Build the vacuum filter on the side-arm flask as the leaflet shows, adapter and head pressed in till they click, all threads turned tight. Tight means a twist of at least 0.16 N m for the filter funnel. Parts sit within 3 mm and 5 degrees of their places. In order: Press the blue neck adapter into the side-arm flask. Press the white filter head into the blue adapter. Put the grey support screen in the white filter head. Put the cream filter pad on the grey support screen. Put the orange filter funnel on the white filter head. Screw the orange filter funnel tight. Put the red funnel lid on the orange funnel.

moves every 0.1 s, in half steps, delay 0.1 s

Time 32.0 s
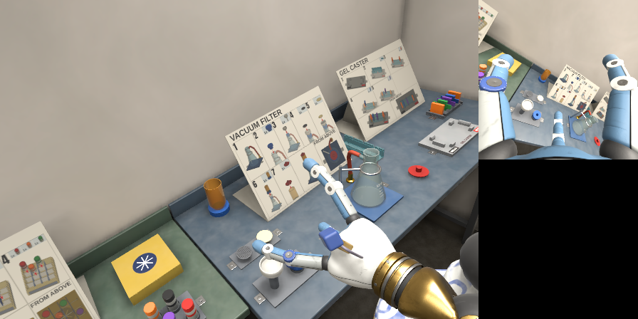C535 R505590339441507581580489559142t500418647i571541647m429541647e603543322

hold
R500498500t500506500i495497500m505497500
R500494500t500512500i490494500m510494500
Ri490494500m510494500
Rt500509499i491495499m509495499
Rt500506500i491495500m509495500
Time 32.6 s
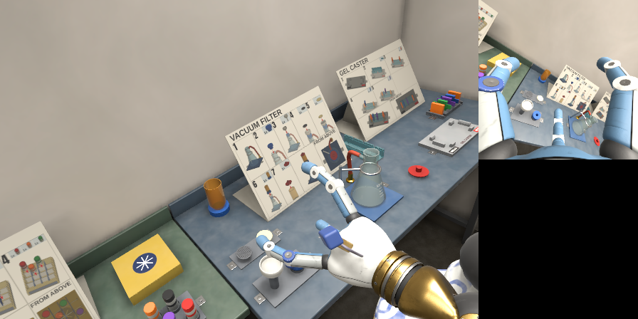C535 R505590339441507581580489559127t500429647i562536647m438536647e603543322

Rt500505500i490495500m510495500
Rt500506500i490494500m510494500
Rt500507500i490494500m510494500
Rt500508500i490494500m510494500
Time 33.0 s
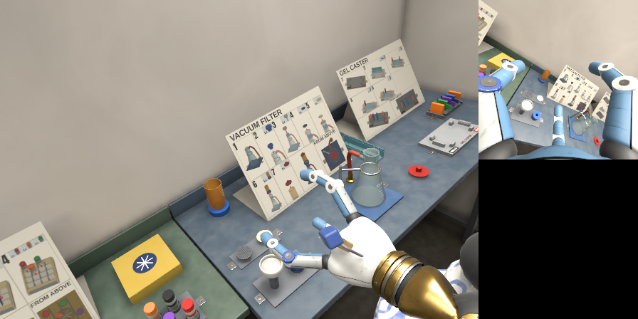C535 R505590339441507581580489559103t500437647i550529647m450529647e603543322

Rt500508500i490494500m510494500
R500506508494504501500t500508500i490494500m510494500
R500526531476516504500t500508500i490494500m510494500
R503556559453534510500t500509500i491495500m509495500
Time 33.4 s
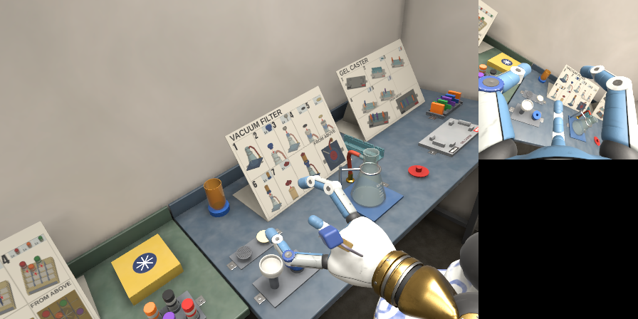C535 R505590339442508581581490558082t500445647i540523647m460523647e603543322

R510586582428556518500t500509500i495497500m505497500
R521610590410580529500t500512500i496498500m504498500
R528624586399604542500t500508500i499499500m501499500
R526626572400628554500t500508498i487493496m513493496
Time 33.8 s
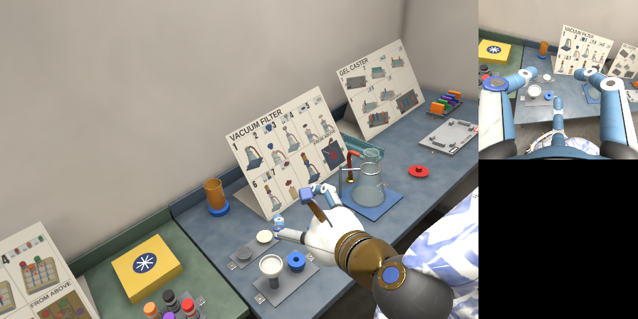C535 R508608355472543586596520521062t500457647i532518647m468518647e594541324

R515614558408646562500t500502500i499500500m501500500
R497596552420658566500t500503499i497498499m503498499
R479572555435660562500t500502501i505503502m495503502
R469550564450650554500
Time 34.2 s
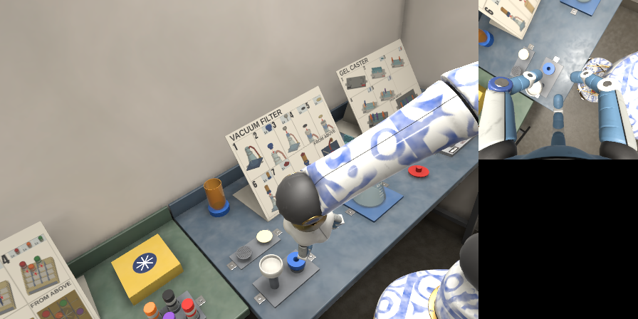C535 R512633367513589544546533418050t500463646i527516646m473516646e577541333

R464534571462632545500i503502501m497502501e458510546
R470520569474608535500
R478510553483574523500
R492504533493540512500
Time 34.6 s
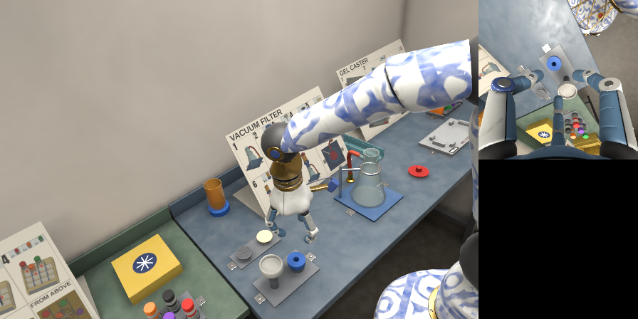C535 R505642380505600504449506414054t500465647i530518647m470517647e568543343

hold
R500500500500502502500
hold
hold
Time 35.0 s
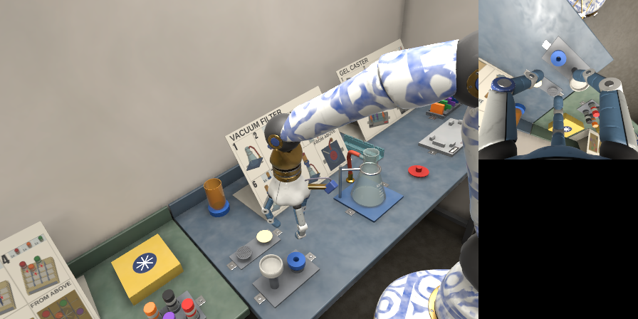C535 R504643384500600500434500425054t500465647i530518647m470518647e567543345

R500510498
R501524498
R502548500
R502570500
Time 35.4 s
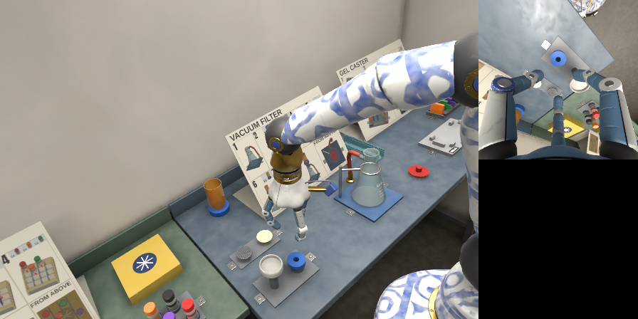C535 R504645384500600500434500425054t500465647i530518647m470518647e566543345

R500586500
R502592500
R502580500
R502564500
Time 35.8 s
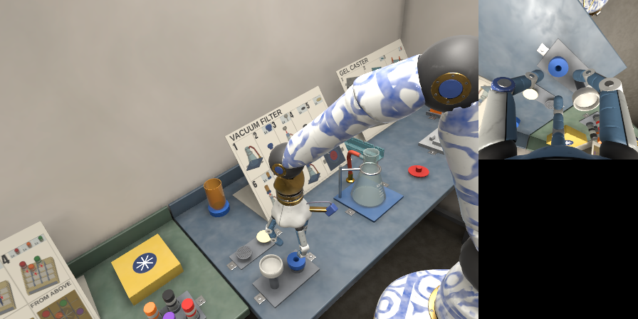C535 R504662384500600500434500424054t500465647i530518647m470518647e558546351

R501548498
R500540500
R500532500
R500524500
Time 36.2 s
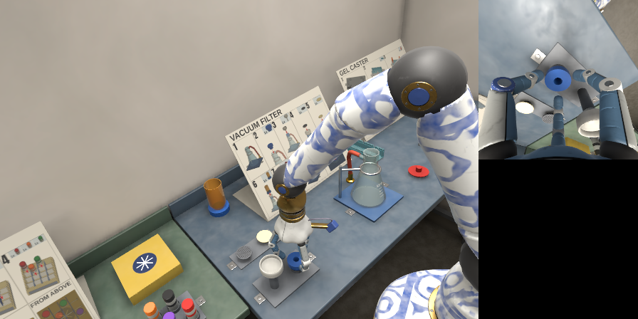C535 R504674383500600500434500424054t500465647i530518647m470518647e552550355

R500514500
hold
hold
Rt500503500i497498500m503498500
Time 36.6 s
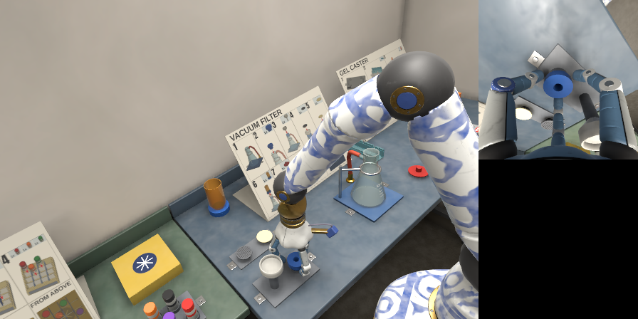C535 R504677383500600500434500424054t500465647i530518647m470518647e550551356

Rt500505500i495497500m505497500
Rt500505500
Rt500505500i495497500m505497500
Rt500505500i495497500m505497500
Rt500501499i499499499m502499499
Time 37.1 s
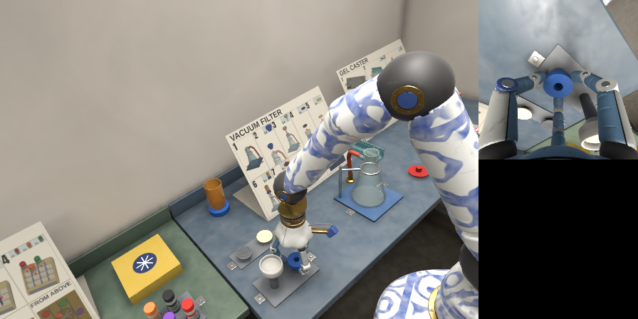C535 R504677383500600500434500424044t500470647i525515647m474515647e550551356

Rt500506497i492495496m509495496
Rt500512496i485491493m516491493
Rt500516494i480488490m520488490
Ri480489491
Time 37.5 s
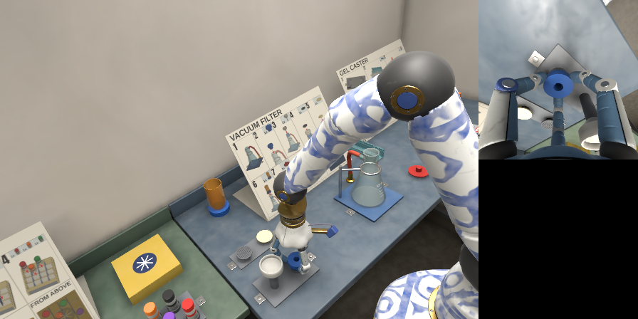C535 R504677383500600500435500424041t500472646i525514646m476514646e550551356

Rm519489491
hold
hold
R500486500
R502470500
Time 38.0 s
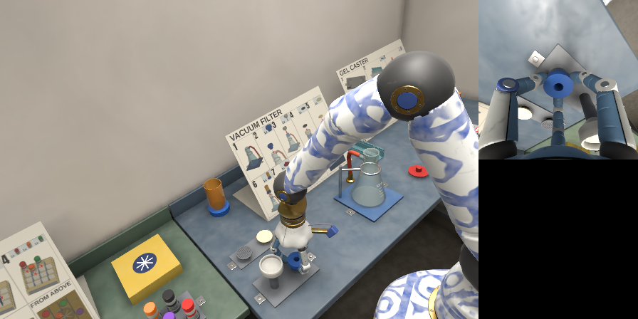C535 R504677383500600500434500424040t500472646i524514646m476514646e550551356

R507448504500496500500
R516432513500494500500
R532422529i480488491m519493493
R551418545500496500500i480487491m519496493
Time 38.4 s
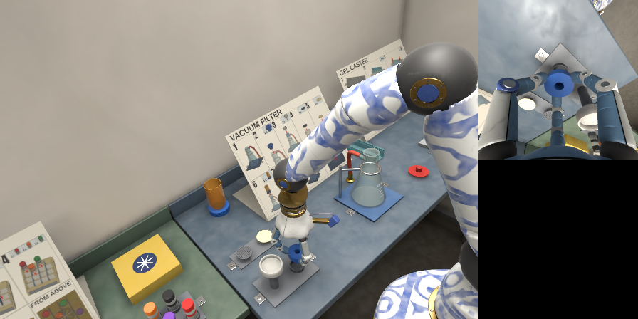C535 R506667385500600500436500423039t500473646i525515647m476510645e556548353

R561422555
R567428560500500498500i480485490m518498493
R569432563
R572434566501502498500
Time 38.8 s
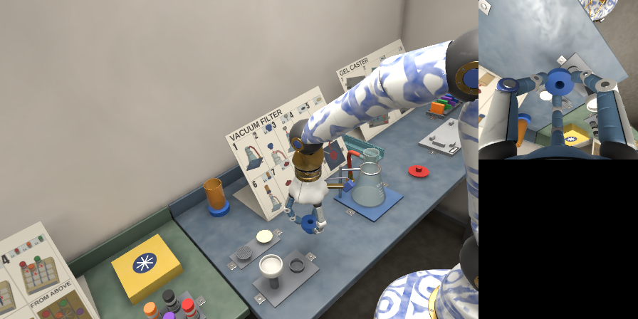C535 R517651395499600500437499422039t500473646i526516647m477511645e568543348

R575438568501504498500
R575440568500504500500
R573444568500504500500m517498494
R575444568
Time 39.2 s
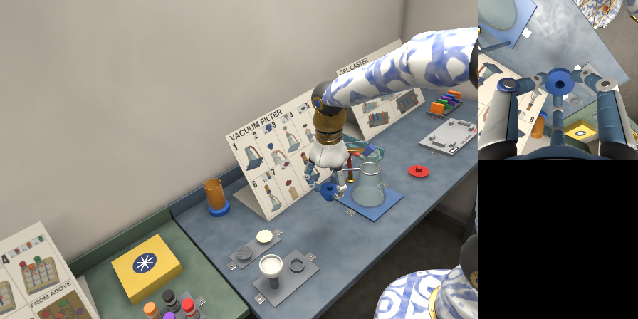C535 R532638409499600500436499423039t500473646i527515647m478511645e575542347

R575448568501502498500
R577450569
R578454571
R578456571
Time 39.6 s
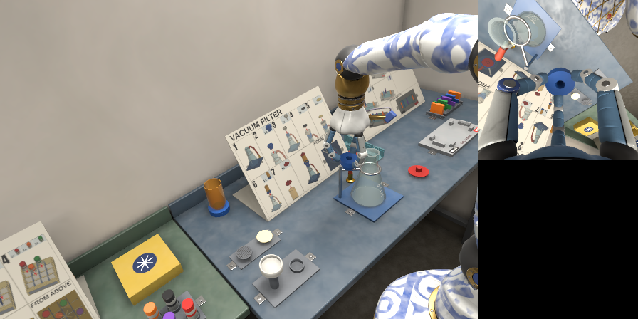C535 R548626424500600500434500425039t500474645i528515647m479513645e576542350

R575462568
R569470563
R551484545
R532494529
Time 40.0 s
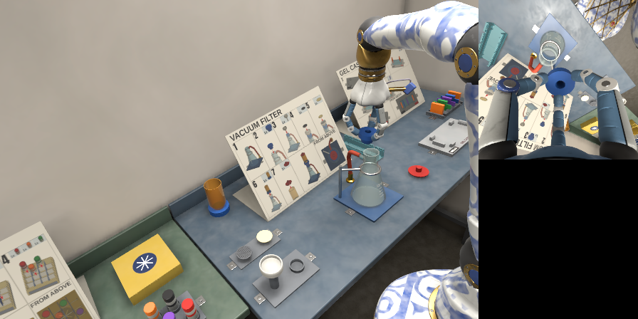C535 R563618439500600500434499425039t500474645i528515647m479513645e576545358

R516498513t501512496i477486489m516498495
hold
hold
hold
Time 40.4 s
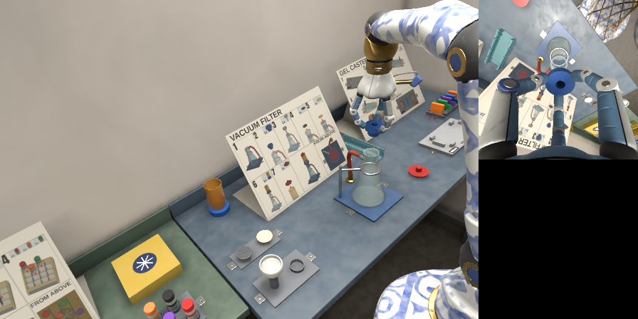C535 R568618443500600500434500425039t500474646i528515647m479513646e576546361

R499512502t501513495i470483484m517497493
R499526502498500499500t501517492i465480479m523493489
R497548503495500497500t501518492i464480478
R497560503495500495500t501518492i464479477m524493488
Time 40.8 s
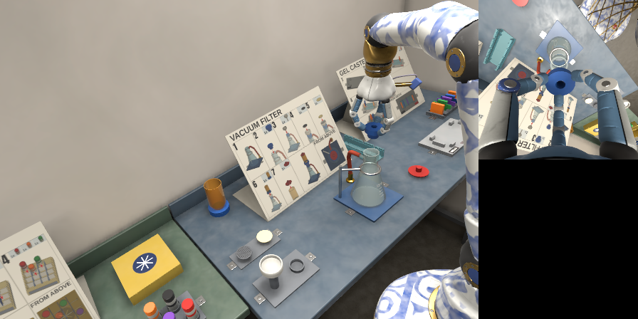C535 R568620443500600499434500425039t500474646i527515647m479513646e576546362

R499556502495500497500t501519491i462478475m526491487
R499544502498500499500t501522489i459476471m529489484
R500534500t501525487i457475467m532487481
R500530500t501526486m533487479
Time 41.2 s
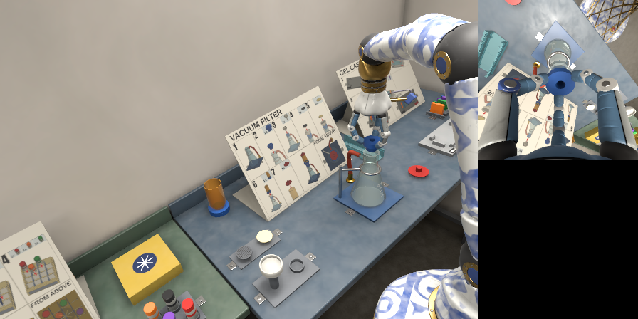C535 R567631443502600496434498425038t500475645i527515647m479513646e574548367

R500528500500500500500t501526487i459476470m533487480
R500524500t501525487
R500520500
R500520500
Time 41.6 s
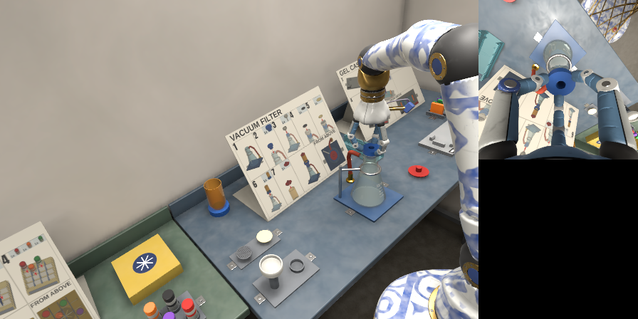C535 R567637443503600496434498425038t500475645i527515647m480513645e574549368

R500526500
R500530500t500527486i459477473m533480476
hold
hold
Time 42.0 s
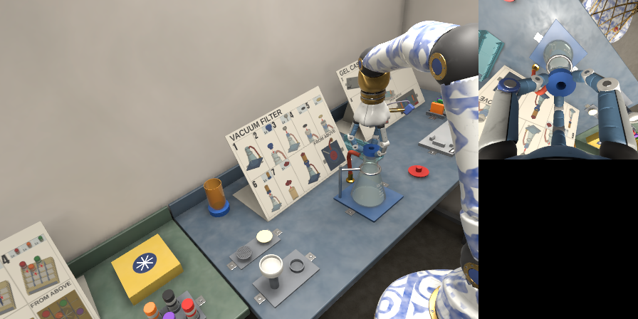C535 R567638443503600496434499424037t500476645i528515646m480512644e573549369

R500518500
R500506500
R500498500
R500492498
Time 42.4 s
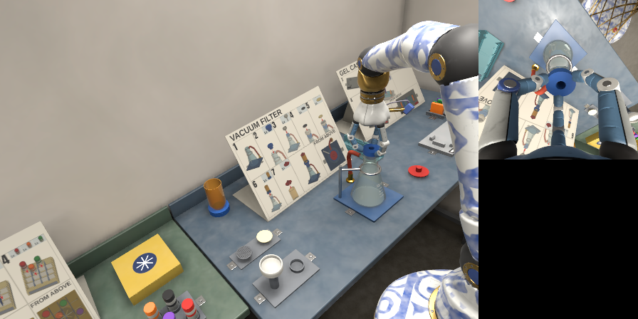C535 R567638443503600496435499424037t500475645i528515646m480512644e573549368

R500490500
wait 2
R500496500t500521490i467482482m526485484
R500500500t500508497i488493496m510495496
Rt500499500i500500501m499500500
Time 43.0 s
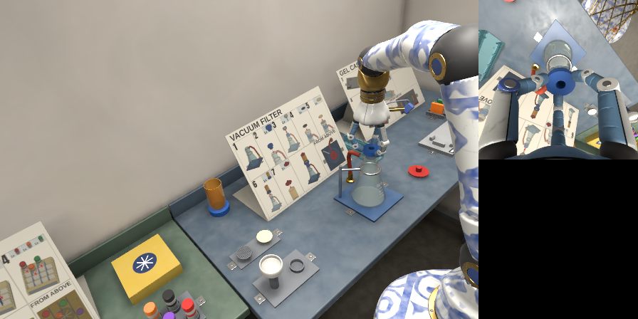C535 R567638443503600496435499424038t500475645i528515647m480512645e574549368

R500498500t500499500i501501500m499500500
R500488500t500499500i501501500m499500500
R499476496t500501499i499500499m501499499
R488470486509502502500t500498499i501501499m498501499
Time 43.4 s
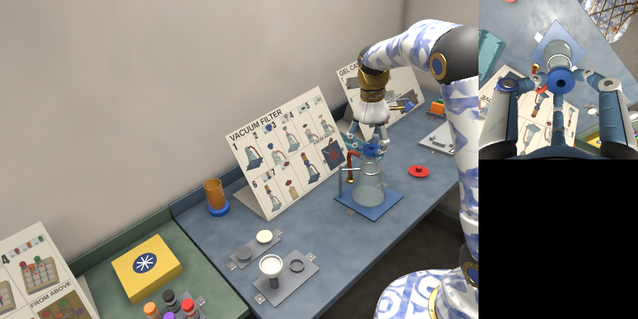C535 R567636443503600496434499424043t500473646i530517647m478513645e574549368

R475474475519502503500t500490501i506504500m490506501
R461480460528502505500t500488501i506504500m488507501
R453488452533502508500t500490501i504503500
R448494447536502512500t500495501i501501500m495503501
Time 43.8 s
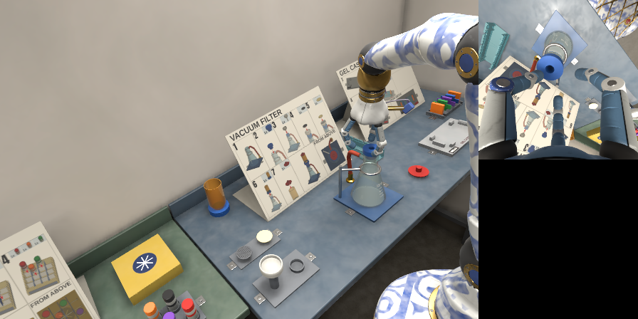C535 R561631438500599511433508426058t500464646i534520647m469517646e576544357

R445498446535500516500m497502501
R443502444534500518500
R440504441532500521500
R432506435527498524500
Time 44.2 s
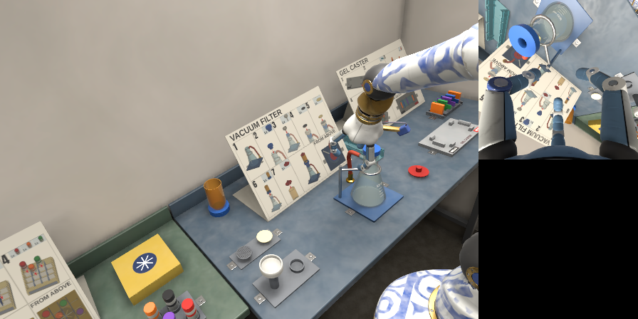C535 R549631427488593536431518430064t500460647i535520647m466520647e584540337

R427508430523494525500
R422510429517492525500
R419510425508492525500
R417512426497490521500
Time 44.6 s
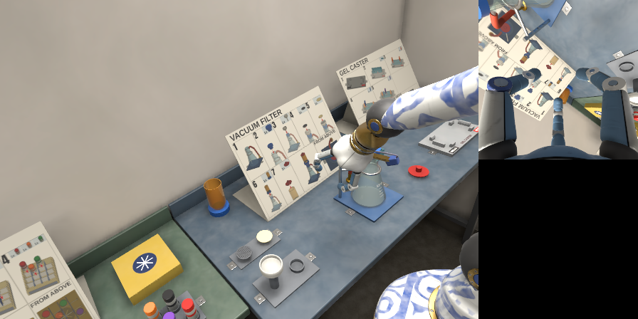C535 R534632412471583548431517430064t500460647i535520647m465520647e592541323

R418514428490490517500
R418516430482490509500
R416518430473490501500
R417518432469490491500
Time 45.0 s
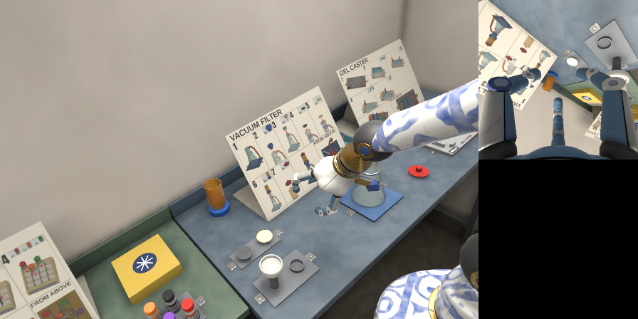C535 R517635397461583540434505425064t500460647i535520647m465520647e593541322

R418520436467492484500
R423520441468494479500
R431522445469496475500
R435524448470498472500
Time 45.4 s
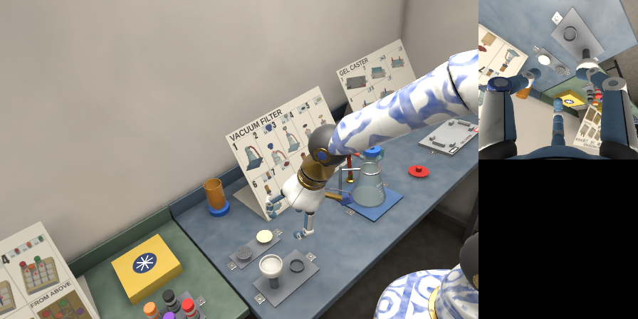C535 R501640383471594519437497422064t500460647i535520647m465520647e583540332

R441526455476500471500
R449528461480502470500
R459530469483502473500
R475528482489502480500
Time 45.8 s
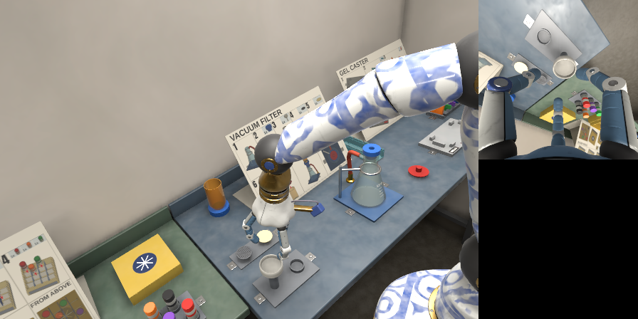C535 R491645373492600504436498423064t500460647i535520647m465520647e566543345

R487520491493502489500
R495510497497502497500
hold
hold
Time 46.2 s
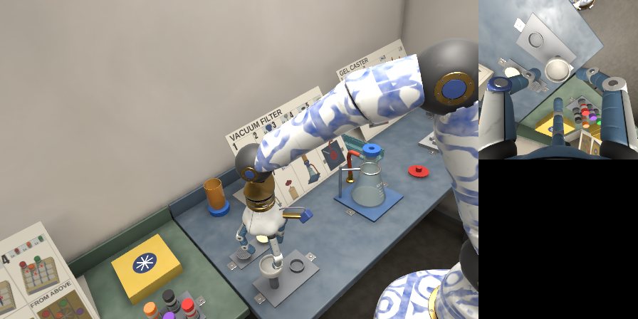C535 R488649371500600500435500424064t500460647i535520647m465520647e558546350

R500498500500500500500
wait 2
R500510500
R500520502
R500534502
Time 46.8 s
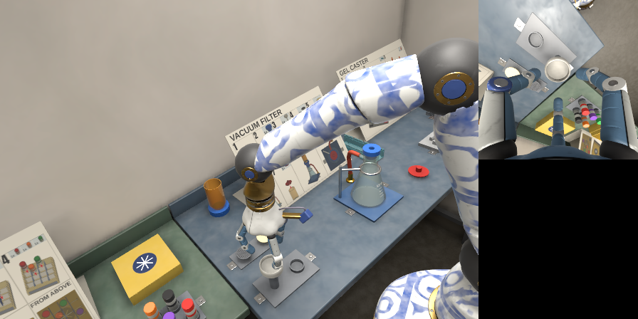C535 R488650371500600500435500424064t500460647i535520647m465520647e557547350

R500544502
R500544500
R500538500
R500528500
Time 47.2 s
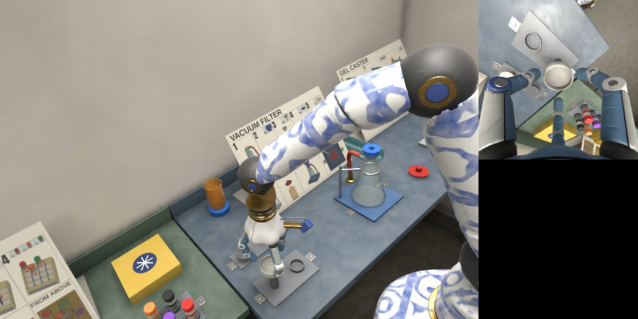C535 R488658371500600500435500424064t500460647i535520647m465520647e554549353

R500522500
R500512500
R500504500
hold
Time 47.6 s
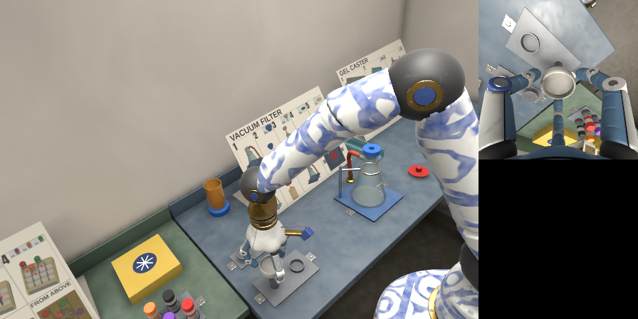C535 R488663371500600500435500424064t500460647i535520647m465520647e552550354

Rt500505500i495497500m505497500
hold
Rt500505500
Rt500505500i495497500m505497500
Rt500503499i496498499m504498499
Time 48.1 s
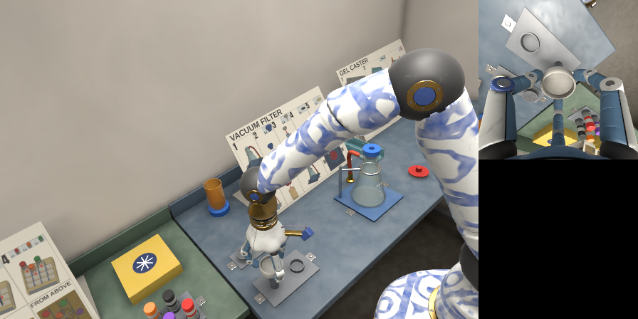C535 R488663371500600500435500424055t500465647i531518647m469518647e552550354

Rt500509497i489493496m512493496
Rt500514495i482489493m519489493
Rt500516495i480489492m520488492
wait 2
R500488500m520489492
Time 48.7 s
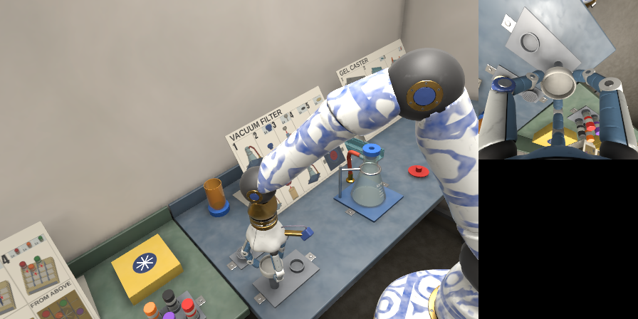C535 R488663371500600500435500424052t500467646i530517646m470517647e552550354

R502474500
R502456500
R500444500
R500438500
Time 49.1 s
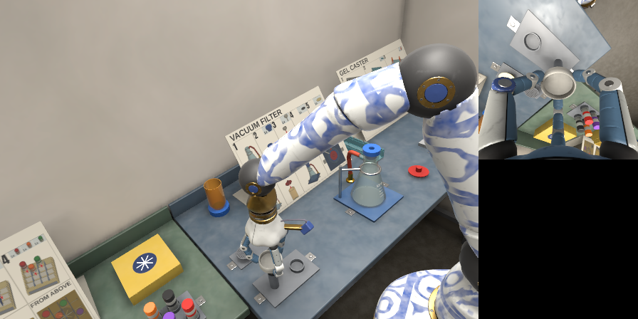C535 R488656371500600500435500424052t500467646i530517646m471517647e554548352

R505438503
R524438521500498500500
R545440538500496500500
R563446552500496498500
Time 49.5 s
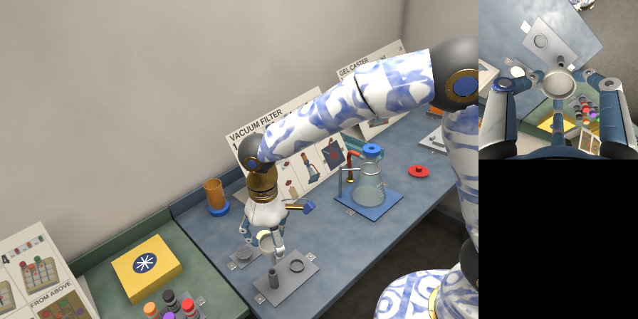C535 R491643374499600500435500424052t500467646i530517646m471517647e560545349

R571452562
R576458565
R579460567
R576460565
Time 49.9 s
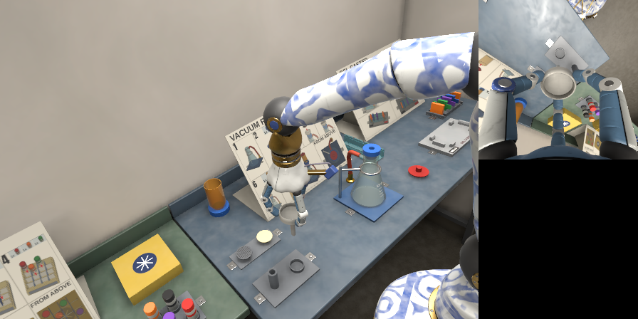C535 R506633387500600500436500423052t500467646i530517646m471517647e570542345

R579462567502502500500
R579464567502504500500
R579464567
R577466569500504498500
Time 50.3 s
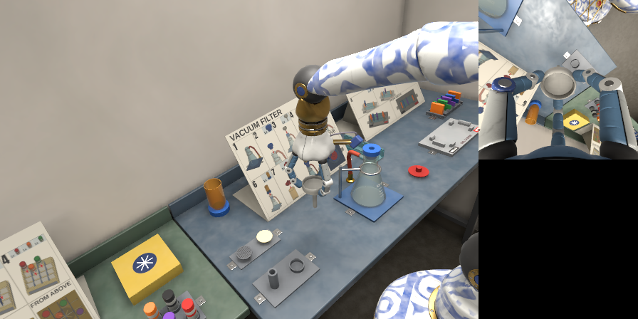C535 R522626401499600500435500424052t500467646i530517646m471517647e576541343

R577466569
R579468569
R579468569502502500500
R579470567
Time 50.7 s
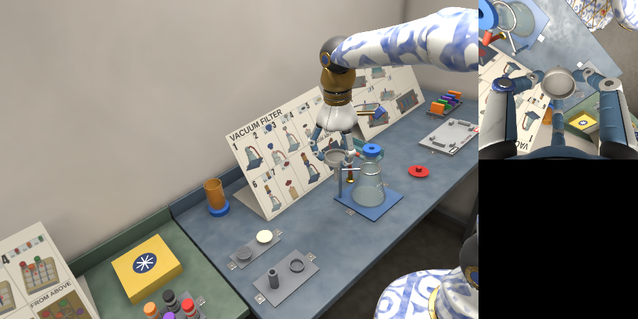C535 R539619416500600499434499425052t500467646i530517646m471517647e578541345

R579472567
R579474569
R580476571
R574480564
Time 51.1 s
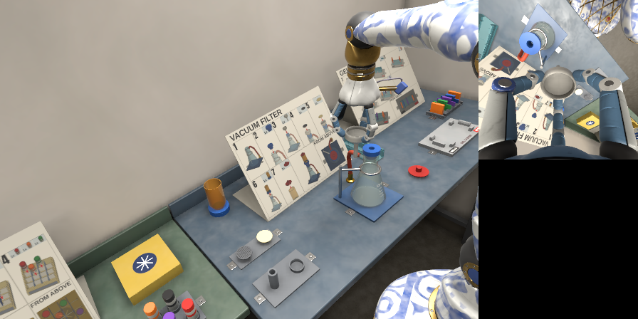C535 R557612433499600500433499425052t500467646i530517646m471517647e578543353

R566484556501498498500
R548490542
R529496526
R513498511i480490492m520490492
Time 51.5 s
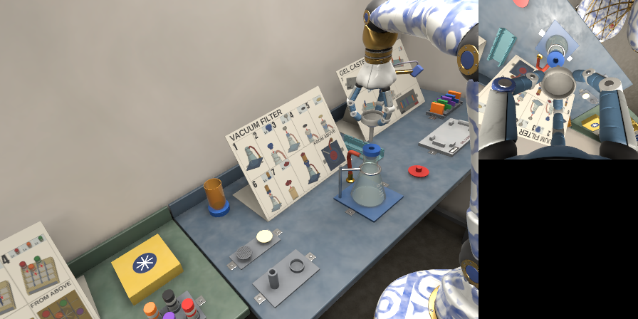C535 R567610441500600500434500425052t500467646i530517646m471517647e578545359

R505500503
hold
hold
R498510500t500518494i475488490m524487489
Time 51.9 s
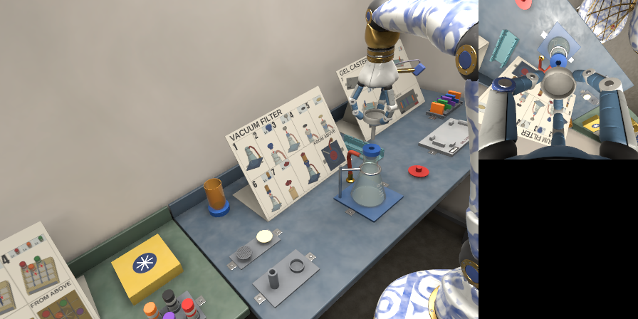C535 R568610442500600500434500425052t500467646i529517646m471517646e579545360

R498524500t500528488i464481480m535480480
R499534502t500531486i461479477m538479476
R500536502i461479476m539479476
R500534500
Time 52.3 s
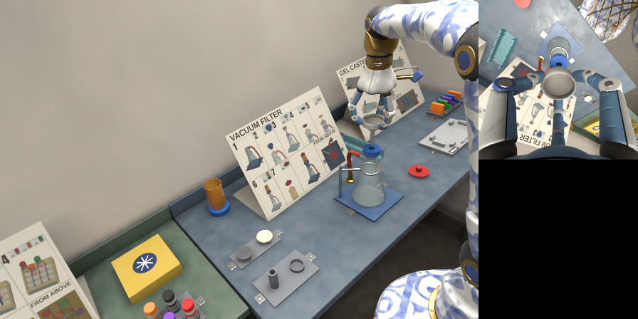C535 R568615442500600500434500425050t500468646i529517646m471517646e578545361

R500532500
R500536500
R500542500
R500540500
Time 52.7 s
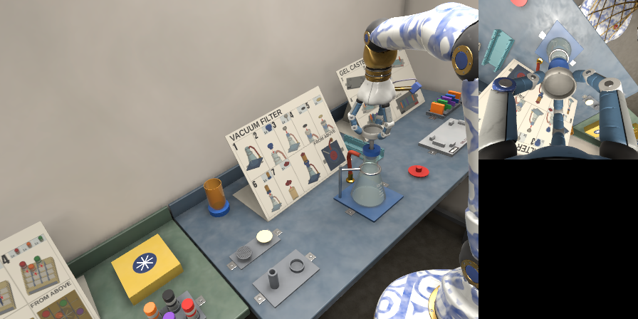C535 R568623442500600500434500425050t500468646i529517646m471517646e578546362

R500534500
R500528500
R500522500
R500520500
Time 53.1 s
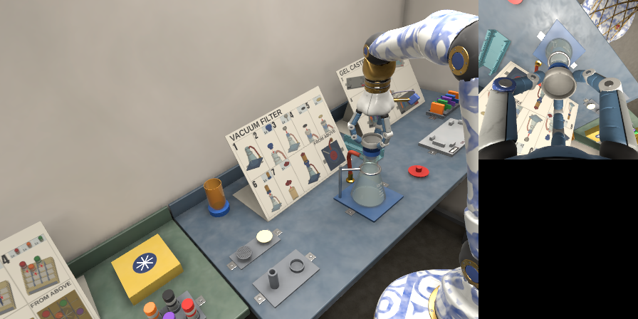C535 R568630442500600500434500425050t500468646i529517646m471517646e578546363

R500524500
R498528500t500530486i462478477m538478477
R498532500
R498534500
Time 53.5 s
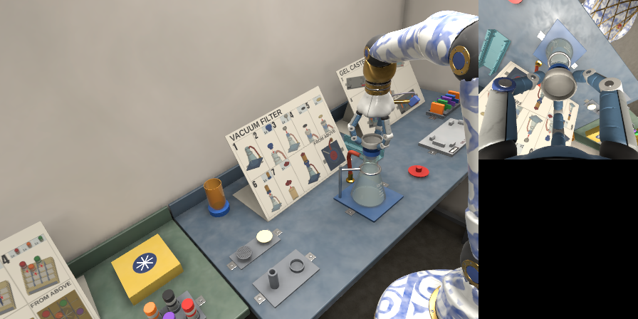C535 R568631442500600501434501425050t500468646i529517645m471517646e578546363

R498530500
R499520502
R499510502
R498500500
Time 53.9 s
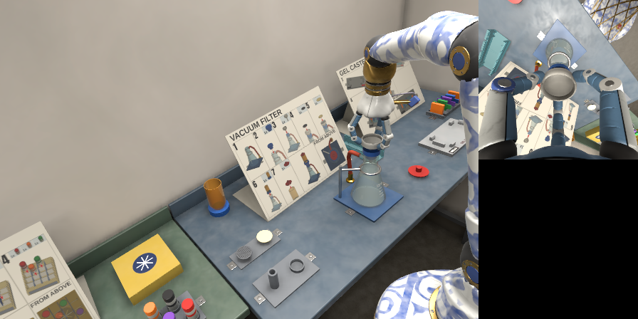C535 R568631442500600501434501425050t500468645i529516645m471516645e578546363

R498494500
R498494500
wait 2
R500498500t500516495i479488492m521488492
R500500500t500500499i499500500m501500500
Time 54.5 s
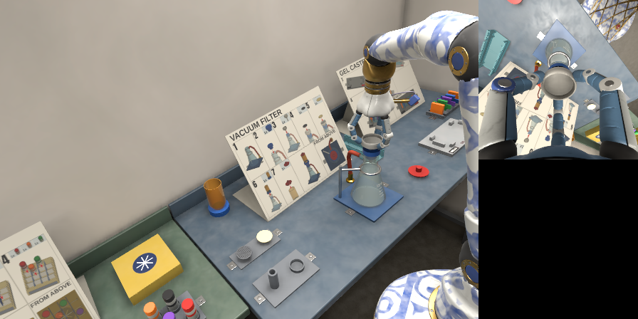C535 R568630442500600500434500425051t500467646i530517646m471517646e578546363

Rt500499500i501500500m499500500
Rt500499500i501501500m499500500
R498488500t500499500i501501500m499500500
R498476499502498500500t500498500i501501500m498501500
R486466493509498502500t500497500i502501500
R471464485519496503500m498502500
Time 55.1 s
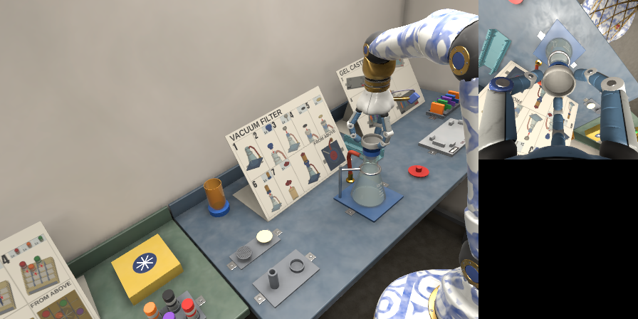C535 R568628442500600500435500424057t500464646i532518646m469518646e578546362

R455476476528494505500t500498500i502501500m498501500
R443488469533492508500t500498500m498501500
R436500467536492512500
R433506465536492514500m499501500
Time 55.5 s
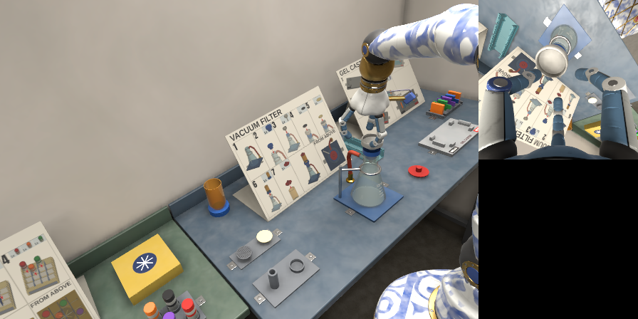C535 R559623438496598518437512423062t500461646i534519646m466519646e580542349

R431512464534490514500
R427518465531488517500
R423524464530486519500
R418528461528486520500t500502500i498499500m502499500
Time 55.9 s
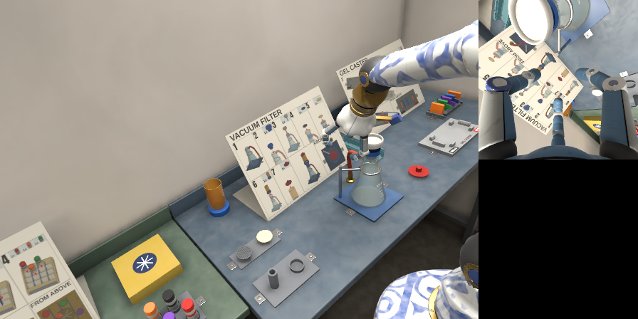C535 R544625432483590541441524423063t500461646i534519646m466520646e584540334

R411534456524484521500t500504500i496498500m504498500
R406538456517484520500
R407540457508484516500t500500501i500500501m501500500
R405542460501484514500t500507499i490495498m510494498
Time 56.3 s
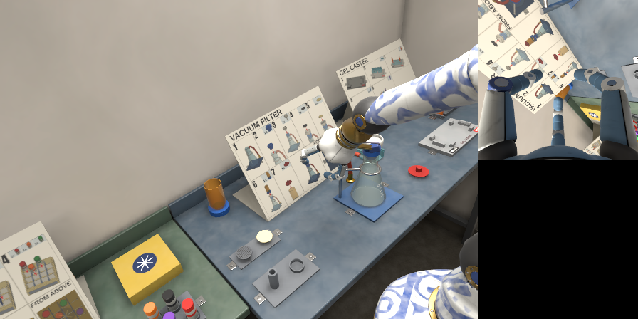C535 R526632423466578553445529422057t500464646i531518646m468518646e585540330

R403544460492484508500t500501500i499499500m501499500
R403544458484486502500t500507499i491495498m509495498
R399546457478486493500t500498501i503502501m497502501
R401548459474488488500
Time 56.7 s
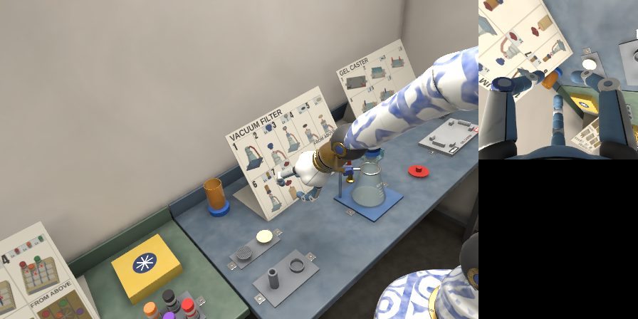C535 R504642413456579543454521414045t500468646i526515646m474515645e576541342

R408548463473490482500t500497501
R417544467472492478500
R424542470473494474500e430534565
R430542474473496474500e427542562
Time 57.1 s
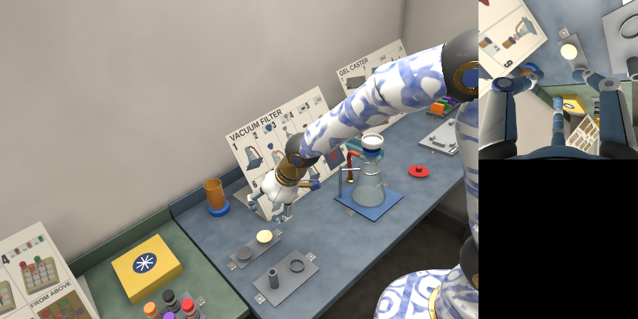C535 R488650405465590527461512409052t500466647i529517647m471517646e564545351

R434542477474496471500e422548557
R438542476476496471500
R448542480481498472500
R459542486483500475500
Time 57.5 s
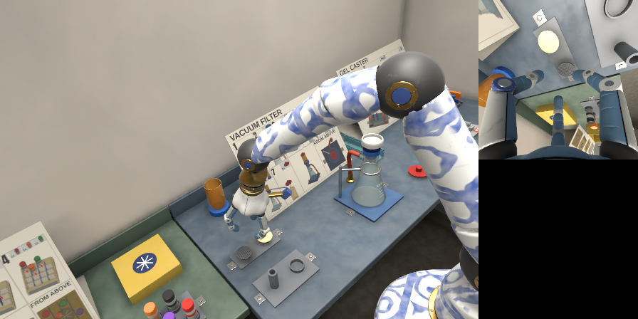C535 R475660399485598509465503406053t500466647i530517647m470517647e548555363

R475532492487502483500
R489522497493502487500
R498510499
hold
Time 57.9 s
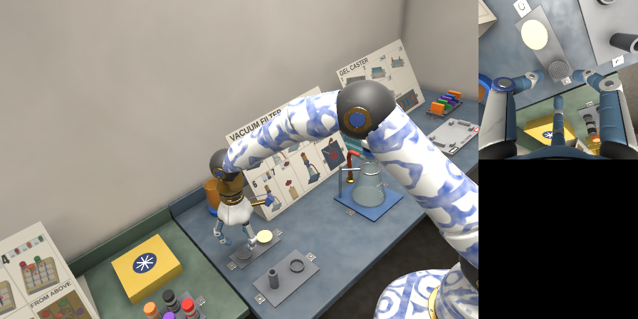C535 R469667397500600500464500407053t500466647i530517647m470517647e537565368

R500500500
hold
hold
R500508500
R500518500498500500500
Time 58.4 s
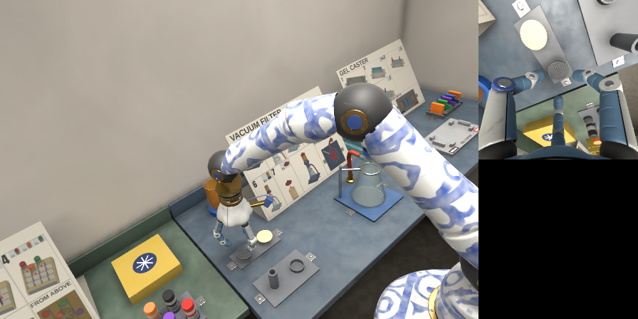C535 R469667397500600500464501407053t500466647i530517647m470517647e536565368

R500532502
R500542502
R502544500
R500536500
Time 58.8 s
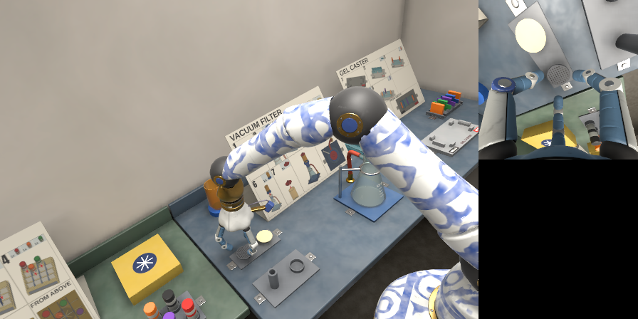C535 R469673397500600500464500407053t500466647i530517647m470517647e534568370

R500528500
R500522500
R500512500
hold
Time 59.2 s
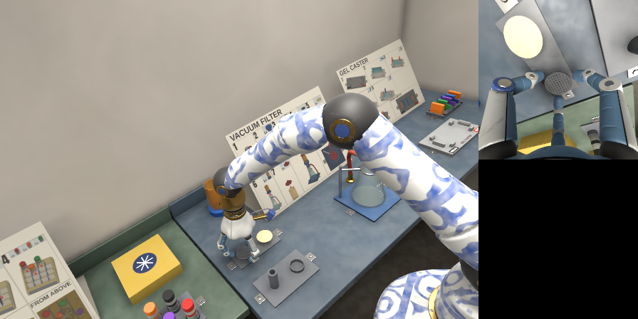C535 R469680397500600500464500407053t500466647i530517647m470517647e532570371

hold
Rt500505500i496497500m504497500
hold
Rt500505500i496497500m504497500
Rt500505500i496498500m504498500
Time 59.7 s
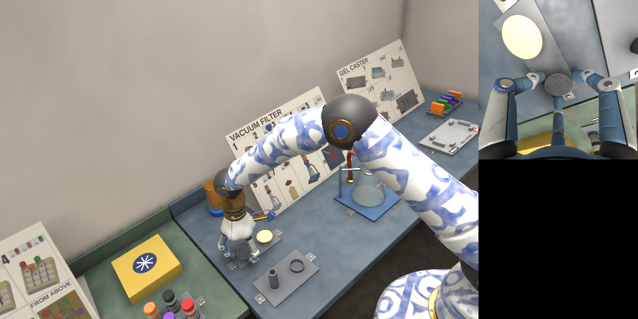C535 R469681397500600500464500407047t500469647i527516647m473516647e532571371

Rt500501500i498499500m501499500
Rt500504498i494497498m506497498
Rt500504498
Rt500506498i493496497m507496497
Ri493496498m507496498
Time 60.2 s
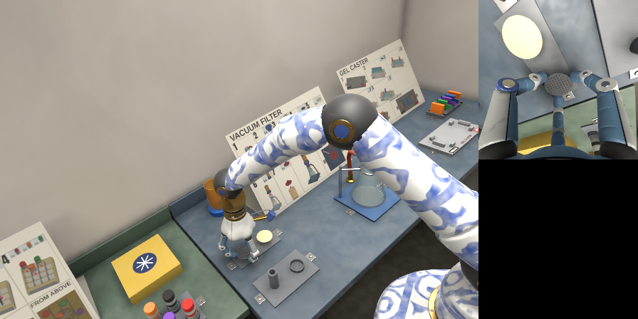C535 R469681397500600500464500407043t500471646i526515647m474515647e532571371

hold
hold
R500486500
R504472501
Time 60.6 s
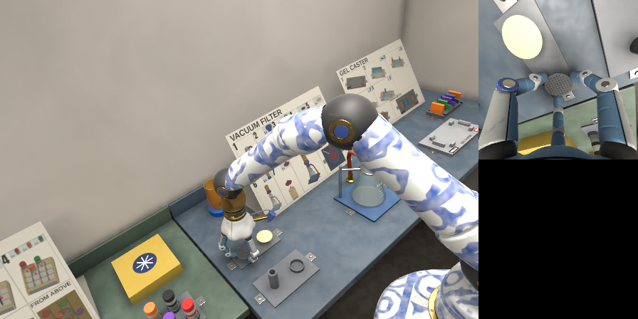C535 R469680397500600500464500407043t500472646i526515647m474515647e532571371

R523452509
R544438518
R565430527
R576430532500502500500
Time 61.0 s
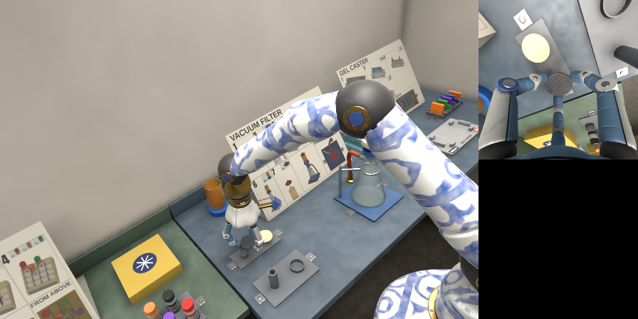C535 R475670399500600500464500407043t500472646i526515647m474515647e538565370

R581432535
R583434537500504498500
R586436538500506498500
R586436538500506498500
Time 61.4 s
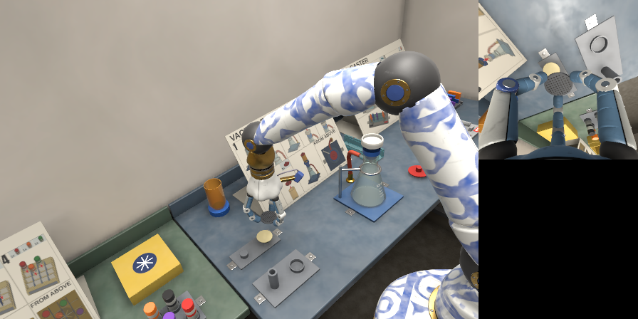C535 R492656407499600500462500407043t500472646i526515647m474515647e551555368

R588436538500508498500
R588438538500508498500
R586440538500508498500
R586440538500510498500
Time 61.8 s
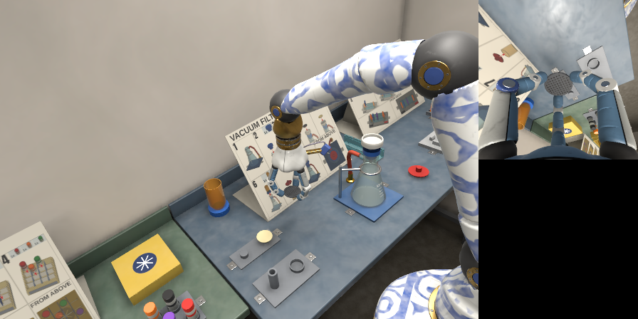C535 R510642415499600500457499410043t500472646i526515647m474515647e563548363

R588442540500510498500
R590442539501512498500
R588444540501512498500
R588446538500512500500
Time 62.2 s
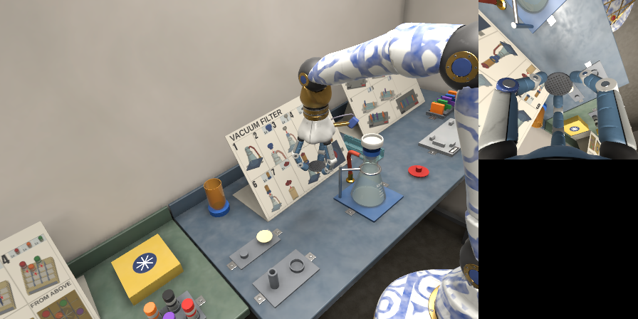C535 R528630424500600500450500413043t500472646i526515647m474515647e572545358

R590448539500512500500
R593448541500512498500
R593450543500512498500
R593454541500514498500
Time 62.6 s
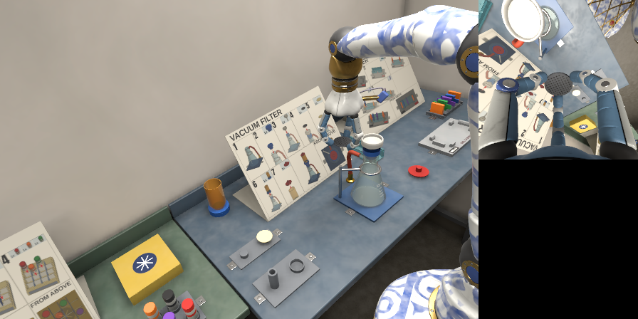C535 R547619432500600500443500418043t500472646i526515647m474515647e576544356

R590462539500514500500
R579472536500512500500
R558484527500508498500
R537492517
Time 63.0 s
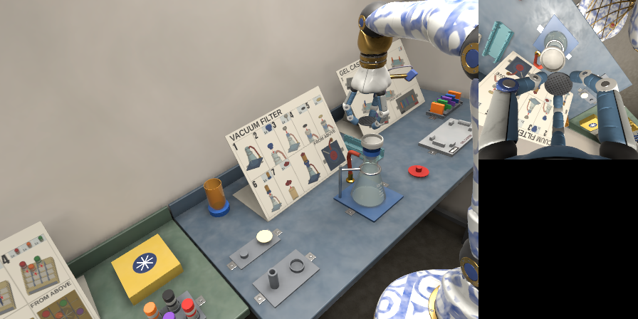C535 R565612441499600500435499424043t500472646i526515647m474515647e580545359

R518496508
R507500502
hold
hold
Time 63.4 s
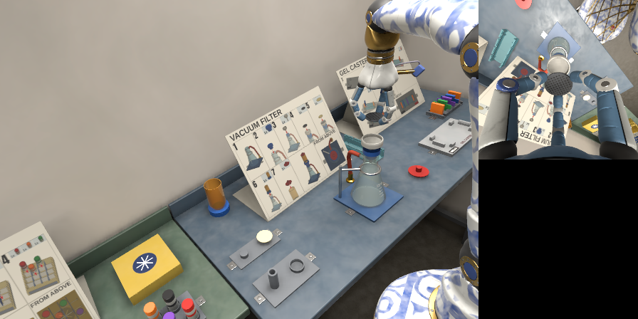C535 R568611442500600500435500424043t500472646i526515647m474515647e580545361

R498514500
R498528500500502502500
R499546502499502504500
R500554502497500505500
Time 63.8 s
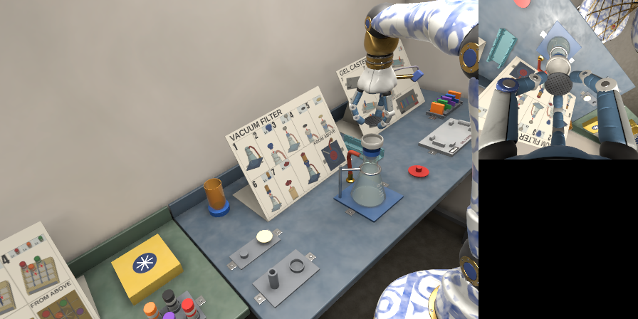C535 R568615442499600500434499425043t500472646i526515647m474515647e580545361

R500548502
R500532500500500502500
R500524498
R500518500t500503499i494498498m505498498
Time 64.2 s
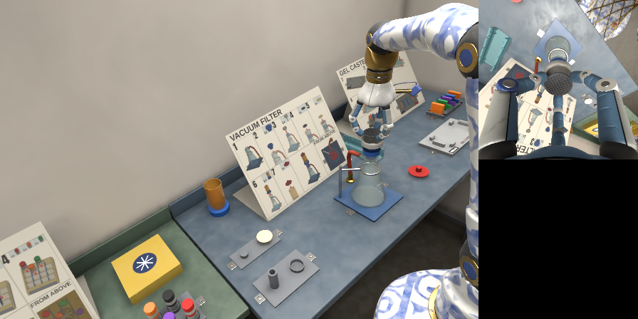C535 R568624442497600499435497424043t500472646i526515647m474515647e580546363

Rt500501500i498499500m502499500
R500502500t500499500i501500500m499500500
R500502500t500499500i501501500m499501500
Rt500498500i502501500m498501500
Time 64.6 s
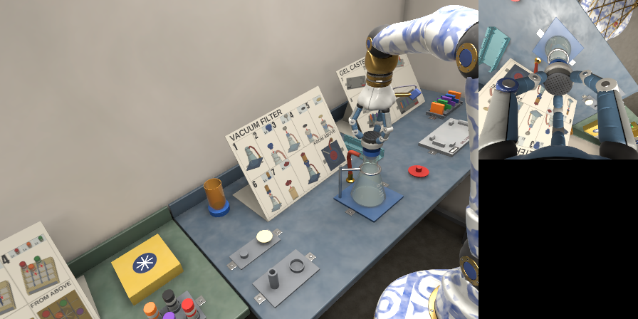C535 R568626442497600499435497424045t500470647i526515647m473515647e580546363

Rt500498500i503502500m498501500
Rt500496500i505503501m497502500
Ri506503501
hold
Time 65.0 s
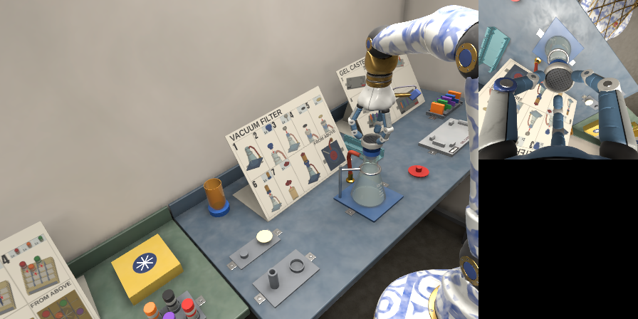C535 R568626442497600499435497424051t500467647i529517647m471517647e580546364

Ri501501500
hold
Ri499500500
hold
Rt500499500
hold
R500496500t500500499i499499500m501500500
R500486500t500501500
R498476499502500501500
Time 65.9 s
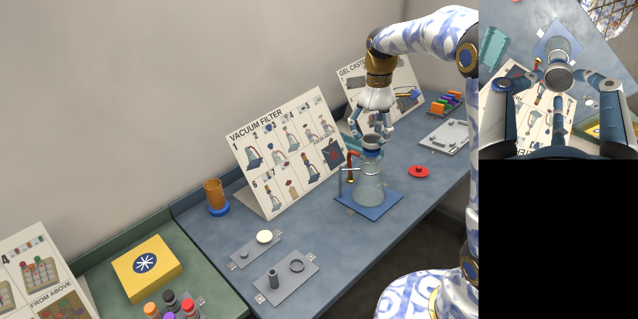C535 R568626442497600499435497424054t500465647i530518647m470517647e580546363

R482470492511500503500
R465470482524500504500
R446482474533498506500
R435498471535498510500
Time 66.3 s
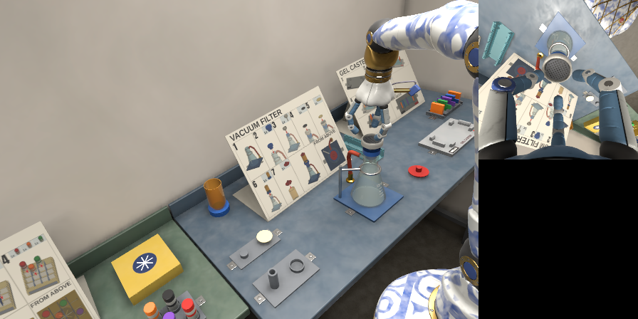C535 R564621441495600507435502424053t500466647i530517647m470517647e581544357

R429512471534498512500
R428520469534496514500
R421528466535494518500
R415536464532494521500
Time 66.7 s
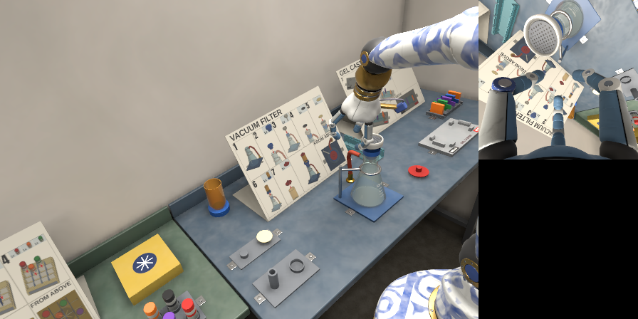C535 R548623435485593534436517425053t500466647i530517647m470517647e583540337

R410544463524494523500
R409548465518494522500
R407552466509494518500
R407554466500494515500
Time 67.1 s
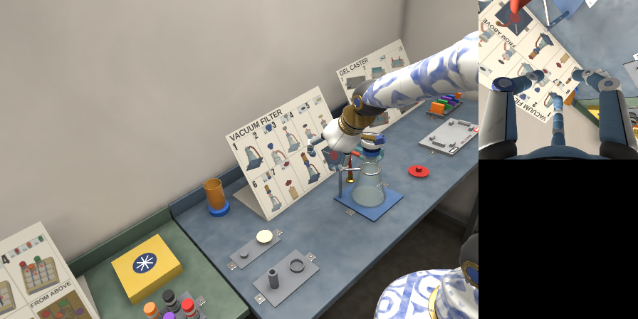C535 R531631428471583547436520426053t500466647i530517647m470517647e583540334

R405556468488494509500
R405558468480496501500
R408560470474498494500
R410560471468498487500
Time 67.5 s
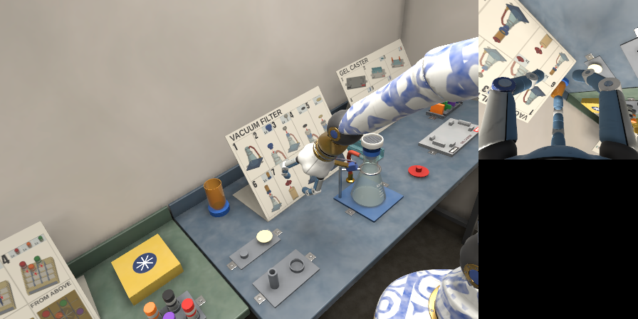C535 R512642421465584541437511423053t500466647i530517647m470517647e577541344

R419556473467500484500
R428552477468500479500
R437550481471502476500
R442550484471504474500
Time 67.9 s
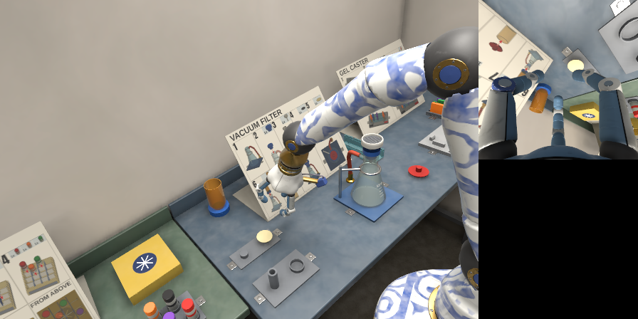C535 R495654414477595521438502422053t500466647i530517647m470517647e563547359

R451548487475504475500
R460546489478504479500
R476536494485504483500
R489524497491504490500
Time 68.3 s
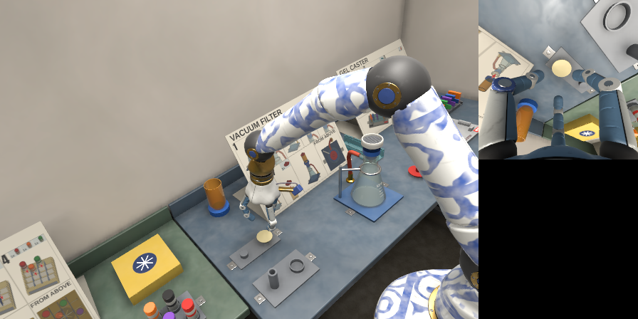C535 R485666410497600502435500424053t500466647i530517647m470517647e546561372

hold
R500502500
hold
R500500500
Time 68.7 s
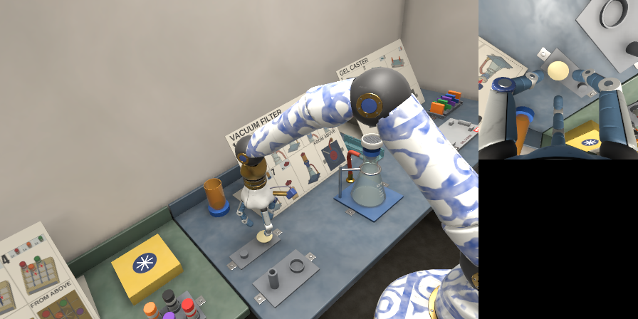C535 R484668410500600500434500425053t500466647i530517647m470517647e545562373

R500502500
R500508500
R500516500
R500530500
R500542500
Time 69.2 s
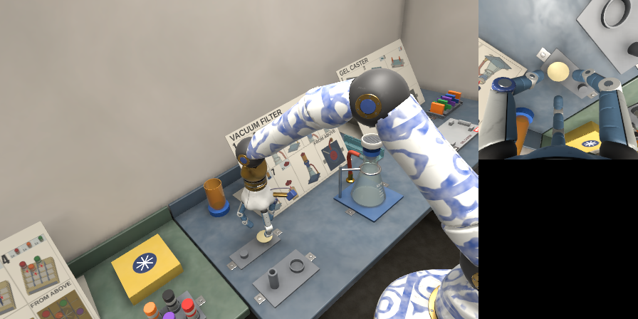C535 R484670410500600500434500425053t500466647i530517647m470517647e544563374

R500544500
R500536500
R502528500500500500500
R502520500
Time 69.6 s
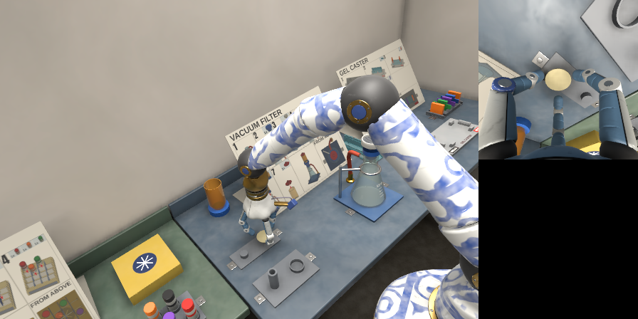C535 R484678410500600500434500424053t500466647i530517647m470517647e541566376

R500512500
hold
hold
Rt500503500i497498500m503498500
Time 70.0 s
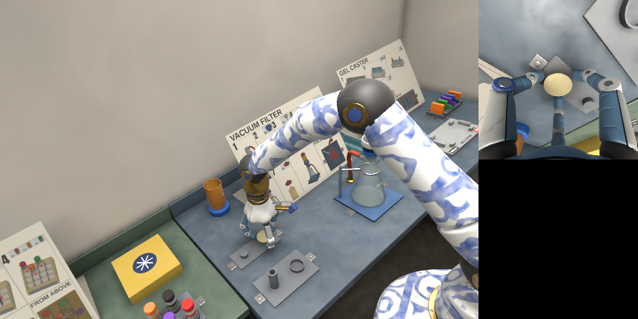C535 R484681410500600500435500424053t500466647i530517647m470517647e540567377

Rt500505500i495497500m505497500
Rt500505500
Rt500505500i495497500m505497500
Rt500501500i498499499m502499499
Rt500504498i493496497m506496497
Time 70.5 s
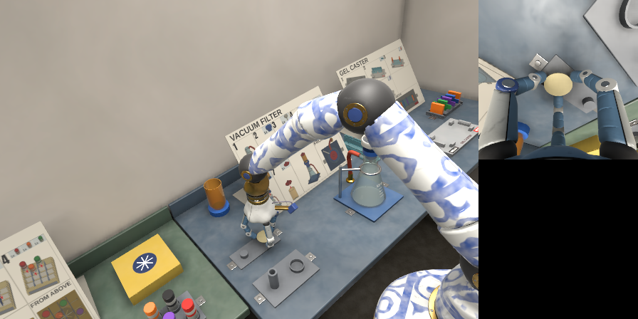C535 R484681410500600500434500424044t500470647i526515647m474515647e540567377

Rm507496497
Rt500505498
hold
Rt500502500i498499500
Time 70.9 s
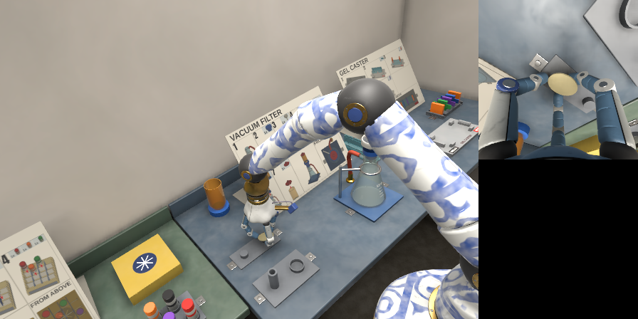C535 R484681410500600500434500424033t500474645i520512645m479512645e540567377

Rt500501502i500500502m500500502
Rt500494502i507504502m493504502
Rt500490501i511507502m489506502
hold
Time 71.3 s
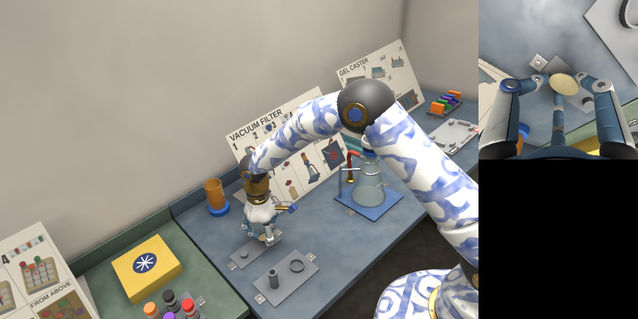C535 R484681410500600500434500424033t500474647i520512646m479512646e540567377

hold
Rt500498500
hold
hold
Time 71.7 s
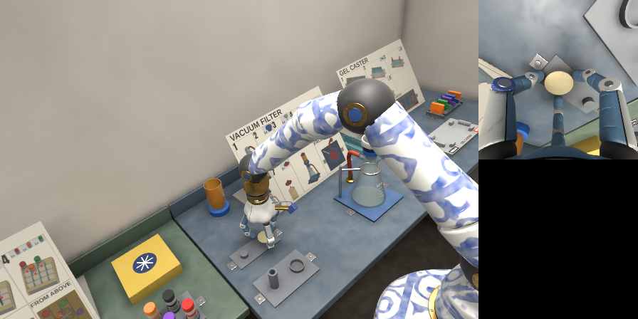C535 R484681410500600500434500424054t500465647i530518647m470517647e540567377

hold
R504498499
R505498497
R503498497
hold
Rt500503500i497498500m503498500
Rt500505500i495497500m505497500
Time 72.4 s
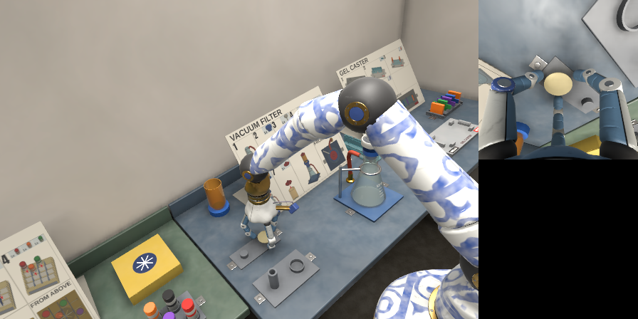C535 R485681409500600500434500424054t500465647i530518647m470517647e541567377

Rt500505500
Rt500505500i495497500m505497500
Rt500505500i495497500m505497500
Rt500503499i496497498m504498498
Rt500504498i493496497m507496497
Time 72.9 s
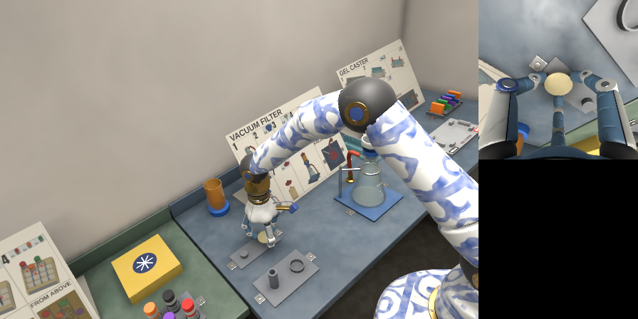C535 R485681409500600500434500424044t500470647i526515648m474515647e541567377

hold
Ri494497498m506497498
hold
hold
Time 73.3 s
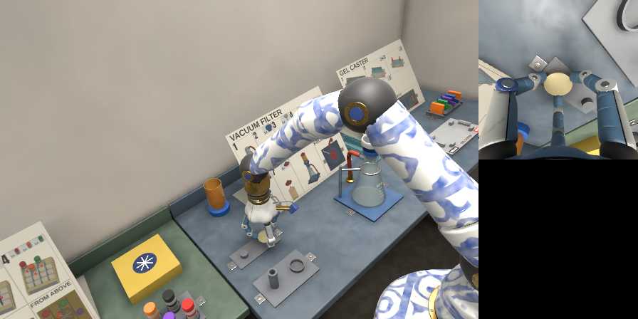C535 R485681409500600500434500424043t500470646i525514647m475515647e541567377

R502488500
R504472501
R518452506500496500500
R536436514500494500500
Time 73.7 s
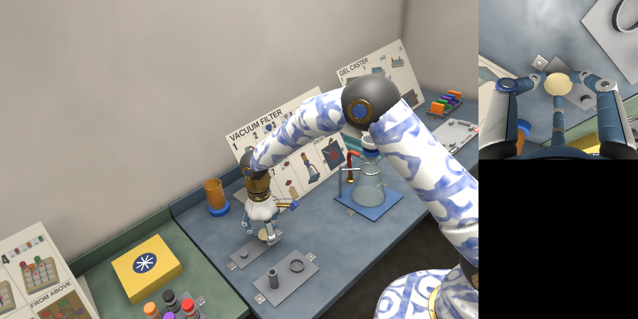C535 R486675410500600500435500424043t500470646i525514647m475515647e544564375

R556428519500494500500
R568424524500496498500
R575424528500496498500
R577428528i495497498m505496498
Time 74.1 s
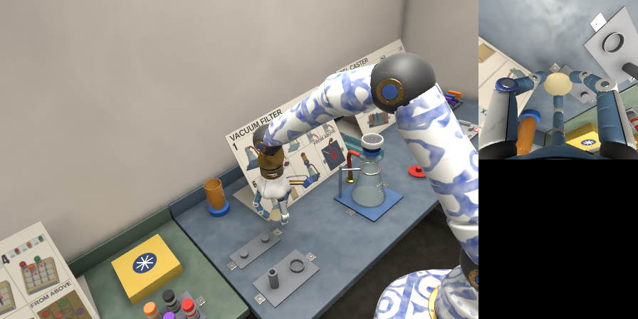C535 R497662414500600500438500422043t500470646i525514647m475515647e552557372

R577430528500496500500
R580428529
R580430529
R580434529
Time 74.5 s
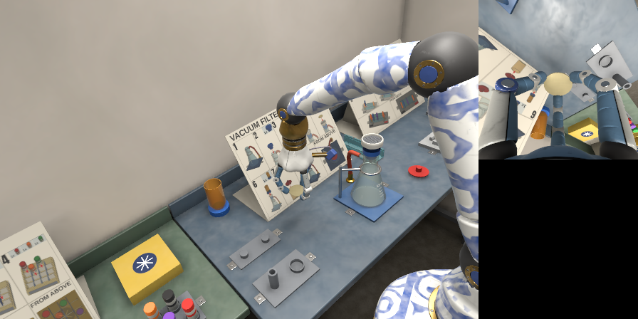C535 R514647421499600501439500421043t500470646i525514647m474514647e564550367

R580434529
R582434531500502498500
R584436532
R584438532500502498500
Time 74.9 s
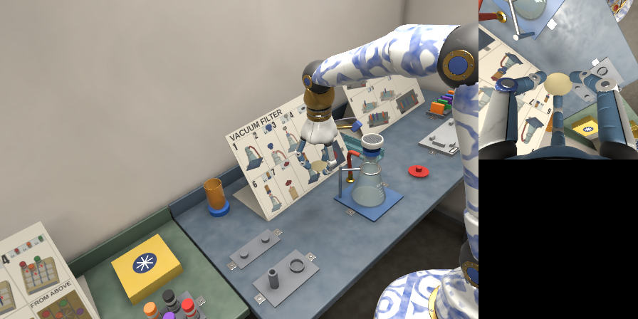C535 R530633427499600500439500421043t500470646i525514647m474514647e572546361

R584438532500502498500
R586440532500502498500
R586444532500504498500
R587448534500504498500
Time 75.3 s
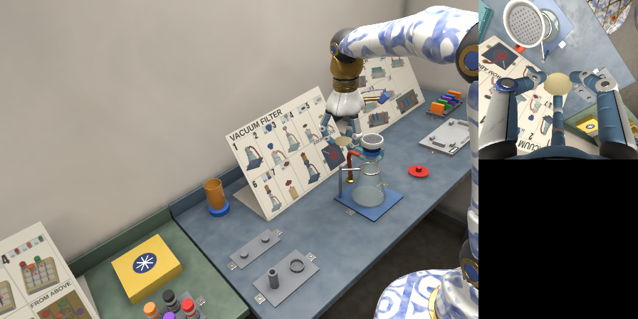C535 R548620434500600500437500422043t500470646i525514647m474514647e577544358

R584456532500504498500
R575468528500504500500
R557480521
R536490514500502498500
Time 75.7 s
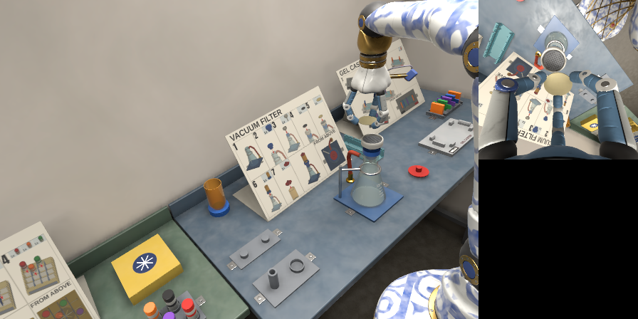C535 R565612441499600500435499424043t500470646i525514647m474514647e581545360

R516496506
hold
hold
hold
R500514500
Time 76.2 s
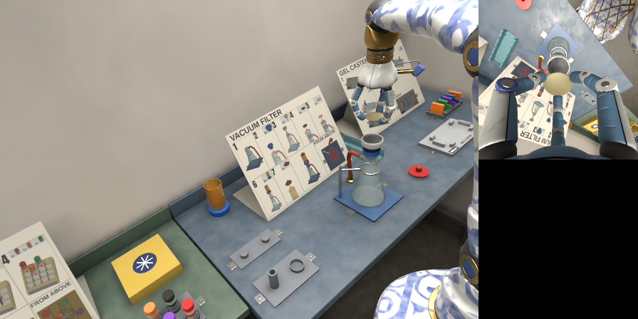C535 R568611442500600499435500424043t500470646i525514647m474514647e582545361

R500530500
R500548500
R500556500
R500548500
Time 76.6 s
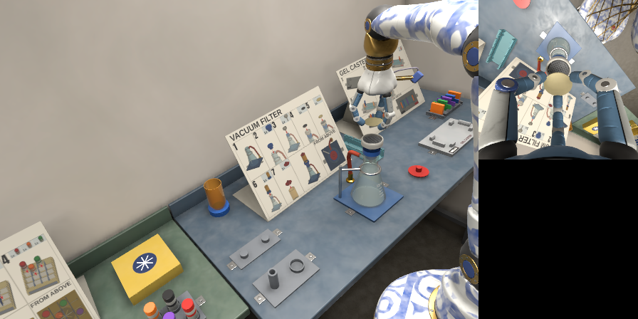C535 R568617442500600499435500424043t500470646i525514646m474514647e582545362

R500532500
R500522500
R500518500t500504499i497497499m504498499
R500512502t500501500i499499500m501499500
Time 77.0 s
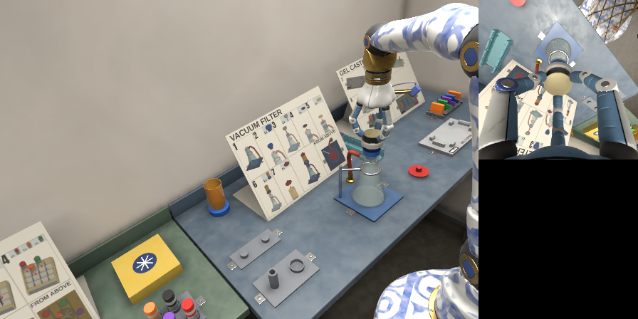C535 R568625442500600499435500424043t500470646i525514646m474514647e581546363

Rt500499500i500501500m499500500
Rt500499500i501501500m499501500
Rt500498500i502501500m498501500
Rt500497500i502501500m498501500
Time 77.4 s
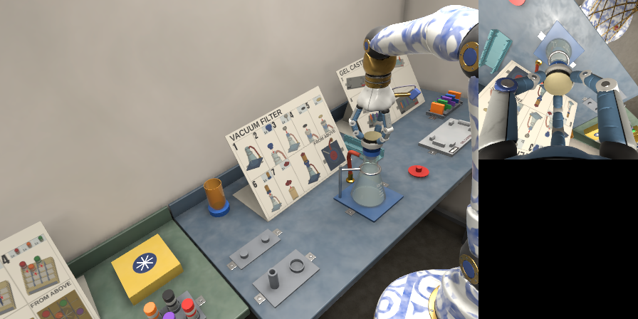C535 R568626442500600499435500424046t500469647i526515647m473515647e581546363

Rt500496500i503502500m497502500
Rt500498500i503502500
Rt500499500
hold
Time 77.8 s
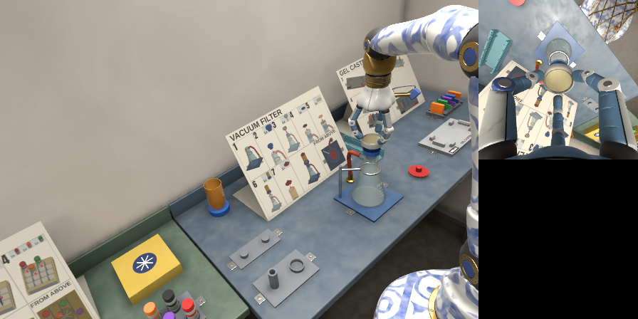C535 R568626442500600499435500424052t500465647i529517647m470516647e581546363

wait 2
R498488499
R496474499t500498500i502501500m498502500
R484464496502502501500t500492500i507504500m493504500
R473464492505504505500t500492500m493504500
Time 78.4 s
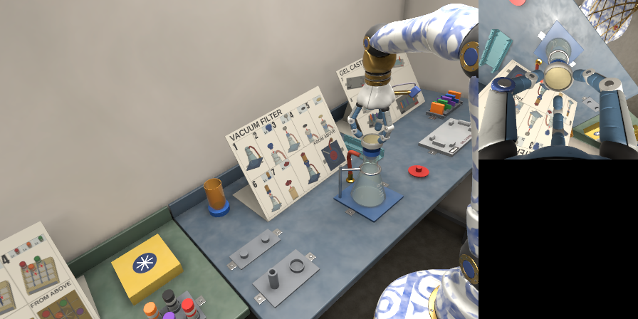C535 R568624442500600499435500424054t500465647i530518647m470517647e581546363

R462472487509510510500
R453484485515518517500
R437492481517522520500
R424494478520522522500
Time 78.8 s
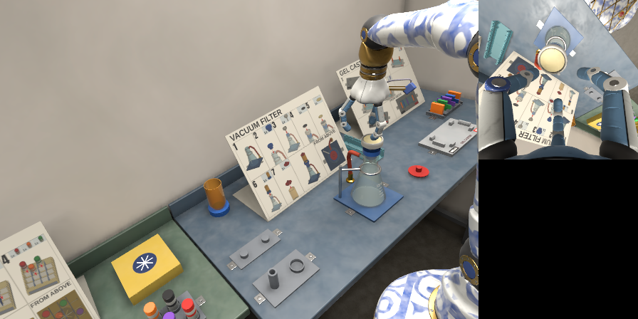C535 R559618440492599508428500431069t500457647i537521647m463521647e581543353

R417494475520522522500
R422496476520522522500
R419496475520524524500
R419496475520524524500
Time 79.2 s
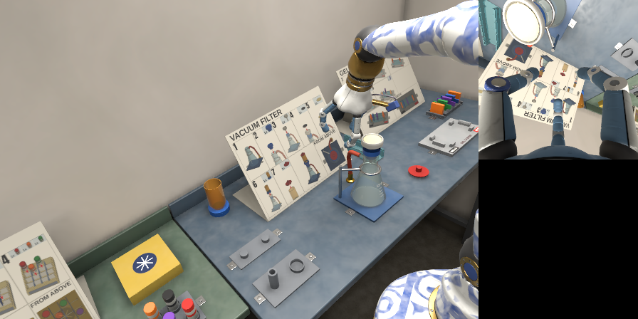C535 R544617436481596522419498442070t500457647i537521647m463521647e581541345

R422496478520522522500
R421500481522522521500
R421504483522522521500
R419504483517522520500
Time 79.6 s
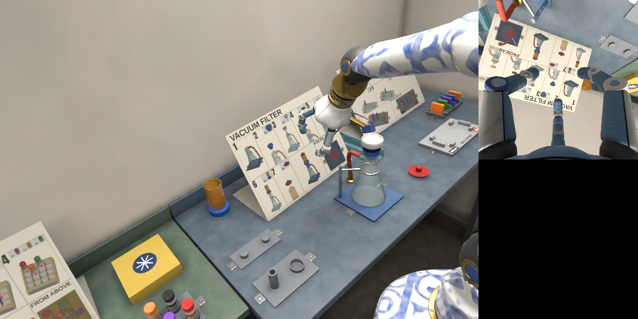C535 R527616431472587540411492455070t500457647i537521647m463521647e582540336

R407508484508522516500
R398512487499520513500
R390516490492520510500
R393518494487518507500
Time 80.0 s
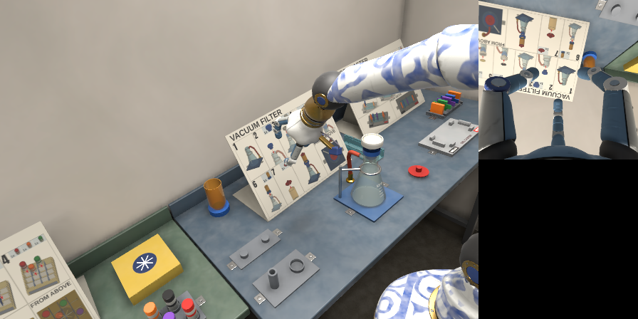C535 R508618428470581551406484469070t500457647i537521647m463521647e579541338

R392522496485518508500
R391524501485518508500
R394528504485520508500
R396532512485520508500
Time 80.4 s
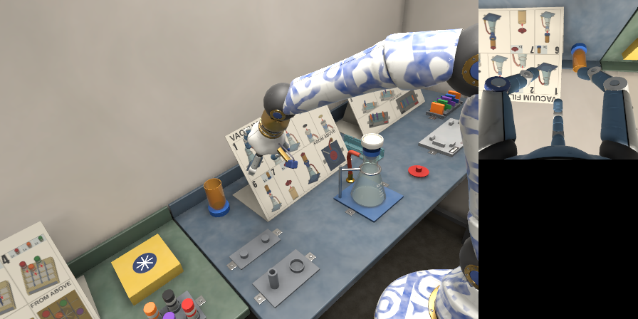C535 R485623427473584547404478484070t500457647i537521647m463521647e568545355

R401540525486518503500
R408544538488514501500
R418550550487510499500
R428552559489508497500
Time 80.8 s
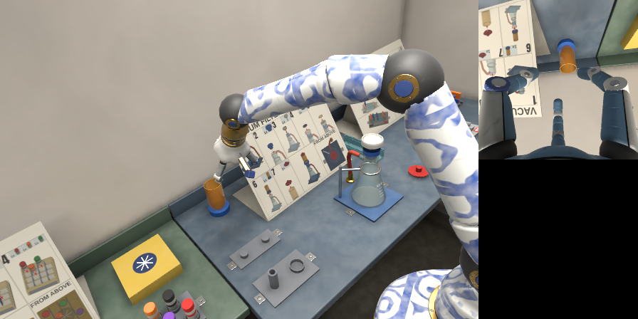C535 R464631431478588541403476499070t500457647i537521647m463521647e551556369

R438552563489508497500
R447548559491506496500
R464534544495504497500
R478522528498502500500
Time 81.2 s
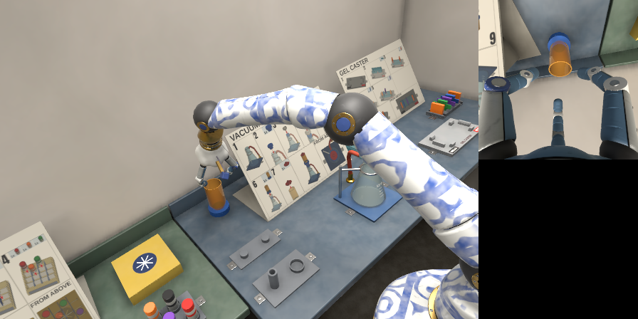C535 R451642442483592535402480507070t500457647i537521647m463521647e533577381

R491508513
hold
R500498502500500500500
hold
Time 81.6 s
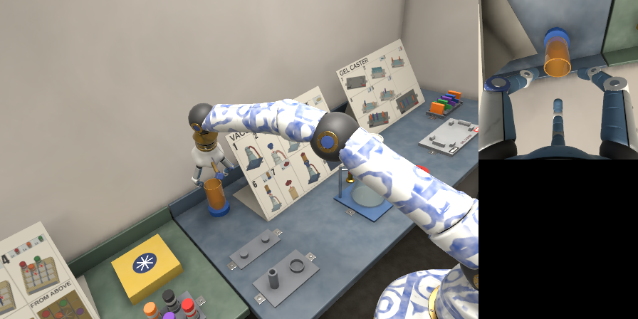C535 R448645445484593534402480508070t500457647i537521647m463521647e529585383

hold
R500508502
R498518507
R495534512
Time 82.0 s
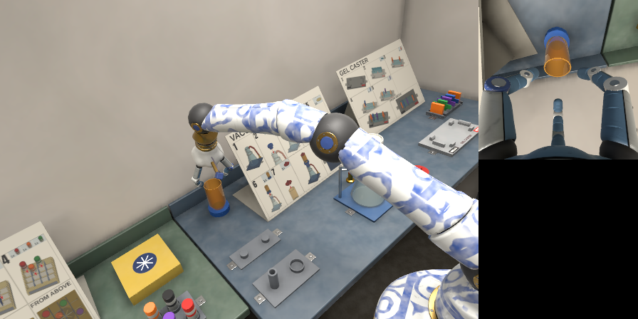C535 R448646445484593534402480508070t500457647i537521647m463521647e529585383

R493544514
R497544511
R498540507
R500534502
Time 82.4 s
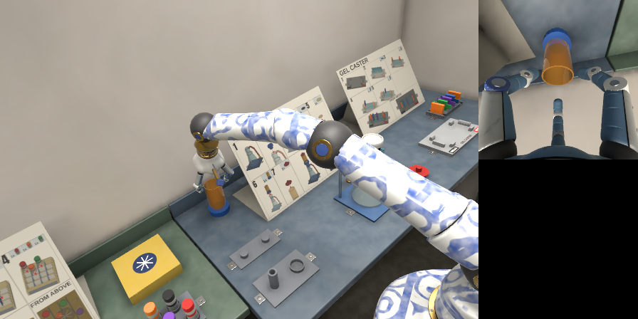C535 R447654448484593533402480508070t500457647i537521647m463521647e527590385

R500534500
R500528500
R500522500
R502512500
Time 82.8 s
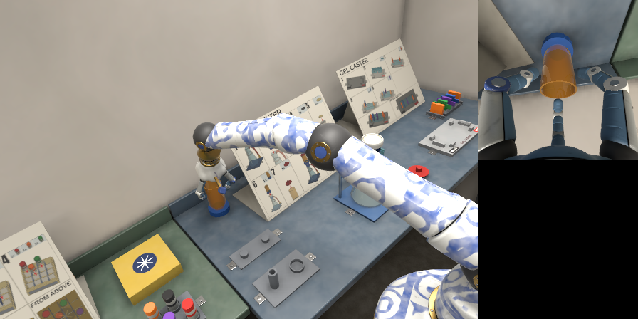C535 R447661448484593534402480508070t500457647i537521647m463521647e527592385

R502504500
hold
Rt500503500i497498500m503499500
Rt500505500i495497500m505498500
Rt500505500
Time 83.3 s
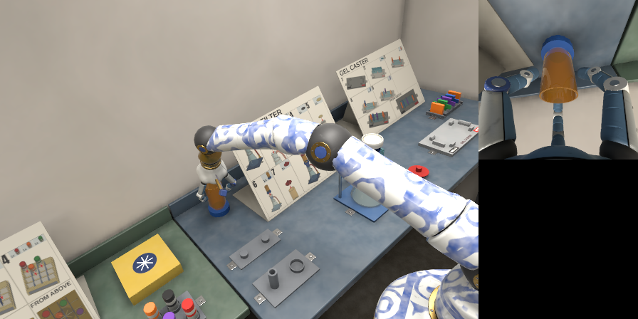C535 R447663448484593534402480508067t500458647i536521647m464521647e527592386

Rt500505500i495497500m505497500
Rt500505500i495497500m505497500
Rt500505500i498499500m501499500
Rt500503500i496498499m504498499
Rt500507498i490494497m511494497
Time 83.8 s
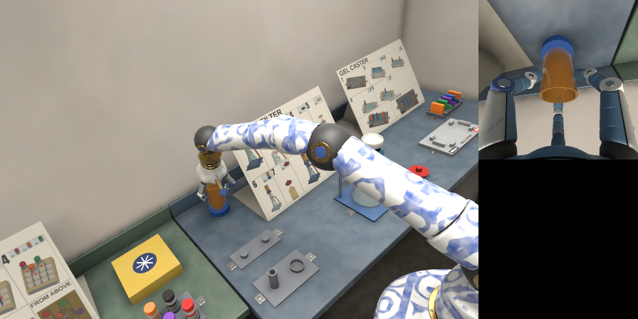C535 R447662448484593534402480508058t500464647i532518647m467519647e527592386

Rt500512496i483490494m518490494
Rt500514495i482489493m519489493
Rt500513496m517490494
hold
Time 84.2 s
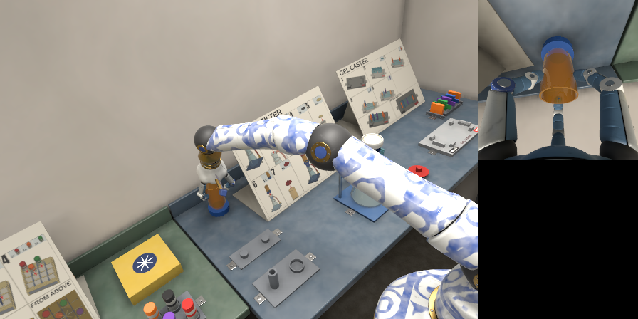C535 R447662448484593534402480508054t500466646i531518647m469518646e527592386

hold
R501488496
R504476491
R510462483
R518454475500498500500
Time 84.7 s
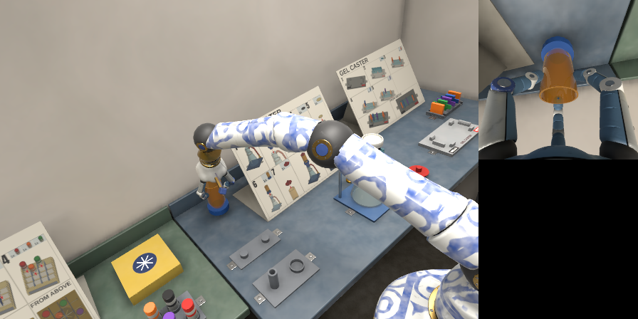C535 R447659447484593534402480508054t500466646i531518647m469518646e527590385

R528442462500494500500
R536430448500492500500
R545424439500492500500
R548422438500492498500
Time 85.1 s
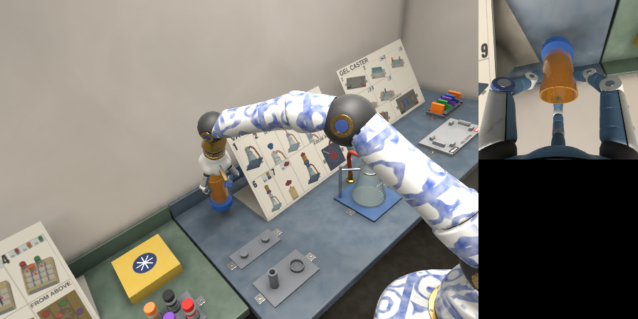C535 R454647438482592533402480504054t500466646i531517647m469518646e535576381

R556422443500490498500
R563424449500490498500e571432463
R572426457498490499500
R576428466498490499500
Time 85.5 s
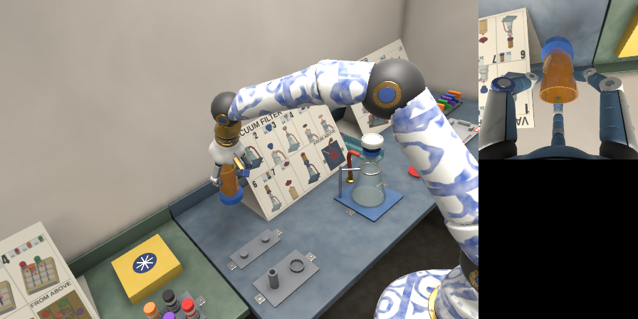C535 R466631427480592533402480497054t500466646i531517647m469518646e549559372

R582432473500490498500
R587436478500490498500
R590438481498490499500
R592442487498490499500
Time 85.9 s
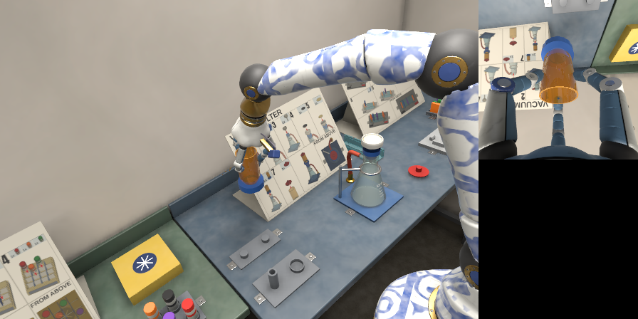C535 R486615422477592531403480489054t500466646i531517647m470518646e568546358

R597448490500490498500
R602452495500490498500
R603458501500490498500
R603466507500490498500
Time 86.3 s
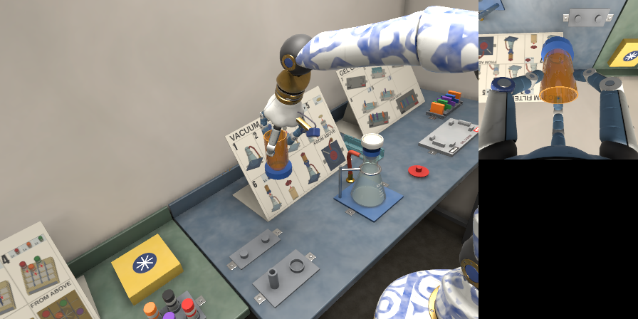C535 R503606421476593529404480483054t500466646i531517647m470518646e576542347

R608474510500490498500
R609480514500490498500
R608486520500490500500i482491494m517491494
R609490522500492500500
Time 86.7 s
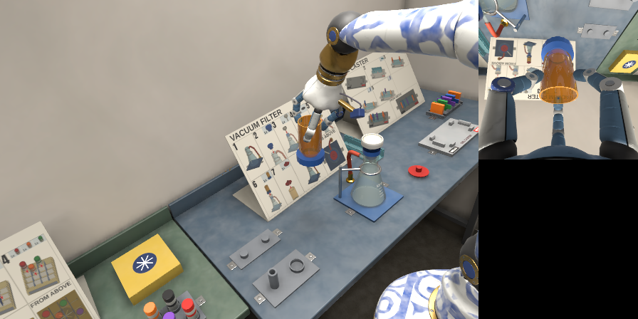C535 R526601423474593527405480476054t500466646i531517647m470518646e580540335

R609492522500492498500
R608492520500492498500
R600494520500492498500
R587494517500492498500
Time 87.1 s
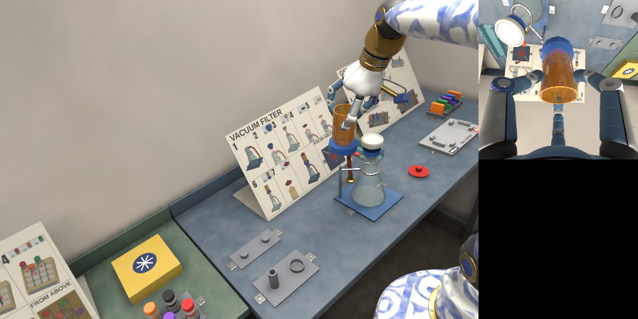C535 R550600429471593525407480469054t500466646i531518647m470518646e583540332

R563494513500494498500
R539498509
R517500504
hold
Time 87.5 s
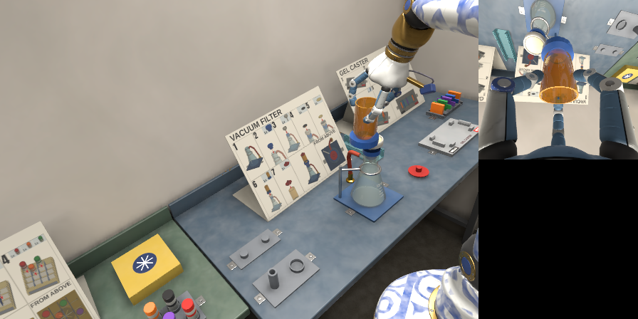C535 R560599431471593524408480467054t500466646i531518647m470518646e583540333

R500498500
R500498500
R500500502
R506502509
R514504521500500498500
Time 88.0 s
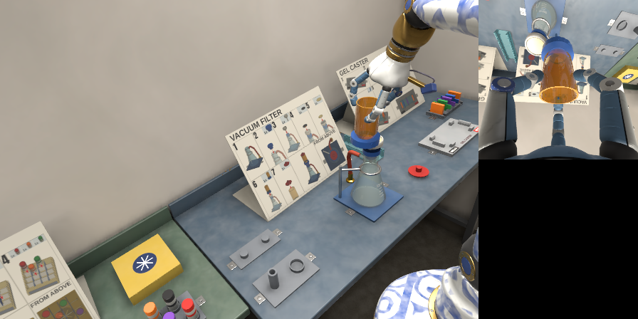C535 R560599431472593524408480467054t500466646i531518647m470518646e583540333

R527506541497500497500
R536510553495500497500
R533518547495500497500
R522522531
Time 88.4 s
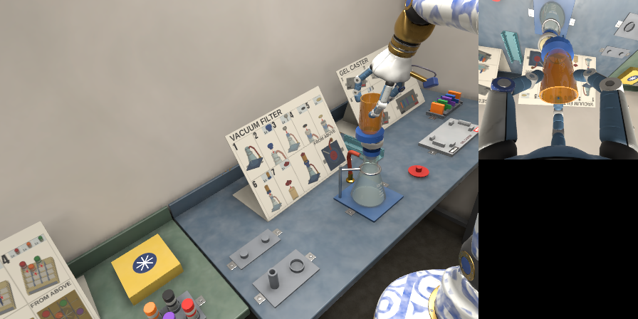C535 R566601440473594521407481467054t500466646i531518647m470518646e584541342

R510524514m517492494
R503522505
R500518500
R500514498
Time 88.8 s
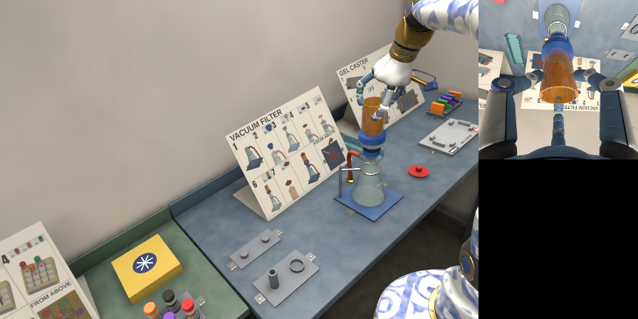C535 R568606442474594521407481467054t500466646i531518647m470518646e585541347

R500508500
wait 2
Rt500507498i491495497m509496498
R500500500t500501500i499500500m501500500
Rt500499500i501500500m499500500
Rt500498500i501501500m499501500
R498498500497500495500t500498500i501501500m499501500
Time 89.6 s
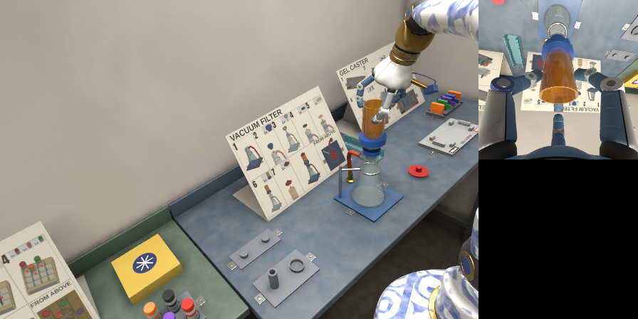C535 R568607442474594521407481467058t500464647i532518647m468519647e585541347

R498496500491500490500t500498500i502501500m498501500
R497496503485500483500t500495500i504502500m496502500
R497494503482500478500t500498500i502501500m498501500
R497494503480500476500
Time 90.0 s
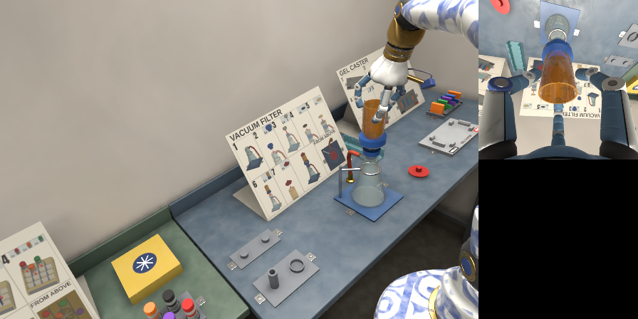C535 R568607442483597514406488468064t500460647i535520647m466520647e584542350

R497494503480500476500
R499496502482500478500e497514546
R499496502487500483500
R500498500
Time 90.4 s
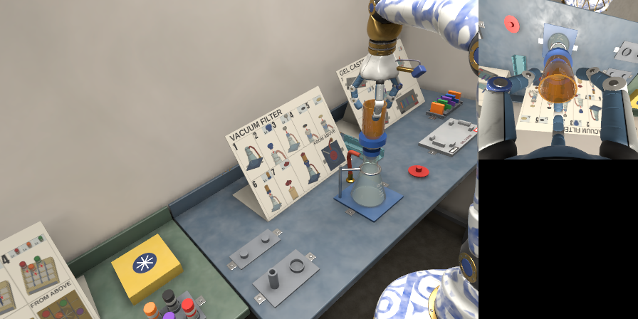C535 R568606442499600501405499469065t500460647i535520647m465520647e583545360

hold
hold
hold
R502500500498500500500
Rt500503500i497499500m502498500
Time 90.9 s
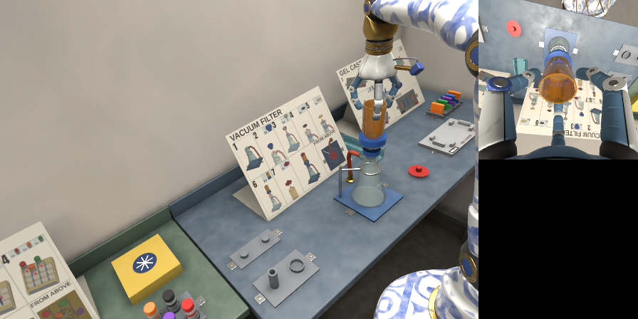C535 R568605442501600500405501469065t500460647i535520647m465520647e583545362

R502500501t500505500i496498500m504497500
Rt500505500i496498500
Rt500505500i496497500m504498500
Rt500505500i496497500m504498500
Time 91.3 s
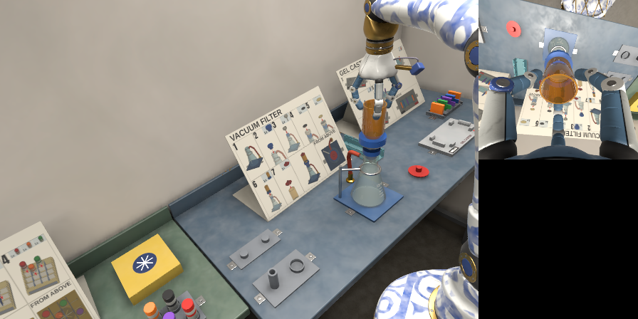C535 R568605443501600499405501469057t500464647i532519647m468518647e583546362

Rt500501500i499499500m501500500
Rt500505498i493496498m507496498
Rt500510496i486492495m514492495
R500500500500504500500t500514495i482490493m518490493
R500500500500526500500t500513496m517490494
R500502500500552500500
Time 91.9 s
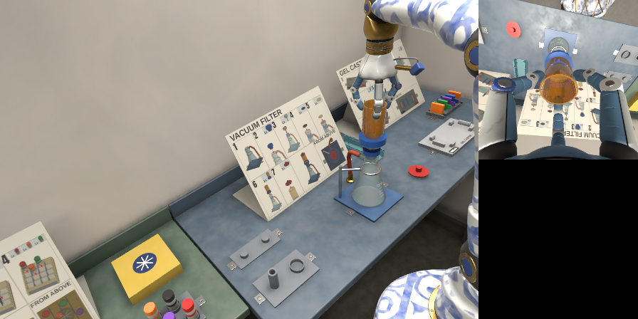C535 R568606443501600499404501472052t500467646i530517646m471517646e583546362

R500502500500580500500i483491494
R500502500500600500500
R500502500500608500500
R500502500500610500500
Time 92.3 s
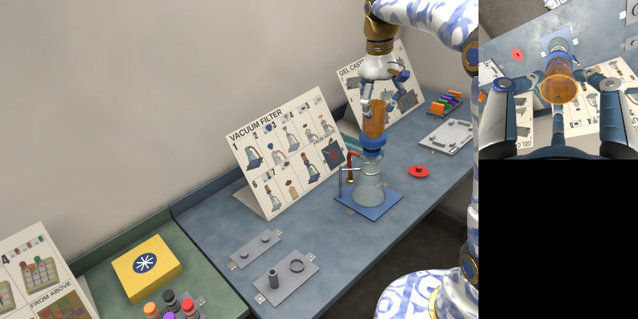C535 R568606442501600499405502532052t500467646i530517646m471517646e582545362

R500502500500610500500
R500500500500610500500
R500500500500608500500
R500502500500610500500
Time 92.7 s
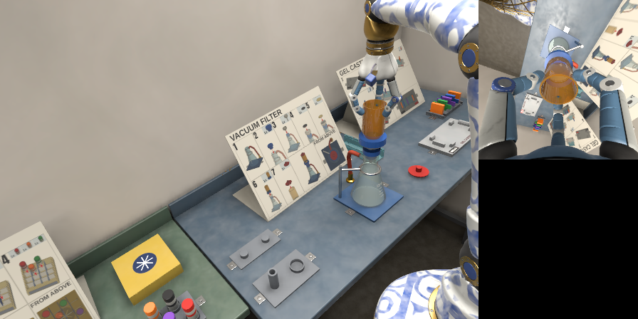C535 R568606442501600498456502590052t500467646i530517646m471517646e580545362

R500502500500610500500
R500500502500610500500
R500500502500610500500
R500500502500612500500
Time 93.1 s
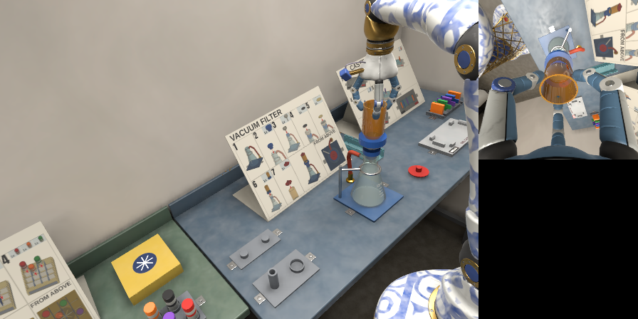C535 R568606442501600498532501595052t500467646i530517646m471517646e579546362

R500500500500612498500
R500500502500610498500
R500500502502610500500
R502500500502610500500
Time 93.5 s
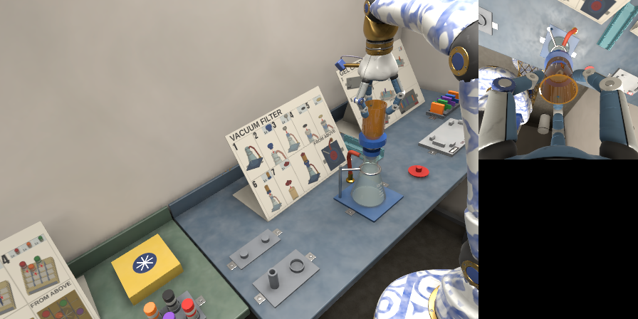C535 R568606442501600498590500543052t500467646i530517646m470516646e577546362

R502500500500612500500i483493494m516491494
R500500502500610500500
R502500501500610498500
R502500500500606498500
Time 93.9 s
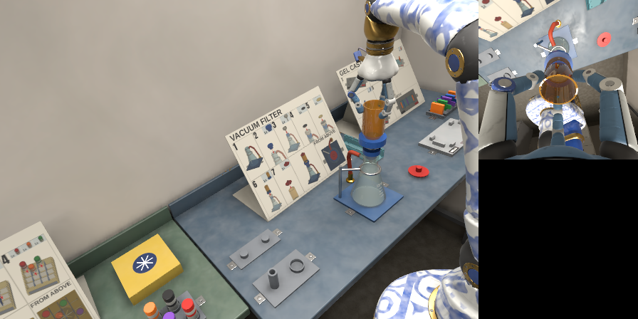C535 R568606442501600499594499466052t500467646i529517646m470516646e576546361

R502500500500592500500
R502500500500572500500t500510497i488494496m513494496
R502500500500542500500t500503499i496498499m504498499
Rt500499500i501500500m499500500
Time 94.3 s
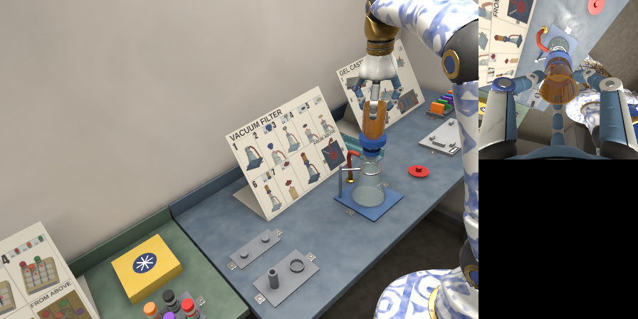C535 R568606442501600499558499418052t500467646i529517646m470516646e575546361

Rt500499500i501501500m499500500
R500500500500500498500t500498500i502501500m499501500
Rt500498500i502502500m499501500
Rt500498500m498502500
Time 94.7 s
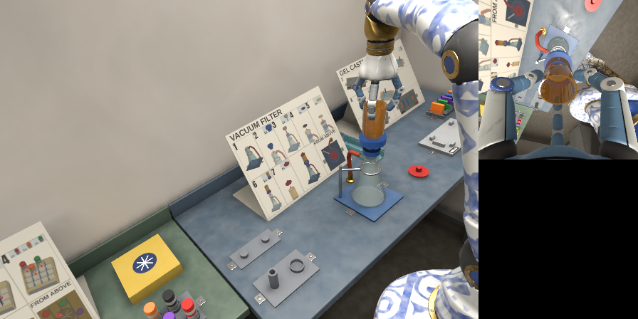C535 R568606442501600499555498417057t500464646i531518646m468517646e574546361

Ri501501500
Rt500499500m499501500
Rt500499500i501500500
Rt500499500m500501500
hold
Rt500499500
R500500500500496500500
R500500500500472500500
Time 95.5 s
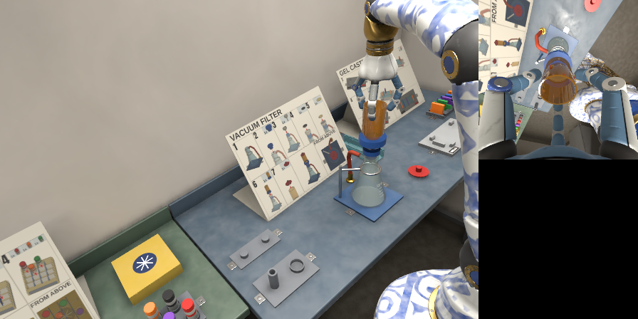C535 R568606442501600499555498417061t500461646i533519646m466519646e574546361

R500498500500444500500
R500498500500416500500
R500498500500398500500
R500500500500390502500
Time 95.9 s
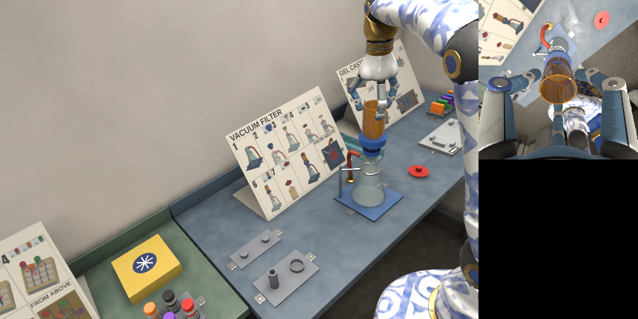C535 R568606442502600499586498450062t500461646i533519646m466519646e575546361

R500500500500386500500
R500500500500386500500e513500503
R500498500500388500500
R502498500498388500500
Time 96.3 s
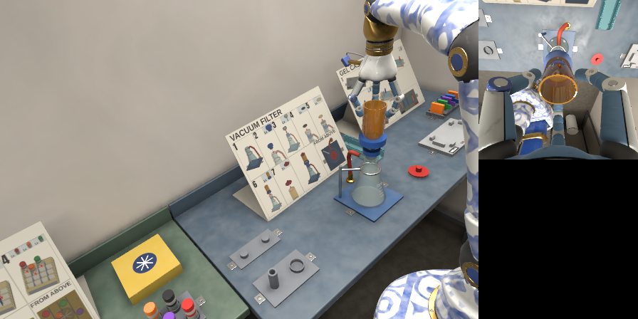C535 R568606442501600499596499528062t500461646i533519646m466519646e577546361

R500500500498388500500
R498500500500388500500
R500500500500386502500
R500500500500386500500
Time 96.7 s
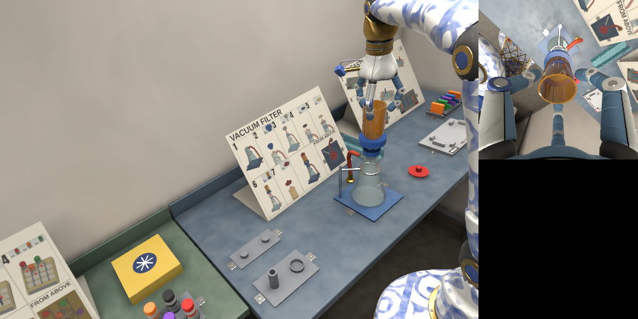C535 R568606442501600499536501593062t500461646i533519646m466519646e579546362

R500500500500388500500
R500500500500386500500
R500498500498386500500
R500500500498388500500
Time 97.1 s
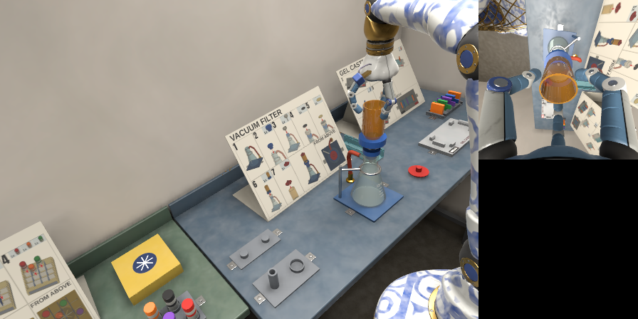C535 R568606442501600499467501594062t500461646i533519646m466519646e580545362

R500500500500386500500
R500500498500386500500
R500500500500388500500
R500500502500386500500
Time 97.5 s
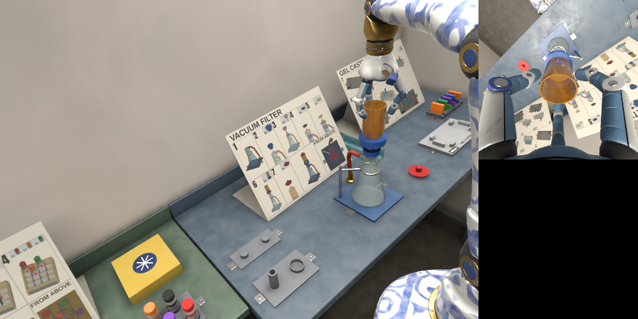C535 R568606442501600498408502540062t500461646i533519646m466519646e581546362

R500500500500388500500
R500498498500388500500e513500503
R500500500500388500500
R500500500500388500500
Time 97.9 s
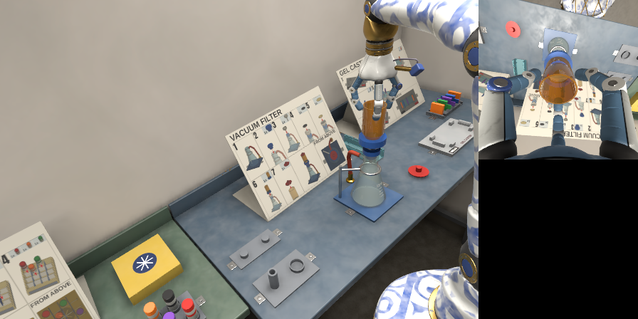C535 R568606442501600499408500461062t500461646i533519646m466519646e582546362

R498500500500388500500
R500498500500404500500
R500500500500426500500
R500500498500458500500
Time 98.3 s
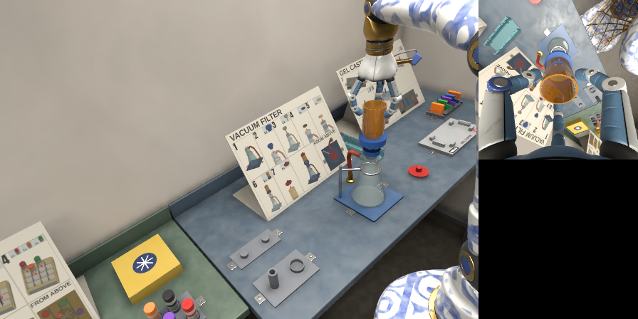C535 R568606443501600499458499409062t500461646i533519646m466519646e584546363

hold
hold
Rt500502500i498499500m502499500
Rt500504500i496498500m504498500
Rt500504500
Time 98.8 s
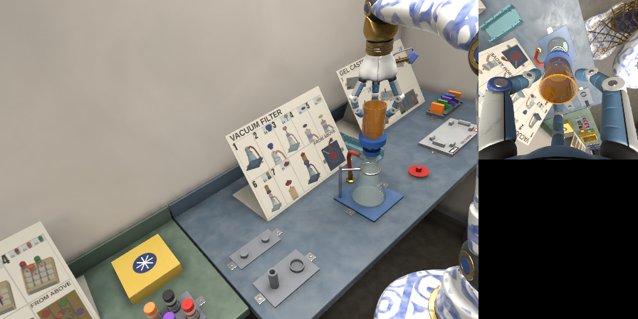C535 R568606442501600499469499405060t500462646i533519646m467519646e584546362

Rt500504500i497498500m504498500
Rt500499500i501500500m501500500
Rt500504499i494497499m506497499
Rt500510497i488493496m512493496
Rt500514496i483490494m517490494
R500500500500504500500
R500500500500526500500
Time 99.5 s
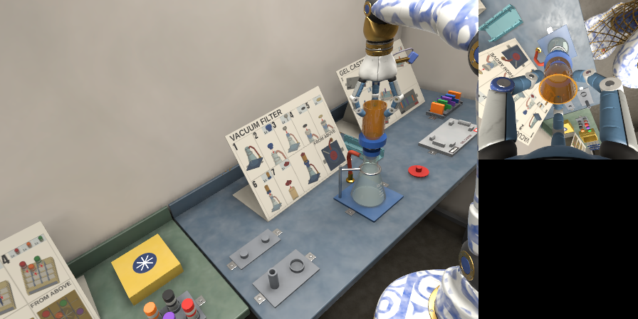C535 R568606442501600499469499405052t500466646i529517646m471517646e584546362

R500500500500552500500
R500500502500578500500m515491495
R500500500500596500500
R500500500500606500500
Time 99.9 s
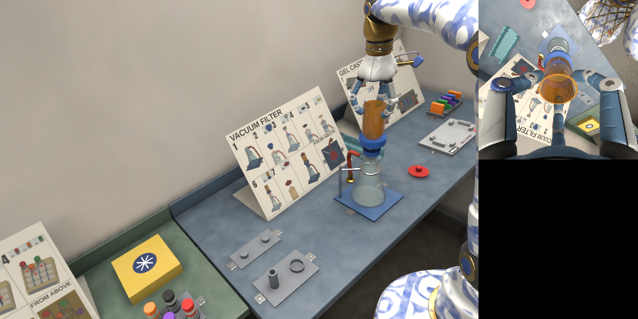C535 R568606442501600499432500426052t500466646i530517646m471517646e583546362

R502500500500608500500
R502500500500608500500
R500500500500610500500
R500500500500608500500
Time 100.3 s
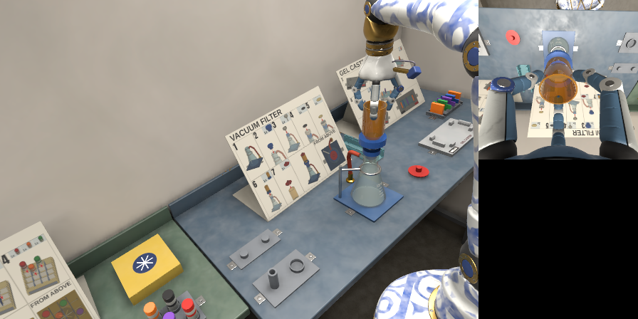C535 R568606442501600499400501495052t500466646i530517646m471517646e582546362

R500500500500608500500
R500500500500606500500
R502500500500608500500
R500500500500608500500m514490494
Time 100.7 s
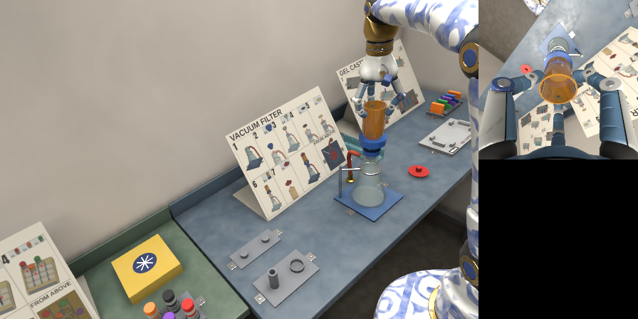C535 R568606442501600499425502566052t500466646i530517646m471517646e581546362

R500500500500608500500
R500500500500608500500
R500500500500608500500
R502500500500608500500
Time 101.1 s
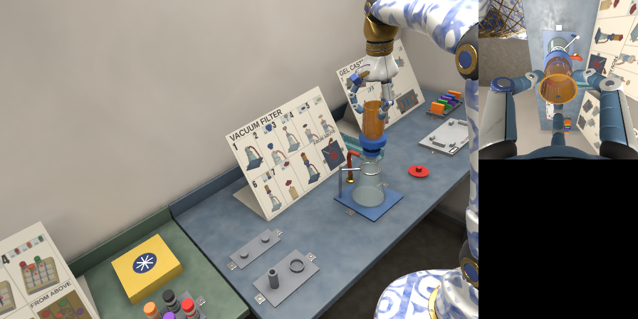C535 R568607442501600498493502600052t500466646i530517646m471517646e579546362

R500500500500608500500
R500500500500608500500
R500500500500606498500
R500500500500608498500
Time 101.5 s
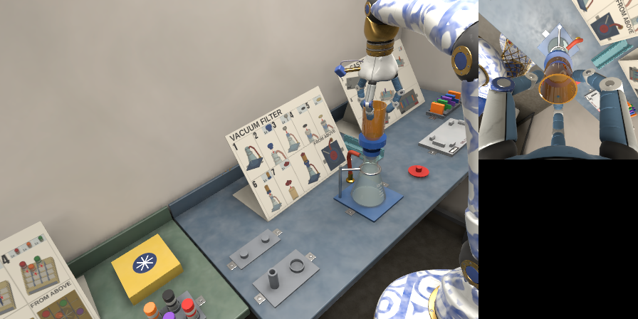C535 R568607442501600498565501576052t500466646i530517646m471517646e578546362

R500500500500608500500
R502500500500608500500
R500500500500608500500
R500500500500608498500
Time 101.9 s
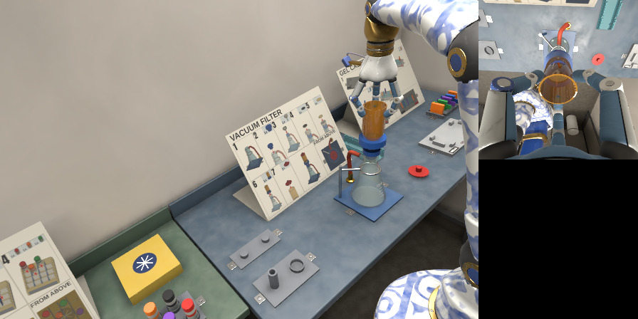C535 R568607442501600498600499508052t500466646i529517646m471517646e576546362

R500500500500608498500
R500500500500608500500e500500500
R502500500500604500500
R502500501500590500500
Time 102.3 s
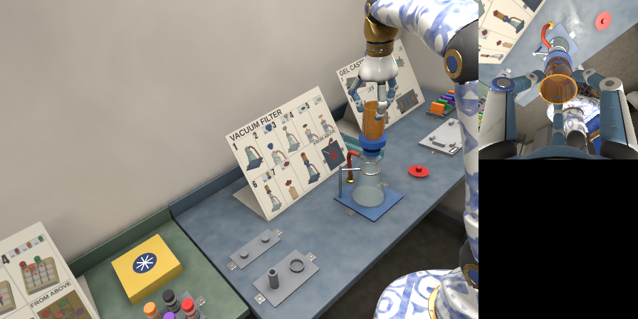C535 R568607442501600499577499436052t500466646i529517646m471517646e575546361

R500500502500572498500t500509497i488493496m511493496
R500500500500540500500t500503499i496498499m504498499
R500500500500514500500t500499500i501500500m500501500
Rt500499500i502500500m499501500
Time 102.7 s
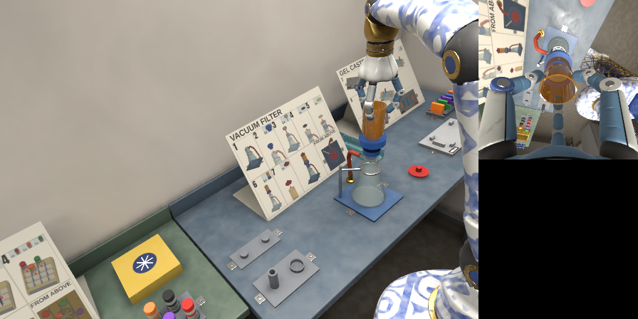C535 R568607442501600499544499410053t500465646i529517646m470517646e575546361

Rt500498500i502501500m499501500
Rt500498500i502501500m499501500
Rt500498500m499500500
Rt500499500m499500500
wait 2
R500500500500474500500
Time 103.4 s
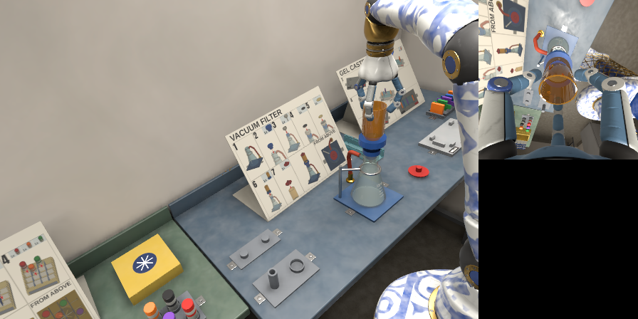C535 R568607442501600499544498410059t500462646i532519646m468518646e575546361

R500500500500444500500i501500500m499501500
R500498500500418500500t500499500
R500498500500402500500
R500500500500392500500
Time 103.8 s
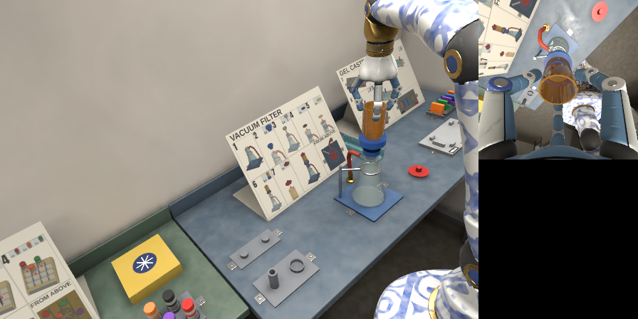C535 R568607442501600499578498437060t500462646i533519646m467519646e575546361

R500500500500392500500
R500498500500392500500
R500498500500390500500
R500500500500392500500m499500500
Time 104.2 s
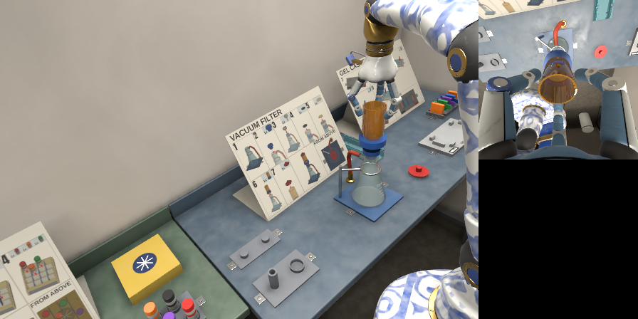C535 R568607442501600499599499511061t500461646i533519646m467519646e576546361

R500500500500392500500
R500500500498392500500
R500500500498392500500
R500500500500390500500
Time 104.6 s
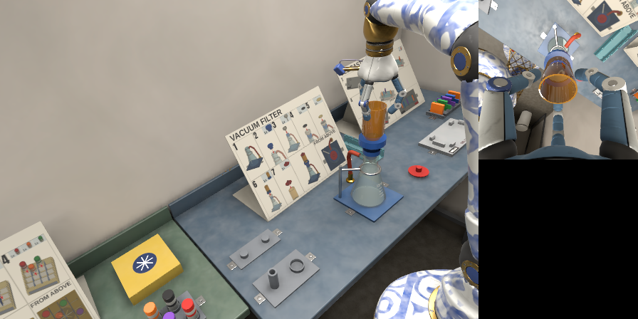C535 R568607442501600498563500578061t500461646i533519646m466519646e578546362

R500498500500392502500
R500498500498392500500
R500500500498394500500
R500500500500408500500
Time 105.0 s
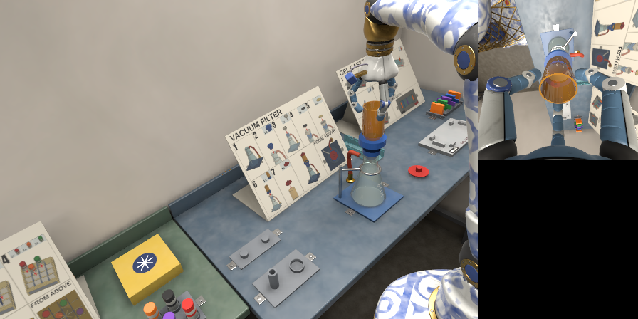C535 R568607442501600498480502598061t500461646i533519646m466519646e579546362

R500498500500428500500
R500500500500460500500e511498501
R500500500500486500500
hold
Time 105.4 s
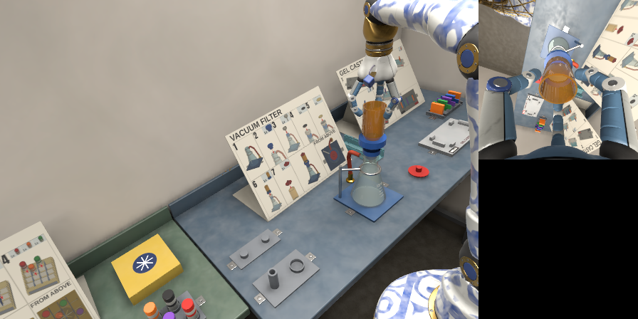C535 R568607442501600498449502586061t500461646i533519646m466519646e580546362

Rt500502500i498499500m502499500
Rt500504500i496498500m504498500
hold
Rt500504500m504498500
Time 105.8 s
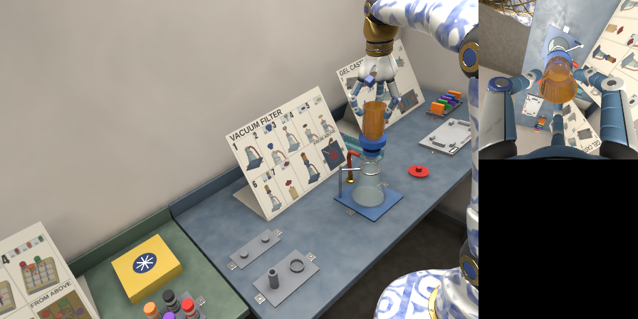C535 R568607442501600498449502586057t500464646i531518646m468518646e581545362

Rt500504500i501501500m504498500
Ri495497499m505497499
Rt500508498i487493497m511494497
Rt500512496i481489494m516490494
R500500500500504500500i483490494m516491494
R500500500500526500500
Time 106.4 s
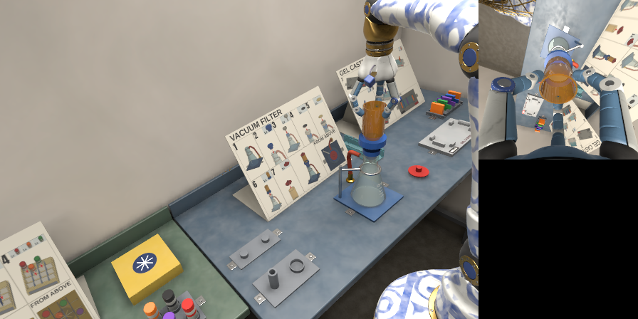C535 R568607442501600498449502586052t500466646i530517646m470517646e581545362

R500500500500552500500
R500500500500580500500i483492494
R500500500500600500500
R500500500500608500500
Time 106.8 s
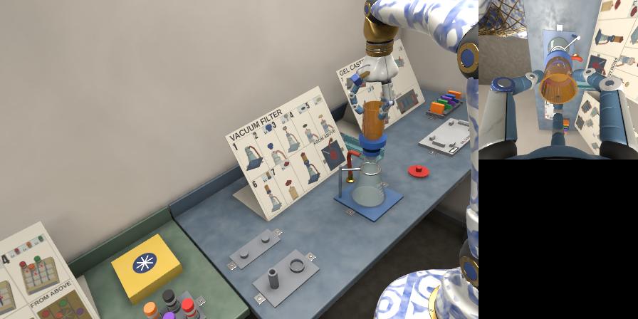C535 R568607442501600498490502599052t500466646i530517646m471517646e580545362

R500500500500610500500
R502500500500610500500
R500500500500610500500
R500500500500610498500
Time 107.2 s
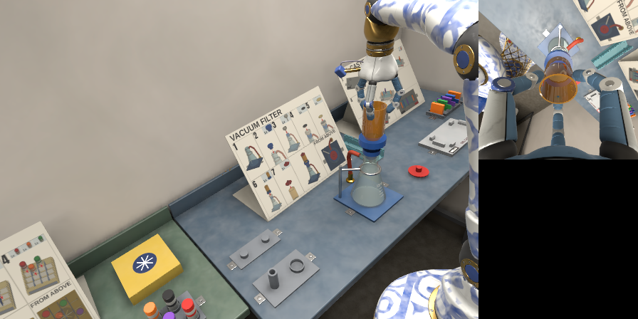C535 R568607442501600498564501577052t500466646i530517646m471517646e579545362

R500500500500612498500
R500500500500610500500
R502500500500606500500
R502500501500592500500
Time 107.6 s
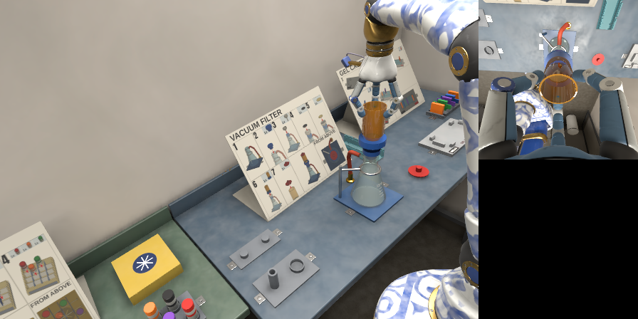C535 R568607442501600498600500509052t500466646i530517646m471516646e577546362

R500500500500576498500
R500500500500566498500
R500502502500560500500
R502500501500558500500
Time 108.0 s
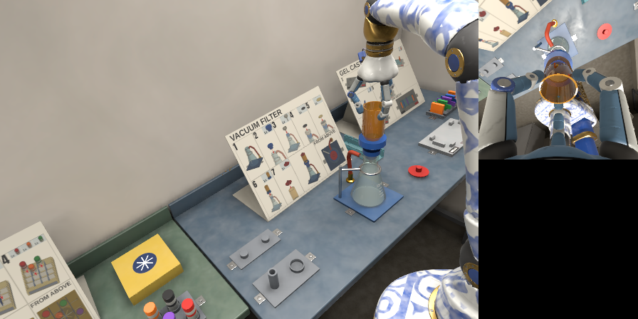C535 R568607442501600498590498456052t500466646i531516646m472518646e576546362

R502500501500558500500
R500502502500560498500
R502500501500558498500i481496495m512488495
R502500501500538500500i479498495m510484495
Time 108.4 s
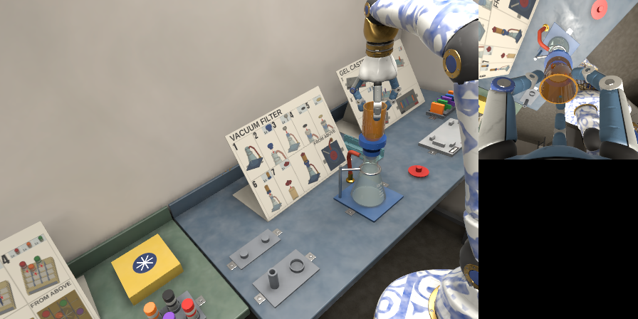C535 R568607442501600498565498424052t500466646i532512646m474521646e575546361

Ri479502495m509481495
hold
Ri480503495m510480494
Rt500509498i488498497m511490496
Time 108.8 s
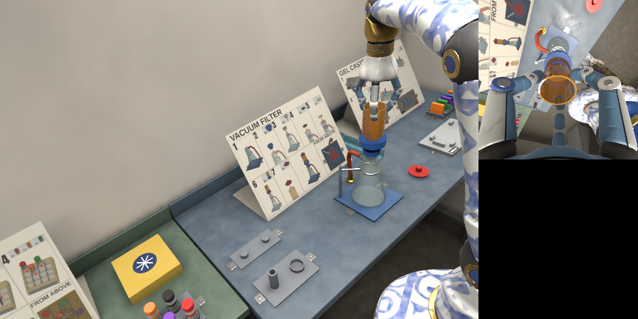C535 R568607443501600498557498418052t500466646i529513646m471520646e575546362

Rt500503499i496500499m504496499
Rt500499500i502499500m502501500
Rt500499500i502500500m501501500
Rt500498500i502500500m500501500
Rt500498500i502501500m499501500
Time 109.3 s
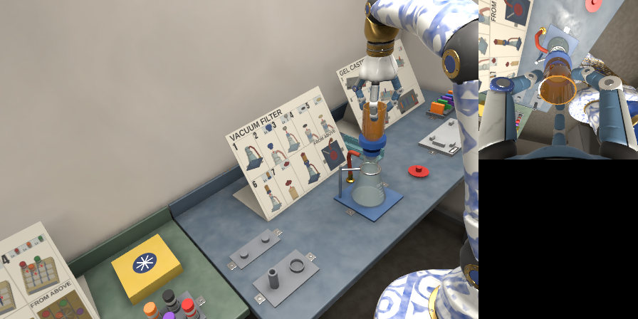C535 R568607442501600498556498417057t500463646i532514646m470522647e575546362

Rt500497500i503501500m497502500
hold
R500500500i502503500m498500500
Rt500499500i501504500m498498500
Ri500504500
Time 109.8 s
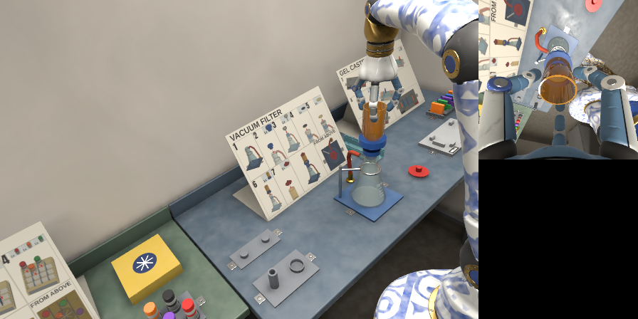C535 R568607442501600498556498417062t500461646i535516646m468523647e575546361

Ri500503500m498498500
R500498500
R500486500t500499500m499499500
R502470500
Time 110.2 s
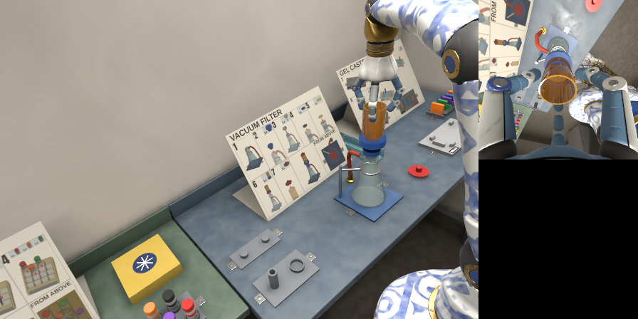C535 R568607442501600498556498417063t500461646i535519646m466521647e575546361

R506452500504502501500
R519442503511504503500
R551452514518510508500i500501500
R582476523525516508500
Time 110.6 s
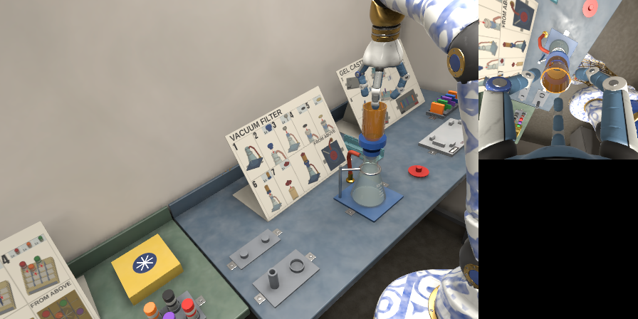C535 R571597443499600504555504416064t500460646i535519646m465520647e576545360

R598514529529518507500
R596544527531516507500
R589566527528516505500
R581576525526514504500
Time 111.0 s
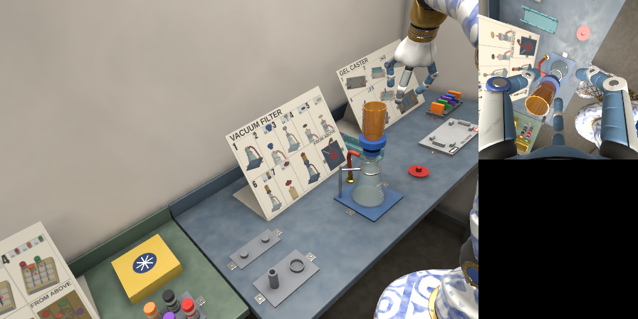C535 R590601450494597524543524413064t500460646i534520646m465520647e582543354

R574586523521512503500
R569592520517510502500t500502500i498499500m502498500
R563598519515508502500t500508500i493496500m507496500
R556602517511506503500t500511500i490494500m510494500
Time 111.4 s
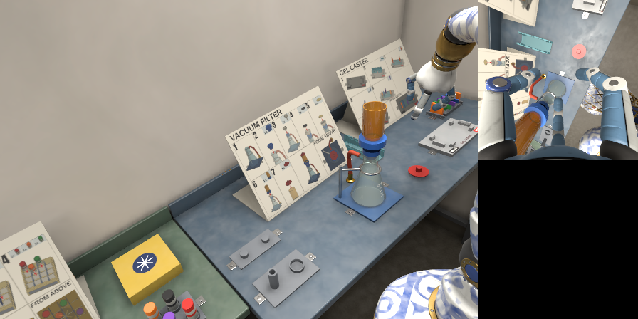C535 R605619455494593537536537414062t500461646i534520646m466519647e584543355

R550606516507504504500t500511500i490494500m511494500
R543610516t500511500i490494500m510494500e523524558
R536610512501500504500t500502500i498499500m503498499
R529610509500498506500t500506498i492496497m508495496
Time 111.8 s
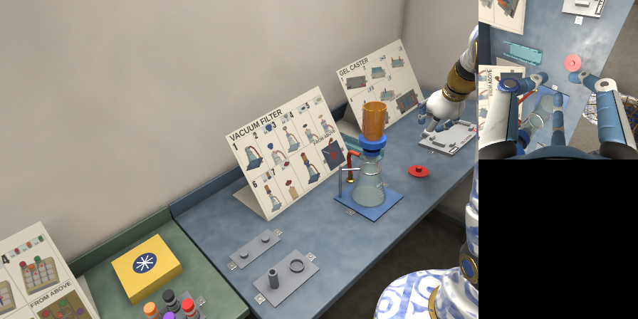C535 R615641459492591541533541415036t500474646i522513646m478513647e587547365

R520608505498496507500t500503500i498499500m503499500
R514598505497496505500t500503499i496498499m504498499
R507570502497496503500t500506498i493495497m508496497
R502544501t500498501i502501501m498501501
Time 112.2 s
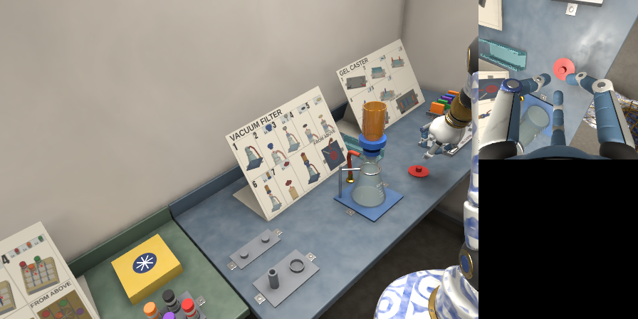C535 R619662460487591539533541415028t500478645i519511645m482510645e593554378

R500522500499498502500t500502500i497498499m503498499
Rt500497502i503502503m496502503
R500500500500500500500t500502500i498499500m502499500
R498498499t500506498i492496497m508495497
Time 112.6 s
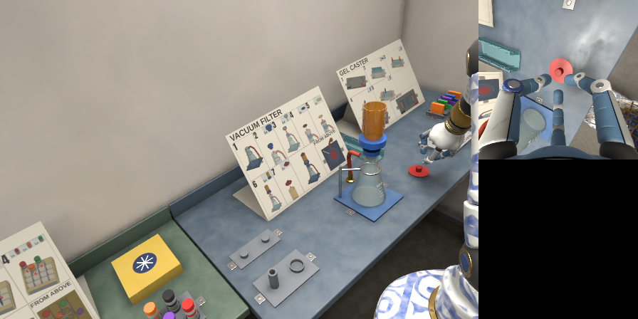C535 R619666460485591538533540415025t500478646i517510646m483510645e595557382

Rt500500501i501501501m498501501
R500500500t500498501
R499510502
R495522505
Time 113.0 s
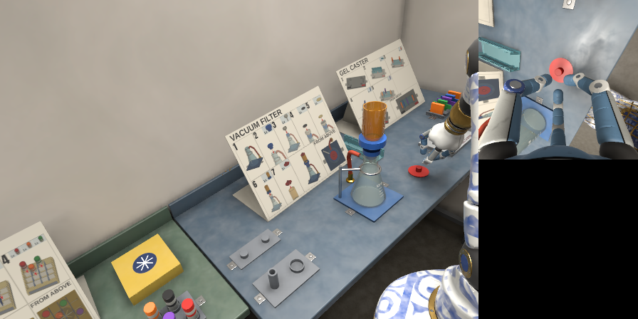C535 R619666460485591538533540415024t500479646i517510646m483510646e595557382

R494536508
R492546510
R493546512
R493538512
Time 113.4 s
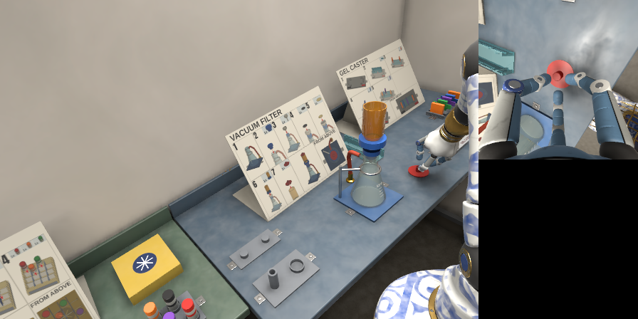C535 R617674462485592537534540415027t500478646i518511647m482511647e596560385

R497530511
R496522509
R497512505
R499506502
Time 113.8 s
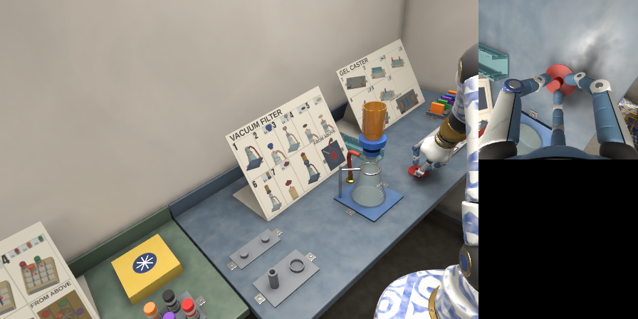C535 R616680464485591538533540415026t500478646i518510646m482510646e598563390

Ri502502501m498502501
Rt500503500i499500501m501501501
Rt500505500i497499501m503500501
hold
Rt500505500i496499501m503499501
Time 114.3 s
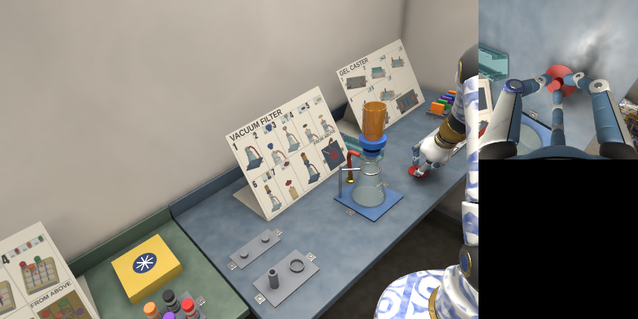C535 R616680464485591538533541415022t500481647i516508646m484508646e598564390

Rt500499500i496499501m504499501
Ri496499501
Rt500501499i499501500m500501500
Rt500507498i496499498m504499498
Rt500510496i492497495m508497495
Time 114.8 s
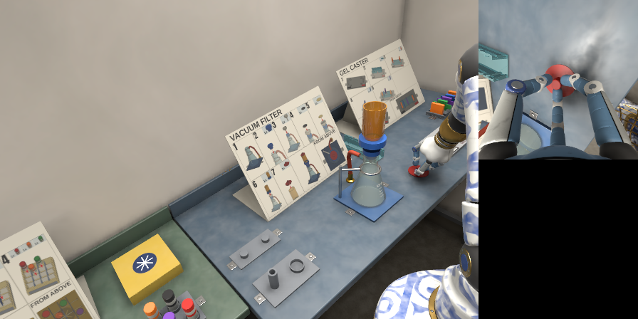C535 R616680464485591538533541415016t500481647i513506647m486506647e598564390

Rt500511495i489495494m511495494
Rt500510496
Rm510495495
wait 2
R500490498
R500474498
R498446499
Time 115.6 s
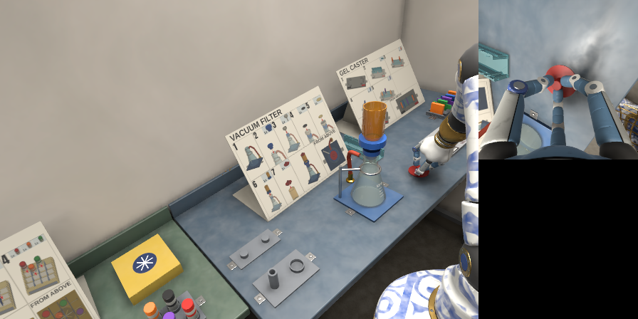C535 R616679464485591538533541415014t500484646i511506646m487507646e598563390

R496424499
R493404498500498500500
R488394495
R483392492500496500500m510493494
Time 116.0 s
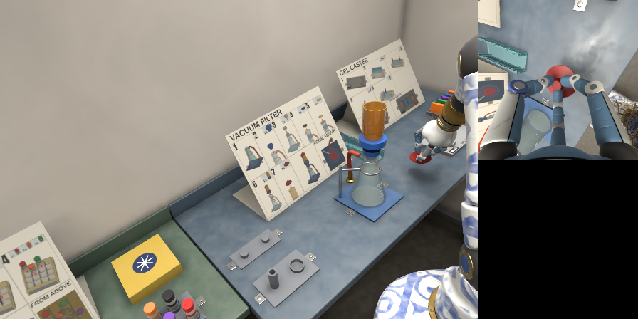C535 R615662464485591538534541415014t500484646i511506646m487507646e593557383

R479394491
R475396490500496500500
R470396487498494500500
R463398485499492502500
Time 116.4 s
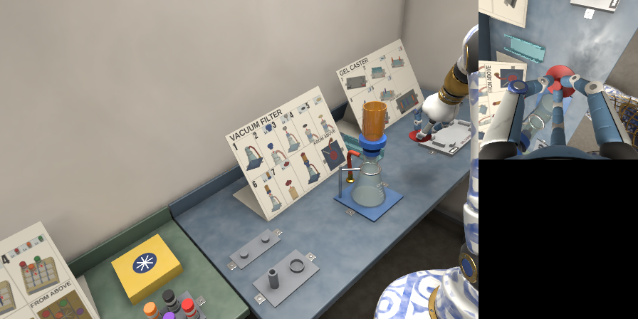C535 R610640461484591538536541416014t500484646i511506646m487507646e588550372

R461400483500490502500
R456404480500490500500
R451404477498490500500
R445408477498488500500
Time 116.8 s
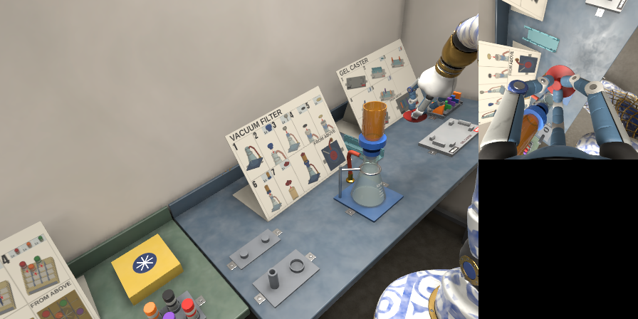C535 R601617457482591536542541419014t500484646i511506646m487507646e585544358

R440410476500486500500i491493494
R438416474500484502500
R433418471500484502500
R429426471498482500500
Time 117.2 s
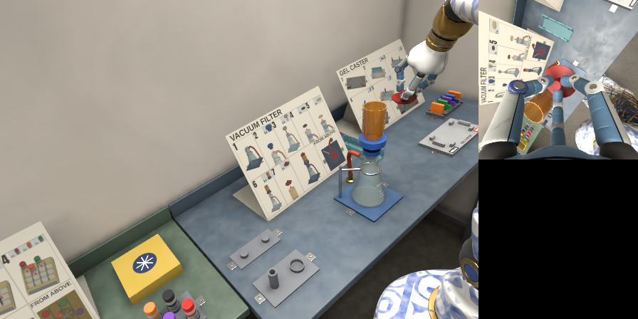C535 R590601452478591535549541423014t500484647i512506646m487507646e585542351

R424430468498480500500
R426442469498480500500
R433456471500482500500
R447474478500486502500
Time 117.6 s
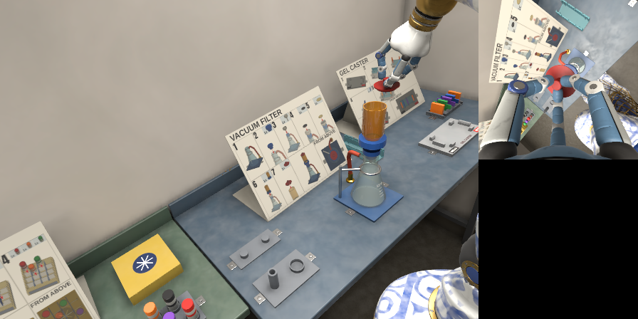C535 R574587445475592531559540430014t500484647i512506646m487507646e585541345

R466488486500490502500
R484496494
R493498498
hold
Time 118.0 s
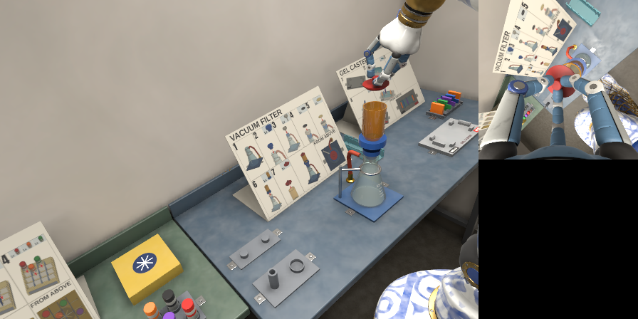C535 R568584442472591530563541434014t500484647i512506646m487507646e585541342

hold
R502510500
R502522500500500502500
R502538500
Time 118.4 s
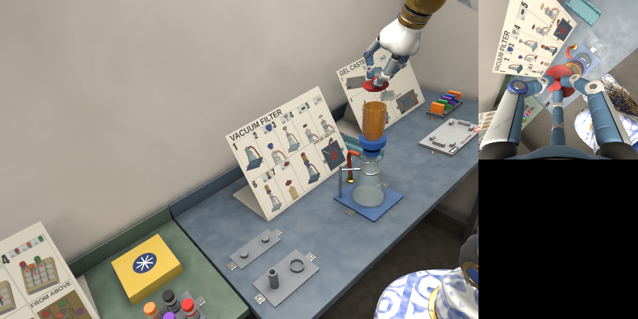C535 R568586442472591530563541434014t500484647i512506646m487507646e585541342

R502548500501500504500
R502546500i491494495m509492495
R502534500
R502526500
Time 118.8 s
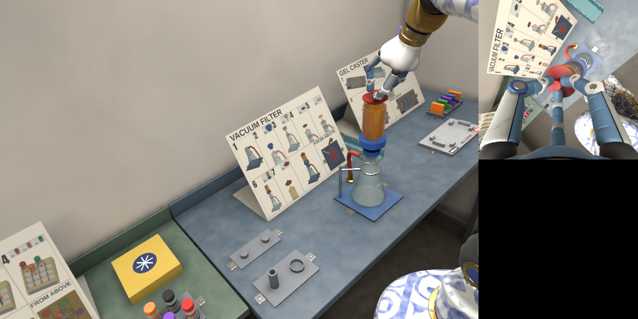C535 R568595442470591530562542434014t500483647i512506646m487506646e585541341

R500520498
R500518500
R500516500
hold
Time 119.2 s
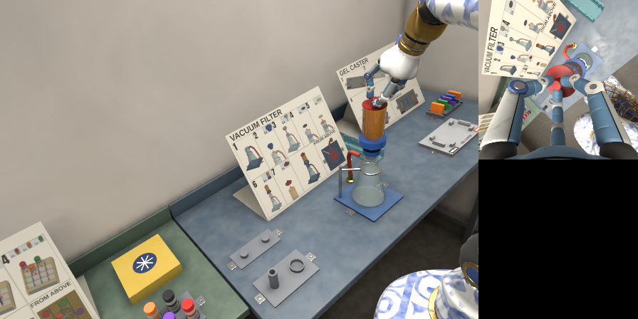C535 R568600442470591530562542434014t500483647i512506646m487506646e585541341

R500502500
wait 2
Rt500505498i496497498m505496497
Rt500500499i499500500m501500500
Rt500499500i501501500m499501500
Rt500499500i502501500m498501500
Rt500498500i502502500
Rt500498500i503502500m497502500
Rt500496500i507504501m495504501
Rt500498500i508506501m494505501
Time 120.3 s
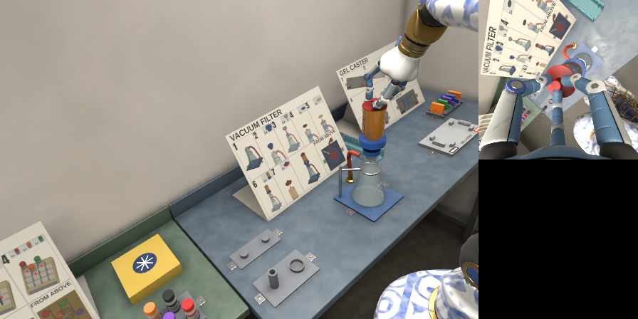C535 R568600442470591530562543434018t500480647i513506645m485507645e585541340

Ri508506502m494506502
Ri507506502m494506502
R500500500i506506502
Ri506506502m495506502
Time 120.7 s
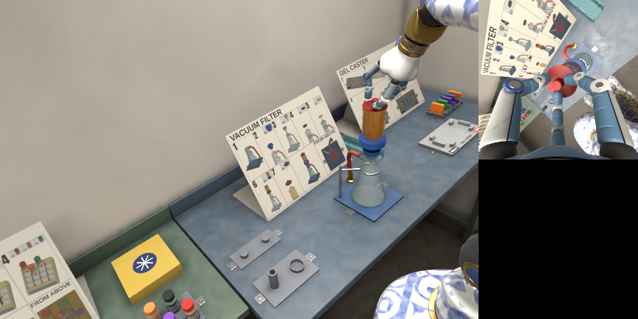C535 R568599442470590530562543434027t500478647i519509645m482509646e585541340

R500500500
R500500500i504505502
R502494500i503504502m497504502
R503482497
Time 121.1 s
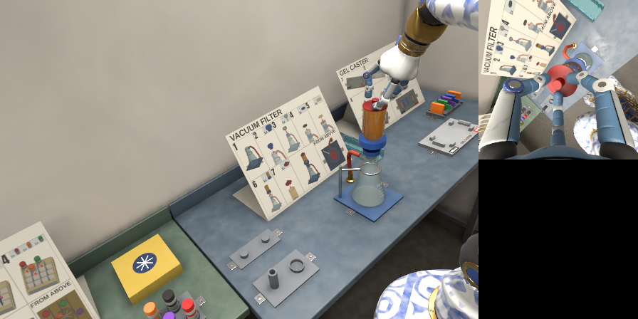C535 R568599442470591530562543434031t500478647i521512646m480512646e585541340

R512464489500500502500t500493500i508506501m493505501
R523444476502500501500t500488499i508504499m491504499
R532436465508500508500t500483500i511505499m488505499
R537446460518500516500t500482500i512506499m487506499
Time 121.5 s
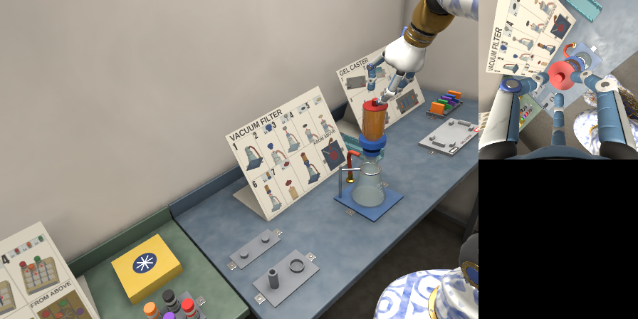C535 R571592439470590531562543434045t500472647i527517647m474517648e586541338

R541456457524500523500t500485500i512506500m488506500e518502425
R543464456525500525500
R538472462519500520500
R526482473514500513500
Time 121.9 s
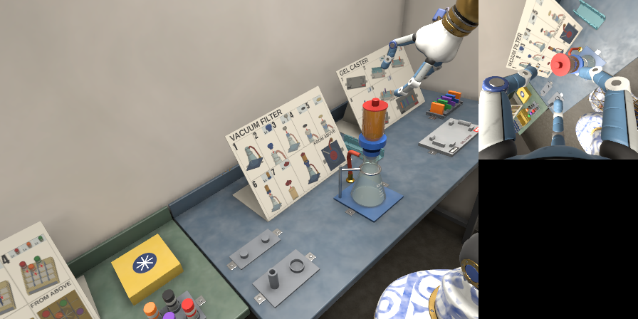C535 R579582431457579544554561442077t500453647i540523647m460523647e591541323

R515490486508500506500
hold
hold
hold
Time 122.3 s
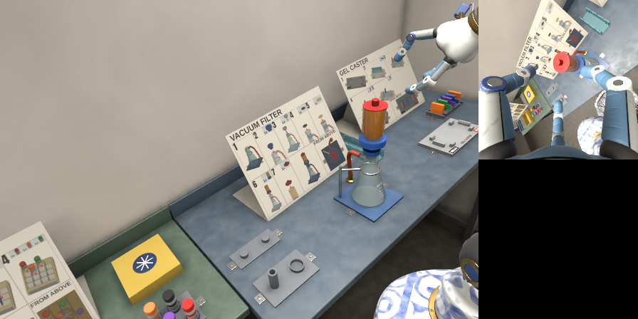C535 R583579428452573549550569447080t500452647i541524647m459524647e592542318

hold
hold
hold
hold
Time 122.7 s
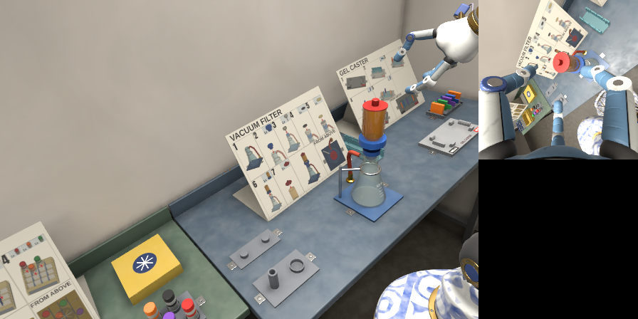C535 R583579428452573549550568447080t500452647i541524647m459524647e592542318

hold
hold
hold
hold
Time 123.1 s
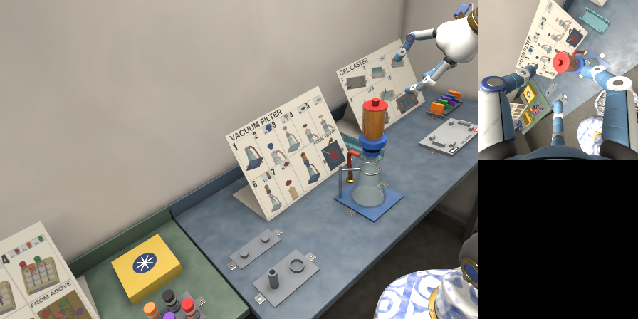C535 R583579428452573549550568447080t500452647i541524647m459524647e592542318

done
